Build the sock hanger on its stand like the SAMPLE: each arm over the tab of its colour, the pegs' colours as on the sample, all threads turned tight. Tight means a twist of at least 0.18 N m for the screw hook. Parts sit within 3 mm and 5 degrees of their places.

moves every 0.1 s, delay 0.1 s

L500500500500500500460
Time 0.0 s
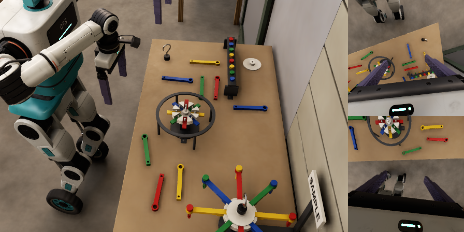C550 R448714466500600500474500403128e395658414 L487694549500600500526500597128e441640607

R494500499 L501508500500500500460
R485500498 L502521501500499500460
R475500496 L504539502500498500500
R466500494 L505554503500497500460
R466500494 L506563503500497500460
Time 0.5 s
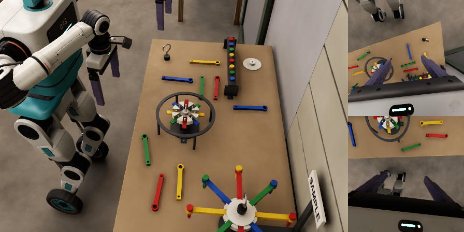C550 R440714464500600500474500403128e391659411 L488707549500600500524500597094e444643610

R474500496 L506565502500497500460
R485500498 L506566503500497500466
L507566503e518534507
R499500500e498497501 L507565503499498499500
L506565502499497499500
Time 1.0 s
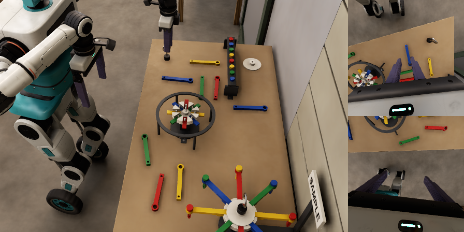C550 R430714463500600500474500404128e383661406 L492743551500600501519499598032e453657613

L505564502500497500500e516537500
L506564503500497500500
L506554503
L503539501500499499500
L501522500
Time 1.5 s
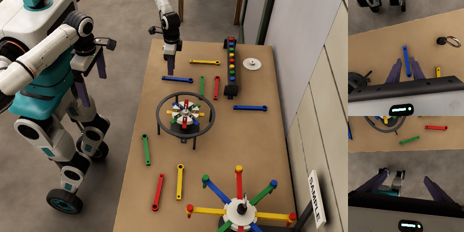C550 R430714463500600500474500403128e382660406 L494775552500600500515500599032e460675612

Le501508502
hold
hold
L500501500500500500495
L501507500
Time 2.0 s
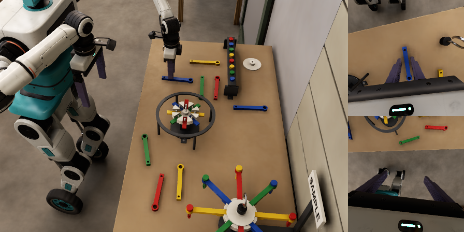C550 R430714463500600500474500403128e382660406 L494779552500600500514500599032e461679612

L501513501
L501515501
L501513500499500500500
L500508500
hold
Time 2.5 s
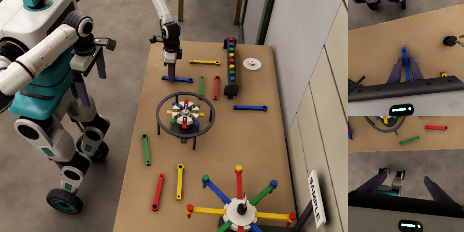C550 R430714463500600500474500403128e382660406 L495785553500600500514500599027e462683611

hold
L500500500500500500473
hold
hold
hold
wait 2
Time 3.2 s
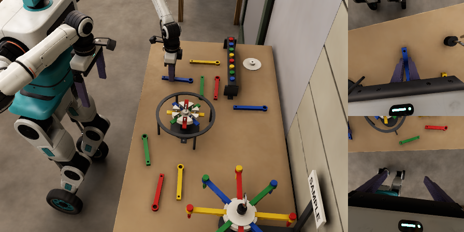C550 R430714463500600500474500403128e382660406 L495785553500600500514500599015e462683611

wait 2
L500492495500495500500
L500482489500487500500
L501474477500473500500
L501471466500459500500e504483471
L501469458500450500500e503479463
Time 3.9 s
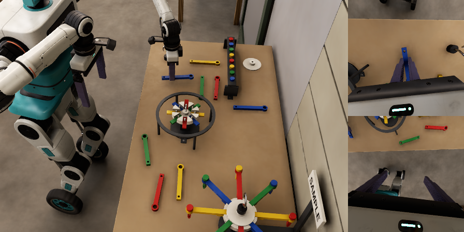C550 R430714463500600500474500403128e382660406 L495777546500600500485500599015e463680608

L501469455500446500500e501480460
L501471454500445500500
L502473454500444500500
L502475453499444500500
L501477453499444499500
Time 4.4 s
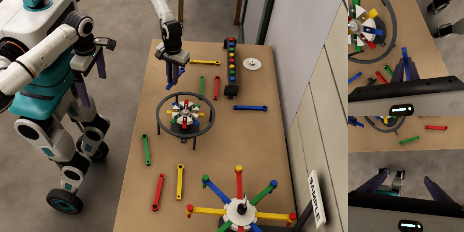C550 R430714463500600500474500403128e382660406 L496761521500600501408499539015e463671586

L501480454500444499500e489493454
L501484456500446500500e488499453
L502493461499453500500e489506459
L501502470499463499500e493512469
L501509483500478499500e498515484
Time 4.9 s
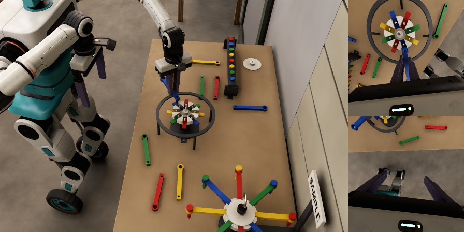C550 R430714463500600500474500403128e382660406 L496754498499600500415499447015e458670561

L501513494e502513495
L501510499500498500500
hold
hold
hold
L501502500
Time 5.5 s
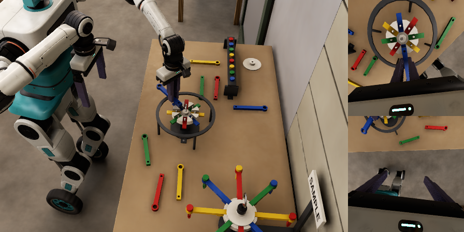C550 R430714463500600500474500403128e382660406 L496758495500600500423500436015e457675557

L501504500
L501505499
L501504500
L501502501
L501501502
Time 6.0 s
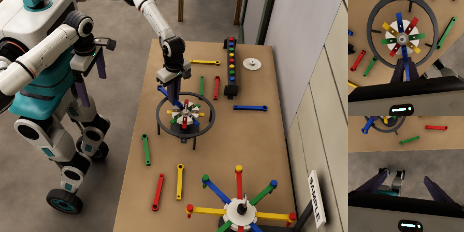C550 R430714463500600500474500403128e382660406 L497759494500600500423500436015e457676556

L501502501
L499502499
hold
hold
hold
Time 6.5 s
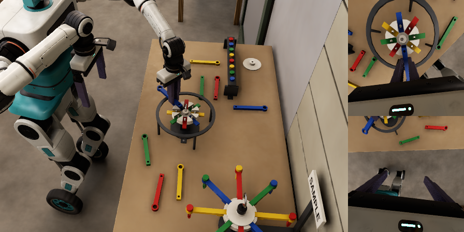C550 R430714463500600500474500403128e382660406 L497760495500600500423500436015e457677556

L501504501500502500500
L502508502500503500510
L502506501500502500500
hold
hold
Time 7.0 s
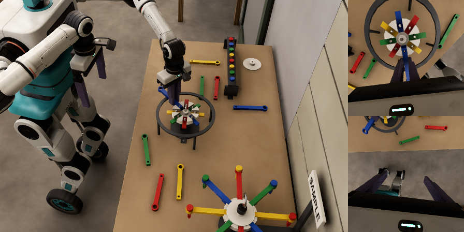C550 R430714463500600500474500403128e382660406 L497762495500600500421500438015e458678556

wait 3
L500500500
hold
hold
L500491500
L500481500
L500470500
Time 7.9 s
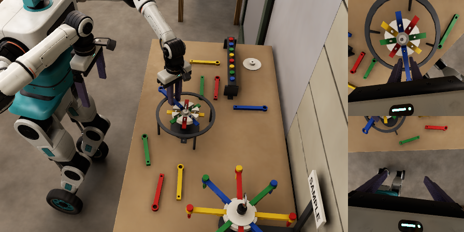C550 R430714463500600500474500403128e382660406 L497761495500600500421500438025e458677556

L500465500
L500469500
L500479500
L500490500
L500496500
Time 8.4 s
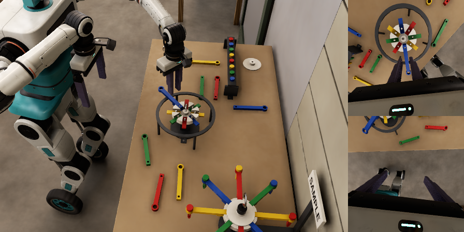C550 R430714463500600500474500403128e382660406 L497745495500600500421500438025e456670557

hold
hold
B501500499
B508500491
B521500476
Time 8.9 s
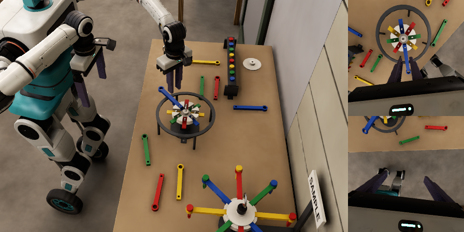C550 R430714463500600500473500404128e382660406 L498744494500600500421500438025e456670557

L501502499 B536499459
R502501498 L502503498 B548498446
L501502498 B555497438
L500500498500501500500 B558496434
R499500499 B556496436
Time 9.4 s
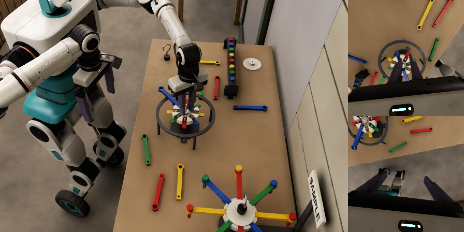C550 R438714443500600500456500410128e381660398 L510745462500600500411500454025e477670535

B550497443
B540498454
L499499502 B528499468
R499499502 B513500485
R500499502 L501498502499499500500
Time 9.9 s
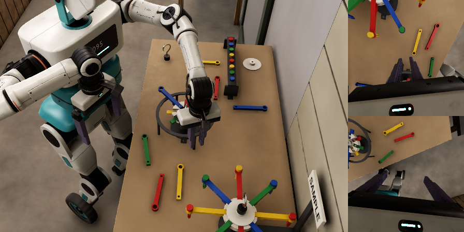C550 R442714423500600501441500419128e377660388 L516745429500600501404500471025e498670503

hold
R500500501 L500499501
hold
hold
hold
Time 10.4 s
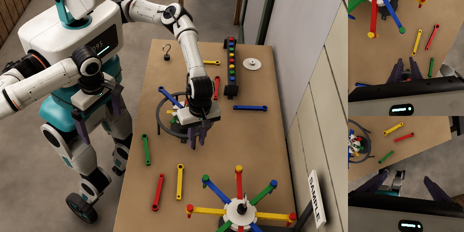C550 R441714423500600500441500419128e377660388 L516745430500600500405500470025e499670503

R489500496 L492504503500501500500
R477500491 L483509506
R461500486 L472518510500502500500
R451500482 L463526513500504500507
R447500480 L457531515500504500500
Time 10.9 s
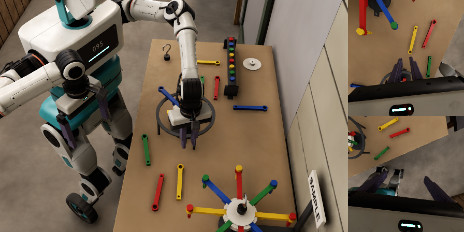C550 R429714419500600500441500419128e367665386 L507750433500600500404500472025e501668506

R449500481 L455533516500504500500
R459500485 L454534517500504501500
R472500490 L455534516500504501500
R486500495 L457534515500504500500e491501490
L461533515500504500500e489502487
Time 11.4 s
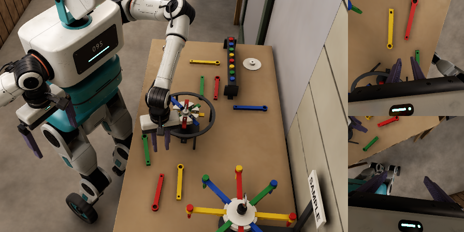C550 R408714411501600500441501419128e345680388 L483769442500600500402500480032e501666507

L470526511500503501500
L480518507500502501500
L490509504
hold
hold
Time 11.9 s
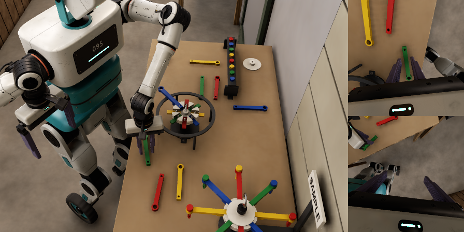C550 R408714411500600500441500419128e344680388 L471779446500600500401500484032e497668502

hold
L501507499500501500495
L501514499
L500516500
L500513500e502512497
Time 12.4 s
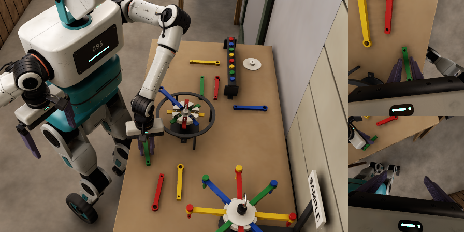C550 R408714411500600500441500419128e344680388 L471783446500600500401500485027e497670501

L500507500
L500502500
hold
L500500500500500500473
hold
hold
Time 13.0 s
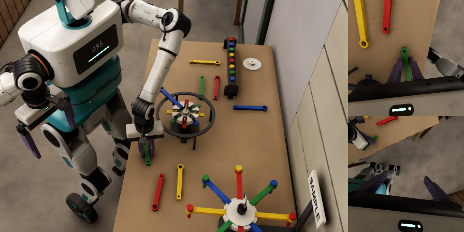C550 R408714411500600500441500419128e344680388 L471785446500600500401500485027e498673500

hold
hold
hold
L500487501
L501472503500501500500
L503457509500504500500
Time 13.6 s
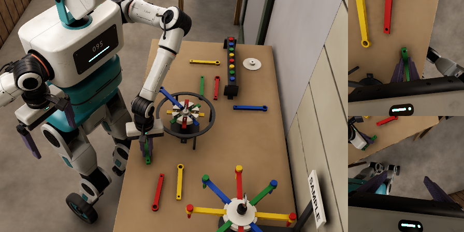C550 R408714411500600500441500419128e344680388 L471782446500600499401500485015e498672501

L506447518501507500500
L510446528501511500500
L514450536501515500500
L521457543501519500500
L527464546501522501500
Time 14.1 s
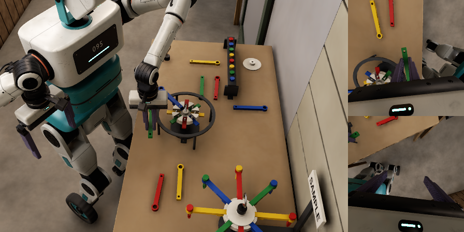C550 R408714411500600500441500419128e344680388 L477755460501600499400501505015e504656519

L534472547501525501500e519495561
L541480546501527500500
L548488541501527500500
L554496536502527499500
L558506529502527499500e510520538
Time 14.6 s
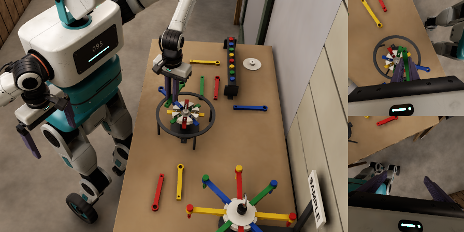C550 R408714411500600500441500419128e344680388 L498743483499600498413500550015e515655552

L558515523501525499500e508521527
L547526515501520500500
L534532509501514499500
L519528504500507499500
L507519501
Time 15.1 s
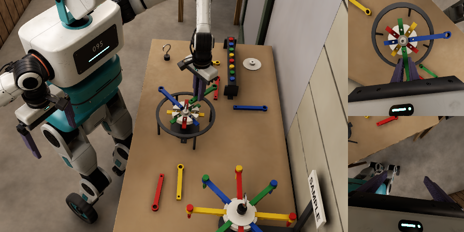C550 R408714411500600500441500419128e344680388 L522754492499600500437499578015e520667564

L501509500
L499503500
hold
hold
L500503500
L500505501
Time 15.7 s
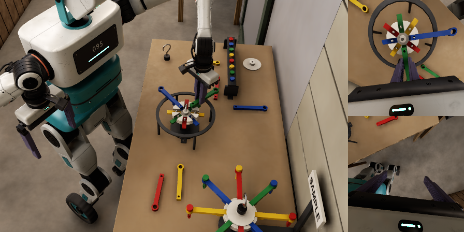C550 R408714411500600500441500419128e344680388 L523758492500600500438500578015e520669564

L500505501
L500503500
L501502499
hold
L500501500
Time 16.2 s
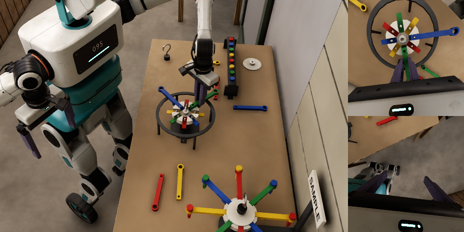C550 R408714411500600500441500419128e344680388 L523760492500600500438500578015e521670564

L499501500
L499501501
hold
hold
hold
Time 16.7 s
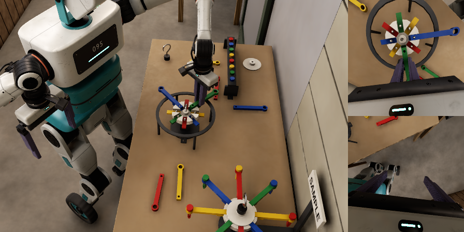C550 R408714411500600500441500419128e344680388 L523760492500600500438500578015e521670564

L501504499500501500500
L501508499500502500510
L501507499
hold
hold
hold
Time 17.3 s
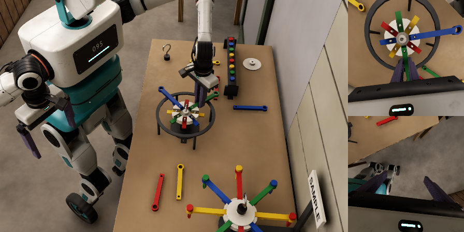C550 R408714411500600500441500419128e344680388 L523762492500600500439500579015e521671564

hold
hold
hold
L503489501500502500500
L510479503500504500500
L529481509500511500500e497495510
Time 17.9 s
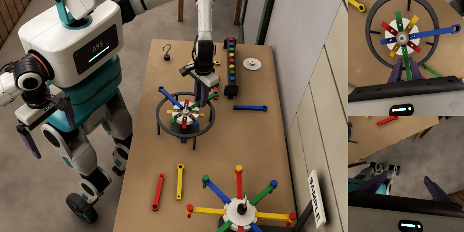C550 R408714411500600500441500419128e344680388 L525758492500600500441500581025e521670565

L547490515500519500507
L558500518500523500500
L560510519501524500500
L559519518501524499500
L557526517500523499500
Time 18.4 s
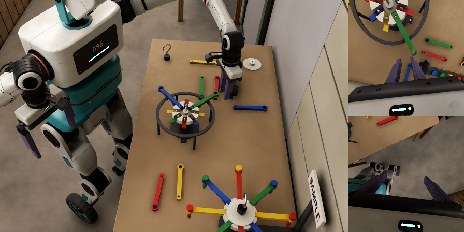C550 R408714411500600500441500419128e344680388 L551758501499600500474500596032e521674568

L552534516500521499500
L543540513500518499500
L527538508500511498500
L513530503500505498500e502513491
L504516500
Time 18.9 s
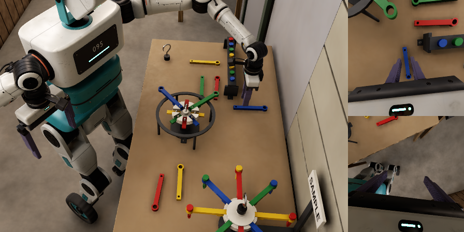C550 R408714411500600500441500419128e344680388 L573776508499600500503500600032e524687561

L501505499500501499500
hold
L500500500
L500501500500500500495
L500507499
L500513499
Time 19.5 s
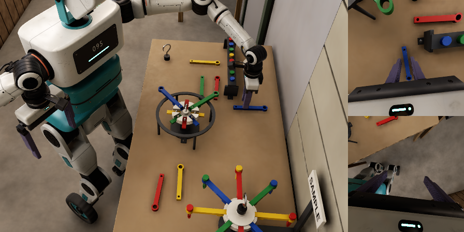C550 R408714411500600500441500419128e344680388 L573779508500600500505500600032e525688560

L500515499
L500513500
L500508500
hold
hold
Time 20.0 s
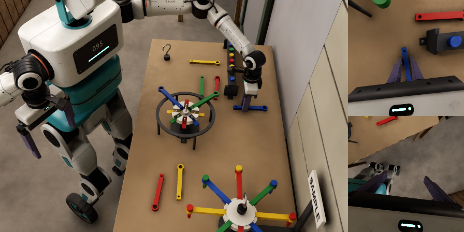C550 R408714411500600500441500419128e344680388 L573785507500600500505500600027e525692558

L500500500500500500473
hold
hold
hold
hold
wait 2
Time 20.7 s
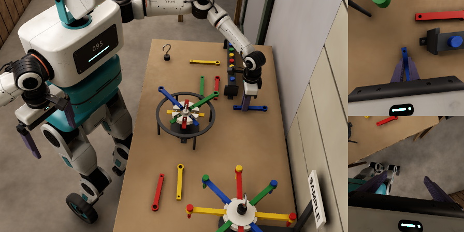C550 R408714411500600500441500419128e344680388 L573786507500600500505500600015e525692558

hold
L498488498
L495475496500502500500
L485464488500507500500
L473460480500512500500
L465461474500516500500e497476501
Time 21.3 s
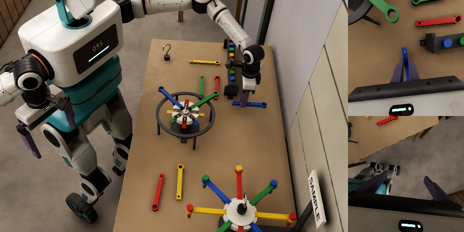C550 R408714411500600500441500419128e344680388 L569774504500600500512500599015e524687561

L460466470500519501500e497478494
L457471467501520501500
L456474466500520501500
L454478465500521501500
L453482464500522501500
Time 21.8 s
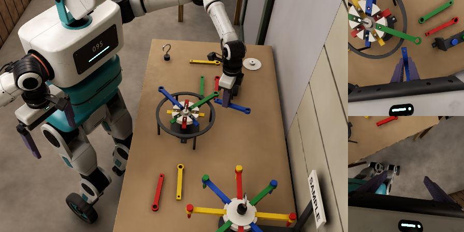C550 R408714411500600500441500419128e344680388 L546757487500600500546500589015e523676558

L452487463500522500500e496489473
L453491464500521500500e495491471
L461501470500518501500e496497474
L471510478500514501500e497502479
L484514488499508501500
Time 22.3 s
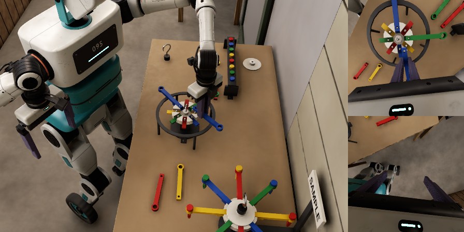C550 R408714411500600500441500419128e344680388 L523753469500600501576499565015e521671543

L495513496
R500499500 L500508500
hold
hold
L500500500
hold
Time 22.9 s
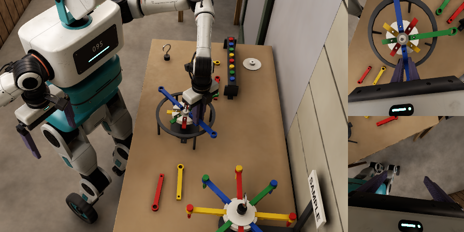C550 R408714411500600500441500419128e344680388 L520758467500600500579500562015e521674540

L500503500
L500505500
L500505500
L500503500
L499501499
L499501499
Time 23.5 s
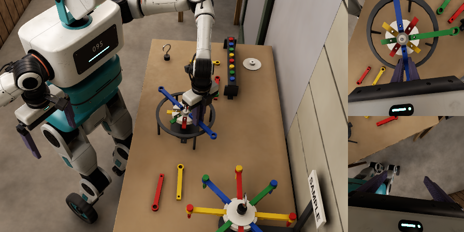C550 R408714411500600500441500419128e344680388 L520760467500600500579500562015e521674540

hold
L501502500
hold
L501500501
hold
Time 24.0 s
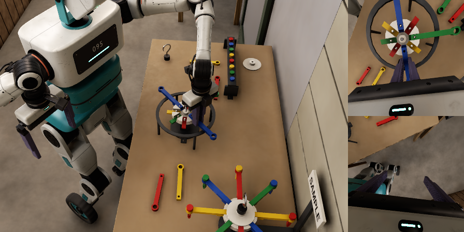C550 R408714411500600500441500419128e344680388 L520760466500600500579500562015e521675539

hold
L500504500
L499508499500501499510
L499507499
L499502500500500500500
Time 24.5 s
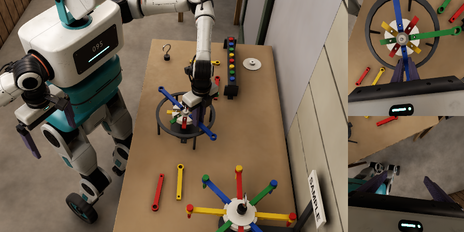C550 R408714411500600500441500419128e344680388 L520762467500600500579500561015e521675539

hold
hold
hold
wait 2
L501486501500499500500
L503472505500495500503
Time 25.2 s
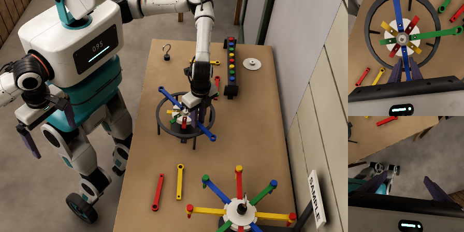C550 R408714411500600500441500419128e344680388 L520762467500600500579500561025e521676539

L507464519500481500500
L512465534500467500500e498479536
L518477547500455500500e498483546
L520492553500447501500e498493550
L521505556500444501500e496500551
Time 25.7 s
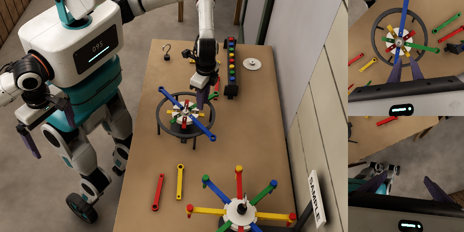C550 R408714411500600500441500419128e344680388 L525747480501600500544500590028e520667554

L521513556501444500500
L521519556501445500500
L521524556501445501500e493524548
L520530555500445501500e491530545
L519535553501447500500e489531540
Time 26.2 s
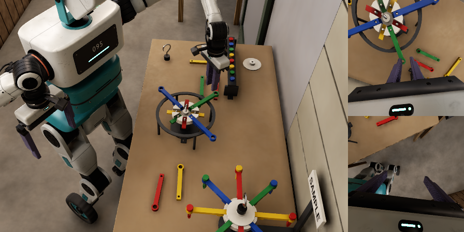C550 R408714411500600500441500419128e344680388 L536754510500600500444500583028e517673582

L517540547501453500500
L515543539501461500500e491527523
L510538525501474499500
L505529513500487499500
L502515504
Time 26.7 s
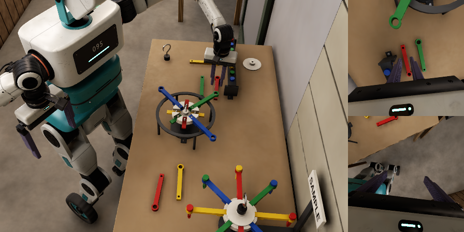C550 R408714411500600500441500419128e344680388 L545775533499600500402499519028e512687597

L501504501500499500500
hold
hold
hold
hold
L500507500
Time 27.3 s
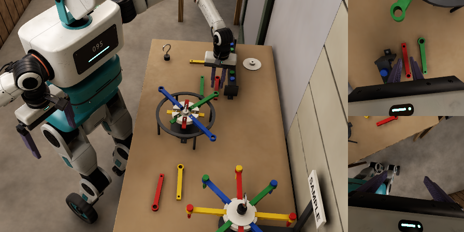C550 R408714411500600500441500419128e344680388 L545779534499600500401499514028e512688598

L500514500
L500516500
L500513500
L500508500
hold
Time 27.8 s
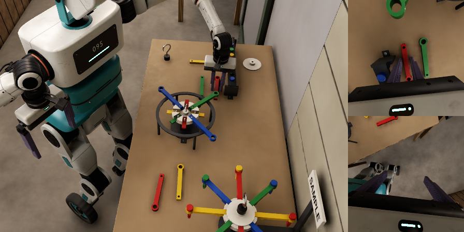C550 R408714411500600500441500419128e344680388 L545785534499600500401499515028e513690596

hold
L500499500500500499472
hold
L500500500
hold
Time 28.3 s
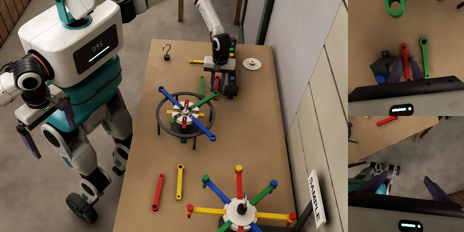C550 R408714411500600500441500419128e344680388 L545785534500600500401500515028e513690596

hold
hold
hold
hold
L498486498
L495470495
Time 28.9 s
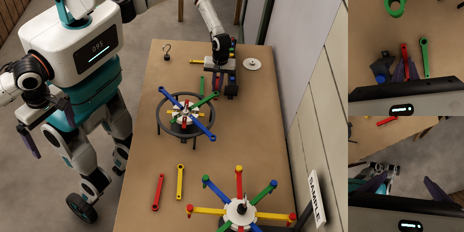C550 R408714411500600500441500419128e344680388 L545785534500600500401500515015e513690596

L485457485
L474451475e502484494
L466452467501499501500e506479487
L461459463
L456467459500499501500
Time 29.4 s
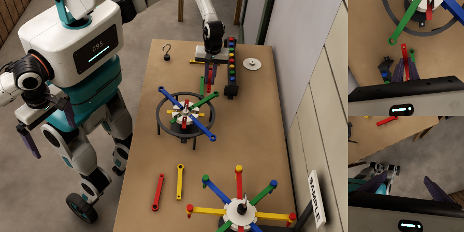C550 R408714411500600500441500419128e344680388 L533761522501600500401501514015e513683595

L455475457
L459489460e511481463
L466502467500499501500e510489465
L480512481e507499478
L493515493e503502492
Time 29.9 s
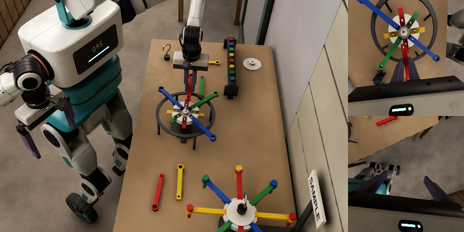C550 R408714411500600500441500419128e344680388 L512754502500600501401500512015e519674577

L499511499e501503500
L500504500499500500500
hold
hold
L500502500
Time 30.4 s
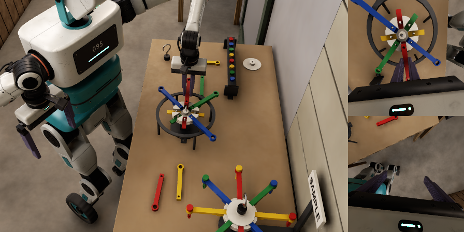C550 R408714411500600500441500419128e344680388 L511758502500600500401500512015e520675575

L500504500
L500505500
L500504500
L501502500
L502500500
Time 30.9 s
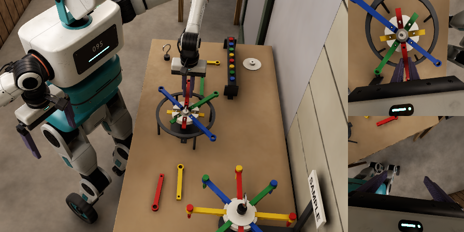C550 R408714411500600500441500419128e344680388 L511760502500600500401500512015e520676574

L501501500
L499502500
hold
hold
hold
L500504500
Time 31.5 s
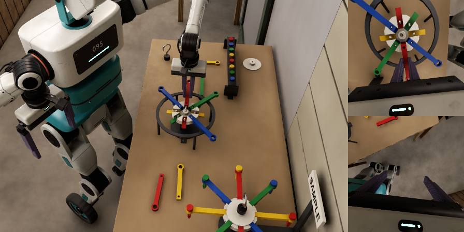C550 R408714411500600500441500419128e344680388 L511760502500600500401500512015e521676574

L500507501500500500510
L500506501
hold
hold
hold
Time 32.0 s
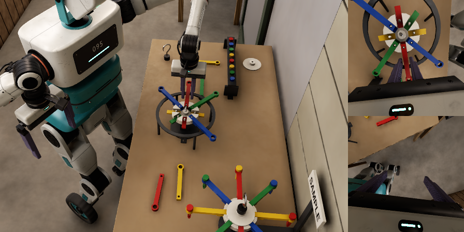C550 R408714411500600500441500419128e344680388 L511762502500600500401500512025e521677574

hold
L501488502500499500500
L502478508500495500500
L505479524500486500500
L509487542500476500507
L511499555500469500500
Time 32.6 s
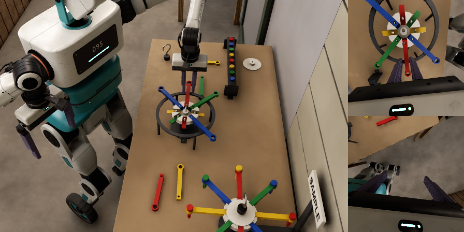C550 R408714411500600500441500419128e344680388 L512755507500600500400500502025e519676581

L512508560500465500500
L513514561501464500500
L513518561501465501500
L513521561501465500500
L513523560501465500500
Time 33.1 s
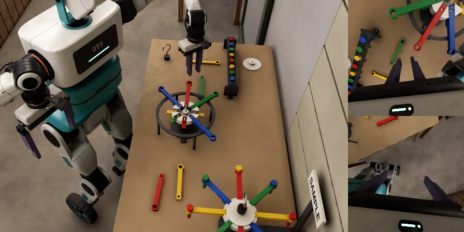C550 R408714411500600500441500419128e344680388 L519759538500600499418499443032e501691612

L513524559501466500500e454530528
L513525559502467500500e456528522
L512525556501468500500e459524516
L511524552501471500500
L508520539501478500500
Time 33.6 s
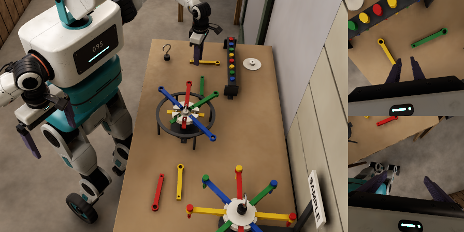C550 R408714411500600500441500419128e344680388 L526772570499600499468499405032e476706626

L506514525501486499500
L503507512501493499500
hold
hold
hold
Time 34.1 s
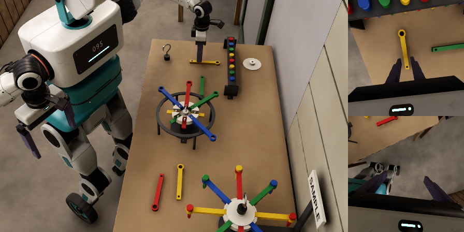C550 R408714411500600500441500419128e344680388 L528779582500600499492499400032e469709628

L501507500501500500495
L502514500e503501499
L501516500
L500513500
L500507500
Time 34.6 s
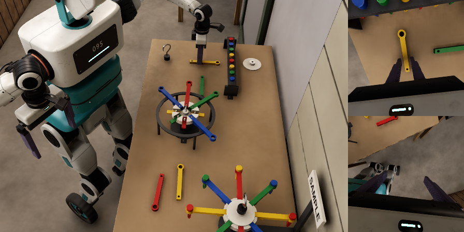C550 R408714411500600500441500419128e344680388 L528784582500600500492500400027e470709628

hold
hold
L500500500500501500473
hold
hold
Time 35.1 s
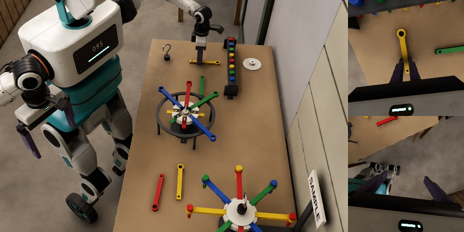C550 R408714411500600500441500419128e344680388 L528785582500600500492500400015e470708628

hold
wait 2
L500488496
L500476490
L499467474e517495495
L499464458e529492491
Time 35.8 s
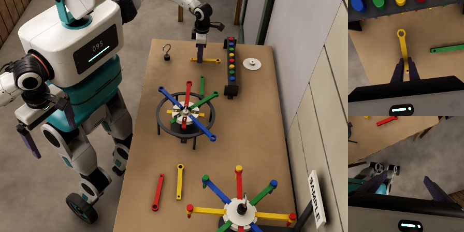C550 R408714411500600500441500419128e344680388 L528779578500600500491500400015e471708628

L500467448
L500472443
L499476440499501500500
L499478439
L499481439499501500500
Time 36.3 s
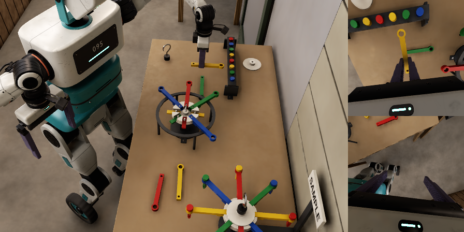C550 R408714411500600500441500419128e344680388 L528763549500600501490501400015e493696618

L499483438
L499485437e535465450
L499487437499501500500e530468444
L500488437e524474443
L499491436499501500500e519481441
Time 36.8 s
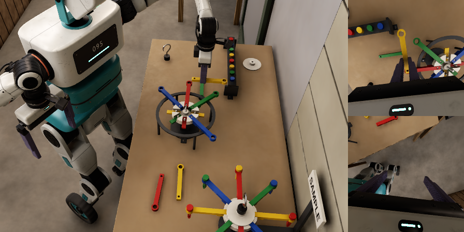C550 R408714411500600500441500419128e344680388 L527754515500600501489501401015e514678591

L500493436e514486440
L500497437499501500500e510491440
L500504444e506498447
L500510455e503503458
L501513475e501505476
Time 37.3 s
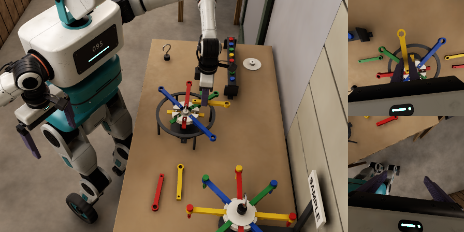C550 R408714411500600500441500419128e344680388 L526753483500600501488501401015e522671558

L501513492
L501509500
hold
hold
hold
hold
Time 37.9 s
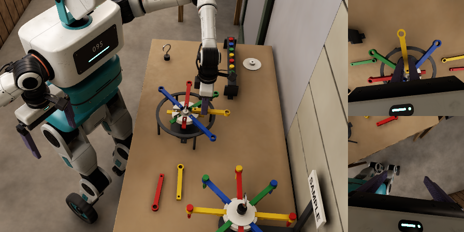C550 R408714411500600500441500419128e344680388 L527758478500600500488500401015e522673551

hold
L501500501
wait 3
L500502500500501500500
L500504501
L500505501
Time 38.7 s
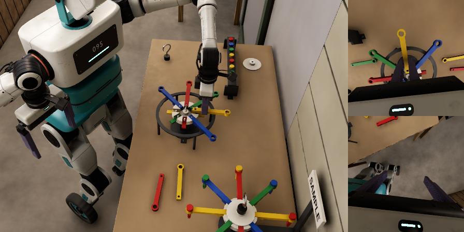C550 R408714411500600500441500419128e344680388 L527758479500600500487500401015e522673552

L500504500
L499502499
L499501498
L500502499
L501502501
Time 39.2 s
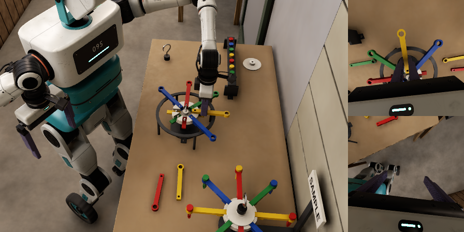C550 R408714411500600500441500419128e344680388 L526760478500600500487500401015e522674551

hold
hold
hold
L500504500
L500507500500500500510
L500506500
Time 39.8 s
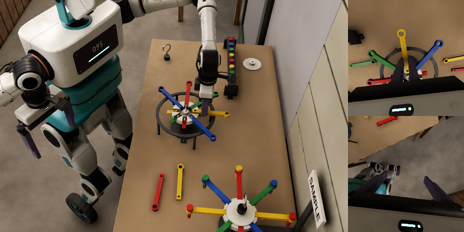C550 R408714411500600500441500419128e344680388 L527761479500600500487500401015e522674551

hold
hold
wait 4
L499500499
hold
hold
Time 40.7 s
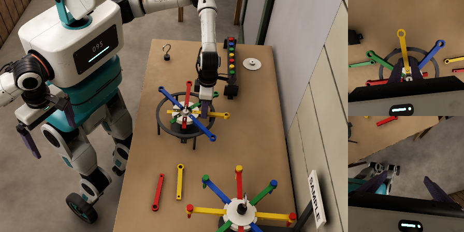C550 R408714411500600500441500419128e344680388 L527762479500600500487500401025e523675551

hold
L500488503500498500500
L501476508500494500500
L501475525500482500500
L502484544500470500507
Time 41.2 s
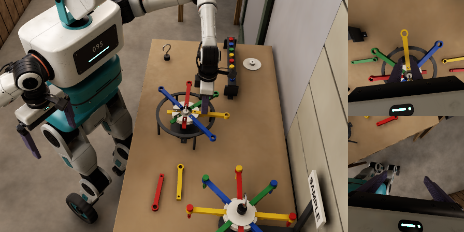C550 R408714411500600500441500419128e344680388 L527756481500600500494500400025e522673553

L503496557500461500500
L503507563500457501500e489504560
L503516564500455501500
L502521562501456500500e483524558
L502526561501457500500e479532555
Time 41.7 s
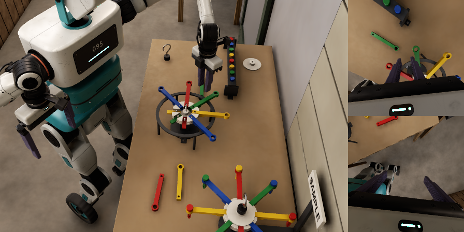C550 R408714411500600500441500419128e344680388 L528757513500600499565499424032e517674583

L503529559501458501500e474535553
L503532555501462501500e473533543
L502534549501467500500
L501530533501477500500
L501524518501487500500
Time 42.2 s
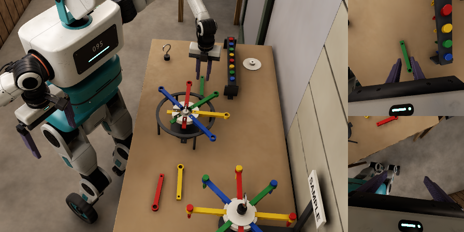C550 R408714411500600500441500419128e344680388 L529774542500600499599500484032e503691609

L501513507
hold
L500500500500500500500
hold
L501501500500500500495
L501507500
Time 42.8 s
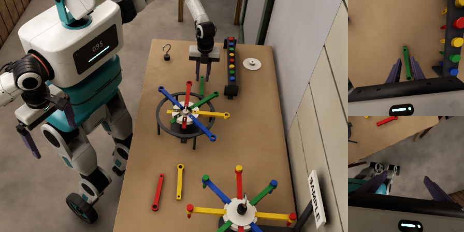C550 R408714411500600500441500419128e344680388 L530779545500600500600500491032e501693612

L500513500
L500515500
L500513500
L500508500
hold
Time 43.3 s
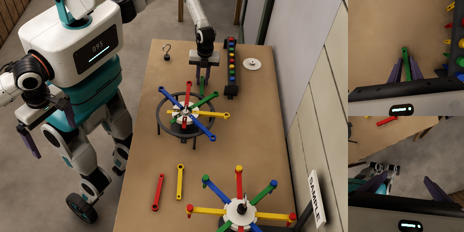C550 R408714411500600500441500419128e344680388 L530785545500600500600500491027e502693610

hold
L500499500500501500473
hold
hold
hold
hold
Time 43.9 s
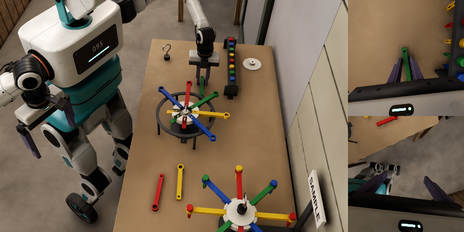C550 R408714411500600500441500419128e344680388 L530785545500600500600500490020e502693610

hold
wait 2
L500488500
L500473498
L497458492500502500500
L492449484500505500500
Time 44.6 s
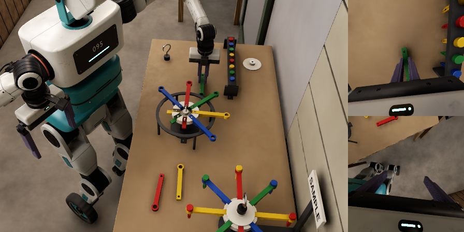C550 R408714411500600500441500419128e344680388 L530780545500600500600500490015e501693611

L486448473500508500500
L482453463501511500500
L480460456501514501500
L478465452500515501500
L476470449499516501500e523471456
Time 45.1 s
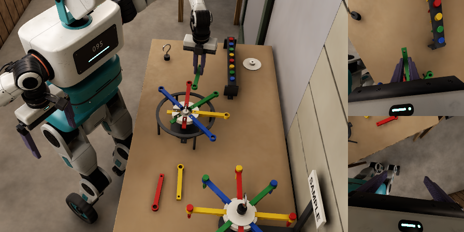C550 R408714411500600500441500419128e344680388 L522754529501600501596500473015e509685602

L475475447499517500500
L474480446500517500500
L473485445500517501500
L473491443499518501500
L474497443499518500500e505487439
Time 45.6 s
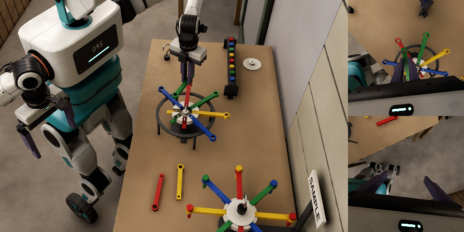C550 R408714411500600500441500419128e344680388 L508741500500600501583501445015e519671573

L474509444499517500500e501493440
L476520448499516500500
L483531462499512500500
L491537477498507500500
L497531490
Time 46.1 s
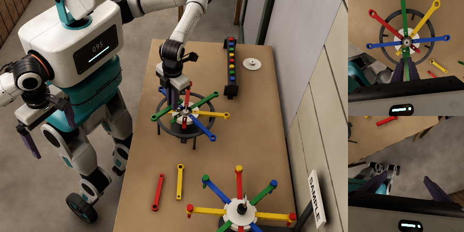C550 R408714411500600500441500419128e344680388 L495748472500600502563501423015e520670542

L500520498499501500500
L500510500
hold
hold
hold
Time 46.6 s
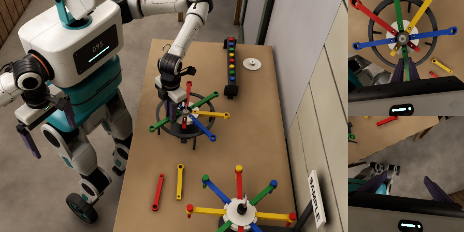C550 R408714411500600500441500419128e344680388 L494758470500600500561500421015e521675538

L502502500500499500500
L502504500
L501505500500499500500
L501504500
L500502501
L499501502
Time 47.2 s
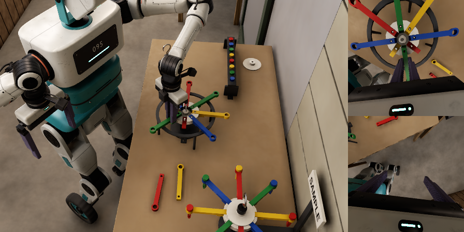C550 R408714411500600500441500419128e344680388 L495759470500600500562500422015e521676538

L499501501
L500501499
hold
hold
hold
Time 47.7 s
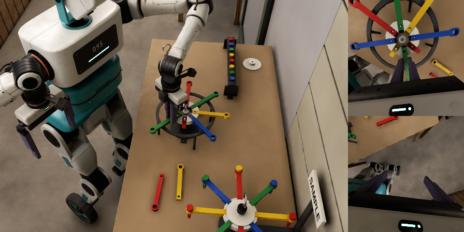C550 R408714411500600500441500419128e344680388 L495760470500600500562500422015e521676538

L500505500
L500508500500501500510
L499506500
hold
hold
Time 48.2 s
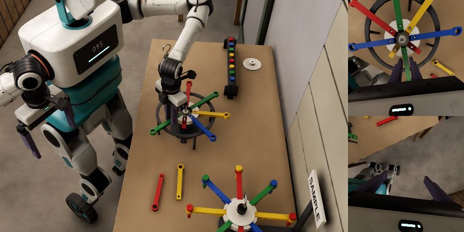C550 R408714411500600500441500419128e344680388 L494762470500600500561500421025e521677538

L500500500
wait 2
R511507500500503500460 L501488502
R524516499500507500460e513491496 L503476507
R538526499500512500460e523486494 L510469521
R549532500500515500460 L517468537
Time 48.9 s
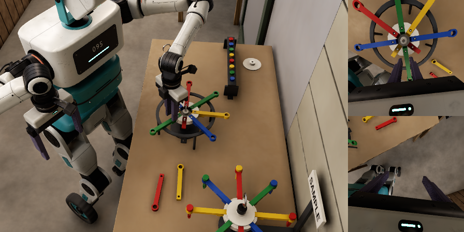C550 R415719411500600500436500424107e347678387 L495755472500600500561500421025e521675540

R555535500500517499460 L522472548
R557537500500517499460 L525480552
R556538499499517499460 L525485554e494502562
R556538499499518499467 L525489556e489506562
R557537499500518498500 L526492557
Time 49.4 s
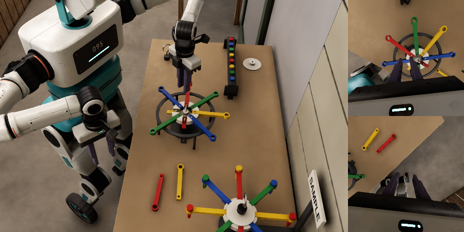C550 R444739410499600500415499447036e372672383 L508743499500600499561499421025e520672570

R557537499500517498500e553504505 L527494557
R557538499500517499500 L527495557
R557538499499517499500 L526497557
R556538499499517498500 L526499556
R556537499500518498500 L525500553
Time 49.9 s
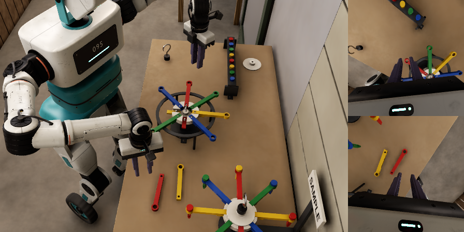C550 R474759410499600500403499477032e402675387 L522740529500600499561499421025e509682601

R555537500500517498500 L519502541
R553536500499516498500 L513503528
R541529499499513499500 L507502515
R527520499500509499500
R514510500 L500500500
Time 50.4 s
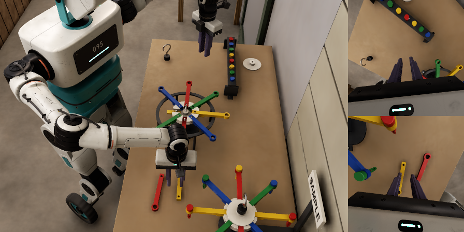C550 R499777410499600500400499505032e427689399 L529741545500600499561500421025e499690613

hold
hold
hold
R501507500500500499495
R502514500
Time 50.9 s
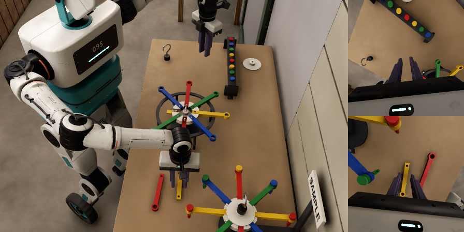C550 R502779410500600500400500507032e430691401 L529741545500600500561500421025e500690613

R501516500
R500513500
R500508500
hold
R500500500
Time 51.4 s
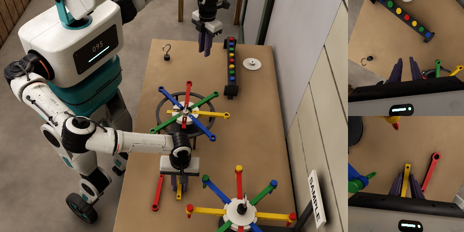C550 R502785410501600500400501507027e431695402 L529741545500600500561500421025e500690612

R500500500500500500473
hold
hold
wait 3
R499486501500499500500
R499471505500497500500e498480498
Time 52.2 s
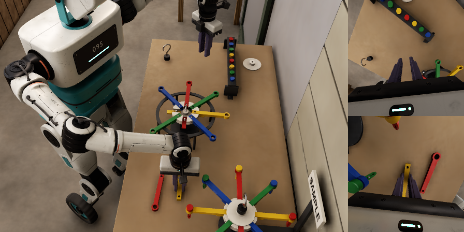C550 R502785410501600500400501507015e431695402 L529741545500600500561500421025e500690612

R497457518500489500500
R495451532500481501500
R493453544500474501500
R491461553500469501500
R490469559500465501500
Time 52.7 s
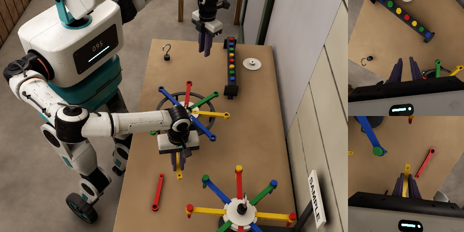C550 R500764422501600500402501480015e429681402 L529741545500600500561500421025e500690613

R490475562500463501500
R490482564501462500500
R490486565501462500500
R489492566501462501500e519494527
R489498565500462501500
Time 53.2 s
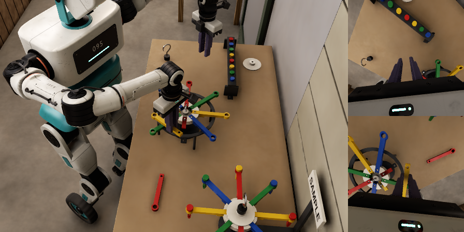C550 R495751456501600500438500422015e435675410 L529741545500600500561500421025e500690613

R491506557500466500500
R493514545501474500500
R497517525501485500500
R499516509
R500509501
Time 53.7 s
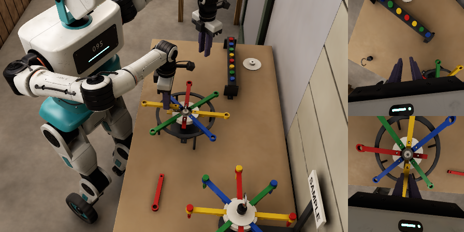C550 R490755483500600500487500401015e445677424 L529741545500600500561500421025e500690612

hold
R500500499
hold
R500501500
R501503500
R501505500
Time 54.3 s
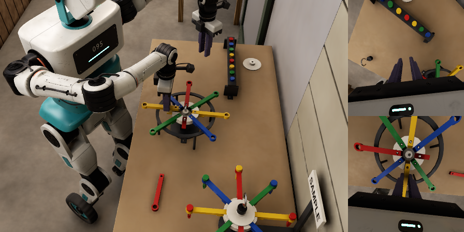C550 R490758483500600500487500401015e445678424 L529741545500600500561500421025e500690613

R501504500
R501503500
R501502501
R500502502
R500502501
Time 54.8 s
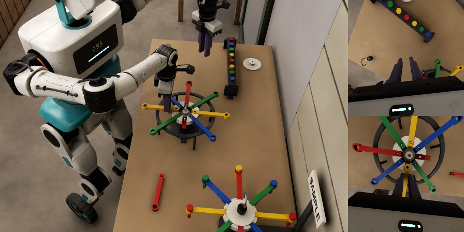C550 R491759483500600500487500401015e445679425 L529741545500600500561500421025e500690613

R500501499
L500500500
hold
hold
R500504500
R500508500500500500510
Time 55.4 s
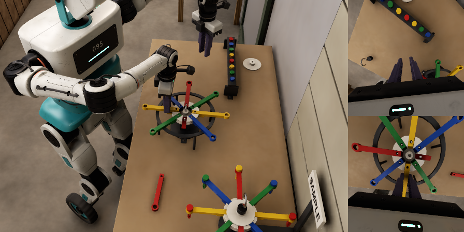C550 R491760483500600500487500401015e445679424 L529741545500600500561500421025e500690613

R500506500
R500502500
hold
hold
hold
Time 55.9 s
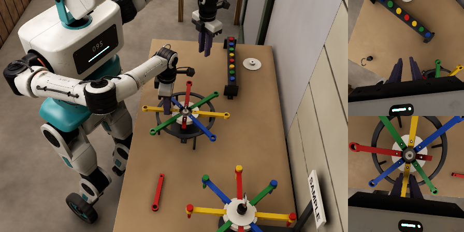C550 R491762483500600500487500401025e446681424 L529741545500600500561500421025e500690613

hold
hold
R499488497500502500500
R499477491500506500500
R498478473500518500500
R496487455500530500507
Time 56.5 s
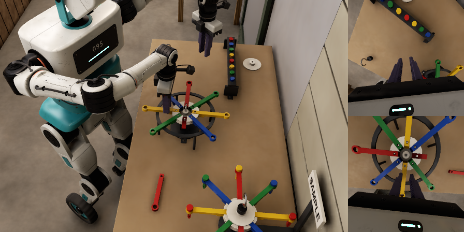C550 R490756480500600500480500402025e444678423 L529741545500600500561500421025e500690613

R495500441500538500500e473492463
R494510436500542500500
R494518435500542500500
R494522436500542500500
R494525437500541500500
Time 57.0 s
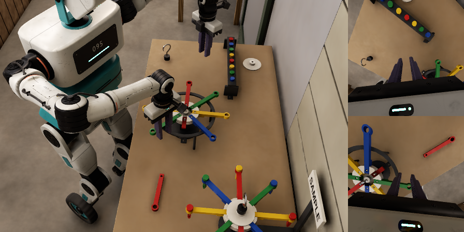C550 R488760447501600500419501441032e430676404 L529741545500600500561500421025e500690613

R495527439500540500500
R495530442500538501500e482512484
R495530448499534500500
R496526462499525500500
R498520476499515500500
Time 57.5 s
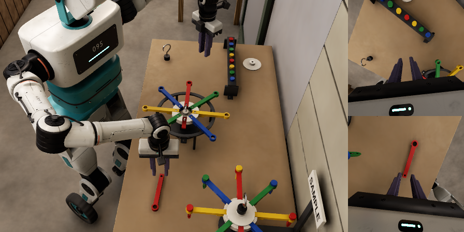C550 R484776415500600500401500510032e417684392 L529741545500600500561500421025e500690613

R500511489499507500500
R500503497
hold
hold
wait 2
R500507501500500500495
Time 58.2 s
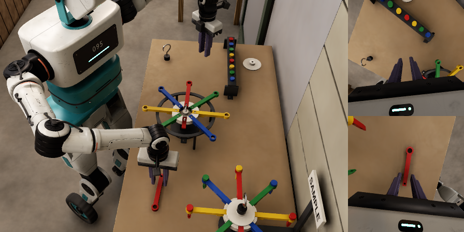C550 R484779412500600500401500517032e417685392 L529741545500600500561500421025e500690613

R500513501
R500516501
R500513500
R500508500
hold
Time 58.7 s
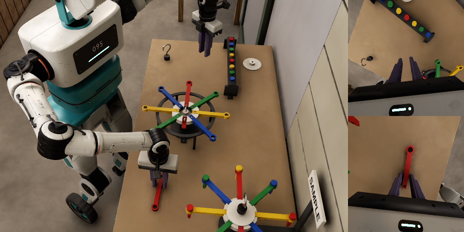C550 R484785413500600499401500517027e418689392 L529741545500600500561500421025e500690612

hold
R500499500500500499473
hold
R500500500
hold
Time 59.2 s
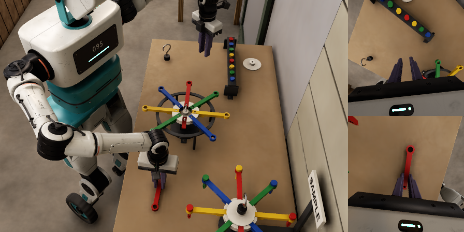C550 R484785413501600500401501517015e418689392 L529741545500600500561500421025e500690612

hold
hold
R501489503
R504476509
R510466522500499500500
R515462535
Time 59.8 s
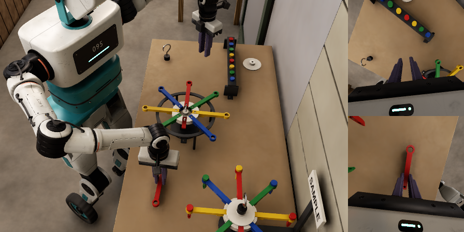C550 R485779415501600500401501517015e418686392 L529741545500600500561500421025e500690612

R519462542500499501500
R521465546e525480525
R521468549501498500500
R522471550
R523476552500499500500
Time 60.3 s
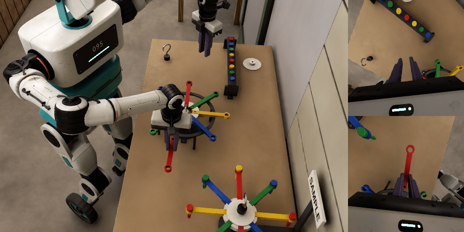C550 R496760440500600500401500514015e430677404 L529741545500600500561500421025e500690612

R523481551500499500500
R520492544
R515504533500499499500
R508512518
R503513505
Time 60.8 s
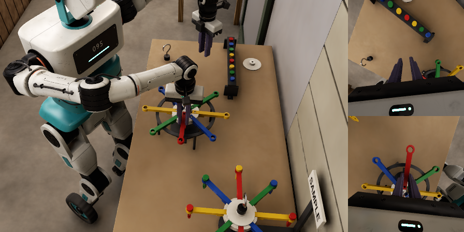C550 R506755463500600499401500512015e443676422 L529741545500600500561500421025e500690612

R500508500
hold
hold
hold
R501502499
R501504499
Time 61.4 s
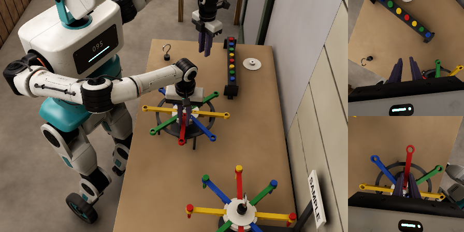C550 R506758463501600500401501512015e444677423 L529741545500600500561500421025e500690613

R500505499
R500504500
R499502500
R498501500
R499502500
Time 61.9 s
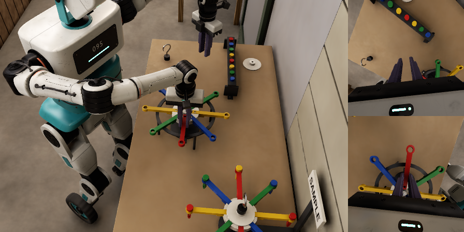C550 R506760463501600500401501512015e444678423 L529741545500600500561500421025e500690613

R501501500
R501501500
hold
hold
hold
R500504500
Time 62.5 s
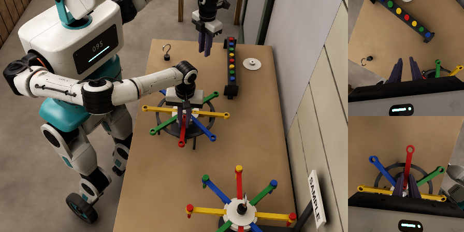C550 R506760463500600500401501512015e444679423 L529741545500600500561500421025e500690613

R500507501500501500510
R500506501
hold
hold
hold
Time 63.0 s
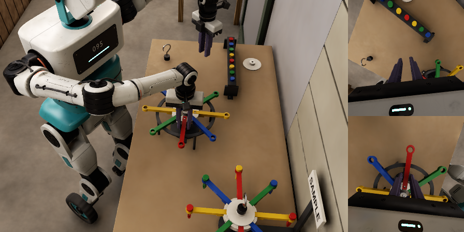C550 R507762463501600500401501513025e445680423 L529741545500600500561500421025e500690613

hold
R497486499 L510503505
R491472497 L522506512500499500500
R475463492 L535512520500498500500
R456463488e469468469 L546518525500497500521
R444470484e460470463 L552522528500497500500
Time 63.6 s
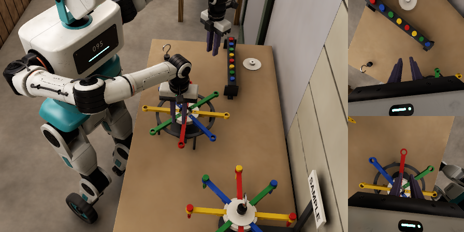C550 R499750461501600499401501513025e441673418 L541745552500600500563500422025e499691613

R438478482e456478462 L553524528500497499500
R434485481e453485464 L553526529500497499500
R433490481e451489467 L553527529501497499500e515494484
R434494482e449494470 L553528529501497498500
R437497482e449498474 L552529527500498498500
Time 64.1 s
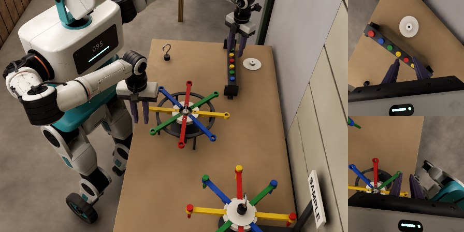C550 R465740451502600500401502513025e416662399 L569759567498600500567501426046e505689607

R451501486e459502481 L547532525500498499500
R466503491e472503488 L543532522500498498500
R481503495 L533530517501498498500
L521526511
L511517504
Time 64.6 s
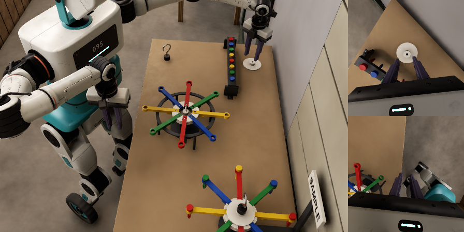C550 R445741446501600500401501513025e396662389 L590775579499600500570501429046e517692590

L505507501
hold
R499500500
L500500500500500500496
L501505500
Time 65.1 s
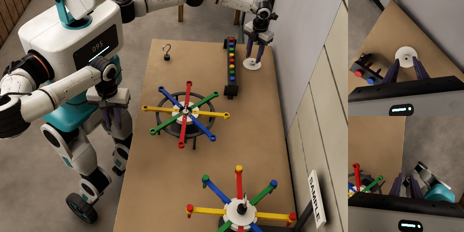C550 R445741446500600500401500513025e396662389 L592778579500600500570500429046e519695586

L501511500
L501515500
L501514499
L500510499
hold
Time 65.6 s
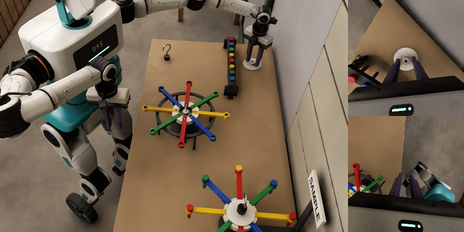C550 R445741446500600500401501513025e396662389 L592784579500600500570500429042e520698583

hold
L500500500500500499460
L500500500500500500460
L500499501500499500460
L500500500
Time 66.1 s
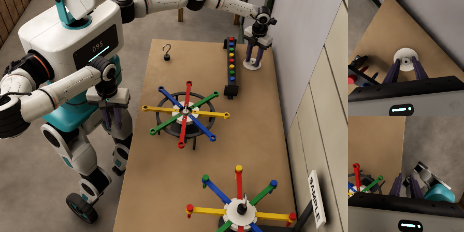C550 R445741446501600500401501513025e396662389 L592784579500600500570500429033e520698583

L500500500500500500490
L500500500500500500490
L500500500500500500490
hold
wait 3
L499487498
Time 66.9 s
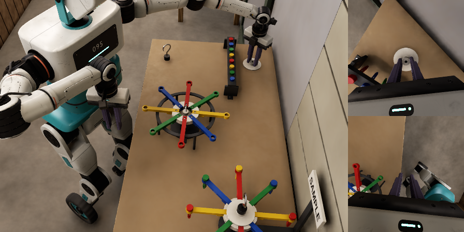C550 R445741446500600500401501513025e396662389 L592784579500600500571500429027e520698583

L496474494
L487464485
R500500500 L478460476
L471462467
L466466460
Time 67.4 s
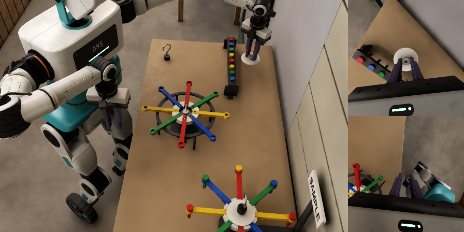C550 R445741446500600500401500513025e396662389 L586768571501600500571500429027e515690593

L462471456
L460474454e494490507
L460478453
L459480452
L458483451
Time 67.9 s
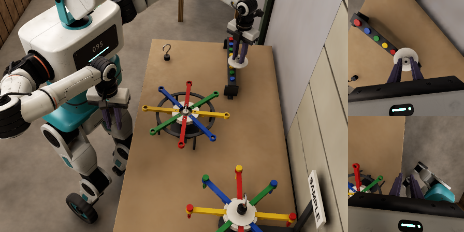C550 R445741446500600500401500513025e396662390 L565754547501600501571499429027e511685600

L458484451
L458486450
L458487450e510484478
L458489450
L458490450
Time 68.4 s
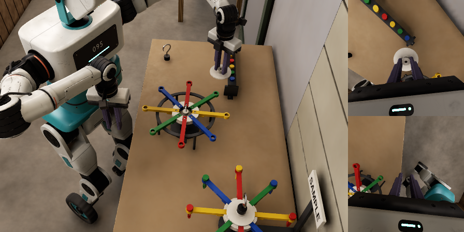C550 R445741446500600500401501513025e396662390 L543745521501600501571500429027e514680592

L458493451
L458494451
L457497450e508484457
L458499451
L463504456
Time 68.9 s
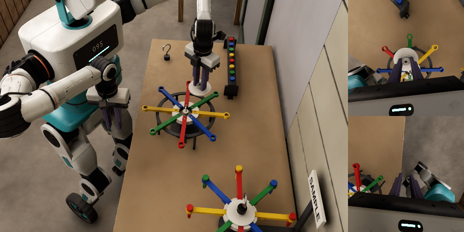C550 R445741446500600500401500513025e397662390 L520742494501600501571500429027e520672571

L468510463
L480513476
L493514490
L500510499
hold
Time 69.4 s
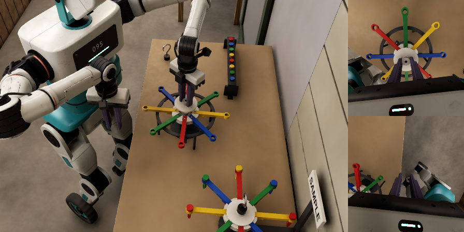C550 R445741446500600500401501513025e397662389 L508748481500600501571500429027e521670554

hold
hold
L500502500
L500505500
L500508500
L500507500
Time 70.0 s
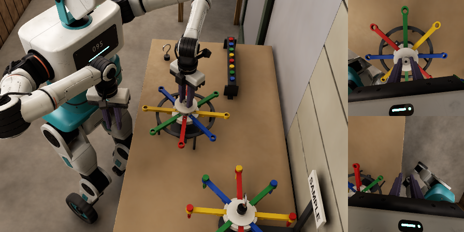C550 R445741446500600500401501513025e396662389 L509749481500600500571500429027e522671554

L500504500
hold
hold
L500508500
L500515500
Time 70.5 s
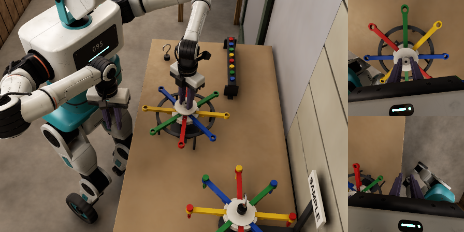C550 R445741446500600500401501513025e396662389 L509751481500600500571500429027e522672554

L500516500
L500513500500500500513
L499507500
L499502500
hold
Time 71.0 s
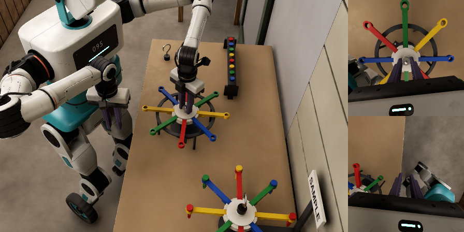C550 R445741446500600500401501513025e396662389 L508758481500600500571500429030e523675553

hold
hold
L500487500
L501475500
L501470500
L500474500e496486503
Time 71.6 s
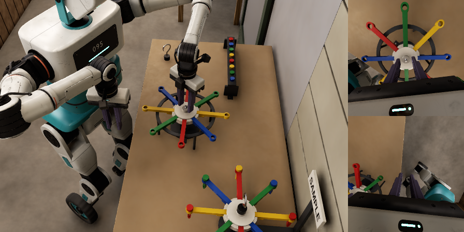C550 R445741446500600500401501513025e397662389 L509753481500600500571500429040e522673554

L499485500
L500495500
hold
L500500500
B499500500
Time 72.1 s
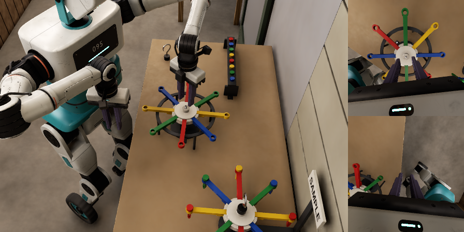C550 R445741446500600500401500513025e397662389 L509746481500600500571500429040e521669554

B492500503
B483500506
B480500506
B487500504
hold
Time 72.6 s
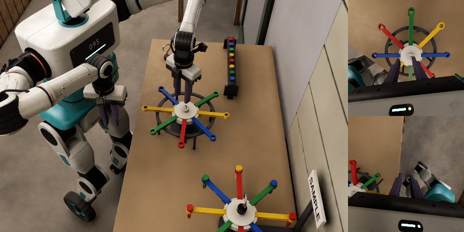C550 R441741450500600500401501512025e394662393 L504746486500600500572500430040e516669559

hold
hold
hold
hold
hold
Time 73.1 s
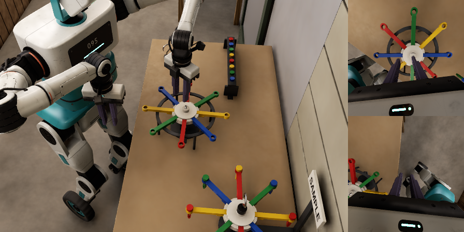C550 R441741450501600500401501511025e393662393 L503746486500600500572500430040e515669560

R494497491 L503500510500508500500
R486494480 L505500523500517500500
R476493467 L508502539500528500500
R469494456 L509504552500538500514
R465496451e432524491 L508506561500545500500
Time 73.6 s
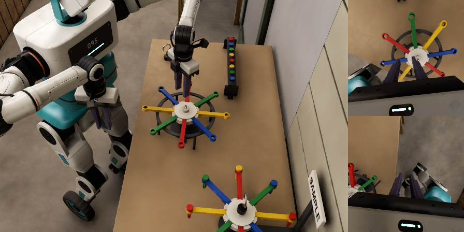C550 R435739442501600500401501511025e381665389 L506746496500600500553500415040e515672570

R464497449e433527498 L506507565501549500500
R464500450e438530504 L503508566501551500500
R467503452 L499509566501551500500
R475507464 L495509565501551500500
R483509477 L492509564501550500500
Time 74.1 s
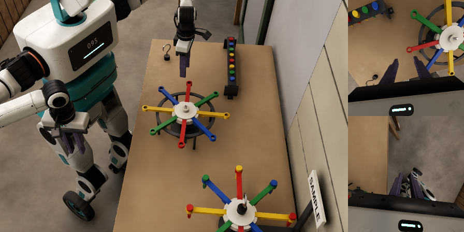C550 R417738415501600501401501511025e346681389 L508750530500600499466499406054e503684606

R492507488 L489509561501547500500
L486509557501545500500e442534539
L483508555501544500500
L481509552501543500500e434528525
L479509551501542500500e429510520
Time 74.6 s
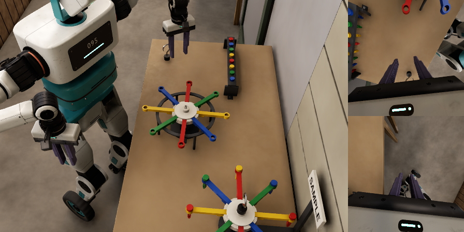C550 R412741409501600500401501511025e340686391 L501755562500600498406500466054e472703631

L478509551501541500500e426491514
L479508548501538500500e430480507
L483506537501529500500e448486500
R500500499 L489505523501519500500
L494504511501510500500
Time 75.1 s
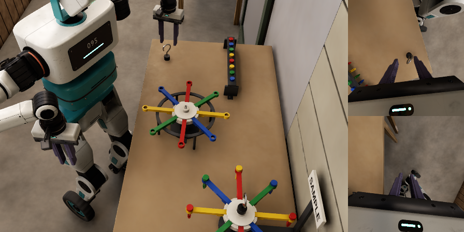C550 R412741409501600500401501511025e340686391 L490759587500600499406500534054e435701637

R500500500
L500500500
hold
hold
L500501500
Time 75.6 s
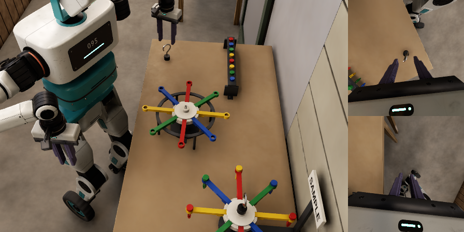C550 R412741409501600500401501511025e340686391 L489760590500600500410500543054e431701636

L500505500500504500500
L500505500500505500500
hold
hold
L500509500500501500500
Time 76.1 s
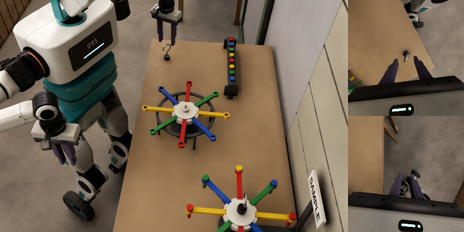C550 R412741409501600500401501511025e340686391 L489761590500600500412500547054e431701636

L500519500500502500500
L500526500500503500500e498501500
L500530499500503499500e500502499
L500534499500502499500e502504499
L500535500500501500490e504504500
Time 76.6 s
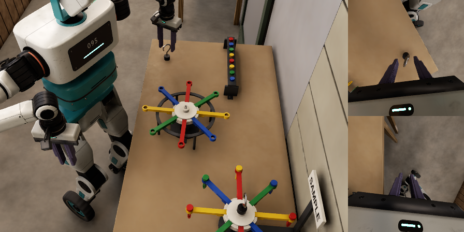C550 R412741409501600500401501511025e340686391 L489772590500600500413500550054e430701636

L500529500e504501501
L500521500e507495501
L500511500e505495501
Le503497500
hold
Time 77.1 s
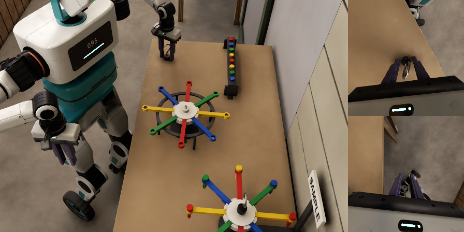C550 R412741409501600500401501511025e340686391 L489786590500600500414500551044e433700637

L500499500500500500460
L500500500500500500460
L500500500500500500490
L500500500500500500490
L500500500500500500490
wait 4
L503493496500496500500
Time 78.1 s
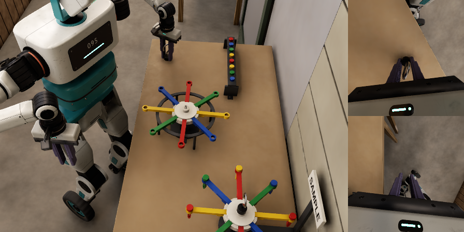C550 R412741409501600500401501511025e340686391 L489786590500600500414500551028e433700637

L506486489500491500500
L513480476500480500500
L520477465500470500500e549510498
L524476457500463500500e562510494
L524477453500459500500
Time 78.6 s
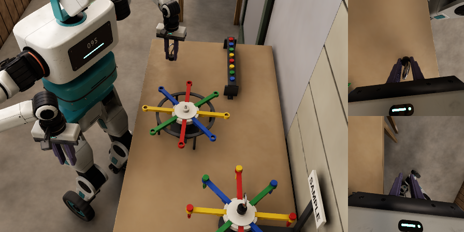C550 R412741409501600500401501511025e340686391 L496776578500600500402500518028e446703637

L522477450500457500500
L520478449499456500500
L518478447499455500500
L516478445499454499500
L514478443500453499500
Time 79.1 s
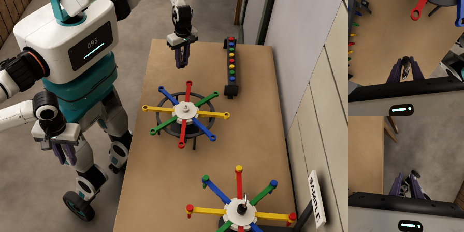C550 R412741409501600499401501511025e340686391 L507764550500600500420500441028e484696625

L511478441499452500500e547471450
L509478439499451500500
L507479439499450499500
L503481438499450500500
L500482438499450500500e519476439
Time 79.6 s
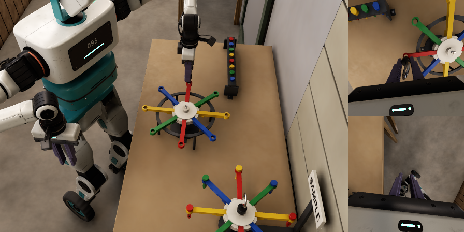C550 R412741409501600499401501511025e340686391 L512752518500600500498500400028e509681596

L497484438500451500500e513477438
L494487438500452499500e507480438
L493493445499457499500e502486446
L494499457499466499500
L495506473499478500500
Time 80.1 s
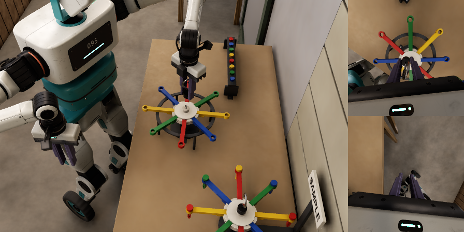C550 R412741409500600499401501511025e340686391 L509746486500600501574500433028e515670562

L498512488499490500500
L500511497499497500500
hold
L500501501
hold
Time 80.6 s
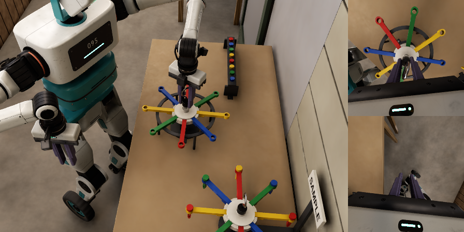C550 R412741409501600500401501511025e340686391 L509750481500600500583500444028e515671555

hold
L500502500500492500500
L500505500500484500500
L500507500500488500500
L500507500
L500505500
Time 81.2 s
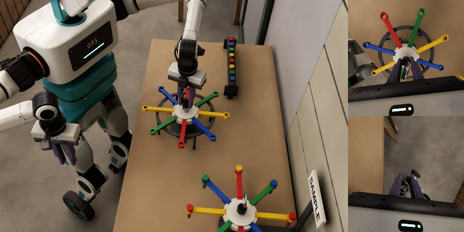C550 R412741409501600500401501511025e340686391 L509752481500600500590500457028e515671555

hold
hold
hold
L500502500
L500504500500504500500
L500503500500525500500
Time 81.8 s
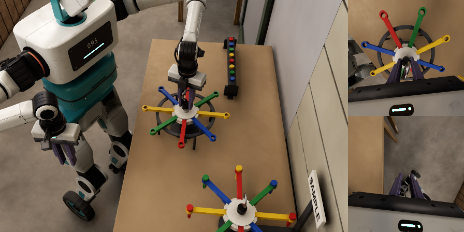C550 R412741409501600500401501511025e340686391 L509753481500600500591500457028e516672554

L500502500500547500500
L500502500500557500500
L500502500500559500500e501504501
L500502500500559500500
L500502500500560500500
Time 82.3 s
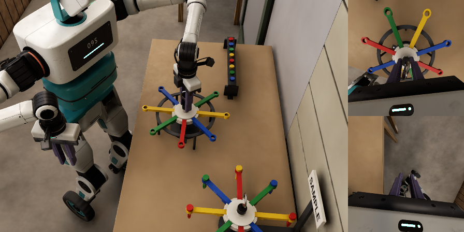C550 R412741409501600500401501511025e340686391 L509754481500600500533500406028e516675555

L500502500500560500500
L500502500500560500500
L500502500500560500500
L500502500500560500500e501504500
L500502500500559500500
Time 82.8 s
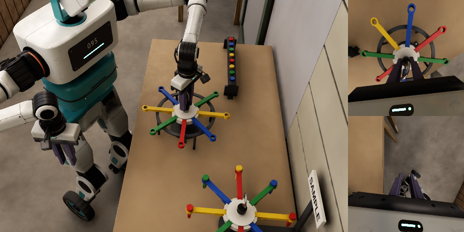C550 R412741409501600500401501511025e340686391 L509754481500600500430500428028e517678555

L499502500500559500500
L499502500500560500500
L499502500500560500500
L499502500500560500500e500502499
L499502500500560500500
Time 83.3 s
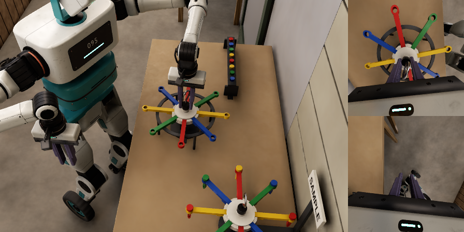C550 R412741409501600500401501511025e340686391 L509754481500600500405500530028e518681556

L499502500500560500500
L499502500500560500500
L499502500500560500500
L499502500500560500500
L499502500500559500500e500501499
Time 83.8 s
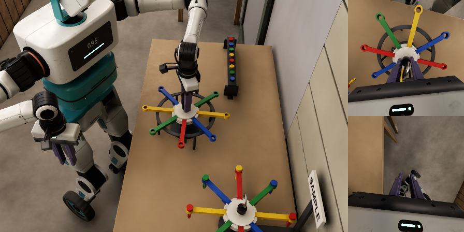C550 R412741409501600500401501511025e340686391 L509754481500600500485500599028e518683555

L499502500500559500500
L499502500500560500500
L500502500500560500500
L500502500500560500500
L500502500500556500500
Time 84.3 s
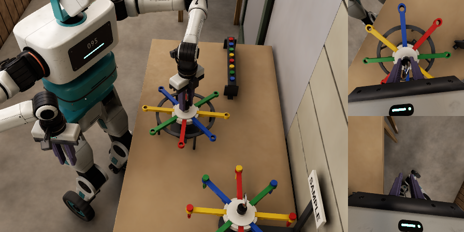C550 R412741409501600500401501511025e340686391 L509754481500600500581500558028e518685555

L500502500500535500500
L499502500500513500500
Le500498501
hold
hold
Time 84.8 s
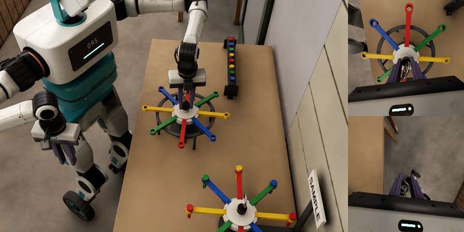C550 R412741409501600500401501511025e340686391 L509754481500600500600500509028e518686555

L500502500500500500526
hold
hold
hold
hold
L500500500
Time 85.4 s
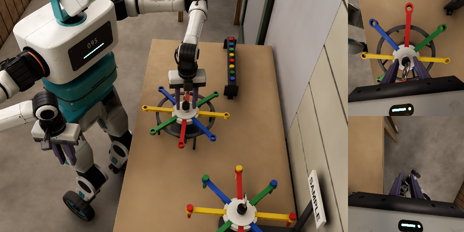C550 R412741409501600500401501511025e340686391 L509754481500600501600500509054e518686555

L500499500500497500500
L500499500500477500500
L500500500500456500500
L500500500500447500500
L500500500500445500500e499494500
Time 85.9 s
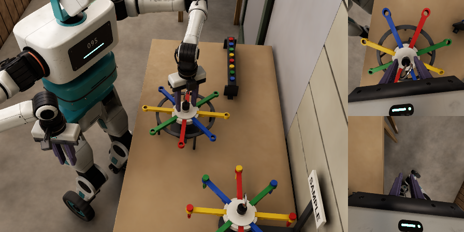C550 R412741409501600500401501511025e340686391 L509754481500600501587500550054e518685555

L500500500500445500500
L500500500500445500500
L500500500500445500500
L500500500500445500500
L499500500500445500500
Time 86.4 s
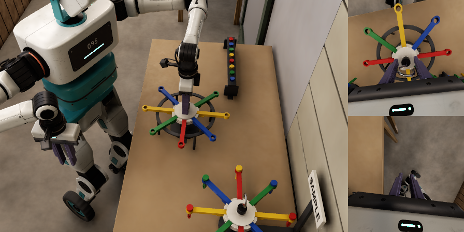C550 R412741409501600500401501511025e340686391 L509754481500600501501499600054e518684555

L499500500500445500500e499493500
L500500500500445500500
L501499500500445500500
L500500500500445500500
L500500500500445500500
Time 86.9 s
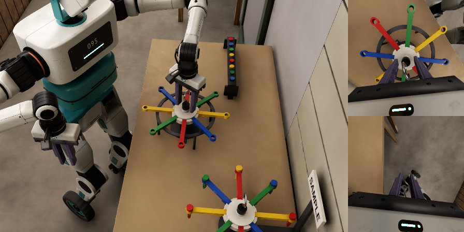C550 R412741409501600500401501511025e340686391 L509754481499600500415499552054e518681555

L500500500500445500500
L500500500500445499500e499493500
L500500500500445499500
L500500500500445500500
L500500500500445500500
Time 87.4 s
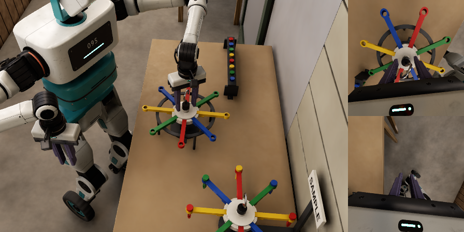C550 R412741409501600500401501511025e340686391 L508754481500600500411500454054e517679555

L500499500500445500500
L500500500500445500500e498492499
L500500500500445500500
L500500499500445500500
L500500500500445500500
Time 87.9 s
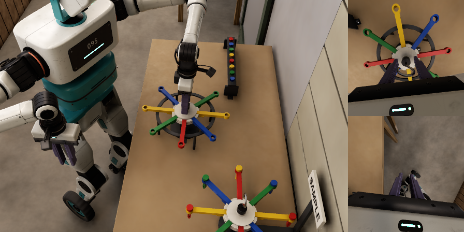C550 R412741409501600500401501511025e340686391 L508754481500600500494500400054e517676555

L500500501500444500500
L500500500500444500500
L500499500500445500500e498492498
L500499500500449500500
L500500500500468500500
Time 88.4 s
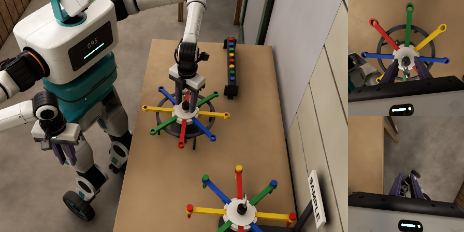C550 R412741409501600500401501511025e340686391 L509754481500600500583500444054e516673555

hold
L500500500500498500500
L500500500500500500460
L500500500500500500460
L500500500500500500460
hold
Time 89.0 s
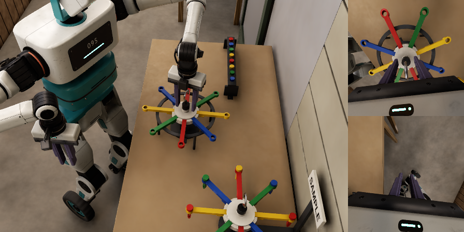C550 R412741409501600500401501511025e340686391 L509754481500600500592500461054e516672554

L500500500500501500460
L500500500500501500471
L500500500500504500500
L500500500500523500500
L500500500500544500500
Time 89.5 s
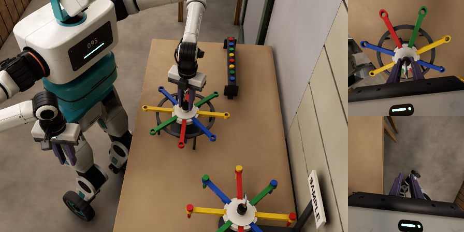C550 R412741409501600500401501511025e340686391 L509754481500600500589500455029e516672554

L500500500500553500500
L500500500500555500500e501504500
L500501500500556500500
L500501500500556500500
L500501500500555500500
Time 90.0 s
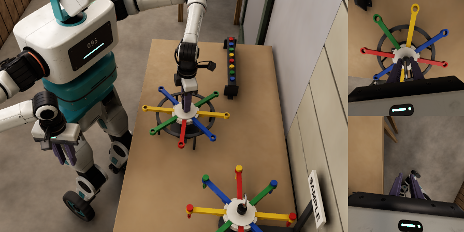C550 R412741409501600500401501511025e340686391 L509754481500600500510500400029e517675555

L500501500500555500500
L500501500500556500500e501504502
L500501500500556500500
L500501500500556500500
L500501500500555500500
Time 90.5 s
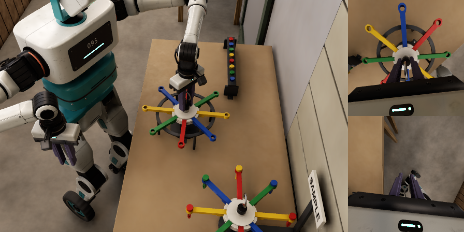C550 R412741409501600500401501511025e340686391 L509754481500600500419500441029e517679555

L500501500500555500500e500501499
L500501500500556500500
L500501500500556500500
L499501500500556500500
L499501500500555500500
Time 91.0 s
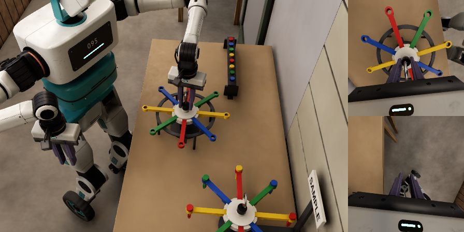C550 R412741409501600500401501511025e340686391 L509754481500600500408500540029e518681555

L499501500500555500500
L499501500500556500500e500501499
L499501500500556501500
L499501500500556501500
L499501500500556500500
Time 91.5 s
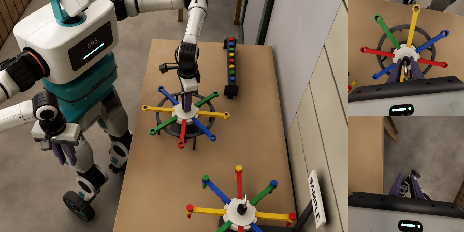C550 R412741409501600500401501511025e340686391 L509754481500600500488500599029e518682555

L499501500500555500500
L499501500500555500500
L499501500500556501500e500500499
L499501500500556500500
L499501500500556500500
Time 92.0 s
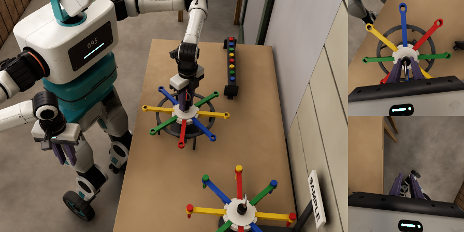C550 R412741409501600500401501511025e340686391 L509754481500600500580500560029e518684555

L500501500500552500500
L500501500500532500500
L500501500500511500500
hold
hold
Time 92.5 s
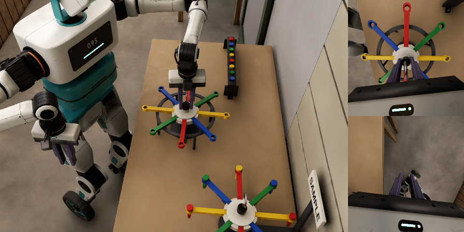C550 R412741409501600500401501511025e340686391 L509754481500600500600500504029e518686555

L500501500500500500525
hold
hold
hold
L500500500500496500500
L500500500500476500500
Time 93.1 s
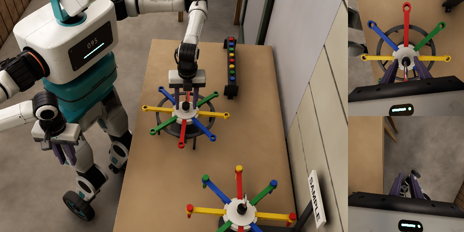C550 R412741409501600500401501511025e340686391 L509755481500600500600500505054e518686555

L500500500500455500500
L500499500500446500500e499494499
L500499500500445500500
L500500500500444500500
L500500500500444500500
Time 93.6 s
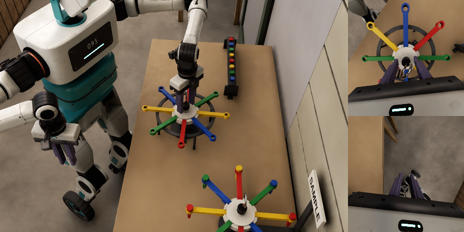C550 R412741409501600500401501511025e340686391 L509754481500600500562500579054e518684555

L500500500500444500500
L500500500500444500500
L500500500500444500500e500496502
L500500500499445500500
L500500500499445500500
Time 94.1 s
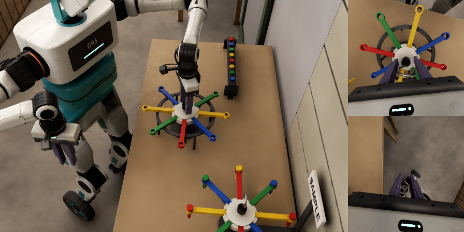C550 R412741409501600500401501511025e340686391 L509754481500600500463500593054e518683555

L500500500500444500500e499494500
L500500500500444500500
L500500499500444500500
L500500500500444500500
L500500500500444500500e499494500
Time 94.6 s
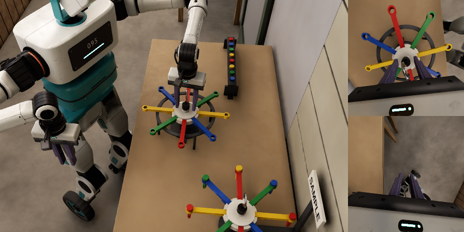C550 R412741409501600500401501511025e340686391 L509754481500600500401500514054e518681555

L500500500499445500500
L500499500500445500500
L500500500500444500500
L500500500500444500500
L500500500500444500500e499494500
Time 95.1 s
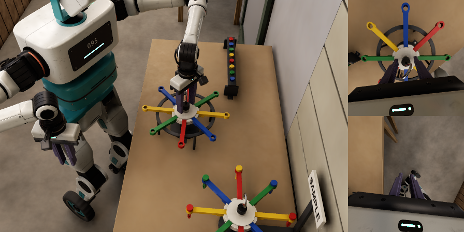C550 R412741409501600500401501511025e340686391 L509754481500600500438500421054e517679555

L500500500500444500500
L500500500500444500500
L500500500500444500500e498493499
L500500500500445500500
L500499500500445500500
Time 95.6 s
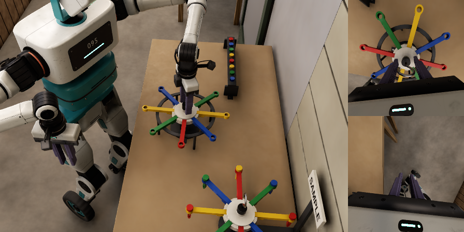C550 R412741409501600500401501511025e340686391 L509754481500600500537500407054e517676555

L500500500500444500500
L500500500500448500460
L500500500500467500460
L500500500500488500460
hold
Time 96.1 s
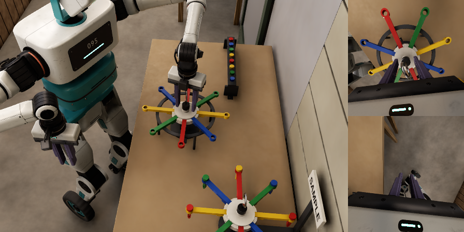C550 R412741409501600500401501511025e340686391 L509754481500600500593500464050e516673554

L500500500500500500461
hold
L500500500500504500500e499497499
L500500500500524500500e500499500
L500500500500545500500
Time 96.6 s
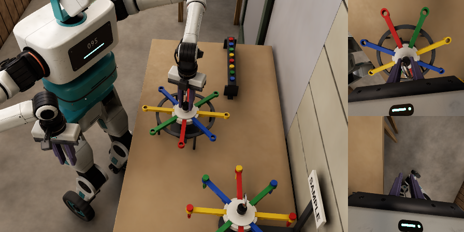C550 R412741409501600500401501511025e340686391 L509754481500600500591500458028e516673554

L500500500500554500500
L500500500500555500500
L500500500500555500500
L500500500500556500500
L500500500500556500500e501504502
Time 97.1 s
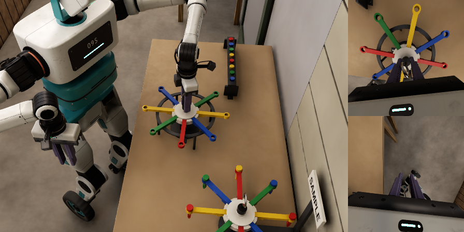C550 R412741409501600500401501511025e340686391 L509754481500600500513500401028e517676555

L500500500500556500500
L500500500500556500500
L500500500500556500500
L500500500500556500500e500501499
L500500500500556500500
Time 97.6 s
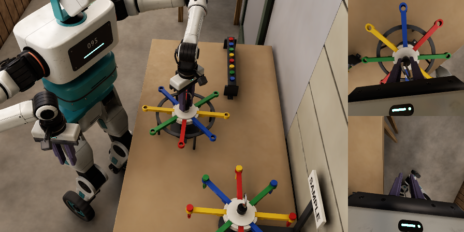C550 R412741409501600500401501511025e340686391 L509754481500600500420500440028e517679555

L500500500500556500500
L500500500500556500500
L500500500500555500500
L500501500500555500500
L500501500500556500500e500501499
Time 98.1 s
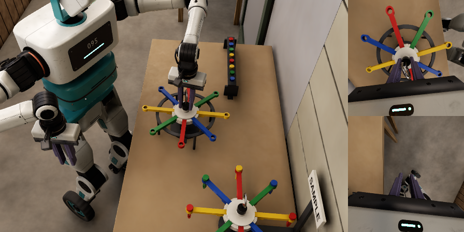C550 R412741409501600500401501511025e340686391 L509754481500600500408500538028e518681555

L499501500500556500500
L499501500500556500500
L499501500500556500500
L499501500500556500500
L499501500500556500500
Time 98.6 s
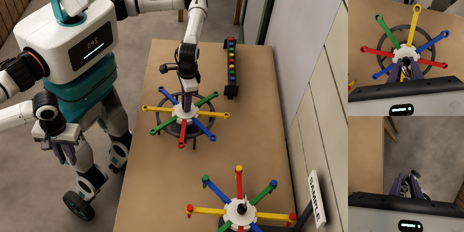C550 R412741409501600500401501511025e340686391 L509754481500600500487500599028e518683555

L499501500500556500500e500500500
L499501500500556500500
L499501500500556500500
L500501500500556500500
L500501500500556500500
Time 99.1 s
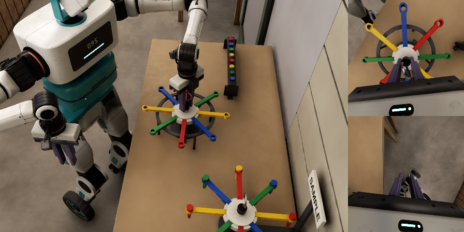C550 R412741409501600500401501511025e340686391 L509755481500600500579500561028e518685555

L500501500500552500500
L500501500500532500500
L500501500500512500500
L500501500500502500500
hold
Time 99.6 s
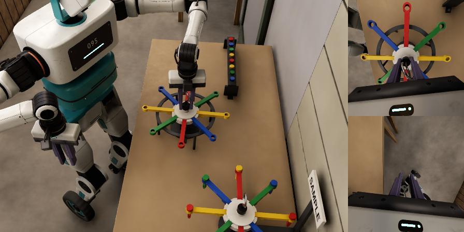C550 R412741409501600500401501511025e340686391 L509755481500600500600500504028e518686555

L500501500500499500526
hold
hold
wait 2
L500500500
L500500500500496500500
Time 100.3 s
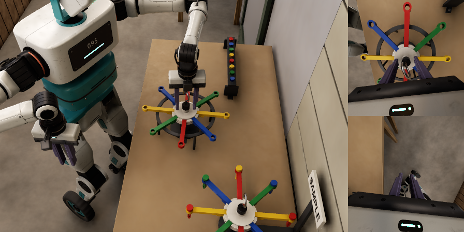C550 R412741409501600500401501511025e340686391 L509755481500600500600500505054e518687555

L500500500500478500500e500496501
L500500500500458500500
L500499500500448500500
L500500500500447500500
L500499500500447500500e499494500
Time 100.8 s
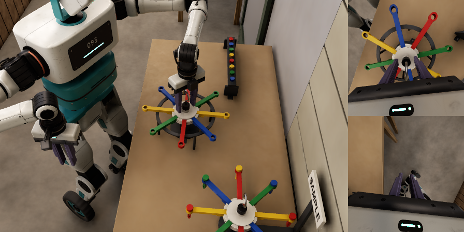C550 R412741409501600500401501511025e340686391 L509755481500600500578500562054e518685555

L500500500500446500500
L500500500500446500500
L500500500500447500500
L500500500500447500500
L500500500499446500500
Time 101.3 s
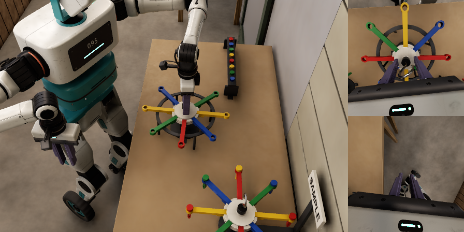C550 R412741409501600500401501511025e340686391 L509755481500600501490499599054e518684555

L500500500499446500500e499493501
L500500500500447500500
L500499499500447500500
L500500500500447500500
L500500500500447500500
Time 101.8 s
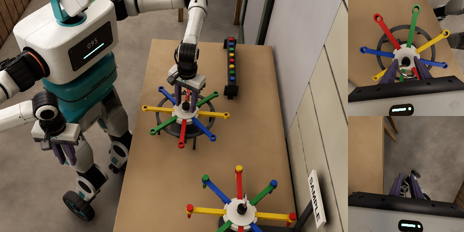C550 R412741409501600500401501511025e340686391 L509755481500600500410500545054e518681555

L500500500500446500500
L500500500499446500500e499494501
L500500500499447500500
L500499500500447500500
L500500500500450500500
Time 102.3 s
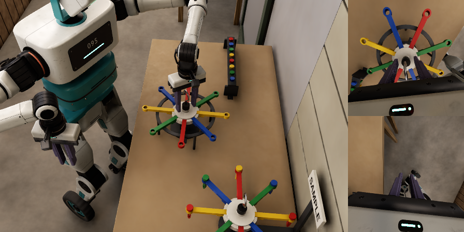C550 R412741409501600500401501511025e340686391 L509755481500600500414500449054e517679555

L500500500500469500500
L500500500500489500500
hold
L500500500500500500460
L500500500500500500460
L500500500500500500460
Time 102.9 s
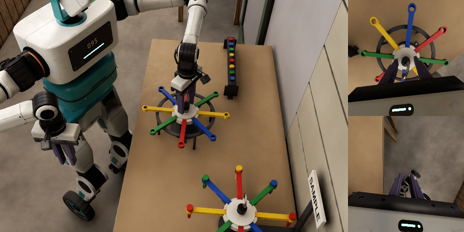C550 R412741409501600500401501511025e340686391 L509755481500600500440500420054e517679555

hold
L500500500500501500465
hold
L500500500500504500500
L500500500500522500500
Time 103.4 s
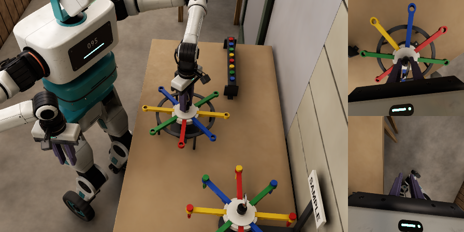C550 R412741409501600500401501511025e340686391 L509755481500600500439500420028e517679555

L500500500500542500500
L500500500500551500500e500501498
L500500500500553500500
L500500500500554500500
L500500500500553500500
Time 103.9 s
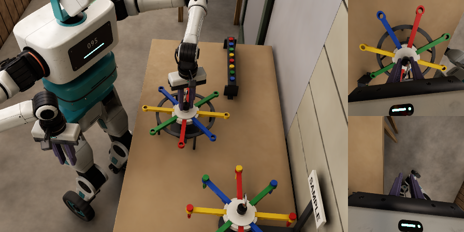C550 R412741409501600500401501511025e340686391 L509755481500600500402500480028e518680555

L500501500500553500500
L500501500500554499500
L500501500500554499500e500501499
L500501500500553500500
L500501500500553500500
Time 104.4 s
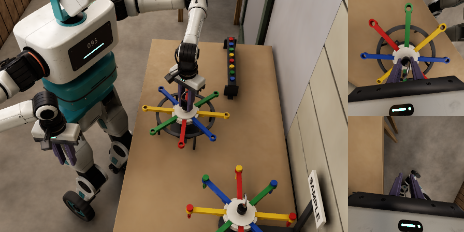C550 R412741409501600500401501511025e340686391 L509755481500600500431500572028e518682555

L500501500500554500500
L500501500500554500500
L500501500500553500500e500500499
L500501500499553500500
L500501500499554500500
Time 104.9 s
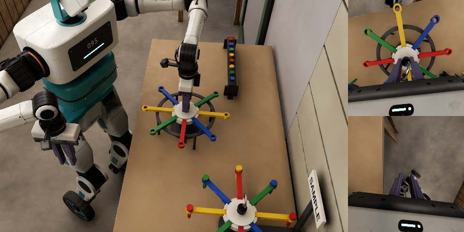C550 R412741409501600500401501511025e340686391 L509755481500600501523500597028e518684555

L500501500500554500500
L500501500500553500500
L500501500500553500500
L500501500499550500500e500501501
L500501500499532500500
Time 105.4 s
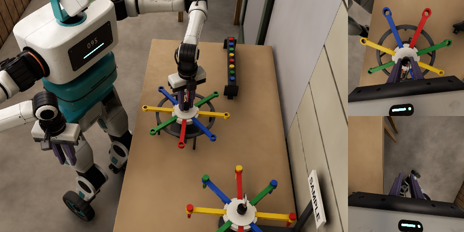C550 R412741409501600500401501511025e340686391 L509755481500600501594500533028e518686555

hold
hold
L500501500500500500500
hold
L500501500500499500526
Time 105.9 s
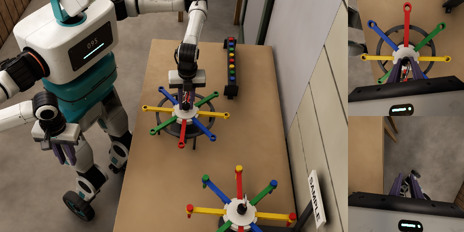C550 R412741409501600500401501511025e340686391 L509755481500600500600500505028e518686555

hold
hold
hold
hold
hold
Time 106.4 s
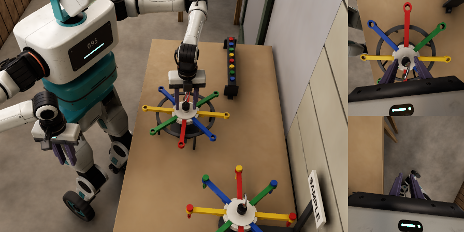C550 R412741409501600500401501511025e340686391 L509755481500600500600500505054e518686555

L500500500500496500500
L500500500500476500500
L500500500500454500500
L500499500500443500500
L500499499499441500500e500496502
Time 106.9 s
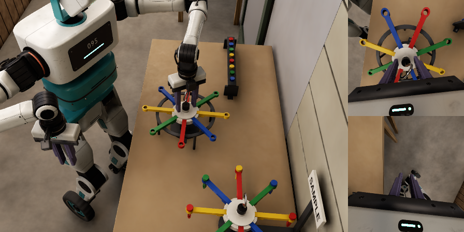C550 R412741409501600500401501511025e340686391 L509755481500600501587500549054e518686555

L500500500499441500500
L500501500500442500500
L500501500500442501500e499495499
L500500500500441501500
L500499500500441500500
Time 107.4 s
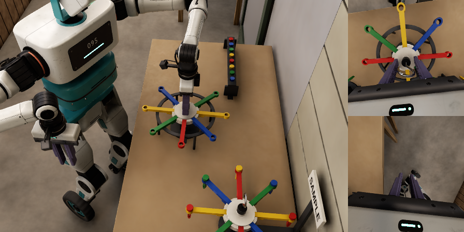C550 R412741409501600500401501511025e340686391 L509755481500600500496500600054e518684555

L499500500500441500500
L499500500500441500500
L500500500500442500500
L500499500500442500500e499493500
L500499500500441500500
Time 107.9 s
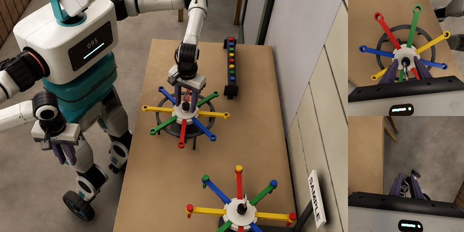C550 R412741409501600500401501511025e340686391 L508755481500600500409500541054e518683555

L500500500500441500500
L500501500500441500500
L501500500500442500500
L500500500500442500500e499494501
L500500500500441500500
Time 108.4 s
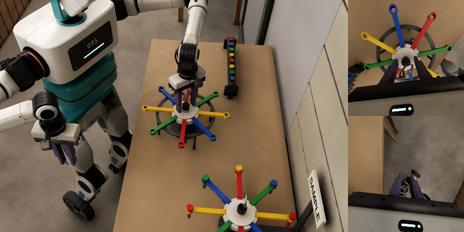C550 R412741409501600500401501511025e340686391 L509755481500600500422500437054e518680555

L500500500500441500500
L500500500500441500500e498492498
L500499500500442500500
L500499500500442500500
L500500500500441500500
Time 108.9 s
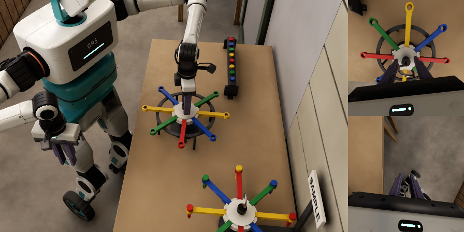C550 R412741409501600500401501511025e340686391 L509755481500600500520500402054e517676555

L500501500500441500500
L500500500500445500496
L500499500500466500500
L500500500501488500500
hold
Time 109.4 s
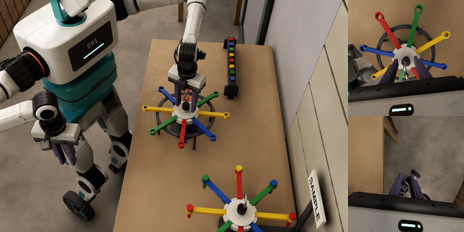C550 R412741409501600500401501511025e340686391 L509755481500600500587499451054e516674555

L500500500500500500496
hold
L500500500500500500496
hold
L500500500500500500496
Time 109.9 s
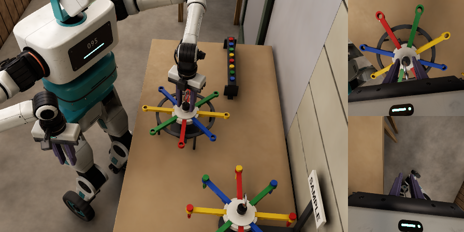C550 R412741409501600500401501511025e340686391 L509755481500600500588500452042e516674554

hold
L500500500500500500496
hold
L500500500500500500496
hold
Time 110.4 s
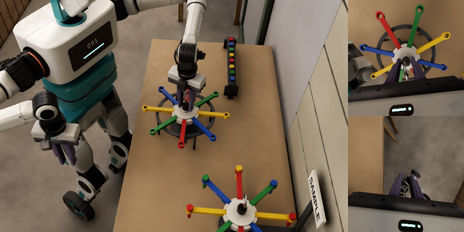C550 R412741409501600500401501511025e340686391 L509755481500600500588500452030e516674554

L500500500500500500496
hold
L500500500500504500496
L500500500500524500500
L500500500500546500500e501503501
L500500500500556500505
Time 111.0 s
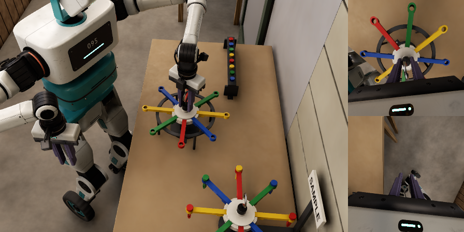C550 R412741409501600500401501511025e340686391 L509755481500600500573500432029e516675554

L500500500500557500500
L500500500500557500500
L500500500500558500500e501504502
L500500500500558500500
L500500500500558500500
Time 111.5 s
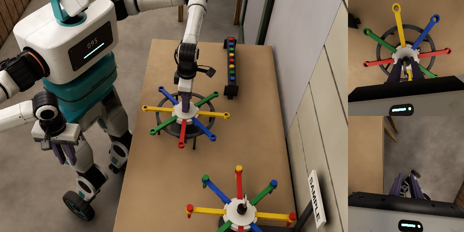C550 R412741409501600500401501511025e340686391 L509755481500600500475500403029e517678555

L500500500500558500500
L500500500500558500500e500502499
L500500499500557500500
L500501499500557500500
L500501499500558500500
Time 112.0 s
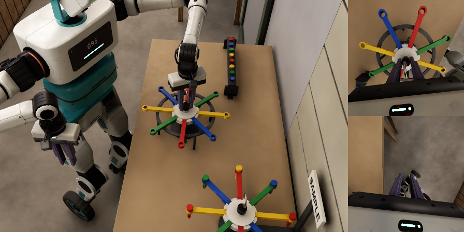C550 R412741409501600500401501511025e340686391 L509755481500600500403500476029e517680555

L500501500500558500500
L500501500500558500500e501503501
L500501500500558500500
L499501499500558500500
L499501499500558500500
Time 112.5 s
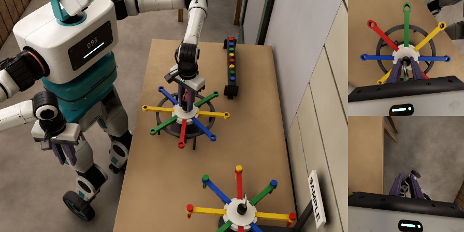C550 R412741409501600499401501511025e340686391 L509755481500600500434500575029e518682555

L499501500500558500500e500501500
L499501500500558500500
L499501500500558500500
L500501500500559500500
L501501500500559500500
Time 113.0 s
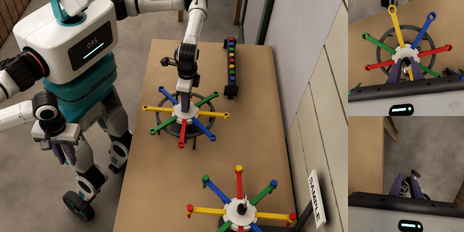C550 R412741409501600500401501511025e340686391 L508755481500600500534500594029e518684555

L501501499500555500500
L500501500500535500500
L500501500500514500505
Le500497501
hold
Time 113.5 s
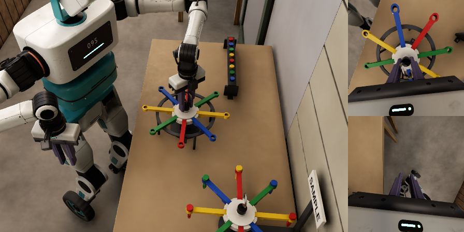C550 R412741409501600500401501511025e340686391 L509755481500600500583500556029e518686555

hold
hold
hold
hold
L500501500500501500525
hold
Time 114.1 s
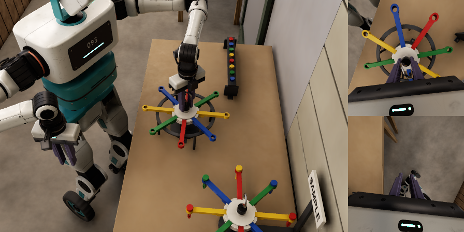C550 R412741409501600500401501511025e340686391 L509755481500600500583500556039e518685555

hold
hold
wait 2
L500485500500500500482
L500469500
L500454500
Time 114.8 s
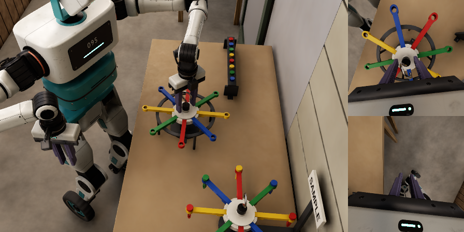C550 R412741409501600500401501511025e340686391 L509753481500600500583500555054e518684555

L500448500
L501456501500499500500
L503472504500497500500
L512487513501489500500
L523497523501479500500e499497523
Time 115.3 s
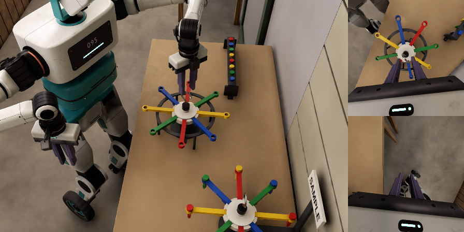C550 R412741409501600500401501511025e340686391 L509731482500600500582500557036e517675556

L535502535500468500500e499501534
L543504543500460500500e498505542
L546508547500457500500e496507542
L547512548500457500500
L547515547500457500500
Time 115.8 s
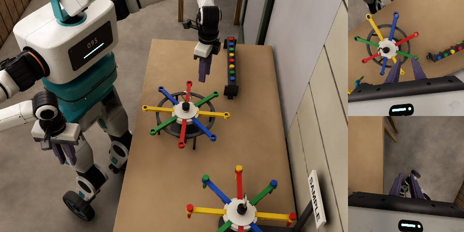C550 R412741409501600500401501511025e340686391 L528732501500600500534500594036e516676574

L545519546501458500500
L544525544501460500500
L541532542500462499500
L535540536500467499500
L528545529501474499500e498511508
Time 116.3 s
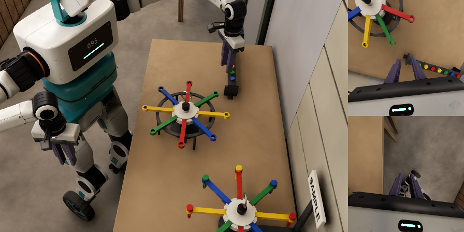C550 R412741409501600500401501511025e340686391 L552744525499600500458500591036e513684589

L518541517501485499500
L508531507500493499500
L502517502
hold
hold
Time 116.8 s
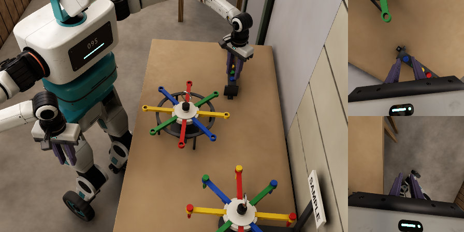C550 R412741409501600500401501511025e340686391 L561762534500600500435500576036e512689591

hold
hold
hold
L500500499
hold
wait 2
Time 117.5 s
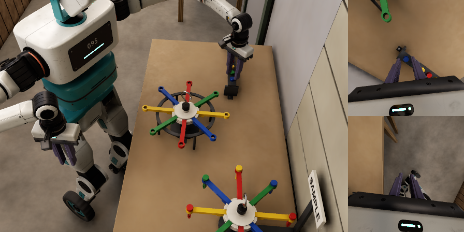C550 R412741409501600500401501511025e340686391 L561762534500600500436500577036e512689591

L500511500500500500497
L501521501500500500464
L501517501
hold
L499500500
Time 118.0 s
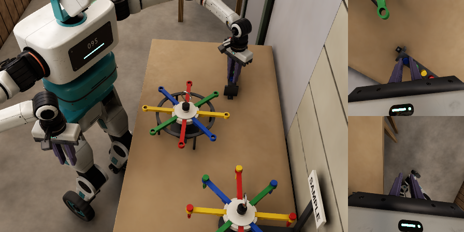C550 R412741409501600500401501511025e340686391 L561768534500600500436500577020e513691590

hold
hold
L500487500
L500472500
L500457500
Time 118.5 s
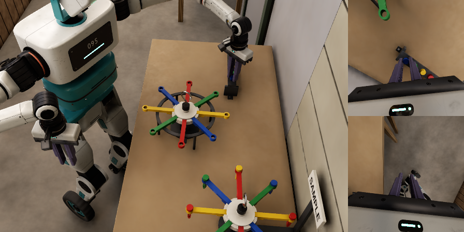C550 R412741409501600500401501511025e340686391 L561764534500600500436500577020e512690591

L499449498500502500500
L492453488500510501500
L483462476500519501500
L473473463501530500500e505485482
L466482454501538500500
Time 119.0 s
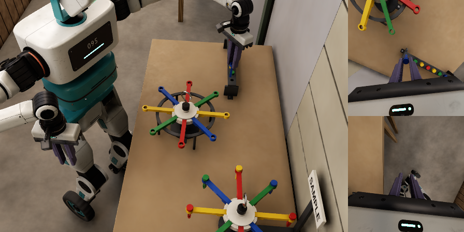C550 R412741409501600500401501511025e340686391 L556741527500600500453500588020e513684589

L465493453500539500500
L469502458500535501500
L479509471500524501500
L488512483499513500500
L495509493499505500500
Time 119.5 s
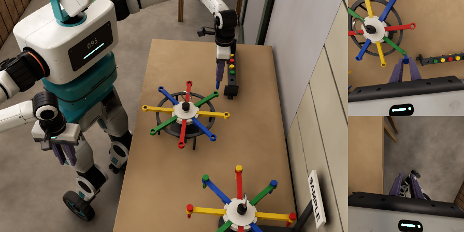C550 R412741409500600500401501511025e340686391 L541740506500600501510499599020e516680576

L499504499
hold
hold
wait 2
L501507500
L501516501
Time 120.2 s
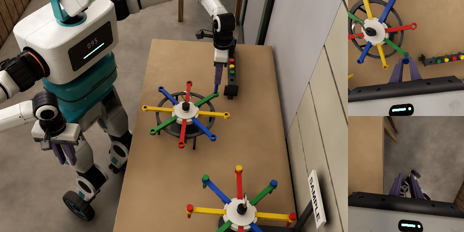C550 R412741409501600500401501511025e340686391 L540742505500600500512500599020e516681576

L501527501
L500533500
L500531500
L500524500499500500513e500505502
L500513500e500502501
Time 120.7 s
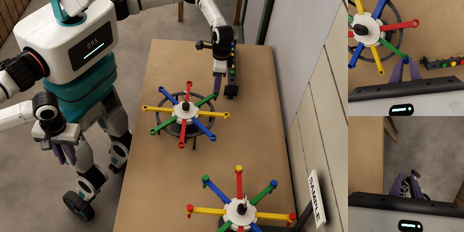C550 R412741409501600500401501511025e340686391 L540756505500600501512499599020e517687576

L500504500
hold
L500500500
hold
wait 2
L501488502500499500500
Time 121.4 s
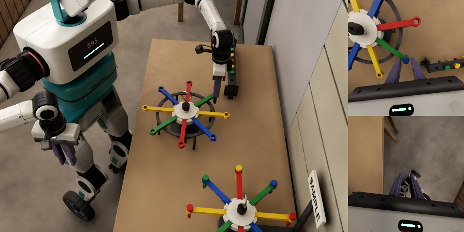C550 R412741409501600500401501511025e340686391 L540759505500600500512500599033e517688577

L503476508500495500500
L509474525500483500500
L514480543500471500503
L519490555500464500500
L521500560500460501500
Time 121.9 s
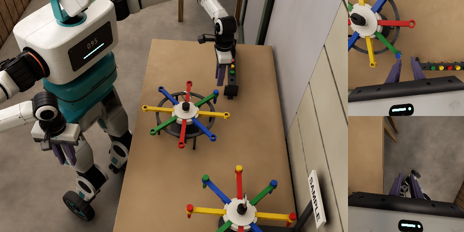C550 R412741409501600500401501511025e340686391 L544750516500600500488501599033e514685585

L522507561501458501500
L522511561501458500500e483505531
L521514561501459500500e482505529
L521516560500460500500e483507525
L520518557500461500500
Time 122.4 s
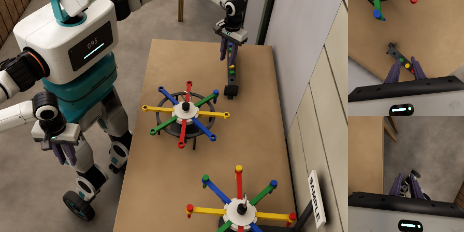C550 R412741409501600500401501511025e340686391 L557754552500600500417500556036e503689607

L519518552501465499500
L514515539501474499500
L509511525501483500500
L504505512500492500500
hold
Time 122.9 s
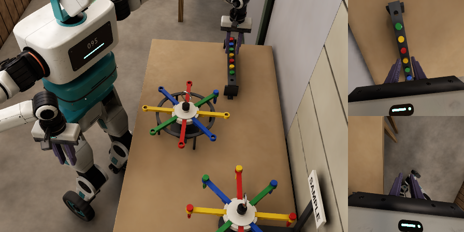C550 R412741409501600500401501511025e340686391 L564762573500600500401500511036e500692611

L500500500
hold
hold
hold
L500512500501500500497
L501521500501500500464
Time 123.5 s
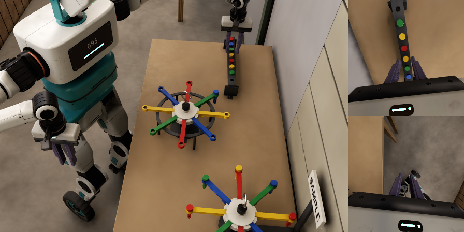C550 R412741409501600500401501511025e340686391 L564762574500600500400500509036e499692611

L501517500500500500500
hold
hold
hold
hold
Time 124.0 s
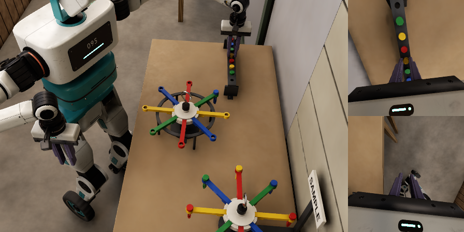C550 R412741409501600500401501511025e340686391 L565767574500600500400500509020e500693611

L500491499
L500477499
L500461500
L498453499
L492457492
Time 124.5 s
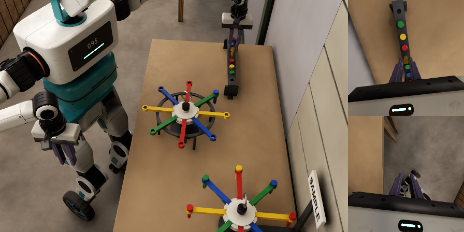C550 R412741409501600500401501511025e340686391 L565755573500600500400500509019e499691611

L484467483
L473476471
L464481462500501500500
L459486457e500494499
L457490455499501501500e504491494
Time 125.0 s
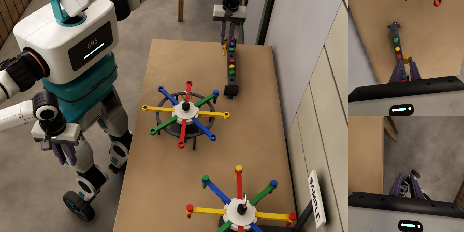C550 R412741409501600500401501511025e340686391 L551740560501600501400501510019e499689612

L456494455
L456496455
L457498454499501501500
L457500454
L459503456500501501500
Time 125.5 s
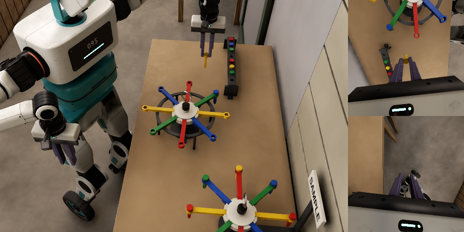C550 R412741409500600500401501511025e340686391 L528737535501600500401501511019e503685606

L463506461500501501500
L473509472499501501500
L485511485
L494508494
hold
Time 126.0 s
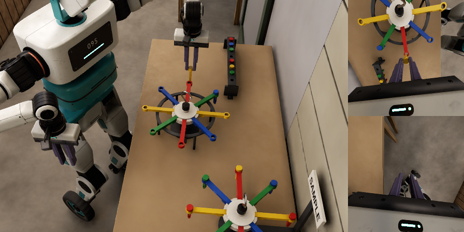C550 R412741409501600500401501511025e340686391 L514741521501600500401501513019e510683595

hold
hold
L500508500e500500500
L500517500e500502500
L500527500e500506502
L500533500
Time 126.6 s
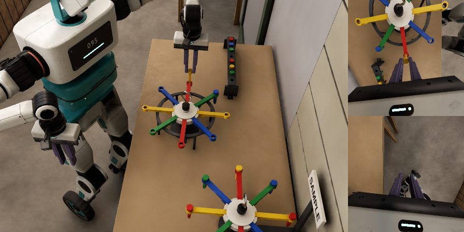C550 R412741409501600499401501511025e340686391 L514745520500600500401500512019e510683595

L500531500
L500524500500500500514
L500513500
hold
hold
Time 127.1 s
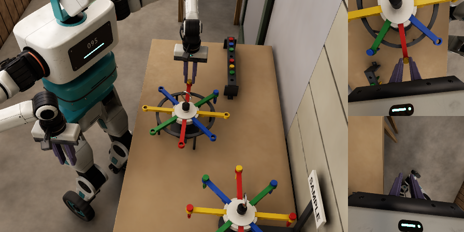C550 R412741409501600500401501511025e340686391 L514759520500600501401500513028e510687595

hold
L500500500
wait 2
L501489502
L505478506
L515475519
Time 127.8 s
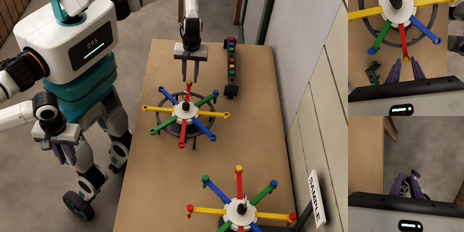C550 R412741409501600500401501511025e340686391 L514755521500600500401500513033e510687596

L526479532500499501503
L534488542
L538498546
L539504547
L539507547501499499500
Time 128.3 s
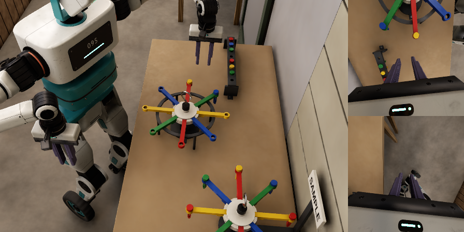C550 R412741409501600500401501511025e340686391 L530749541499600500401499512036e502689608

L538510547
L538513547500499499500
L538514546
L538515546501499499500
L537516544
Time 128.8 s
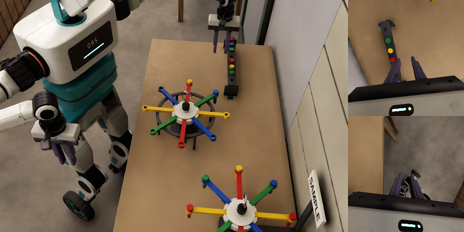C550 R412741409501600500401501511025e340686391 L551755566499600499400499510036e495692616

L534516541
L527514531
L518511520
L509506509
L503502502
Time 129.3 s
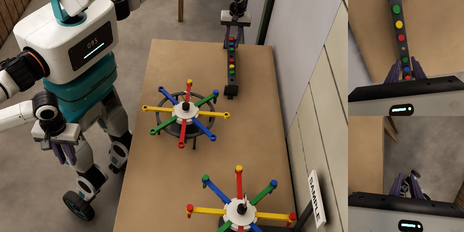C550 R412741409501600500401501511025e340686391 L565762584499600500400499509036e496693615

hold
L500500499500499500500
L500500500
hold
L500502500500500500497
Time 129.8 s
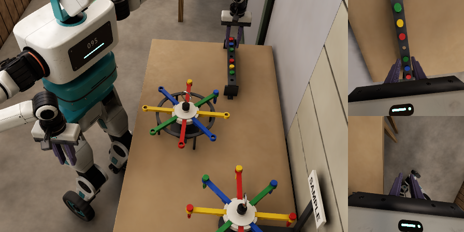C550 R412741409501600500401501511025e340686391 L565762584500600500400500509036e497693614

L501512500
L501520500
L501515499
L500505499
L500500500
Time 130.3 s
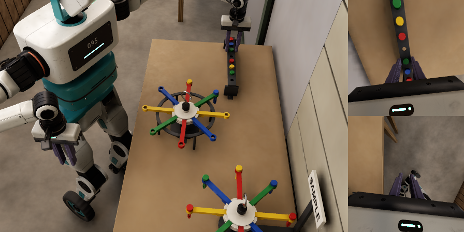C550 R412741409501600500401501511025e340686391 L566768584500600500400500509033e497694614

L500500501500500500467
hold
hold
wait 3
L500486499
L500471499
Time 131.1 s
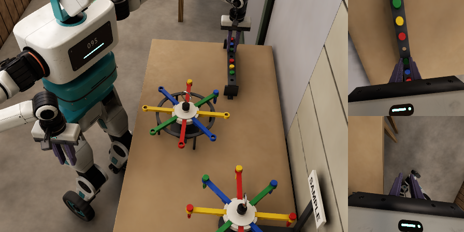C550 R412741409501600500401501511025e340686391 L565768584499600500400499509020e497694614

L500460500
L498457499
L492466493500498500500
L484479485501496500500
L470486474501492500500
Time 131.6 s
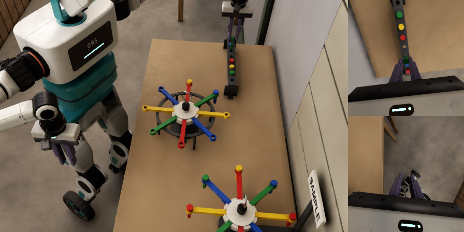C550 R412741409501600500401501511025e340686391 L564749582500600499400500508020e496692614

L458488464500489501500
L451489458499487501500
L449491456499487501500
L449493455499487501500
L449494455499487501500
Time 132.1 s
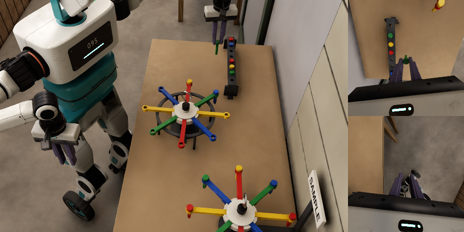C550 R412741409500600500401501511025e340686391 L542743563501600501401501488020e493692618

L449495455499486502500
L449495455499486502500e515492484
L448496454499487501500e519489478
L448497454499487501500e523487470
L448498455499486502500e525487465
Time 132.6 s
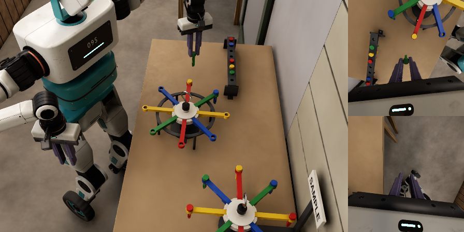C550 R412741409500600499401501511025e340686391 L515740539501600500407501463020e500689611

L449499454499486502500e527485456
L451501456499487501500e525483450
L455503460499489501500
L467506472499492501500
L481509484499495502500
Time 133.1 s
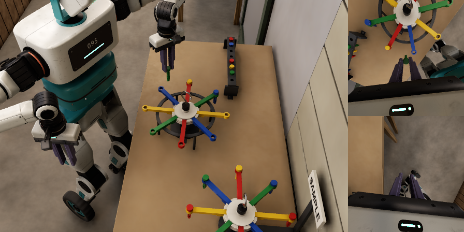C550 R412741409500600500401501511025e340686391 L489739517501600501418501442020e513680587

L492507493
L498503497
L500501499500500500500
hold
L500501500
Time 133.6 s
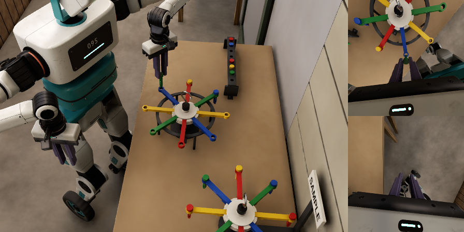C550 R412741409501600500401501511025e340686391 L484742512500600500421500439020e515680581

L500507500
L500516499
L500526499
L500533500
L500531500
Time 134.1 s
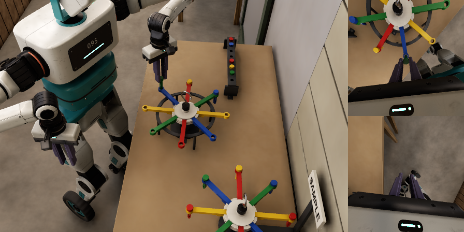C550 R412741409501600500401501511025e340686391 L484749512500600500421500439020e515683580

L500524501500500500513
L500513500
L500504500
hold
hold
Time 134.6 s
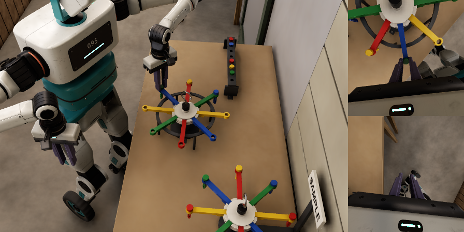C550 R412741409501600500401501511025e340686391 L484759512500600500421500439020e516688580

hold
hold
hold
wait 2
L501488501
L504476504500500500503
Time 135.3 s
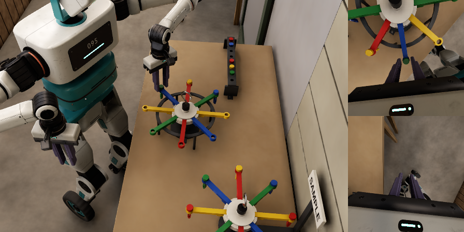C550 R412741409501600500401501511025e340686391 L484759512500600500421500439033e516688580

L515469516
L527469529
L535477540e475498554
L539487545500499500500
L541495546
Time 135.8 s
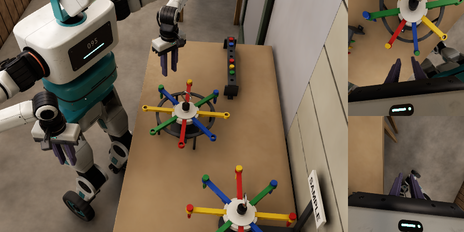C550 R412741409501600500401501511025e340686391 L495745524500600500421500439036e509685597

L543500546
L543504547
L543507547501499499500
L543509547
L543510547
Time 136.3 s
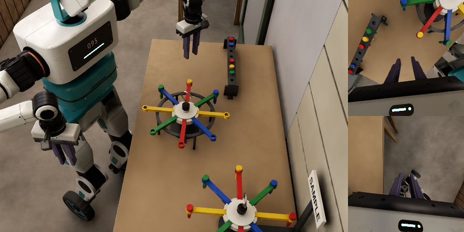C550 R412741409501600500401501511025e340686391 L517745549499600499422499438036e492692619

L542511546
L542512546
L543513546501499499500
L543514546
L543516545
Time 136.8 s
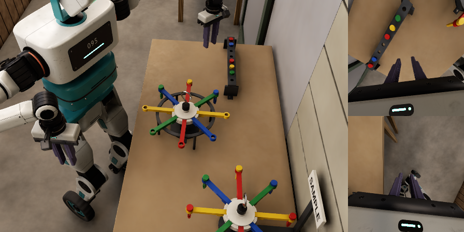C550 R412741409501600500401501511025e340686391 L540751574499600499422499437036e485694624

L542517545
L542517544
L539517541502499499500
L530515532
L521511521
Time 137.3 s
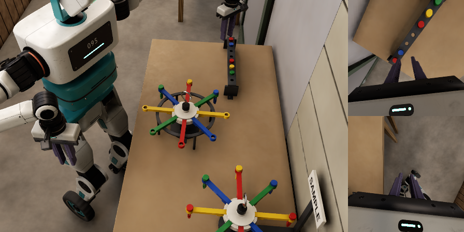C550 R412741409501600500401501511025e340686391 L561759598499600499423499436036e490693620

L512506510
hold
L501501500
hold
hold
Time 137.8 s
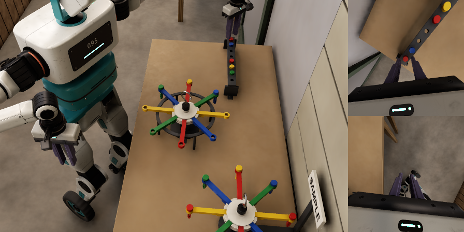C550 R412741409501600500401501511025e340686391 L567762603500600500423500436036e493694618

hold
L501512500500500500497
L501521500500500500464
L501516500
L500505500
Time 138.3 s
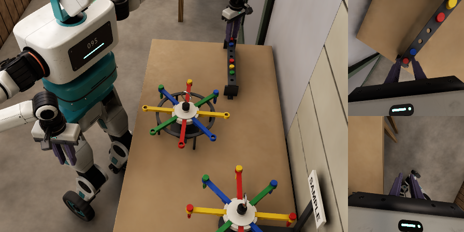C550 R412741409501600500401501511025e340686391 L567768604500600500423500436021e494694617

L500501500
hold
hold
L501488500
L501474500
L500461500
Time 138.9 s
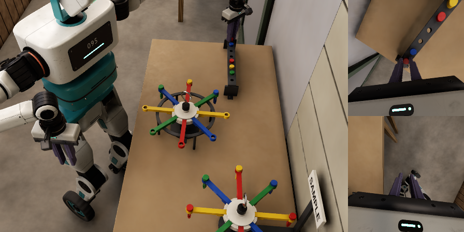C550 R412741409501600500401501511025e340686391 L567766604500600500423500436020e494694617

L499455498
L498461490500504500500
L497472478500508500500
L494480461500514500500
L492485447500519501500
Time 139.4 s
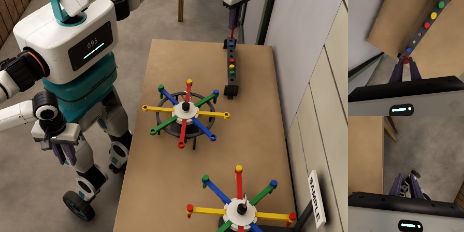C550 R412741409501600500401501511025e340686391 L567746599501600500420500441020e494692617

L491489439500522501500
L491491438500522501500
L491493438499522500500e515494481
L490494437499523500500
L490495437499523500500
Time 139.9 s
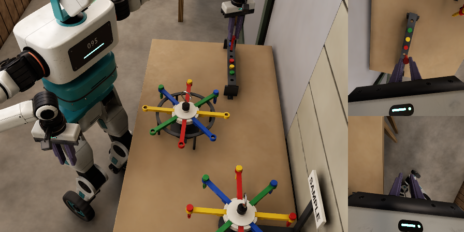C550 R412741409500600500401501511025e340686391 L562740567500600501403500476020e502690609

L491497437500522500500
L491497437500522500500
L491497437499523500500
L491498438499523501500
L491499438500522500500
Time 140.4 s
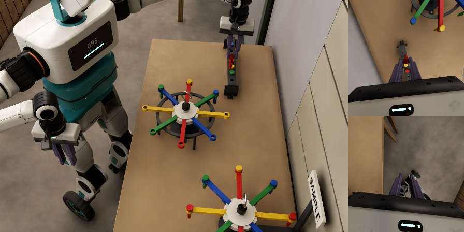C550 R412741409501600499401501511025e340686391 L557738533500600500402500519020e512688591

L491499437500522500500
L491500437499523500500e509492451
L491501437499523500500e505494450
L491501438499522499500
L491504442499520499500
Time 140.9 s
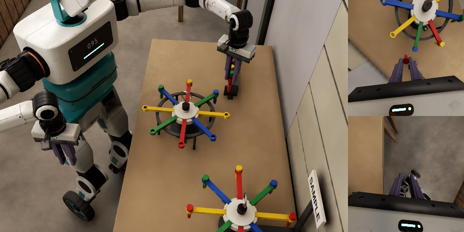C550 R412741409500600500401501511025e340686391 L552738499499600500419499558020e518686564

L493506449499518499500
L496508466500513500500
L498509482500507500500
L499506493
hold
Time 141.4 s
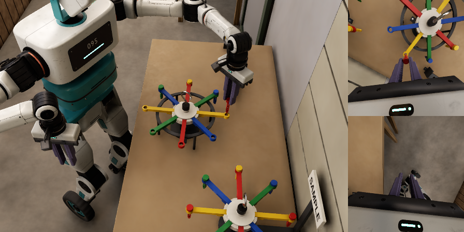C550 R412741409501600500401501511025e340686391 L548741476500600501438499579020e517686543

L500500500
hold
hold
L501502502
L501504503
L501510502
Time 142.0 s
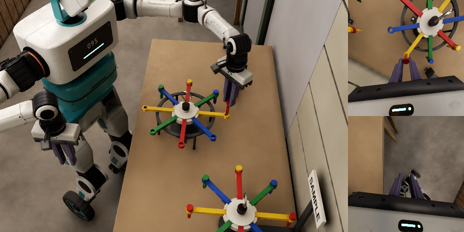C550 R412741409501600500401501511025e340686391 L548742476500600500439500579020e517687543

L501516501
L500526501
L500533500
L500530499
L500522498499500500513
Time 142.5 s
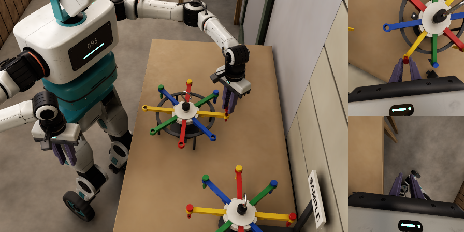C550 R412741409501600500401501511025e340686391 L549755477500600500439499579020e517692544

L500512499
L500504500
hold
hold
hold
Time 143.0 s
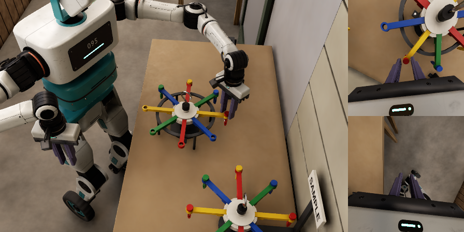C550 R412741409501600500401501511025e340686391 L549759476500600499439500579033e517695545

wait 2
L501490503
L502482509
L505482526
L508489543501499500503
L511496554
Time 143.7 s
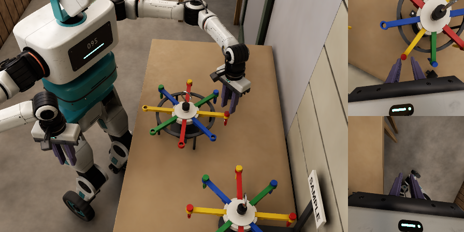C550 R412741409501600500401501511025e340686391 L550754481500600500439501579033e518692550

L511501558
L511506559500499501500
L511508559
L511510559500499500500
L511511558
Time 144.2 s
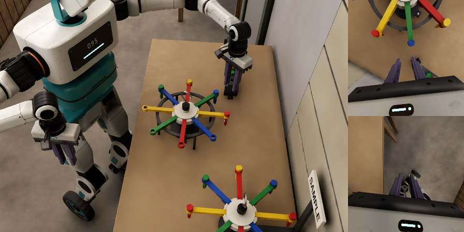C550 R412741409501600500401501511025e340686391 L556755512500600500437500578036e517694577

L511512556501499500500
L510512552
L508511540
L505509527500499500500
L503505513
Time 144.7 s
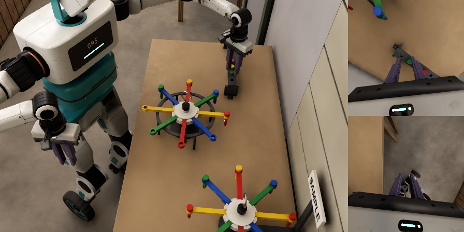C550 R412741409501600500401501511025e340686391 L561761540500600500436500577036e510696596

hold
hold
hold
L500511500500500500497
L500521500500500500464
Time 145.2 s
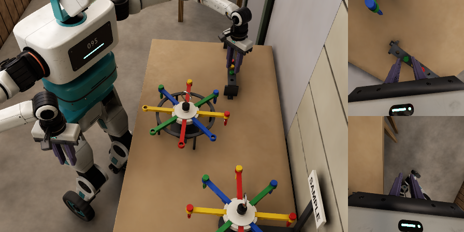C550 R412741409501600500401501511025e340686391 L562762544500600500436500577036e509696598

L501517501e500501500
hold
hold
hold
hold
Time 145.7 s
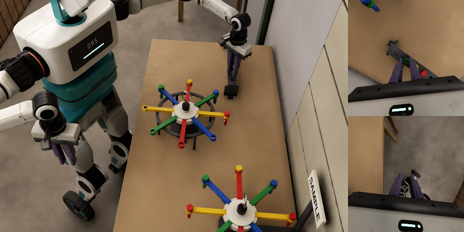C550 R412741409501600500401501511025e340686391 L562768544500600500436500577020e509697598

L500486499
L500470499
L499458500
L498453498
L495459485501496501500
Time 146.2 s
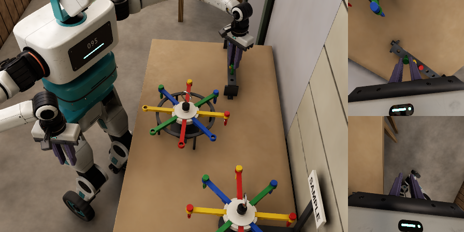C550 R412741409501600500401501511025e340686391 L562754544501600499436501577020e509694598

L491470468501492501500
L486480451500489500500
L482485440500487500500
L480489436500486500500e513492459
L480492435500486500500e511490454
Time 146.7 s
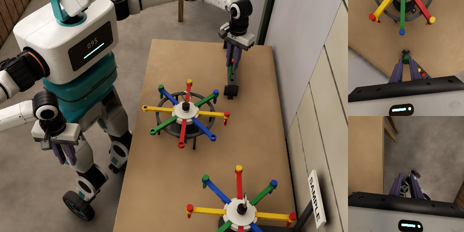C550 R412741409501600499401501511025e340686391 L555741521500600500423500564020e515690585

L481494435499486500500
L481495435499485500500
L481496435499485500500
L480498436499485499500
L480500435499485499500
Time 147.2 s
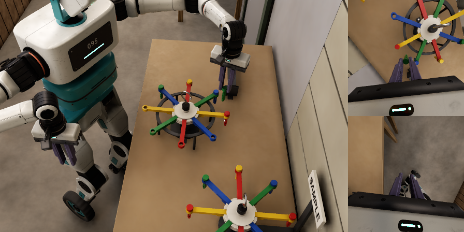C550 R412741409501600499401501511025e340686391 L544738485499600501408499540020e518686557

L481501435499485500500
L482503438500486500500
L484506444500488499500
L488509460499491499500
L494511478499495499500
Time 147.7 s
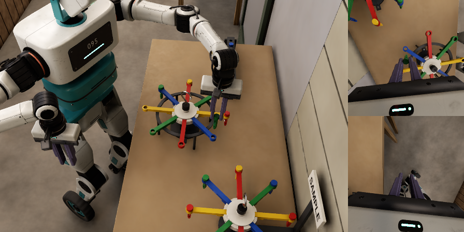C550 R412741409500600499401501511025e340686391 L534740453499600501401499516020e509684524

L499507492
L500503498
hold
hold
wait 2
L501508501
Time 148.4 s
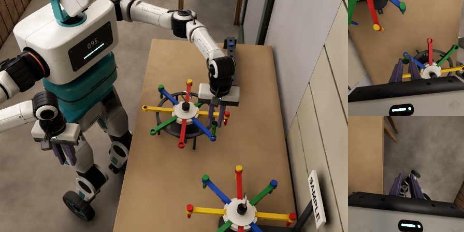C550 R412741409501600500401501511025e340686391 L533742449500600500401500513020e506685519

L501517501
L501527500
L500532500
L500531500
L500524500500500500513
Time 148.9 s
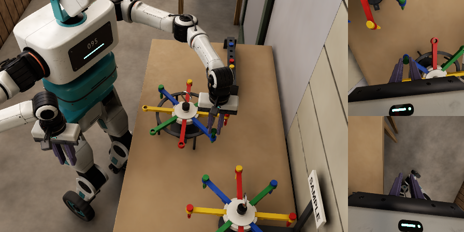C550 R412741409501600500401501511025e340686391 L533756449500600500401500513020e508692520

L500513500
hold
L500500500
hold
hold
L501488501
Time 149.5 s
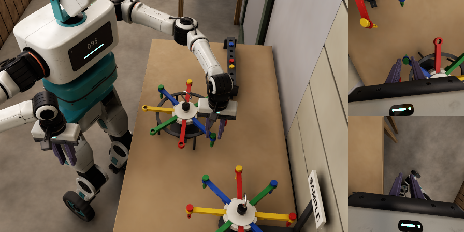C550 R412741409501600500401501511025e340686391 L533759449500600500401500513033e508694520

L502475505500500500503
L505467520499499500500
L510468537
L515476550
L516487557
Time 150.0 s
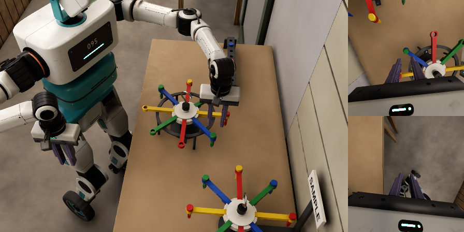C550 R412741409501600500401501511025e340686391 L536747458501600500401501512036e512689529

L516497560501499501500
L516502561
L516506561
L517508560
L517510559
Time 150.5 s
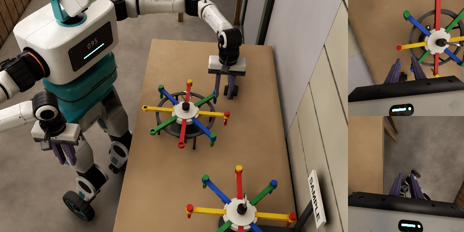C550 R412741409501600500401501511025e340686391 L545745490500600499401500511036e519689560

L516512559501499500500
L516514559
L516515558
L517515558500499500500
L516516558e486502536
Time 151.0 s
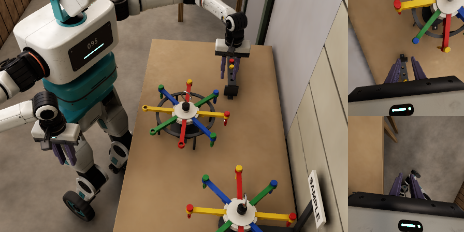C550 R412741409501600500401501511025e340686391 L554752522500600500401500510036e514693586

L516517556e485501531
L515518552e486503525
L511516541501499500500e489502519
L508511527e493500511
L504505513e497501504
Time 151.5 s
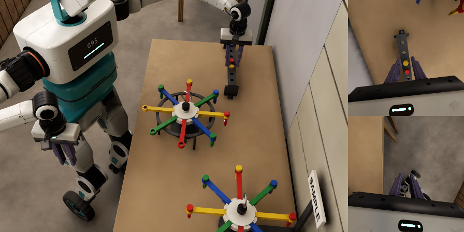C550 R412741409501600500401501511025e340686391 L562761550500600500400500509036e507695602

hold
hold
hold
L500511499500500500497
L501521500
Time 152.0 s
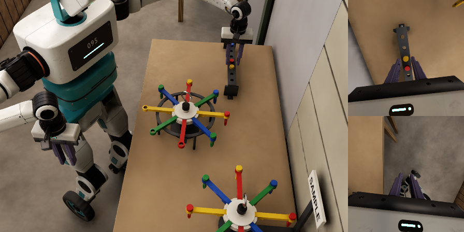C550 R412741409501600500401501511025e340686391 L563762554500600500400500509036e506695603

L501517500
hold
L499500499500500500467
hold
L500500500
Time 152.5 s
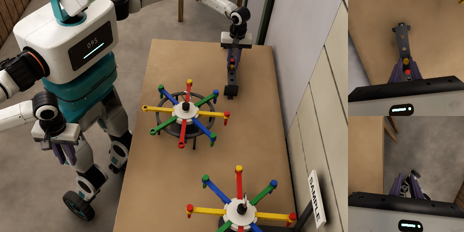C550 R412741409501600500401501511025e340686391 L563768554500600500400500509020e506696603

hold
hold
L500486500
L500471500
L500456500
L498448497
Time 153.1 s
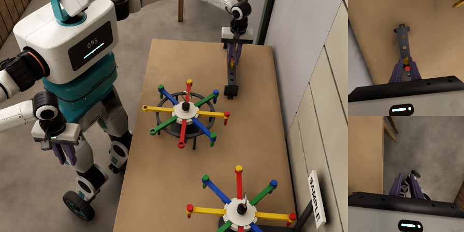C550 R412741409501600500401501511025e340686391 L563760554500600500400500509020e506695603

L491453482
L482464465
L475476452
L471484445500501500500e513493475
L469490441e513493472
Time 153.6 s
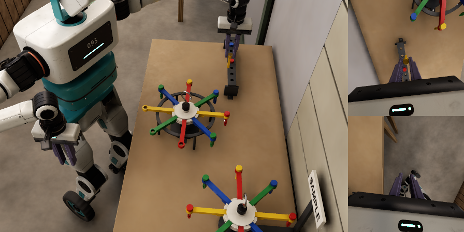C550 R412741409501600500401501511025e340686391 L554740537501600501400501509020e509690597

L469494441e513494468
L469496440499501501500e513495462
L469498440e512494457
L469499440
L469499441
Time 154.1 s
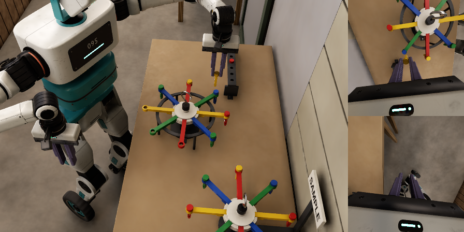C550 R412741409500600500401501511025e340686391 L537737505500600501401500510020e517687577

L469501441499501500500
L469502440
L469503440
L469504441
L469504441499501500500
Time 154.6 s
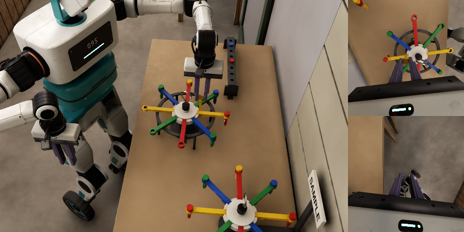C550 R412741409500600499401501511025e340686391 L520738472500600501401500511020e518685549

L470505441
L471506445
L474506452
L483507467
L492507483
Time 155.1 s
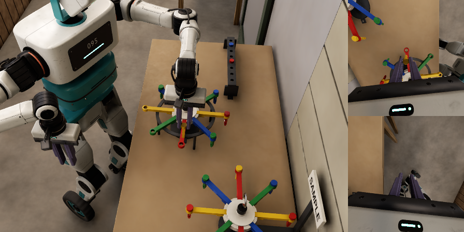C550 R412741409500600499401501511025e340686391 L505740444500600500401500512020e507685519

L498505494
L500502498500501500500
hold
L500499500500500500500
hold
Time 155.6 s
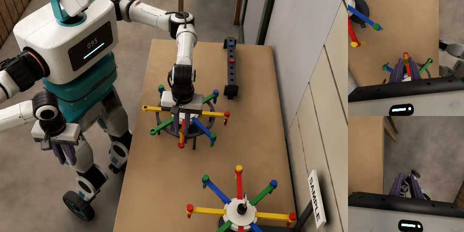C550 R412741409501600500401501511025e340686391 L503742441500600500401500513020e504685515

L501500501
L501501501
L501504501
L500509501
L500516501
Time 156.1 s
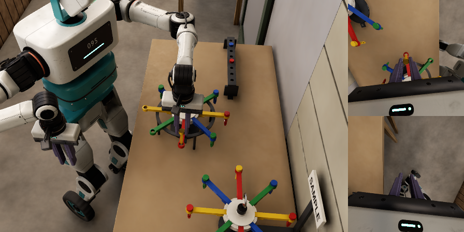C550 R412741409501600500401501511025e340686391 L504743441500600500401500513020e505686516

L500526500
L500533500
L500530500
L500522500500500500513
L500512500
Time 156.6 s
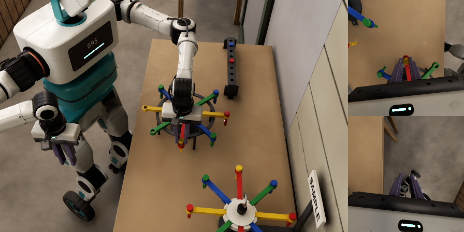C550 R412741409501600500401501511025e340686391 L504757441500600500401500513020e505693516

L500504500
hold
hold
hold
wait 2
L501488501
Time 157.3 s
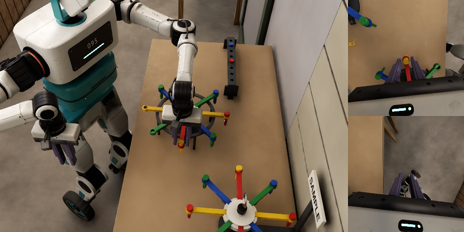C550 R412741409501600500401501511025e340686391 L504759441500600500401500513033e505694516

L505475505500500500503
L516468517
L528470531
L536478541
L539487546500499500500
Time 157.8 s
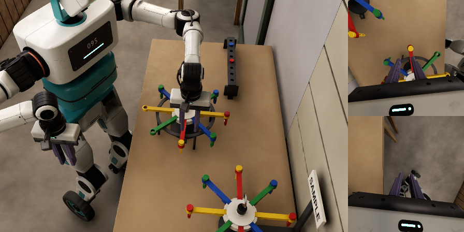C550 R412741409501600500401501511025e340686391 L512746451500600500401500513036e510688523

L538494549
L537498551
L536502552
L534505553
L532506554501499500500
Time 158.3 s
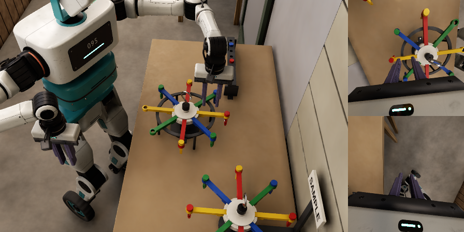C550 R412741409501600500401501511025e340686391 L533744478500600499401500512036e518688549

L530507554
L528508555
L527509556500499500500
L525511557
L523512558
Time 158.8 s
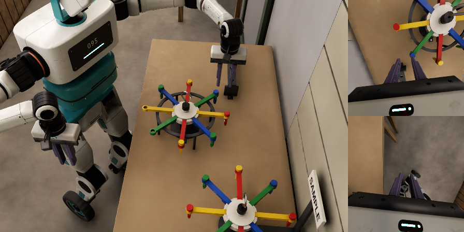C550 R412741409501600500401501511025e340686391 L549749508500600499401500510036e518691574

L520512558e487501539
L518513559501499500500
L517513559
L515514559
L513514558
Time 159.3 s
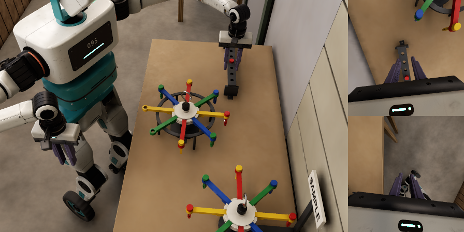C550 R412741409501600500401501511025e340686391 L559756540500600500400500509036e510693595

L511514555
L508512543
L505509529
L502505514
L500502504
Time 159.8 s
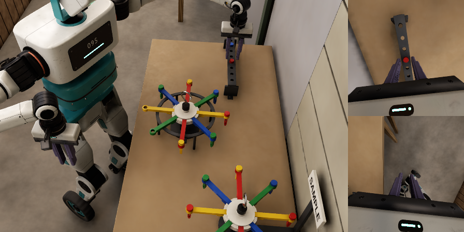C550 R412741409501600500401501511025e340686391 L563762563500600500400500509036e503695607

hold
L500500500500499500500
hold
L500502500500500500497
L501511500
L501520500
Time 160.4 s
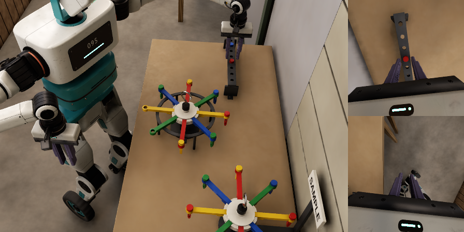C550 R412741409501600500401501511025e340686391 L563762564500600500400500509036e502695608

L501516499
hold
hold
L500499500500500500467
hold
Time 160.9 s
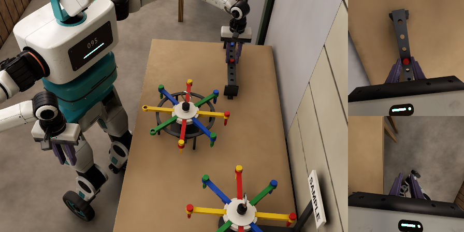C550 R412741409501600500401501511025e340686391 L564768564500600500400500509033e503696607

L500500500
hold
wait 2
L500486500
L500472500
L500459500
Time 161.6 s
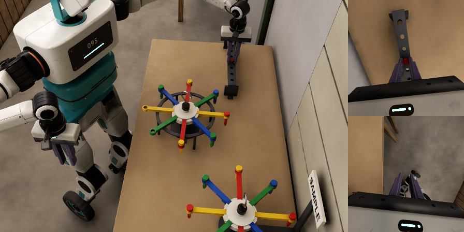C550 R412741409501600500401501511025e340686391 L564766564500600500400500509020e503696607

L498454499500499500500
L490461492500495500500
L479472482501490501500
L465481471501484501500
L455485463500479501500e498495501
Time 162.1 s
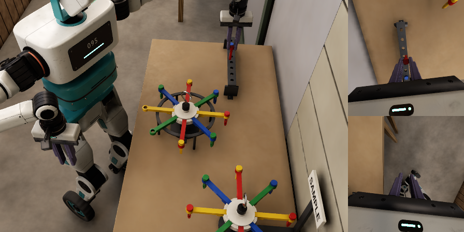C550 R412741409501600500401501511025e340686391 L559746560500600500400500501020e503692608

L450489459499477500500e500494499
L449492458499476501500
L448494458499476501500
L448495457499476501500
L448496457499476501500
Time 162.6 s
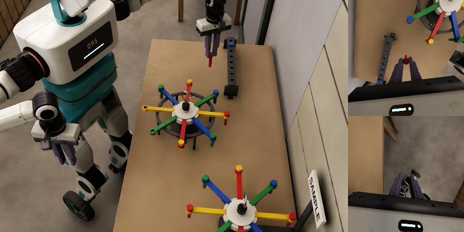C550 R412741409500600500401501511025e340686391 L533740539501600500408501460020e504690606

L448497456499476502500
L448497456499476502500e518489464
L448498456500476501500
L448499457500476501500
L448501457499476501500
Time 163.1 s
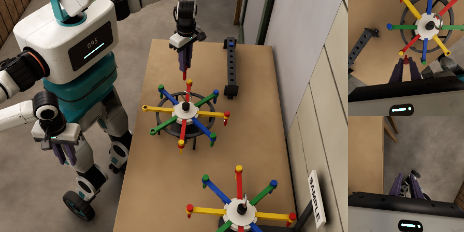C550 R412741409500600499401501511025e340686391 L505738516501600501435501424020e513686588

L448501457499476501500
L448502457499476501500
L451504459499477501500e499486439
L457506463499480501500
L470509475499486501500
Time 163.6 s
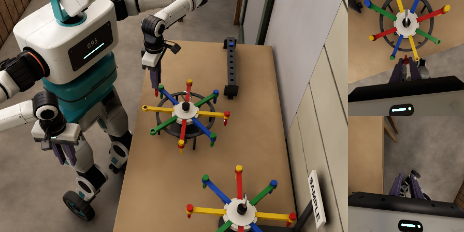C550 R412741409500600499401500511025e340686391 L478739493501600501473501404020e517679556

L484510486499492501500
L494507494499496501500
hold
hold
hold
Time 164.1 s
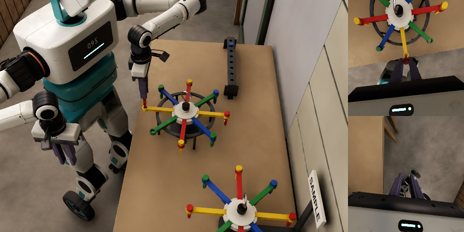C550 R412741409501600500401501511025e340686391 L469742486500600500488500401020e516679545

L500508500
L500517500
L500527500
L500533500
L500531500
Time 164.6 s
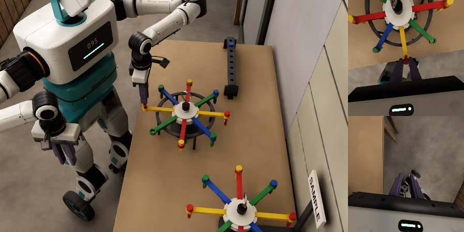C550 R412741409501600500401501511025e340686391 L469751486500600500488500401020e516682544

L500524500500500500513
L500513500
L500504500
hold
hold
hold
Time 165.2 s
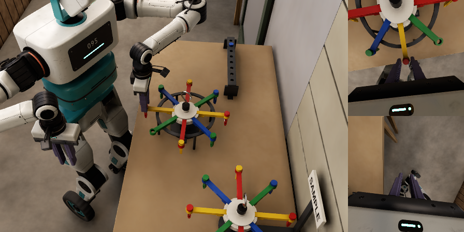C550 R412741409501600500401501511025e340686391 L469759486500600500488500401033e517688544

L502487502
L506474506500499500503
L517468519500496500500
L529470533500493500500
L538478543500491500500
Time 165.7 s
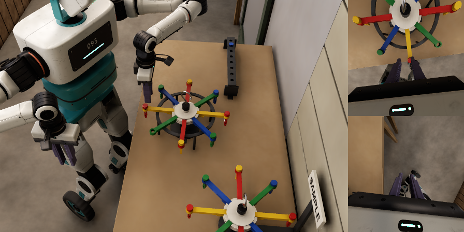C550 R412741409501600500401501511025e340686391 L474749491500600500492500400036e518684550

L542488547501489500500e495498569
L544495548501489500500
L544499549501489500500
L544502550501489499500
L544505549501489499500
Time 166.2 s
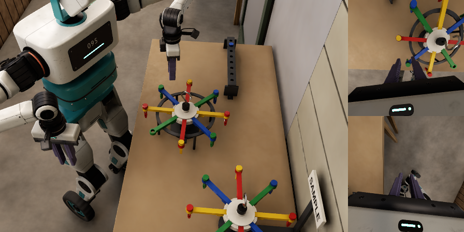C550 R412741409501600500401501511025e340686391 L497744517499600499512499401036e513685587

L544507549501490500500
L545508549501490500500
L545509549501489499500
L544509549501489499500
L544510548501489499500
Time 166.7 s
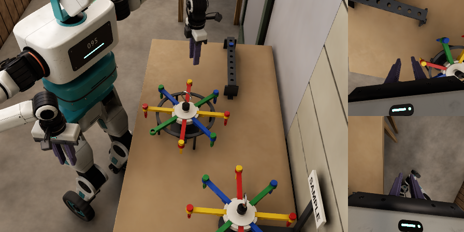C550 R412741409501600500401501511025e340686391 L521748544499600499531500405036e498691613

L545512548501489499500
L544513548501490499500
L544513548501490499500
L544514548501489499500
L544515548500489499500
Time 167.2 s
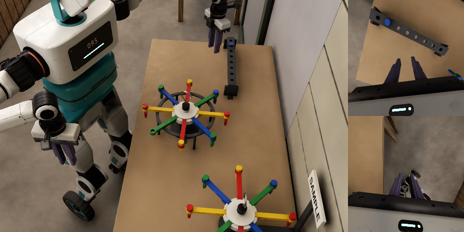C550 R412741409501600500401501511025e340686391 L544754570499600500549500413036e490693620

L544515547500490499500
L541515544501491499500
L533514534501493499500
L522511522501495499500
L512506510
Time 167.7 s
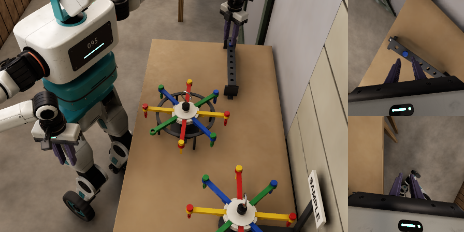C550 R412741409501600500401501511025e340686391 L564761592499600499563500422036e493694618

L505502503501499499500
hold
hold
hold
hold
L500512499500500500497
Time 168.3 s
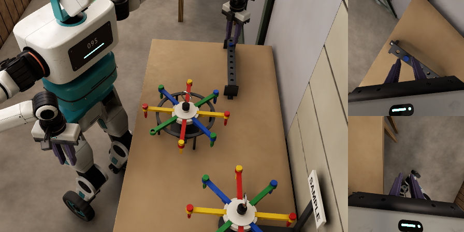C550 R412741409501600500401501511025e340686391 L566762594500600500564500423036e494694616

L501522500
L501517500
hold
L500500499500500500467
hold
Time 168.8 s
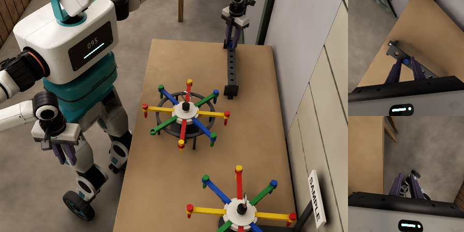C550 R412741409501600500401501511025e340686391 L566768594500600500564500423023e495695616

L500500500
hold
hold
L500486500
L500472500
L500459500
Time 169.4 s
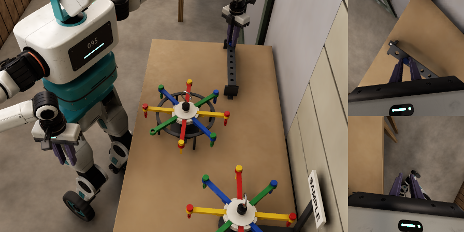C550 R412741409501600500401501511025e340686391 L566764594500600500564500423020e495695616

L498455499
L490463491501502500500
L480474481501504500500
L468482470500506500500
L458487460499508501500
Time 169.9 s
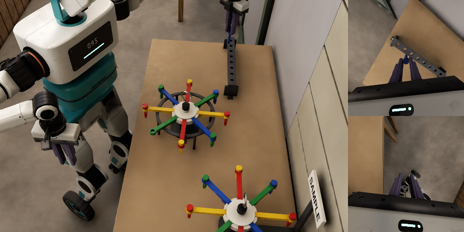C550 R412741409500600500401501511025e340686391 L560745588501600501561500421020e493693618

L454490454500509501500
L454492451500510501500
L455494450499510502500
L456495449499509502500
L457496448499509502500
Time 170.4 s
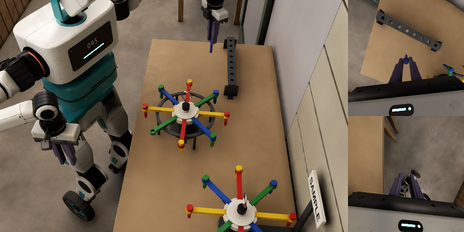C550 R412741409500600500401501511025e340686391 L536740563501600501547500412020e490692620

L458497447499510501500
Re500500501 L460498446499510501500e525494475
L461498444499510501500e529492466
L462497443499510501500e531492459
L463499443500510502500e531491453
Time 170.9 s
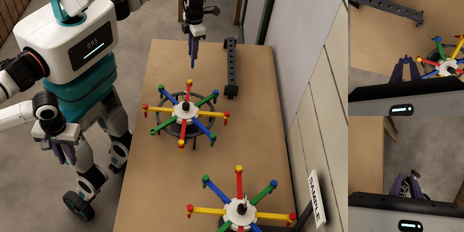C550 R412741409501600499401501511025e340686391 L515738534501600501530500405020e502690608

L465499443500509501500e530493445
L466499441499509501500e526494439
L467500440499510501500e520492436
L470500441499510501500
L471500440499509500500
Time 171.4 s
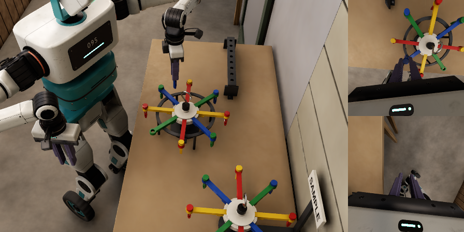C550 R412741409500600499401500511025e340685391 L496738503500600501512501401020e517686577

L472501439499509500500
L474502438499510500500
L476502438499509500500
L479504441499509500500
L482506446498508500500
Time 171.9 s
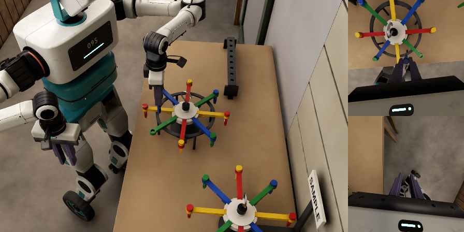C550 R412741409500600499401501511025e340686391 L482738470500600501495502400020e515683539

L488508462498505500500
L495509479499503500500
L499507491
hold
hold
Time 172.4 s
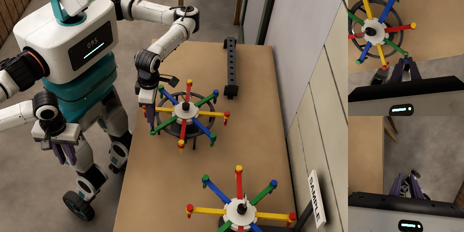C550 R412741409501600499401501511025e340686391 L477742456500600500487500401020e509684523

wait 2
L501501501
L501503501
L501509501
L500517500
L500526500
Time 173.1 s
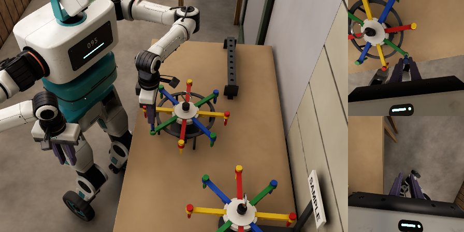C550 R412741409501600500401501511025e340686391 L477744456500600500488500401020e509685523

L500532500
L500530500
L500523500500500500513
L499512500
hold
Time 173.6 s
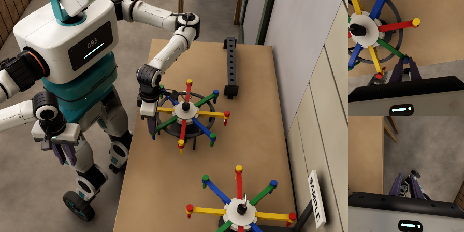C550 R412741409501600500401501511025e340686391 L477758456500600500488500401020e510693524

hold
hold
hold
L498489500
L493476500
L480464500
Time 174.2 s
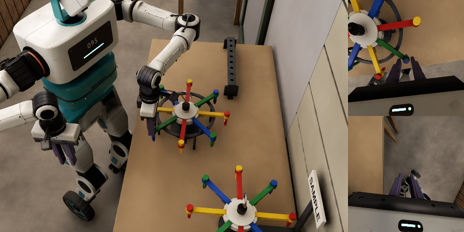C550 R412741409501600500401501511025e340686391 L477758456500600500488500401033e510693524

L468458500
L461457501500500500500
L461460501
L469470501
L479480501
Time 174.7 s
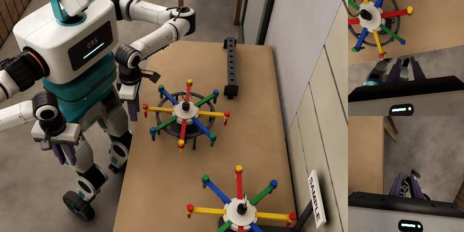C550 R412741409501600500401501511025e340686391 L460736457500600500487500401033e504681516

L489490501
hold
hold
hold
hold
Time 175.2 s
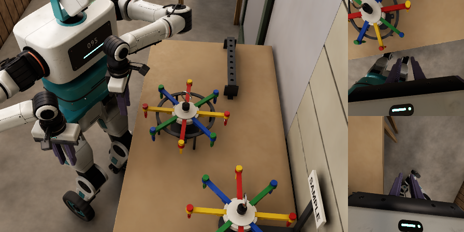C550 R412741409501600500401501511025e340686391 L455731457500600500487500401033e502677514

hold
hold
hold
hold
hold
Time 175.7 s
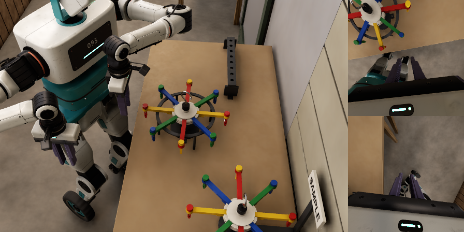C550 R412741409501600500401501511025e340686391 L455731457500600500487500401033e502677514

hold
hold
hold
hold
hold
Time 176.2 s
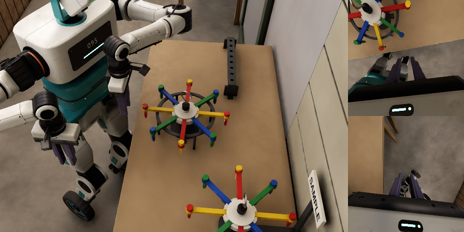C550 R412741409501600500401501511025e340686391 L455731457500600500487500401033e502677514

done
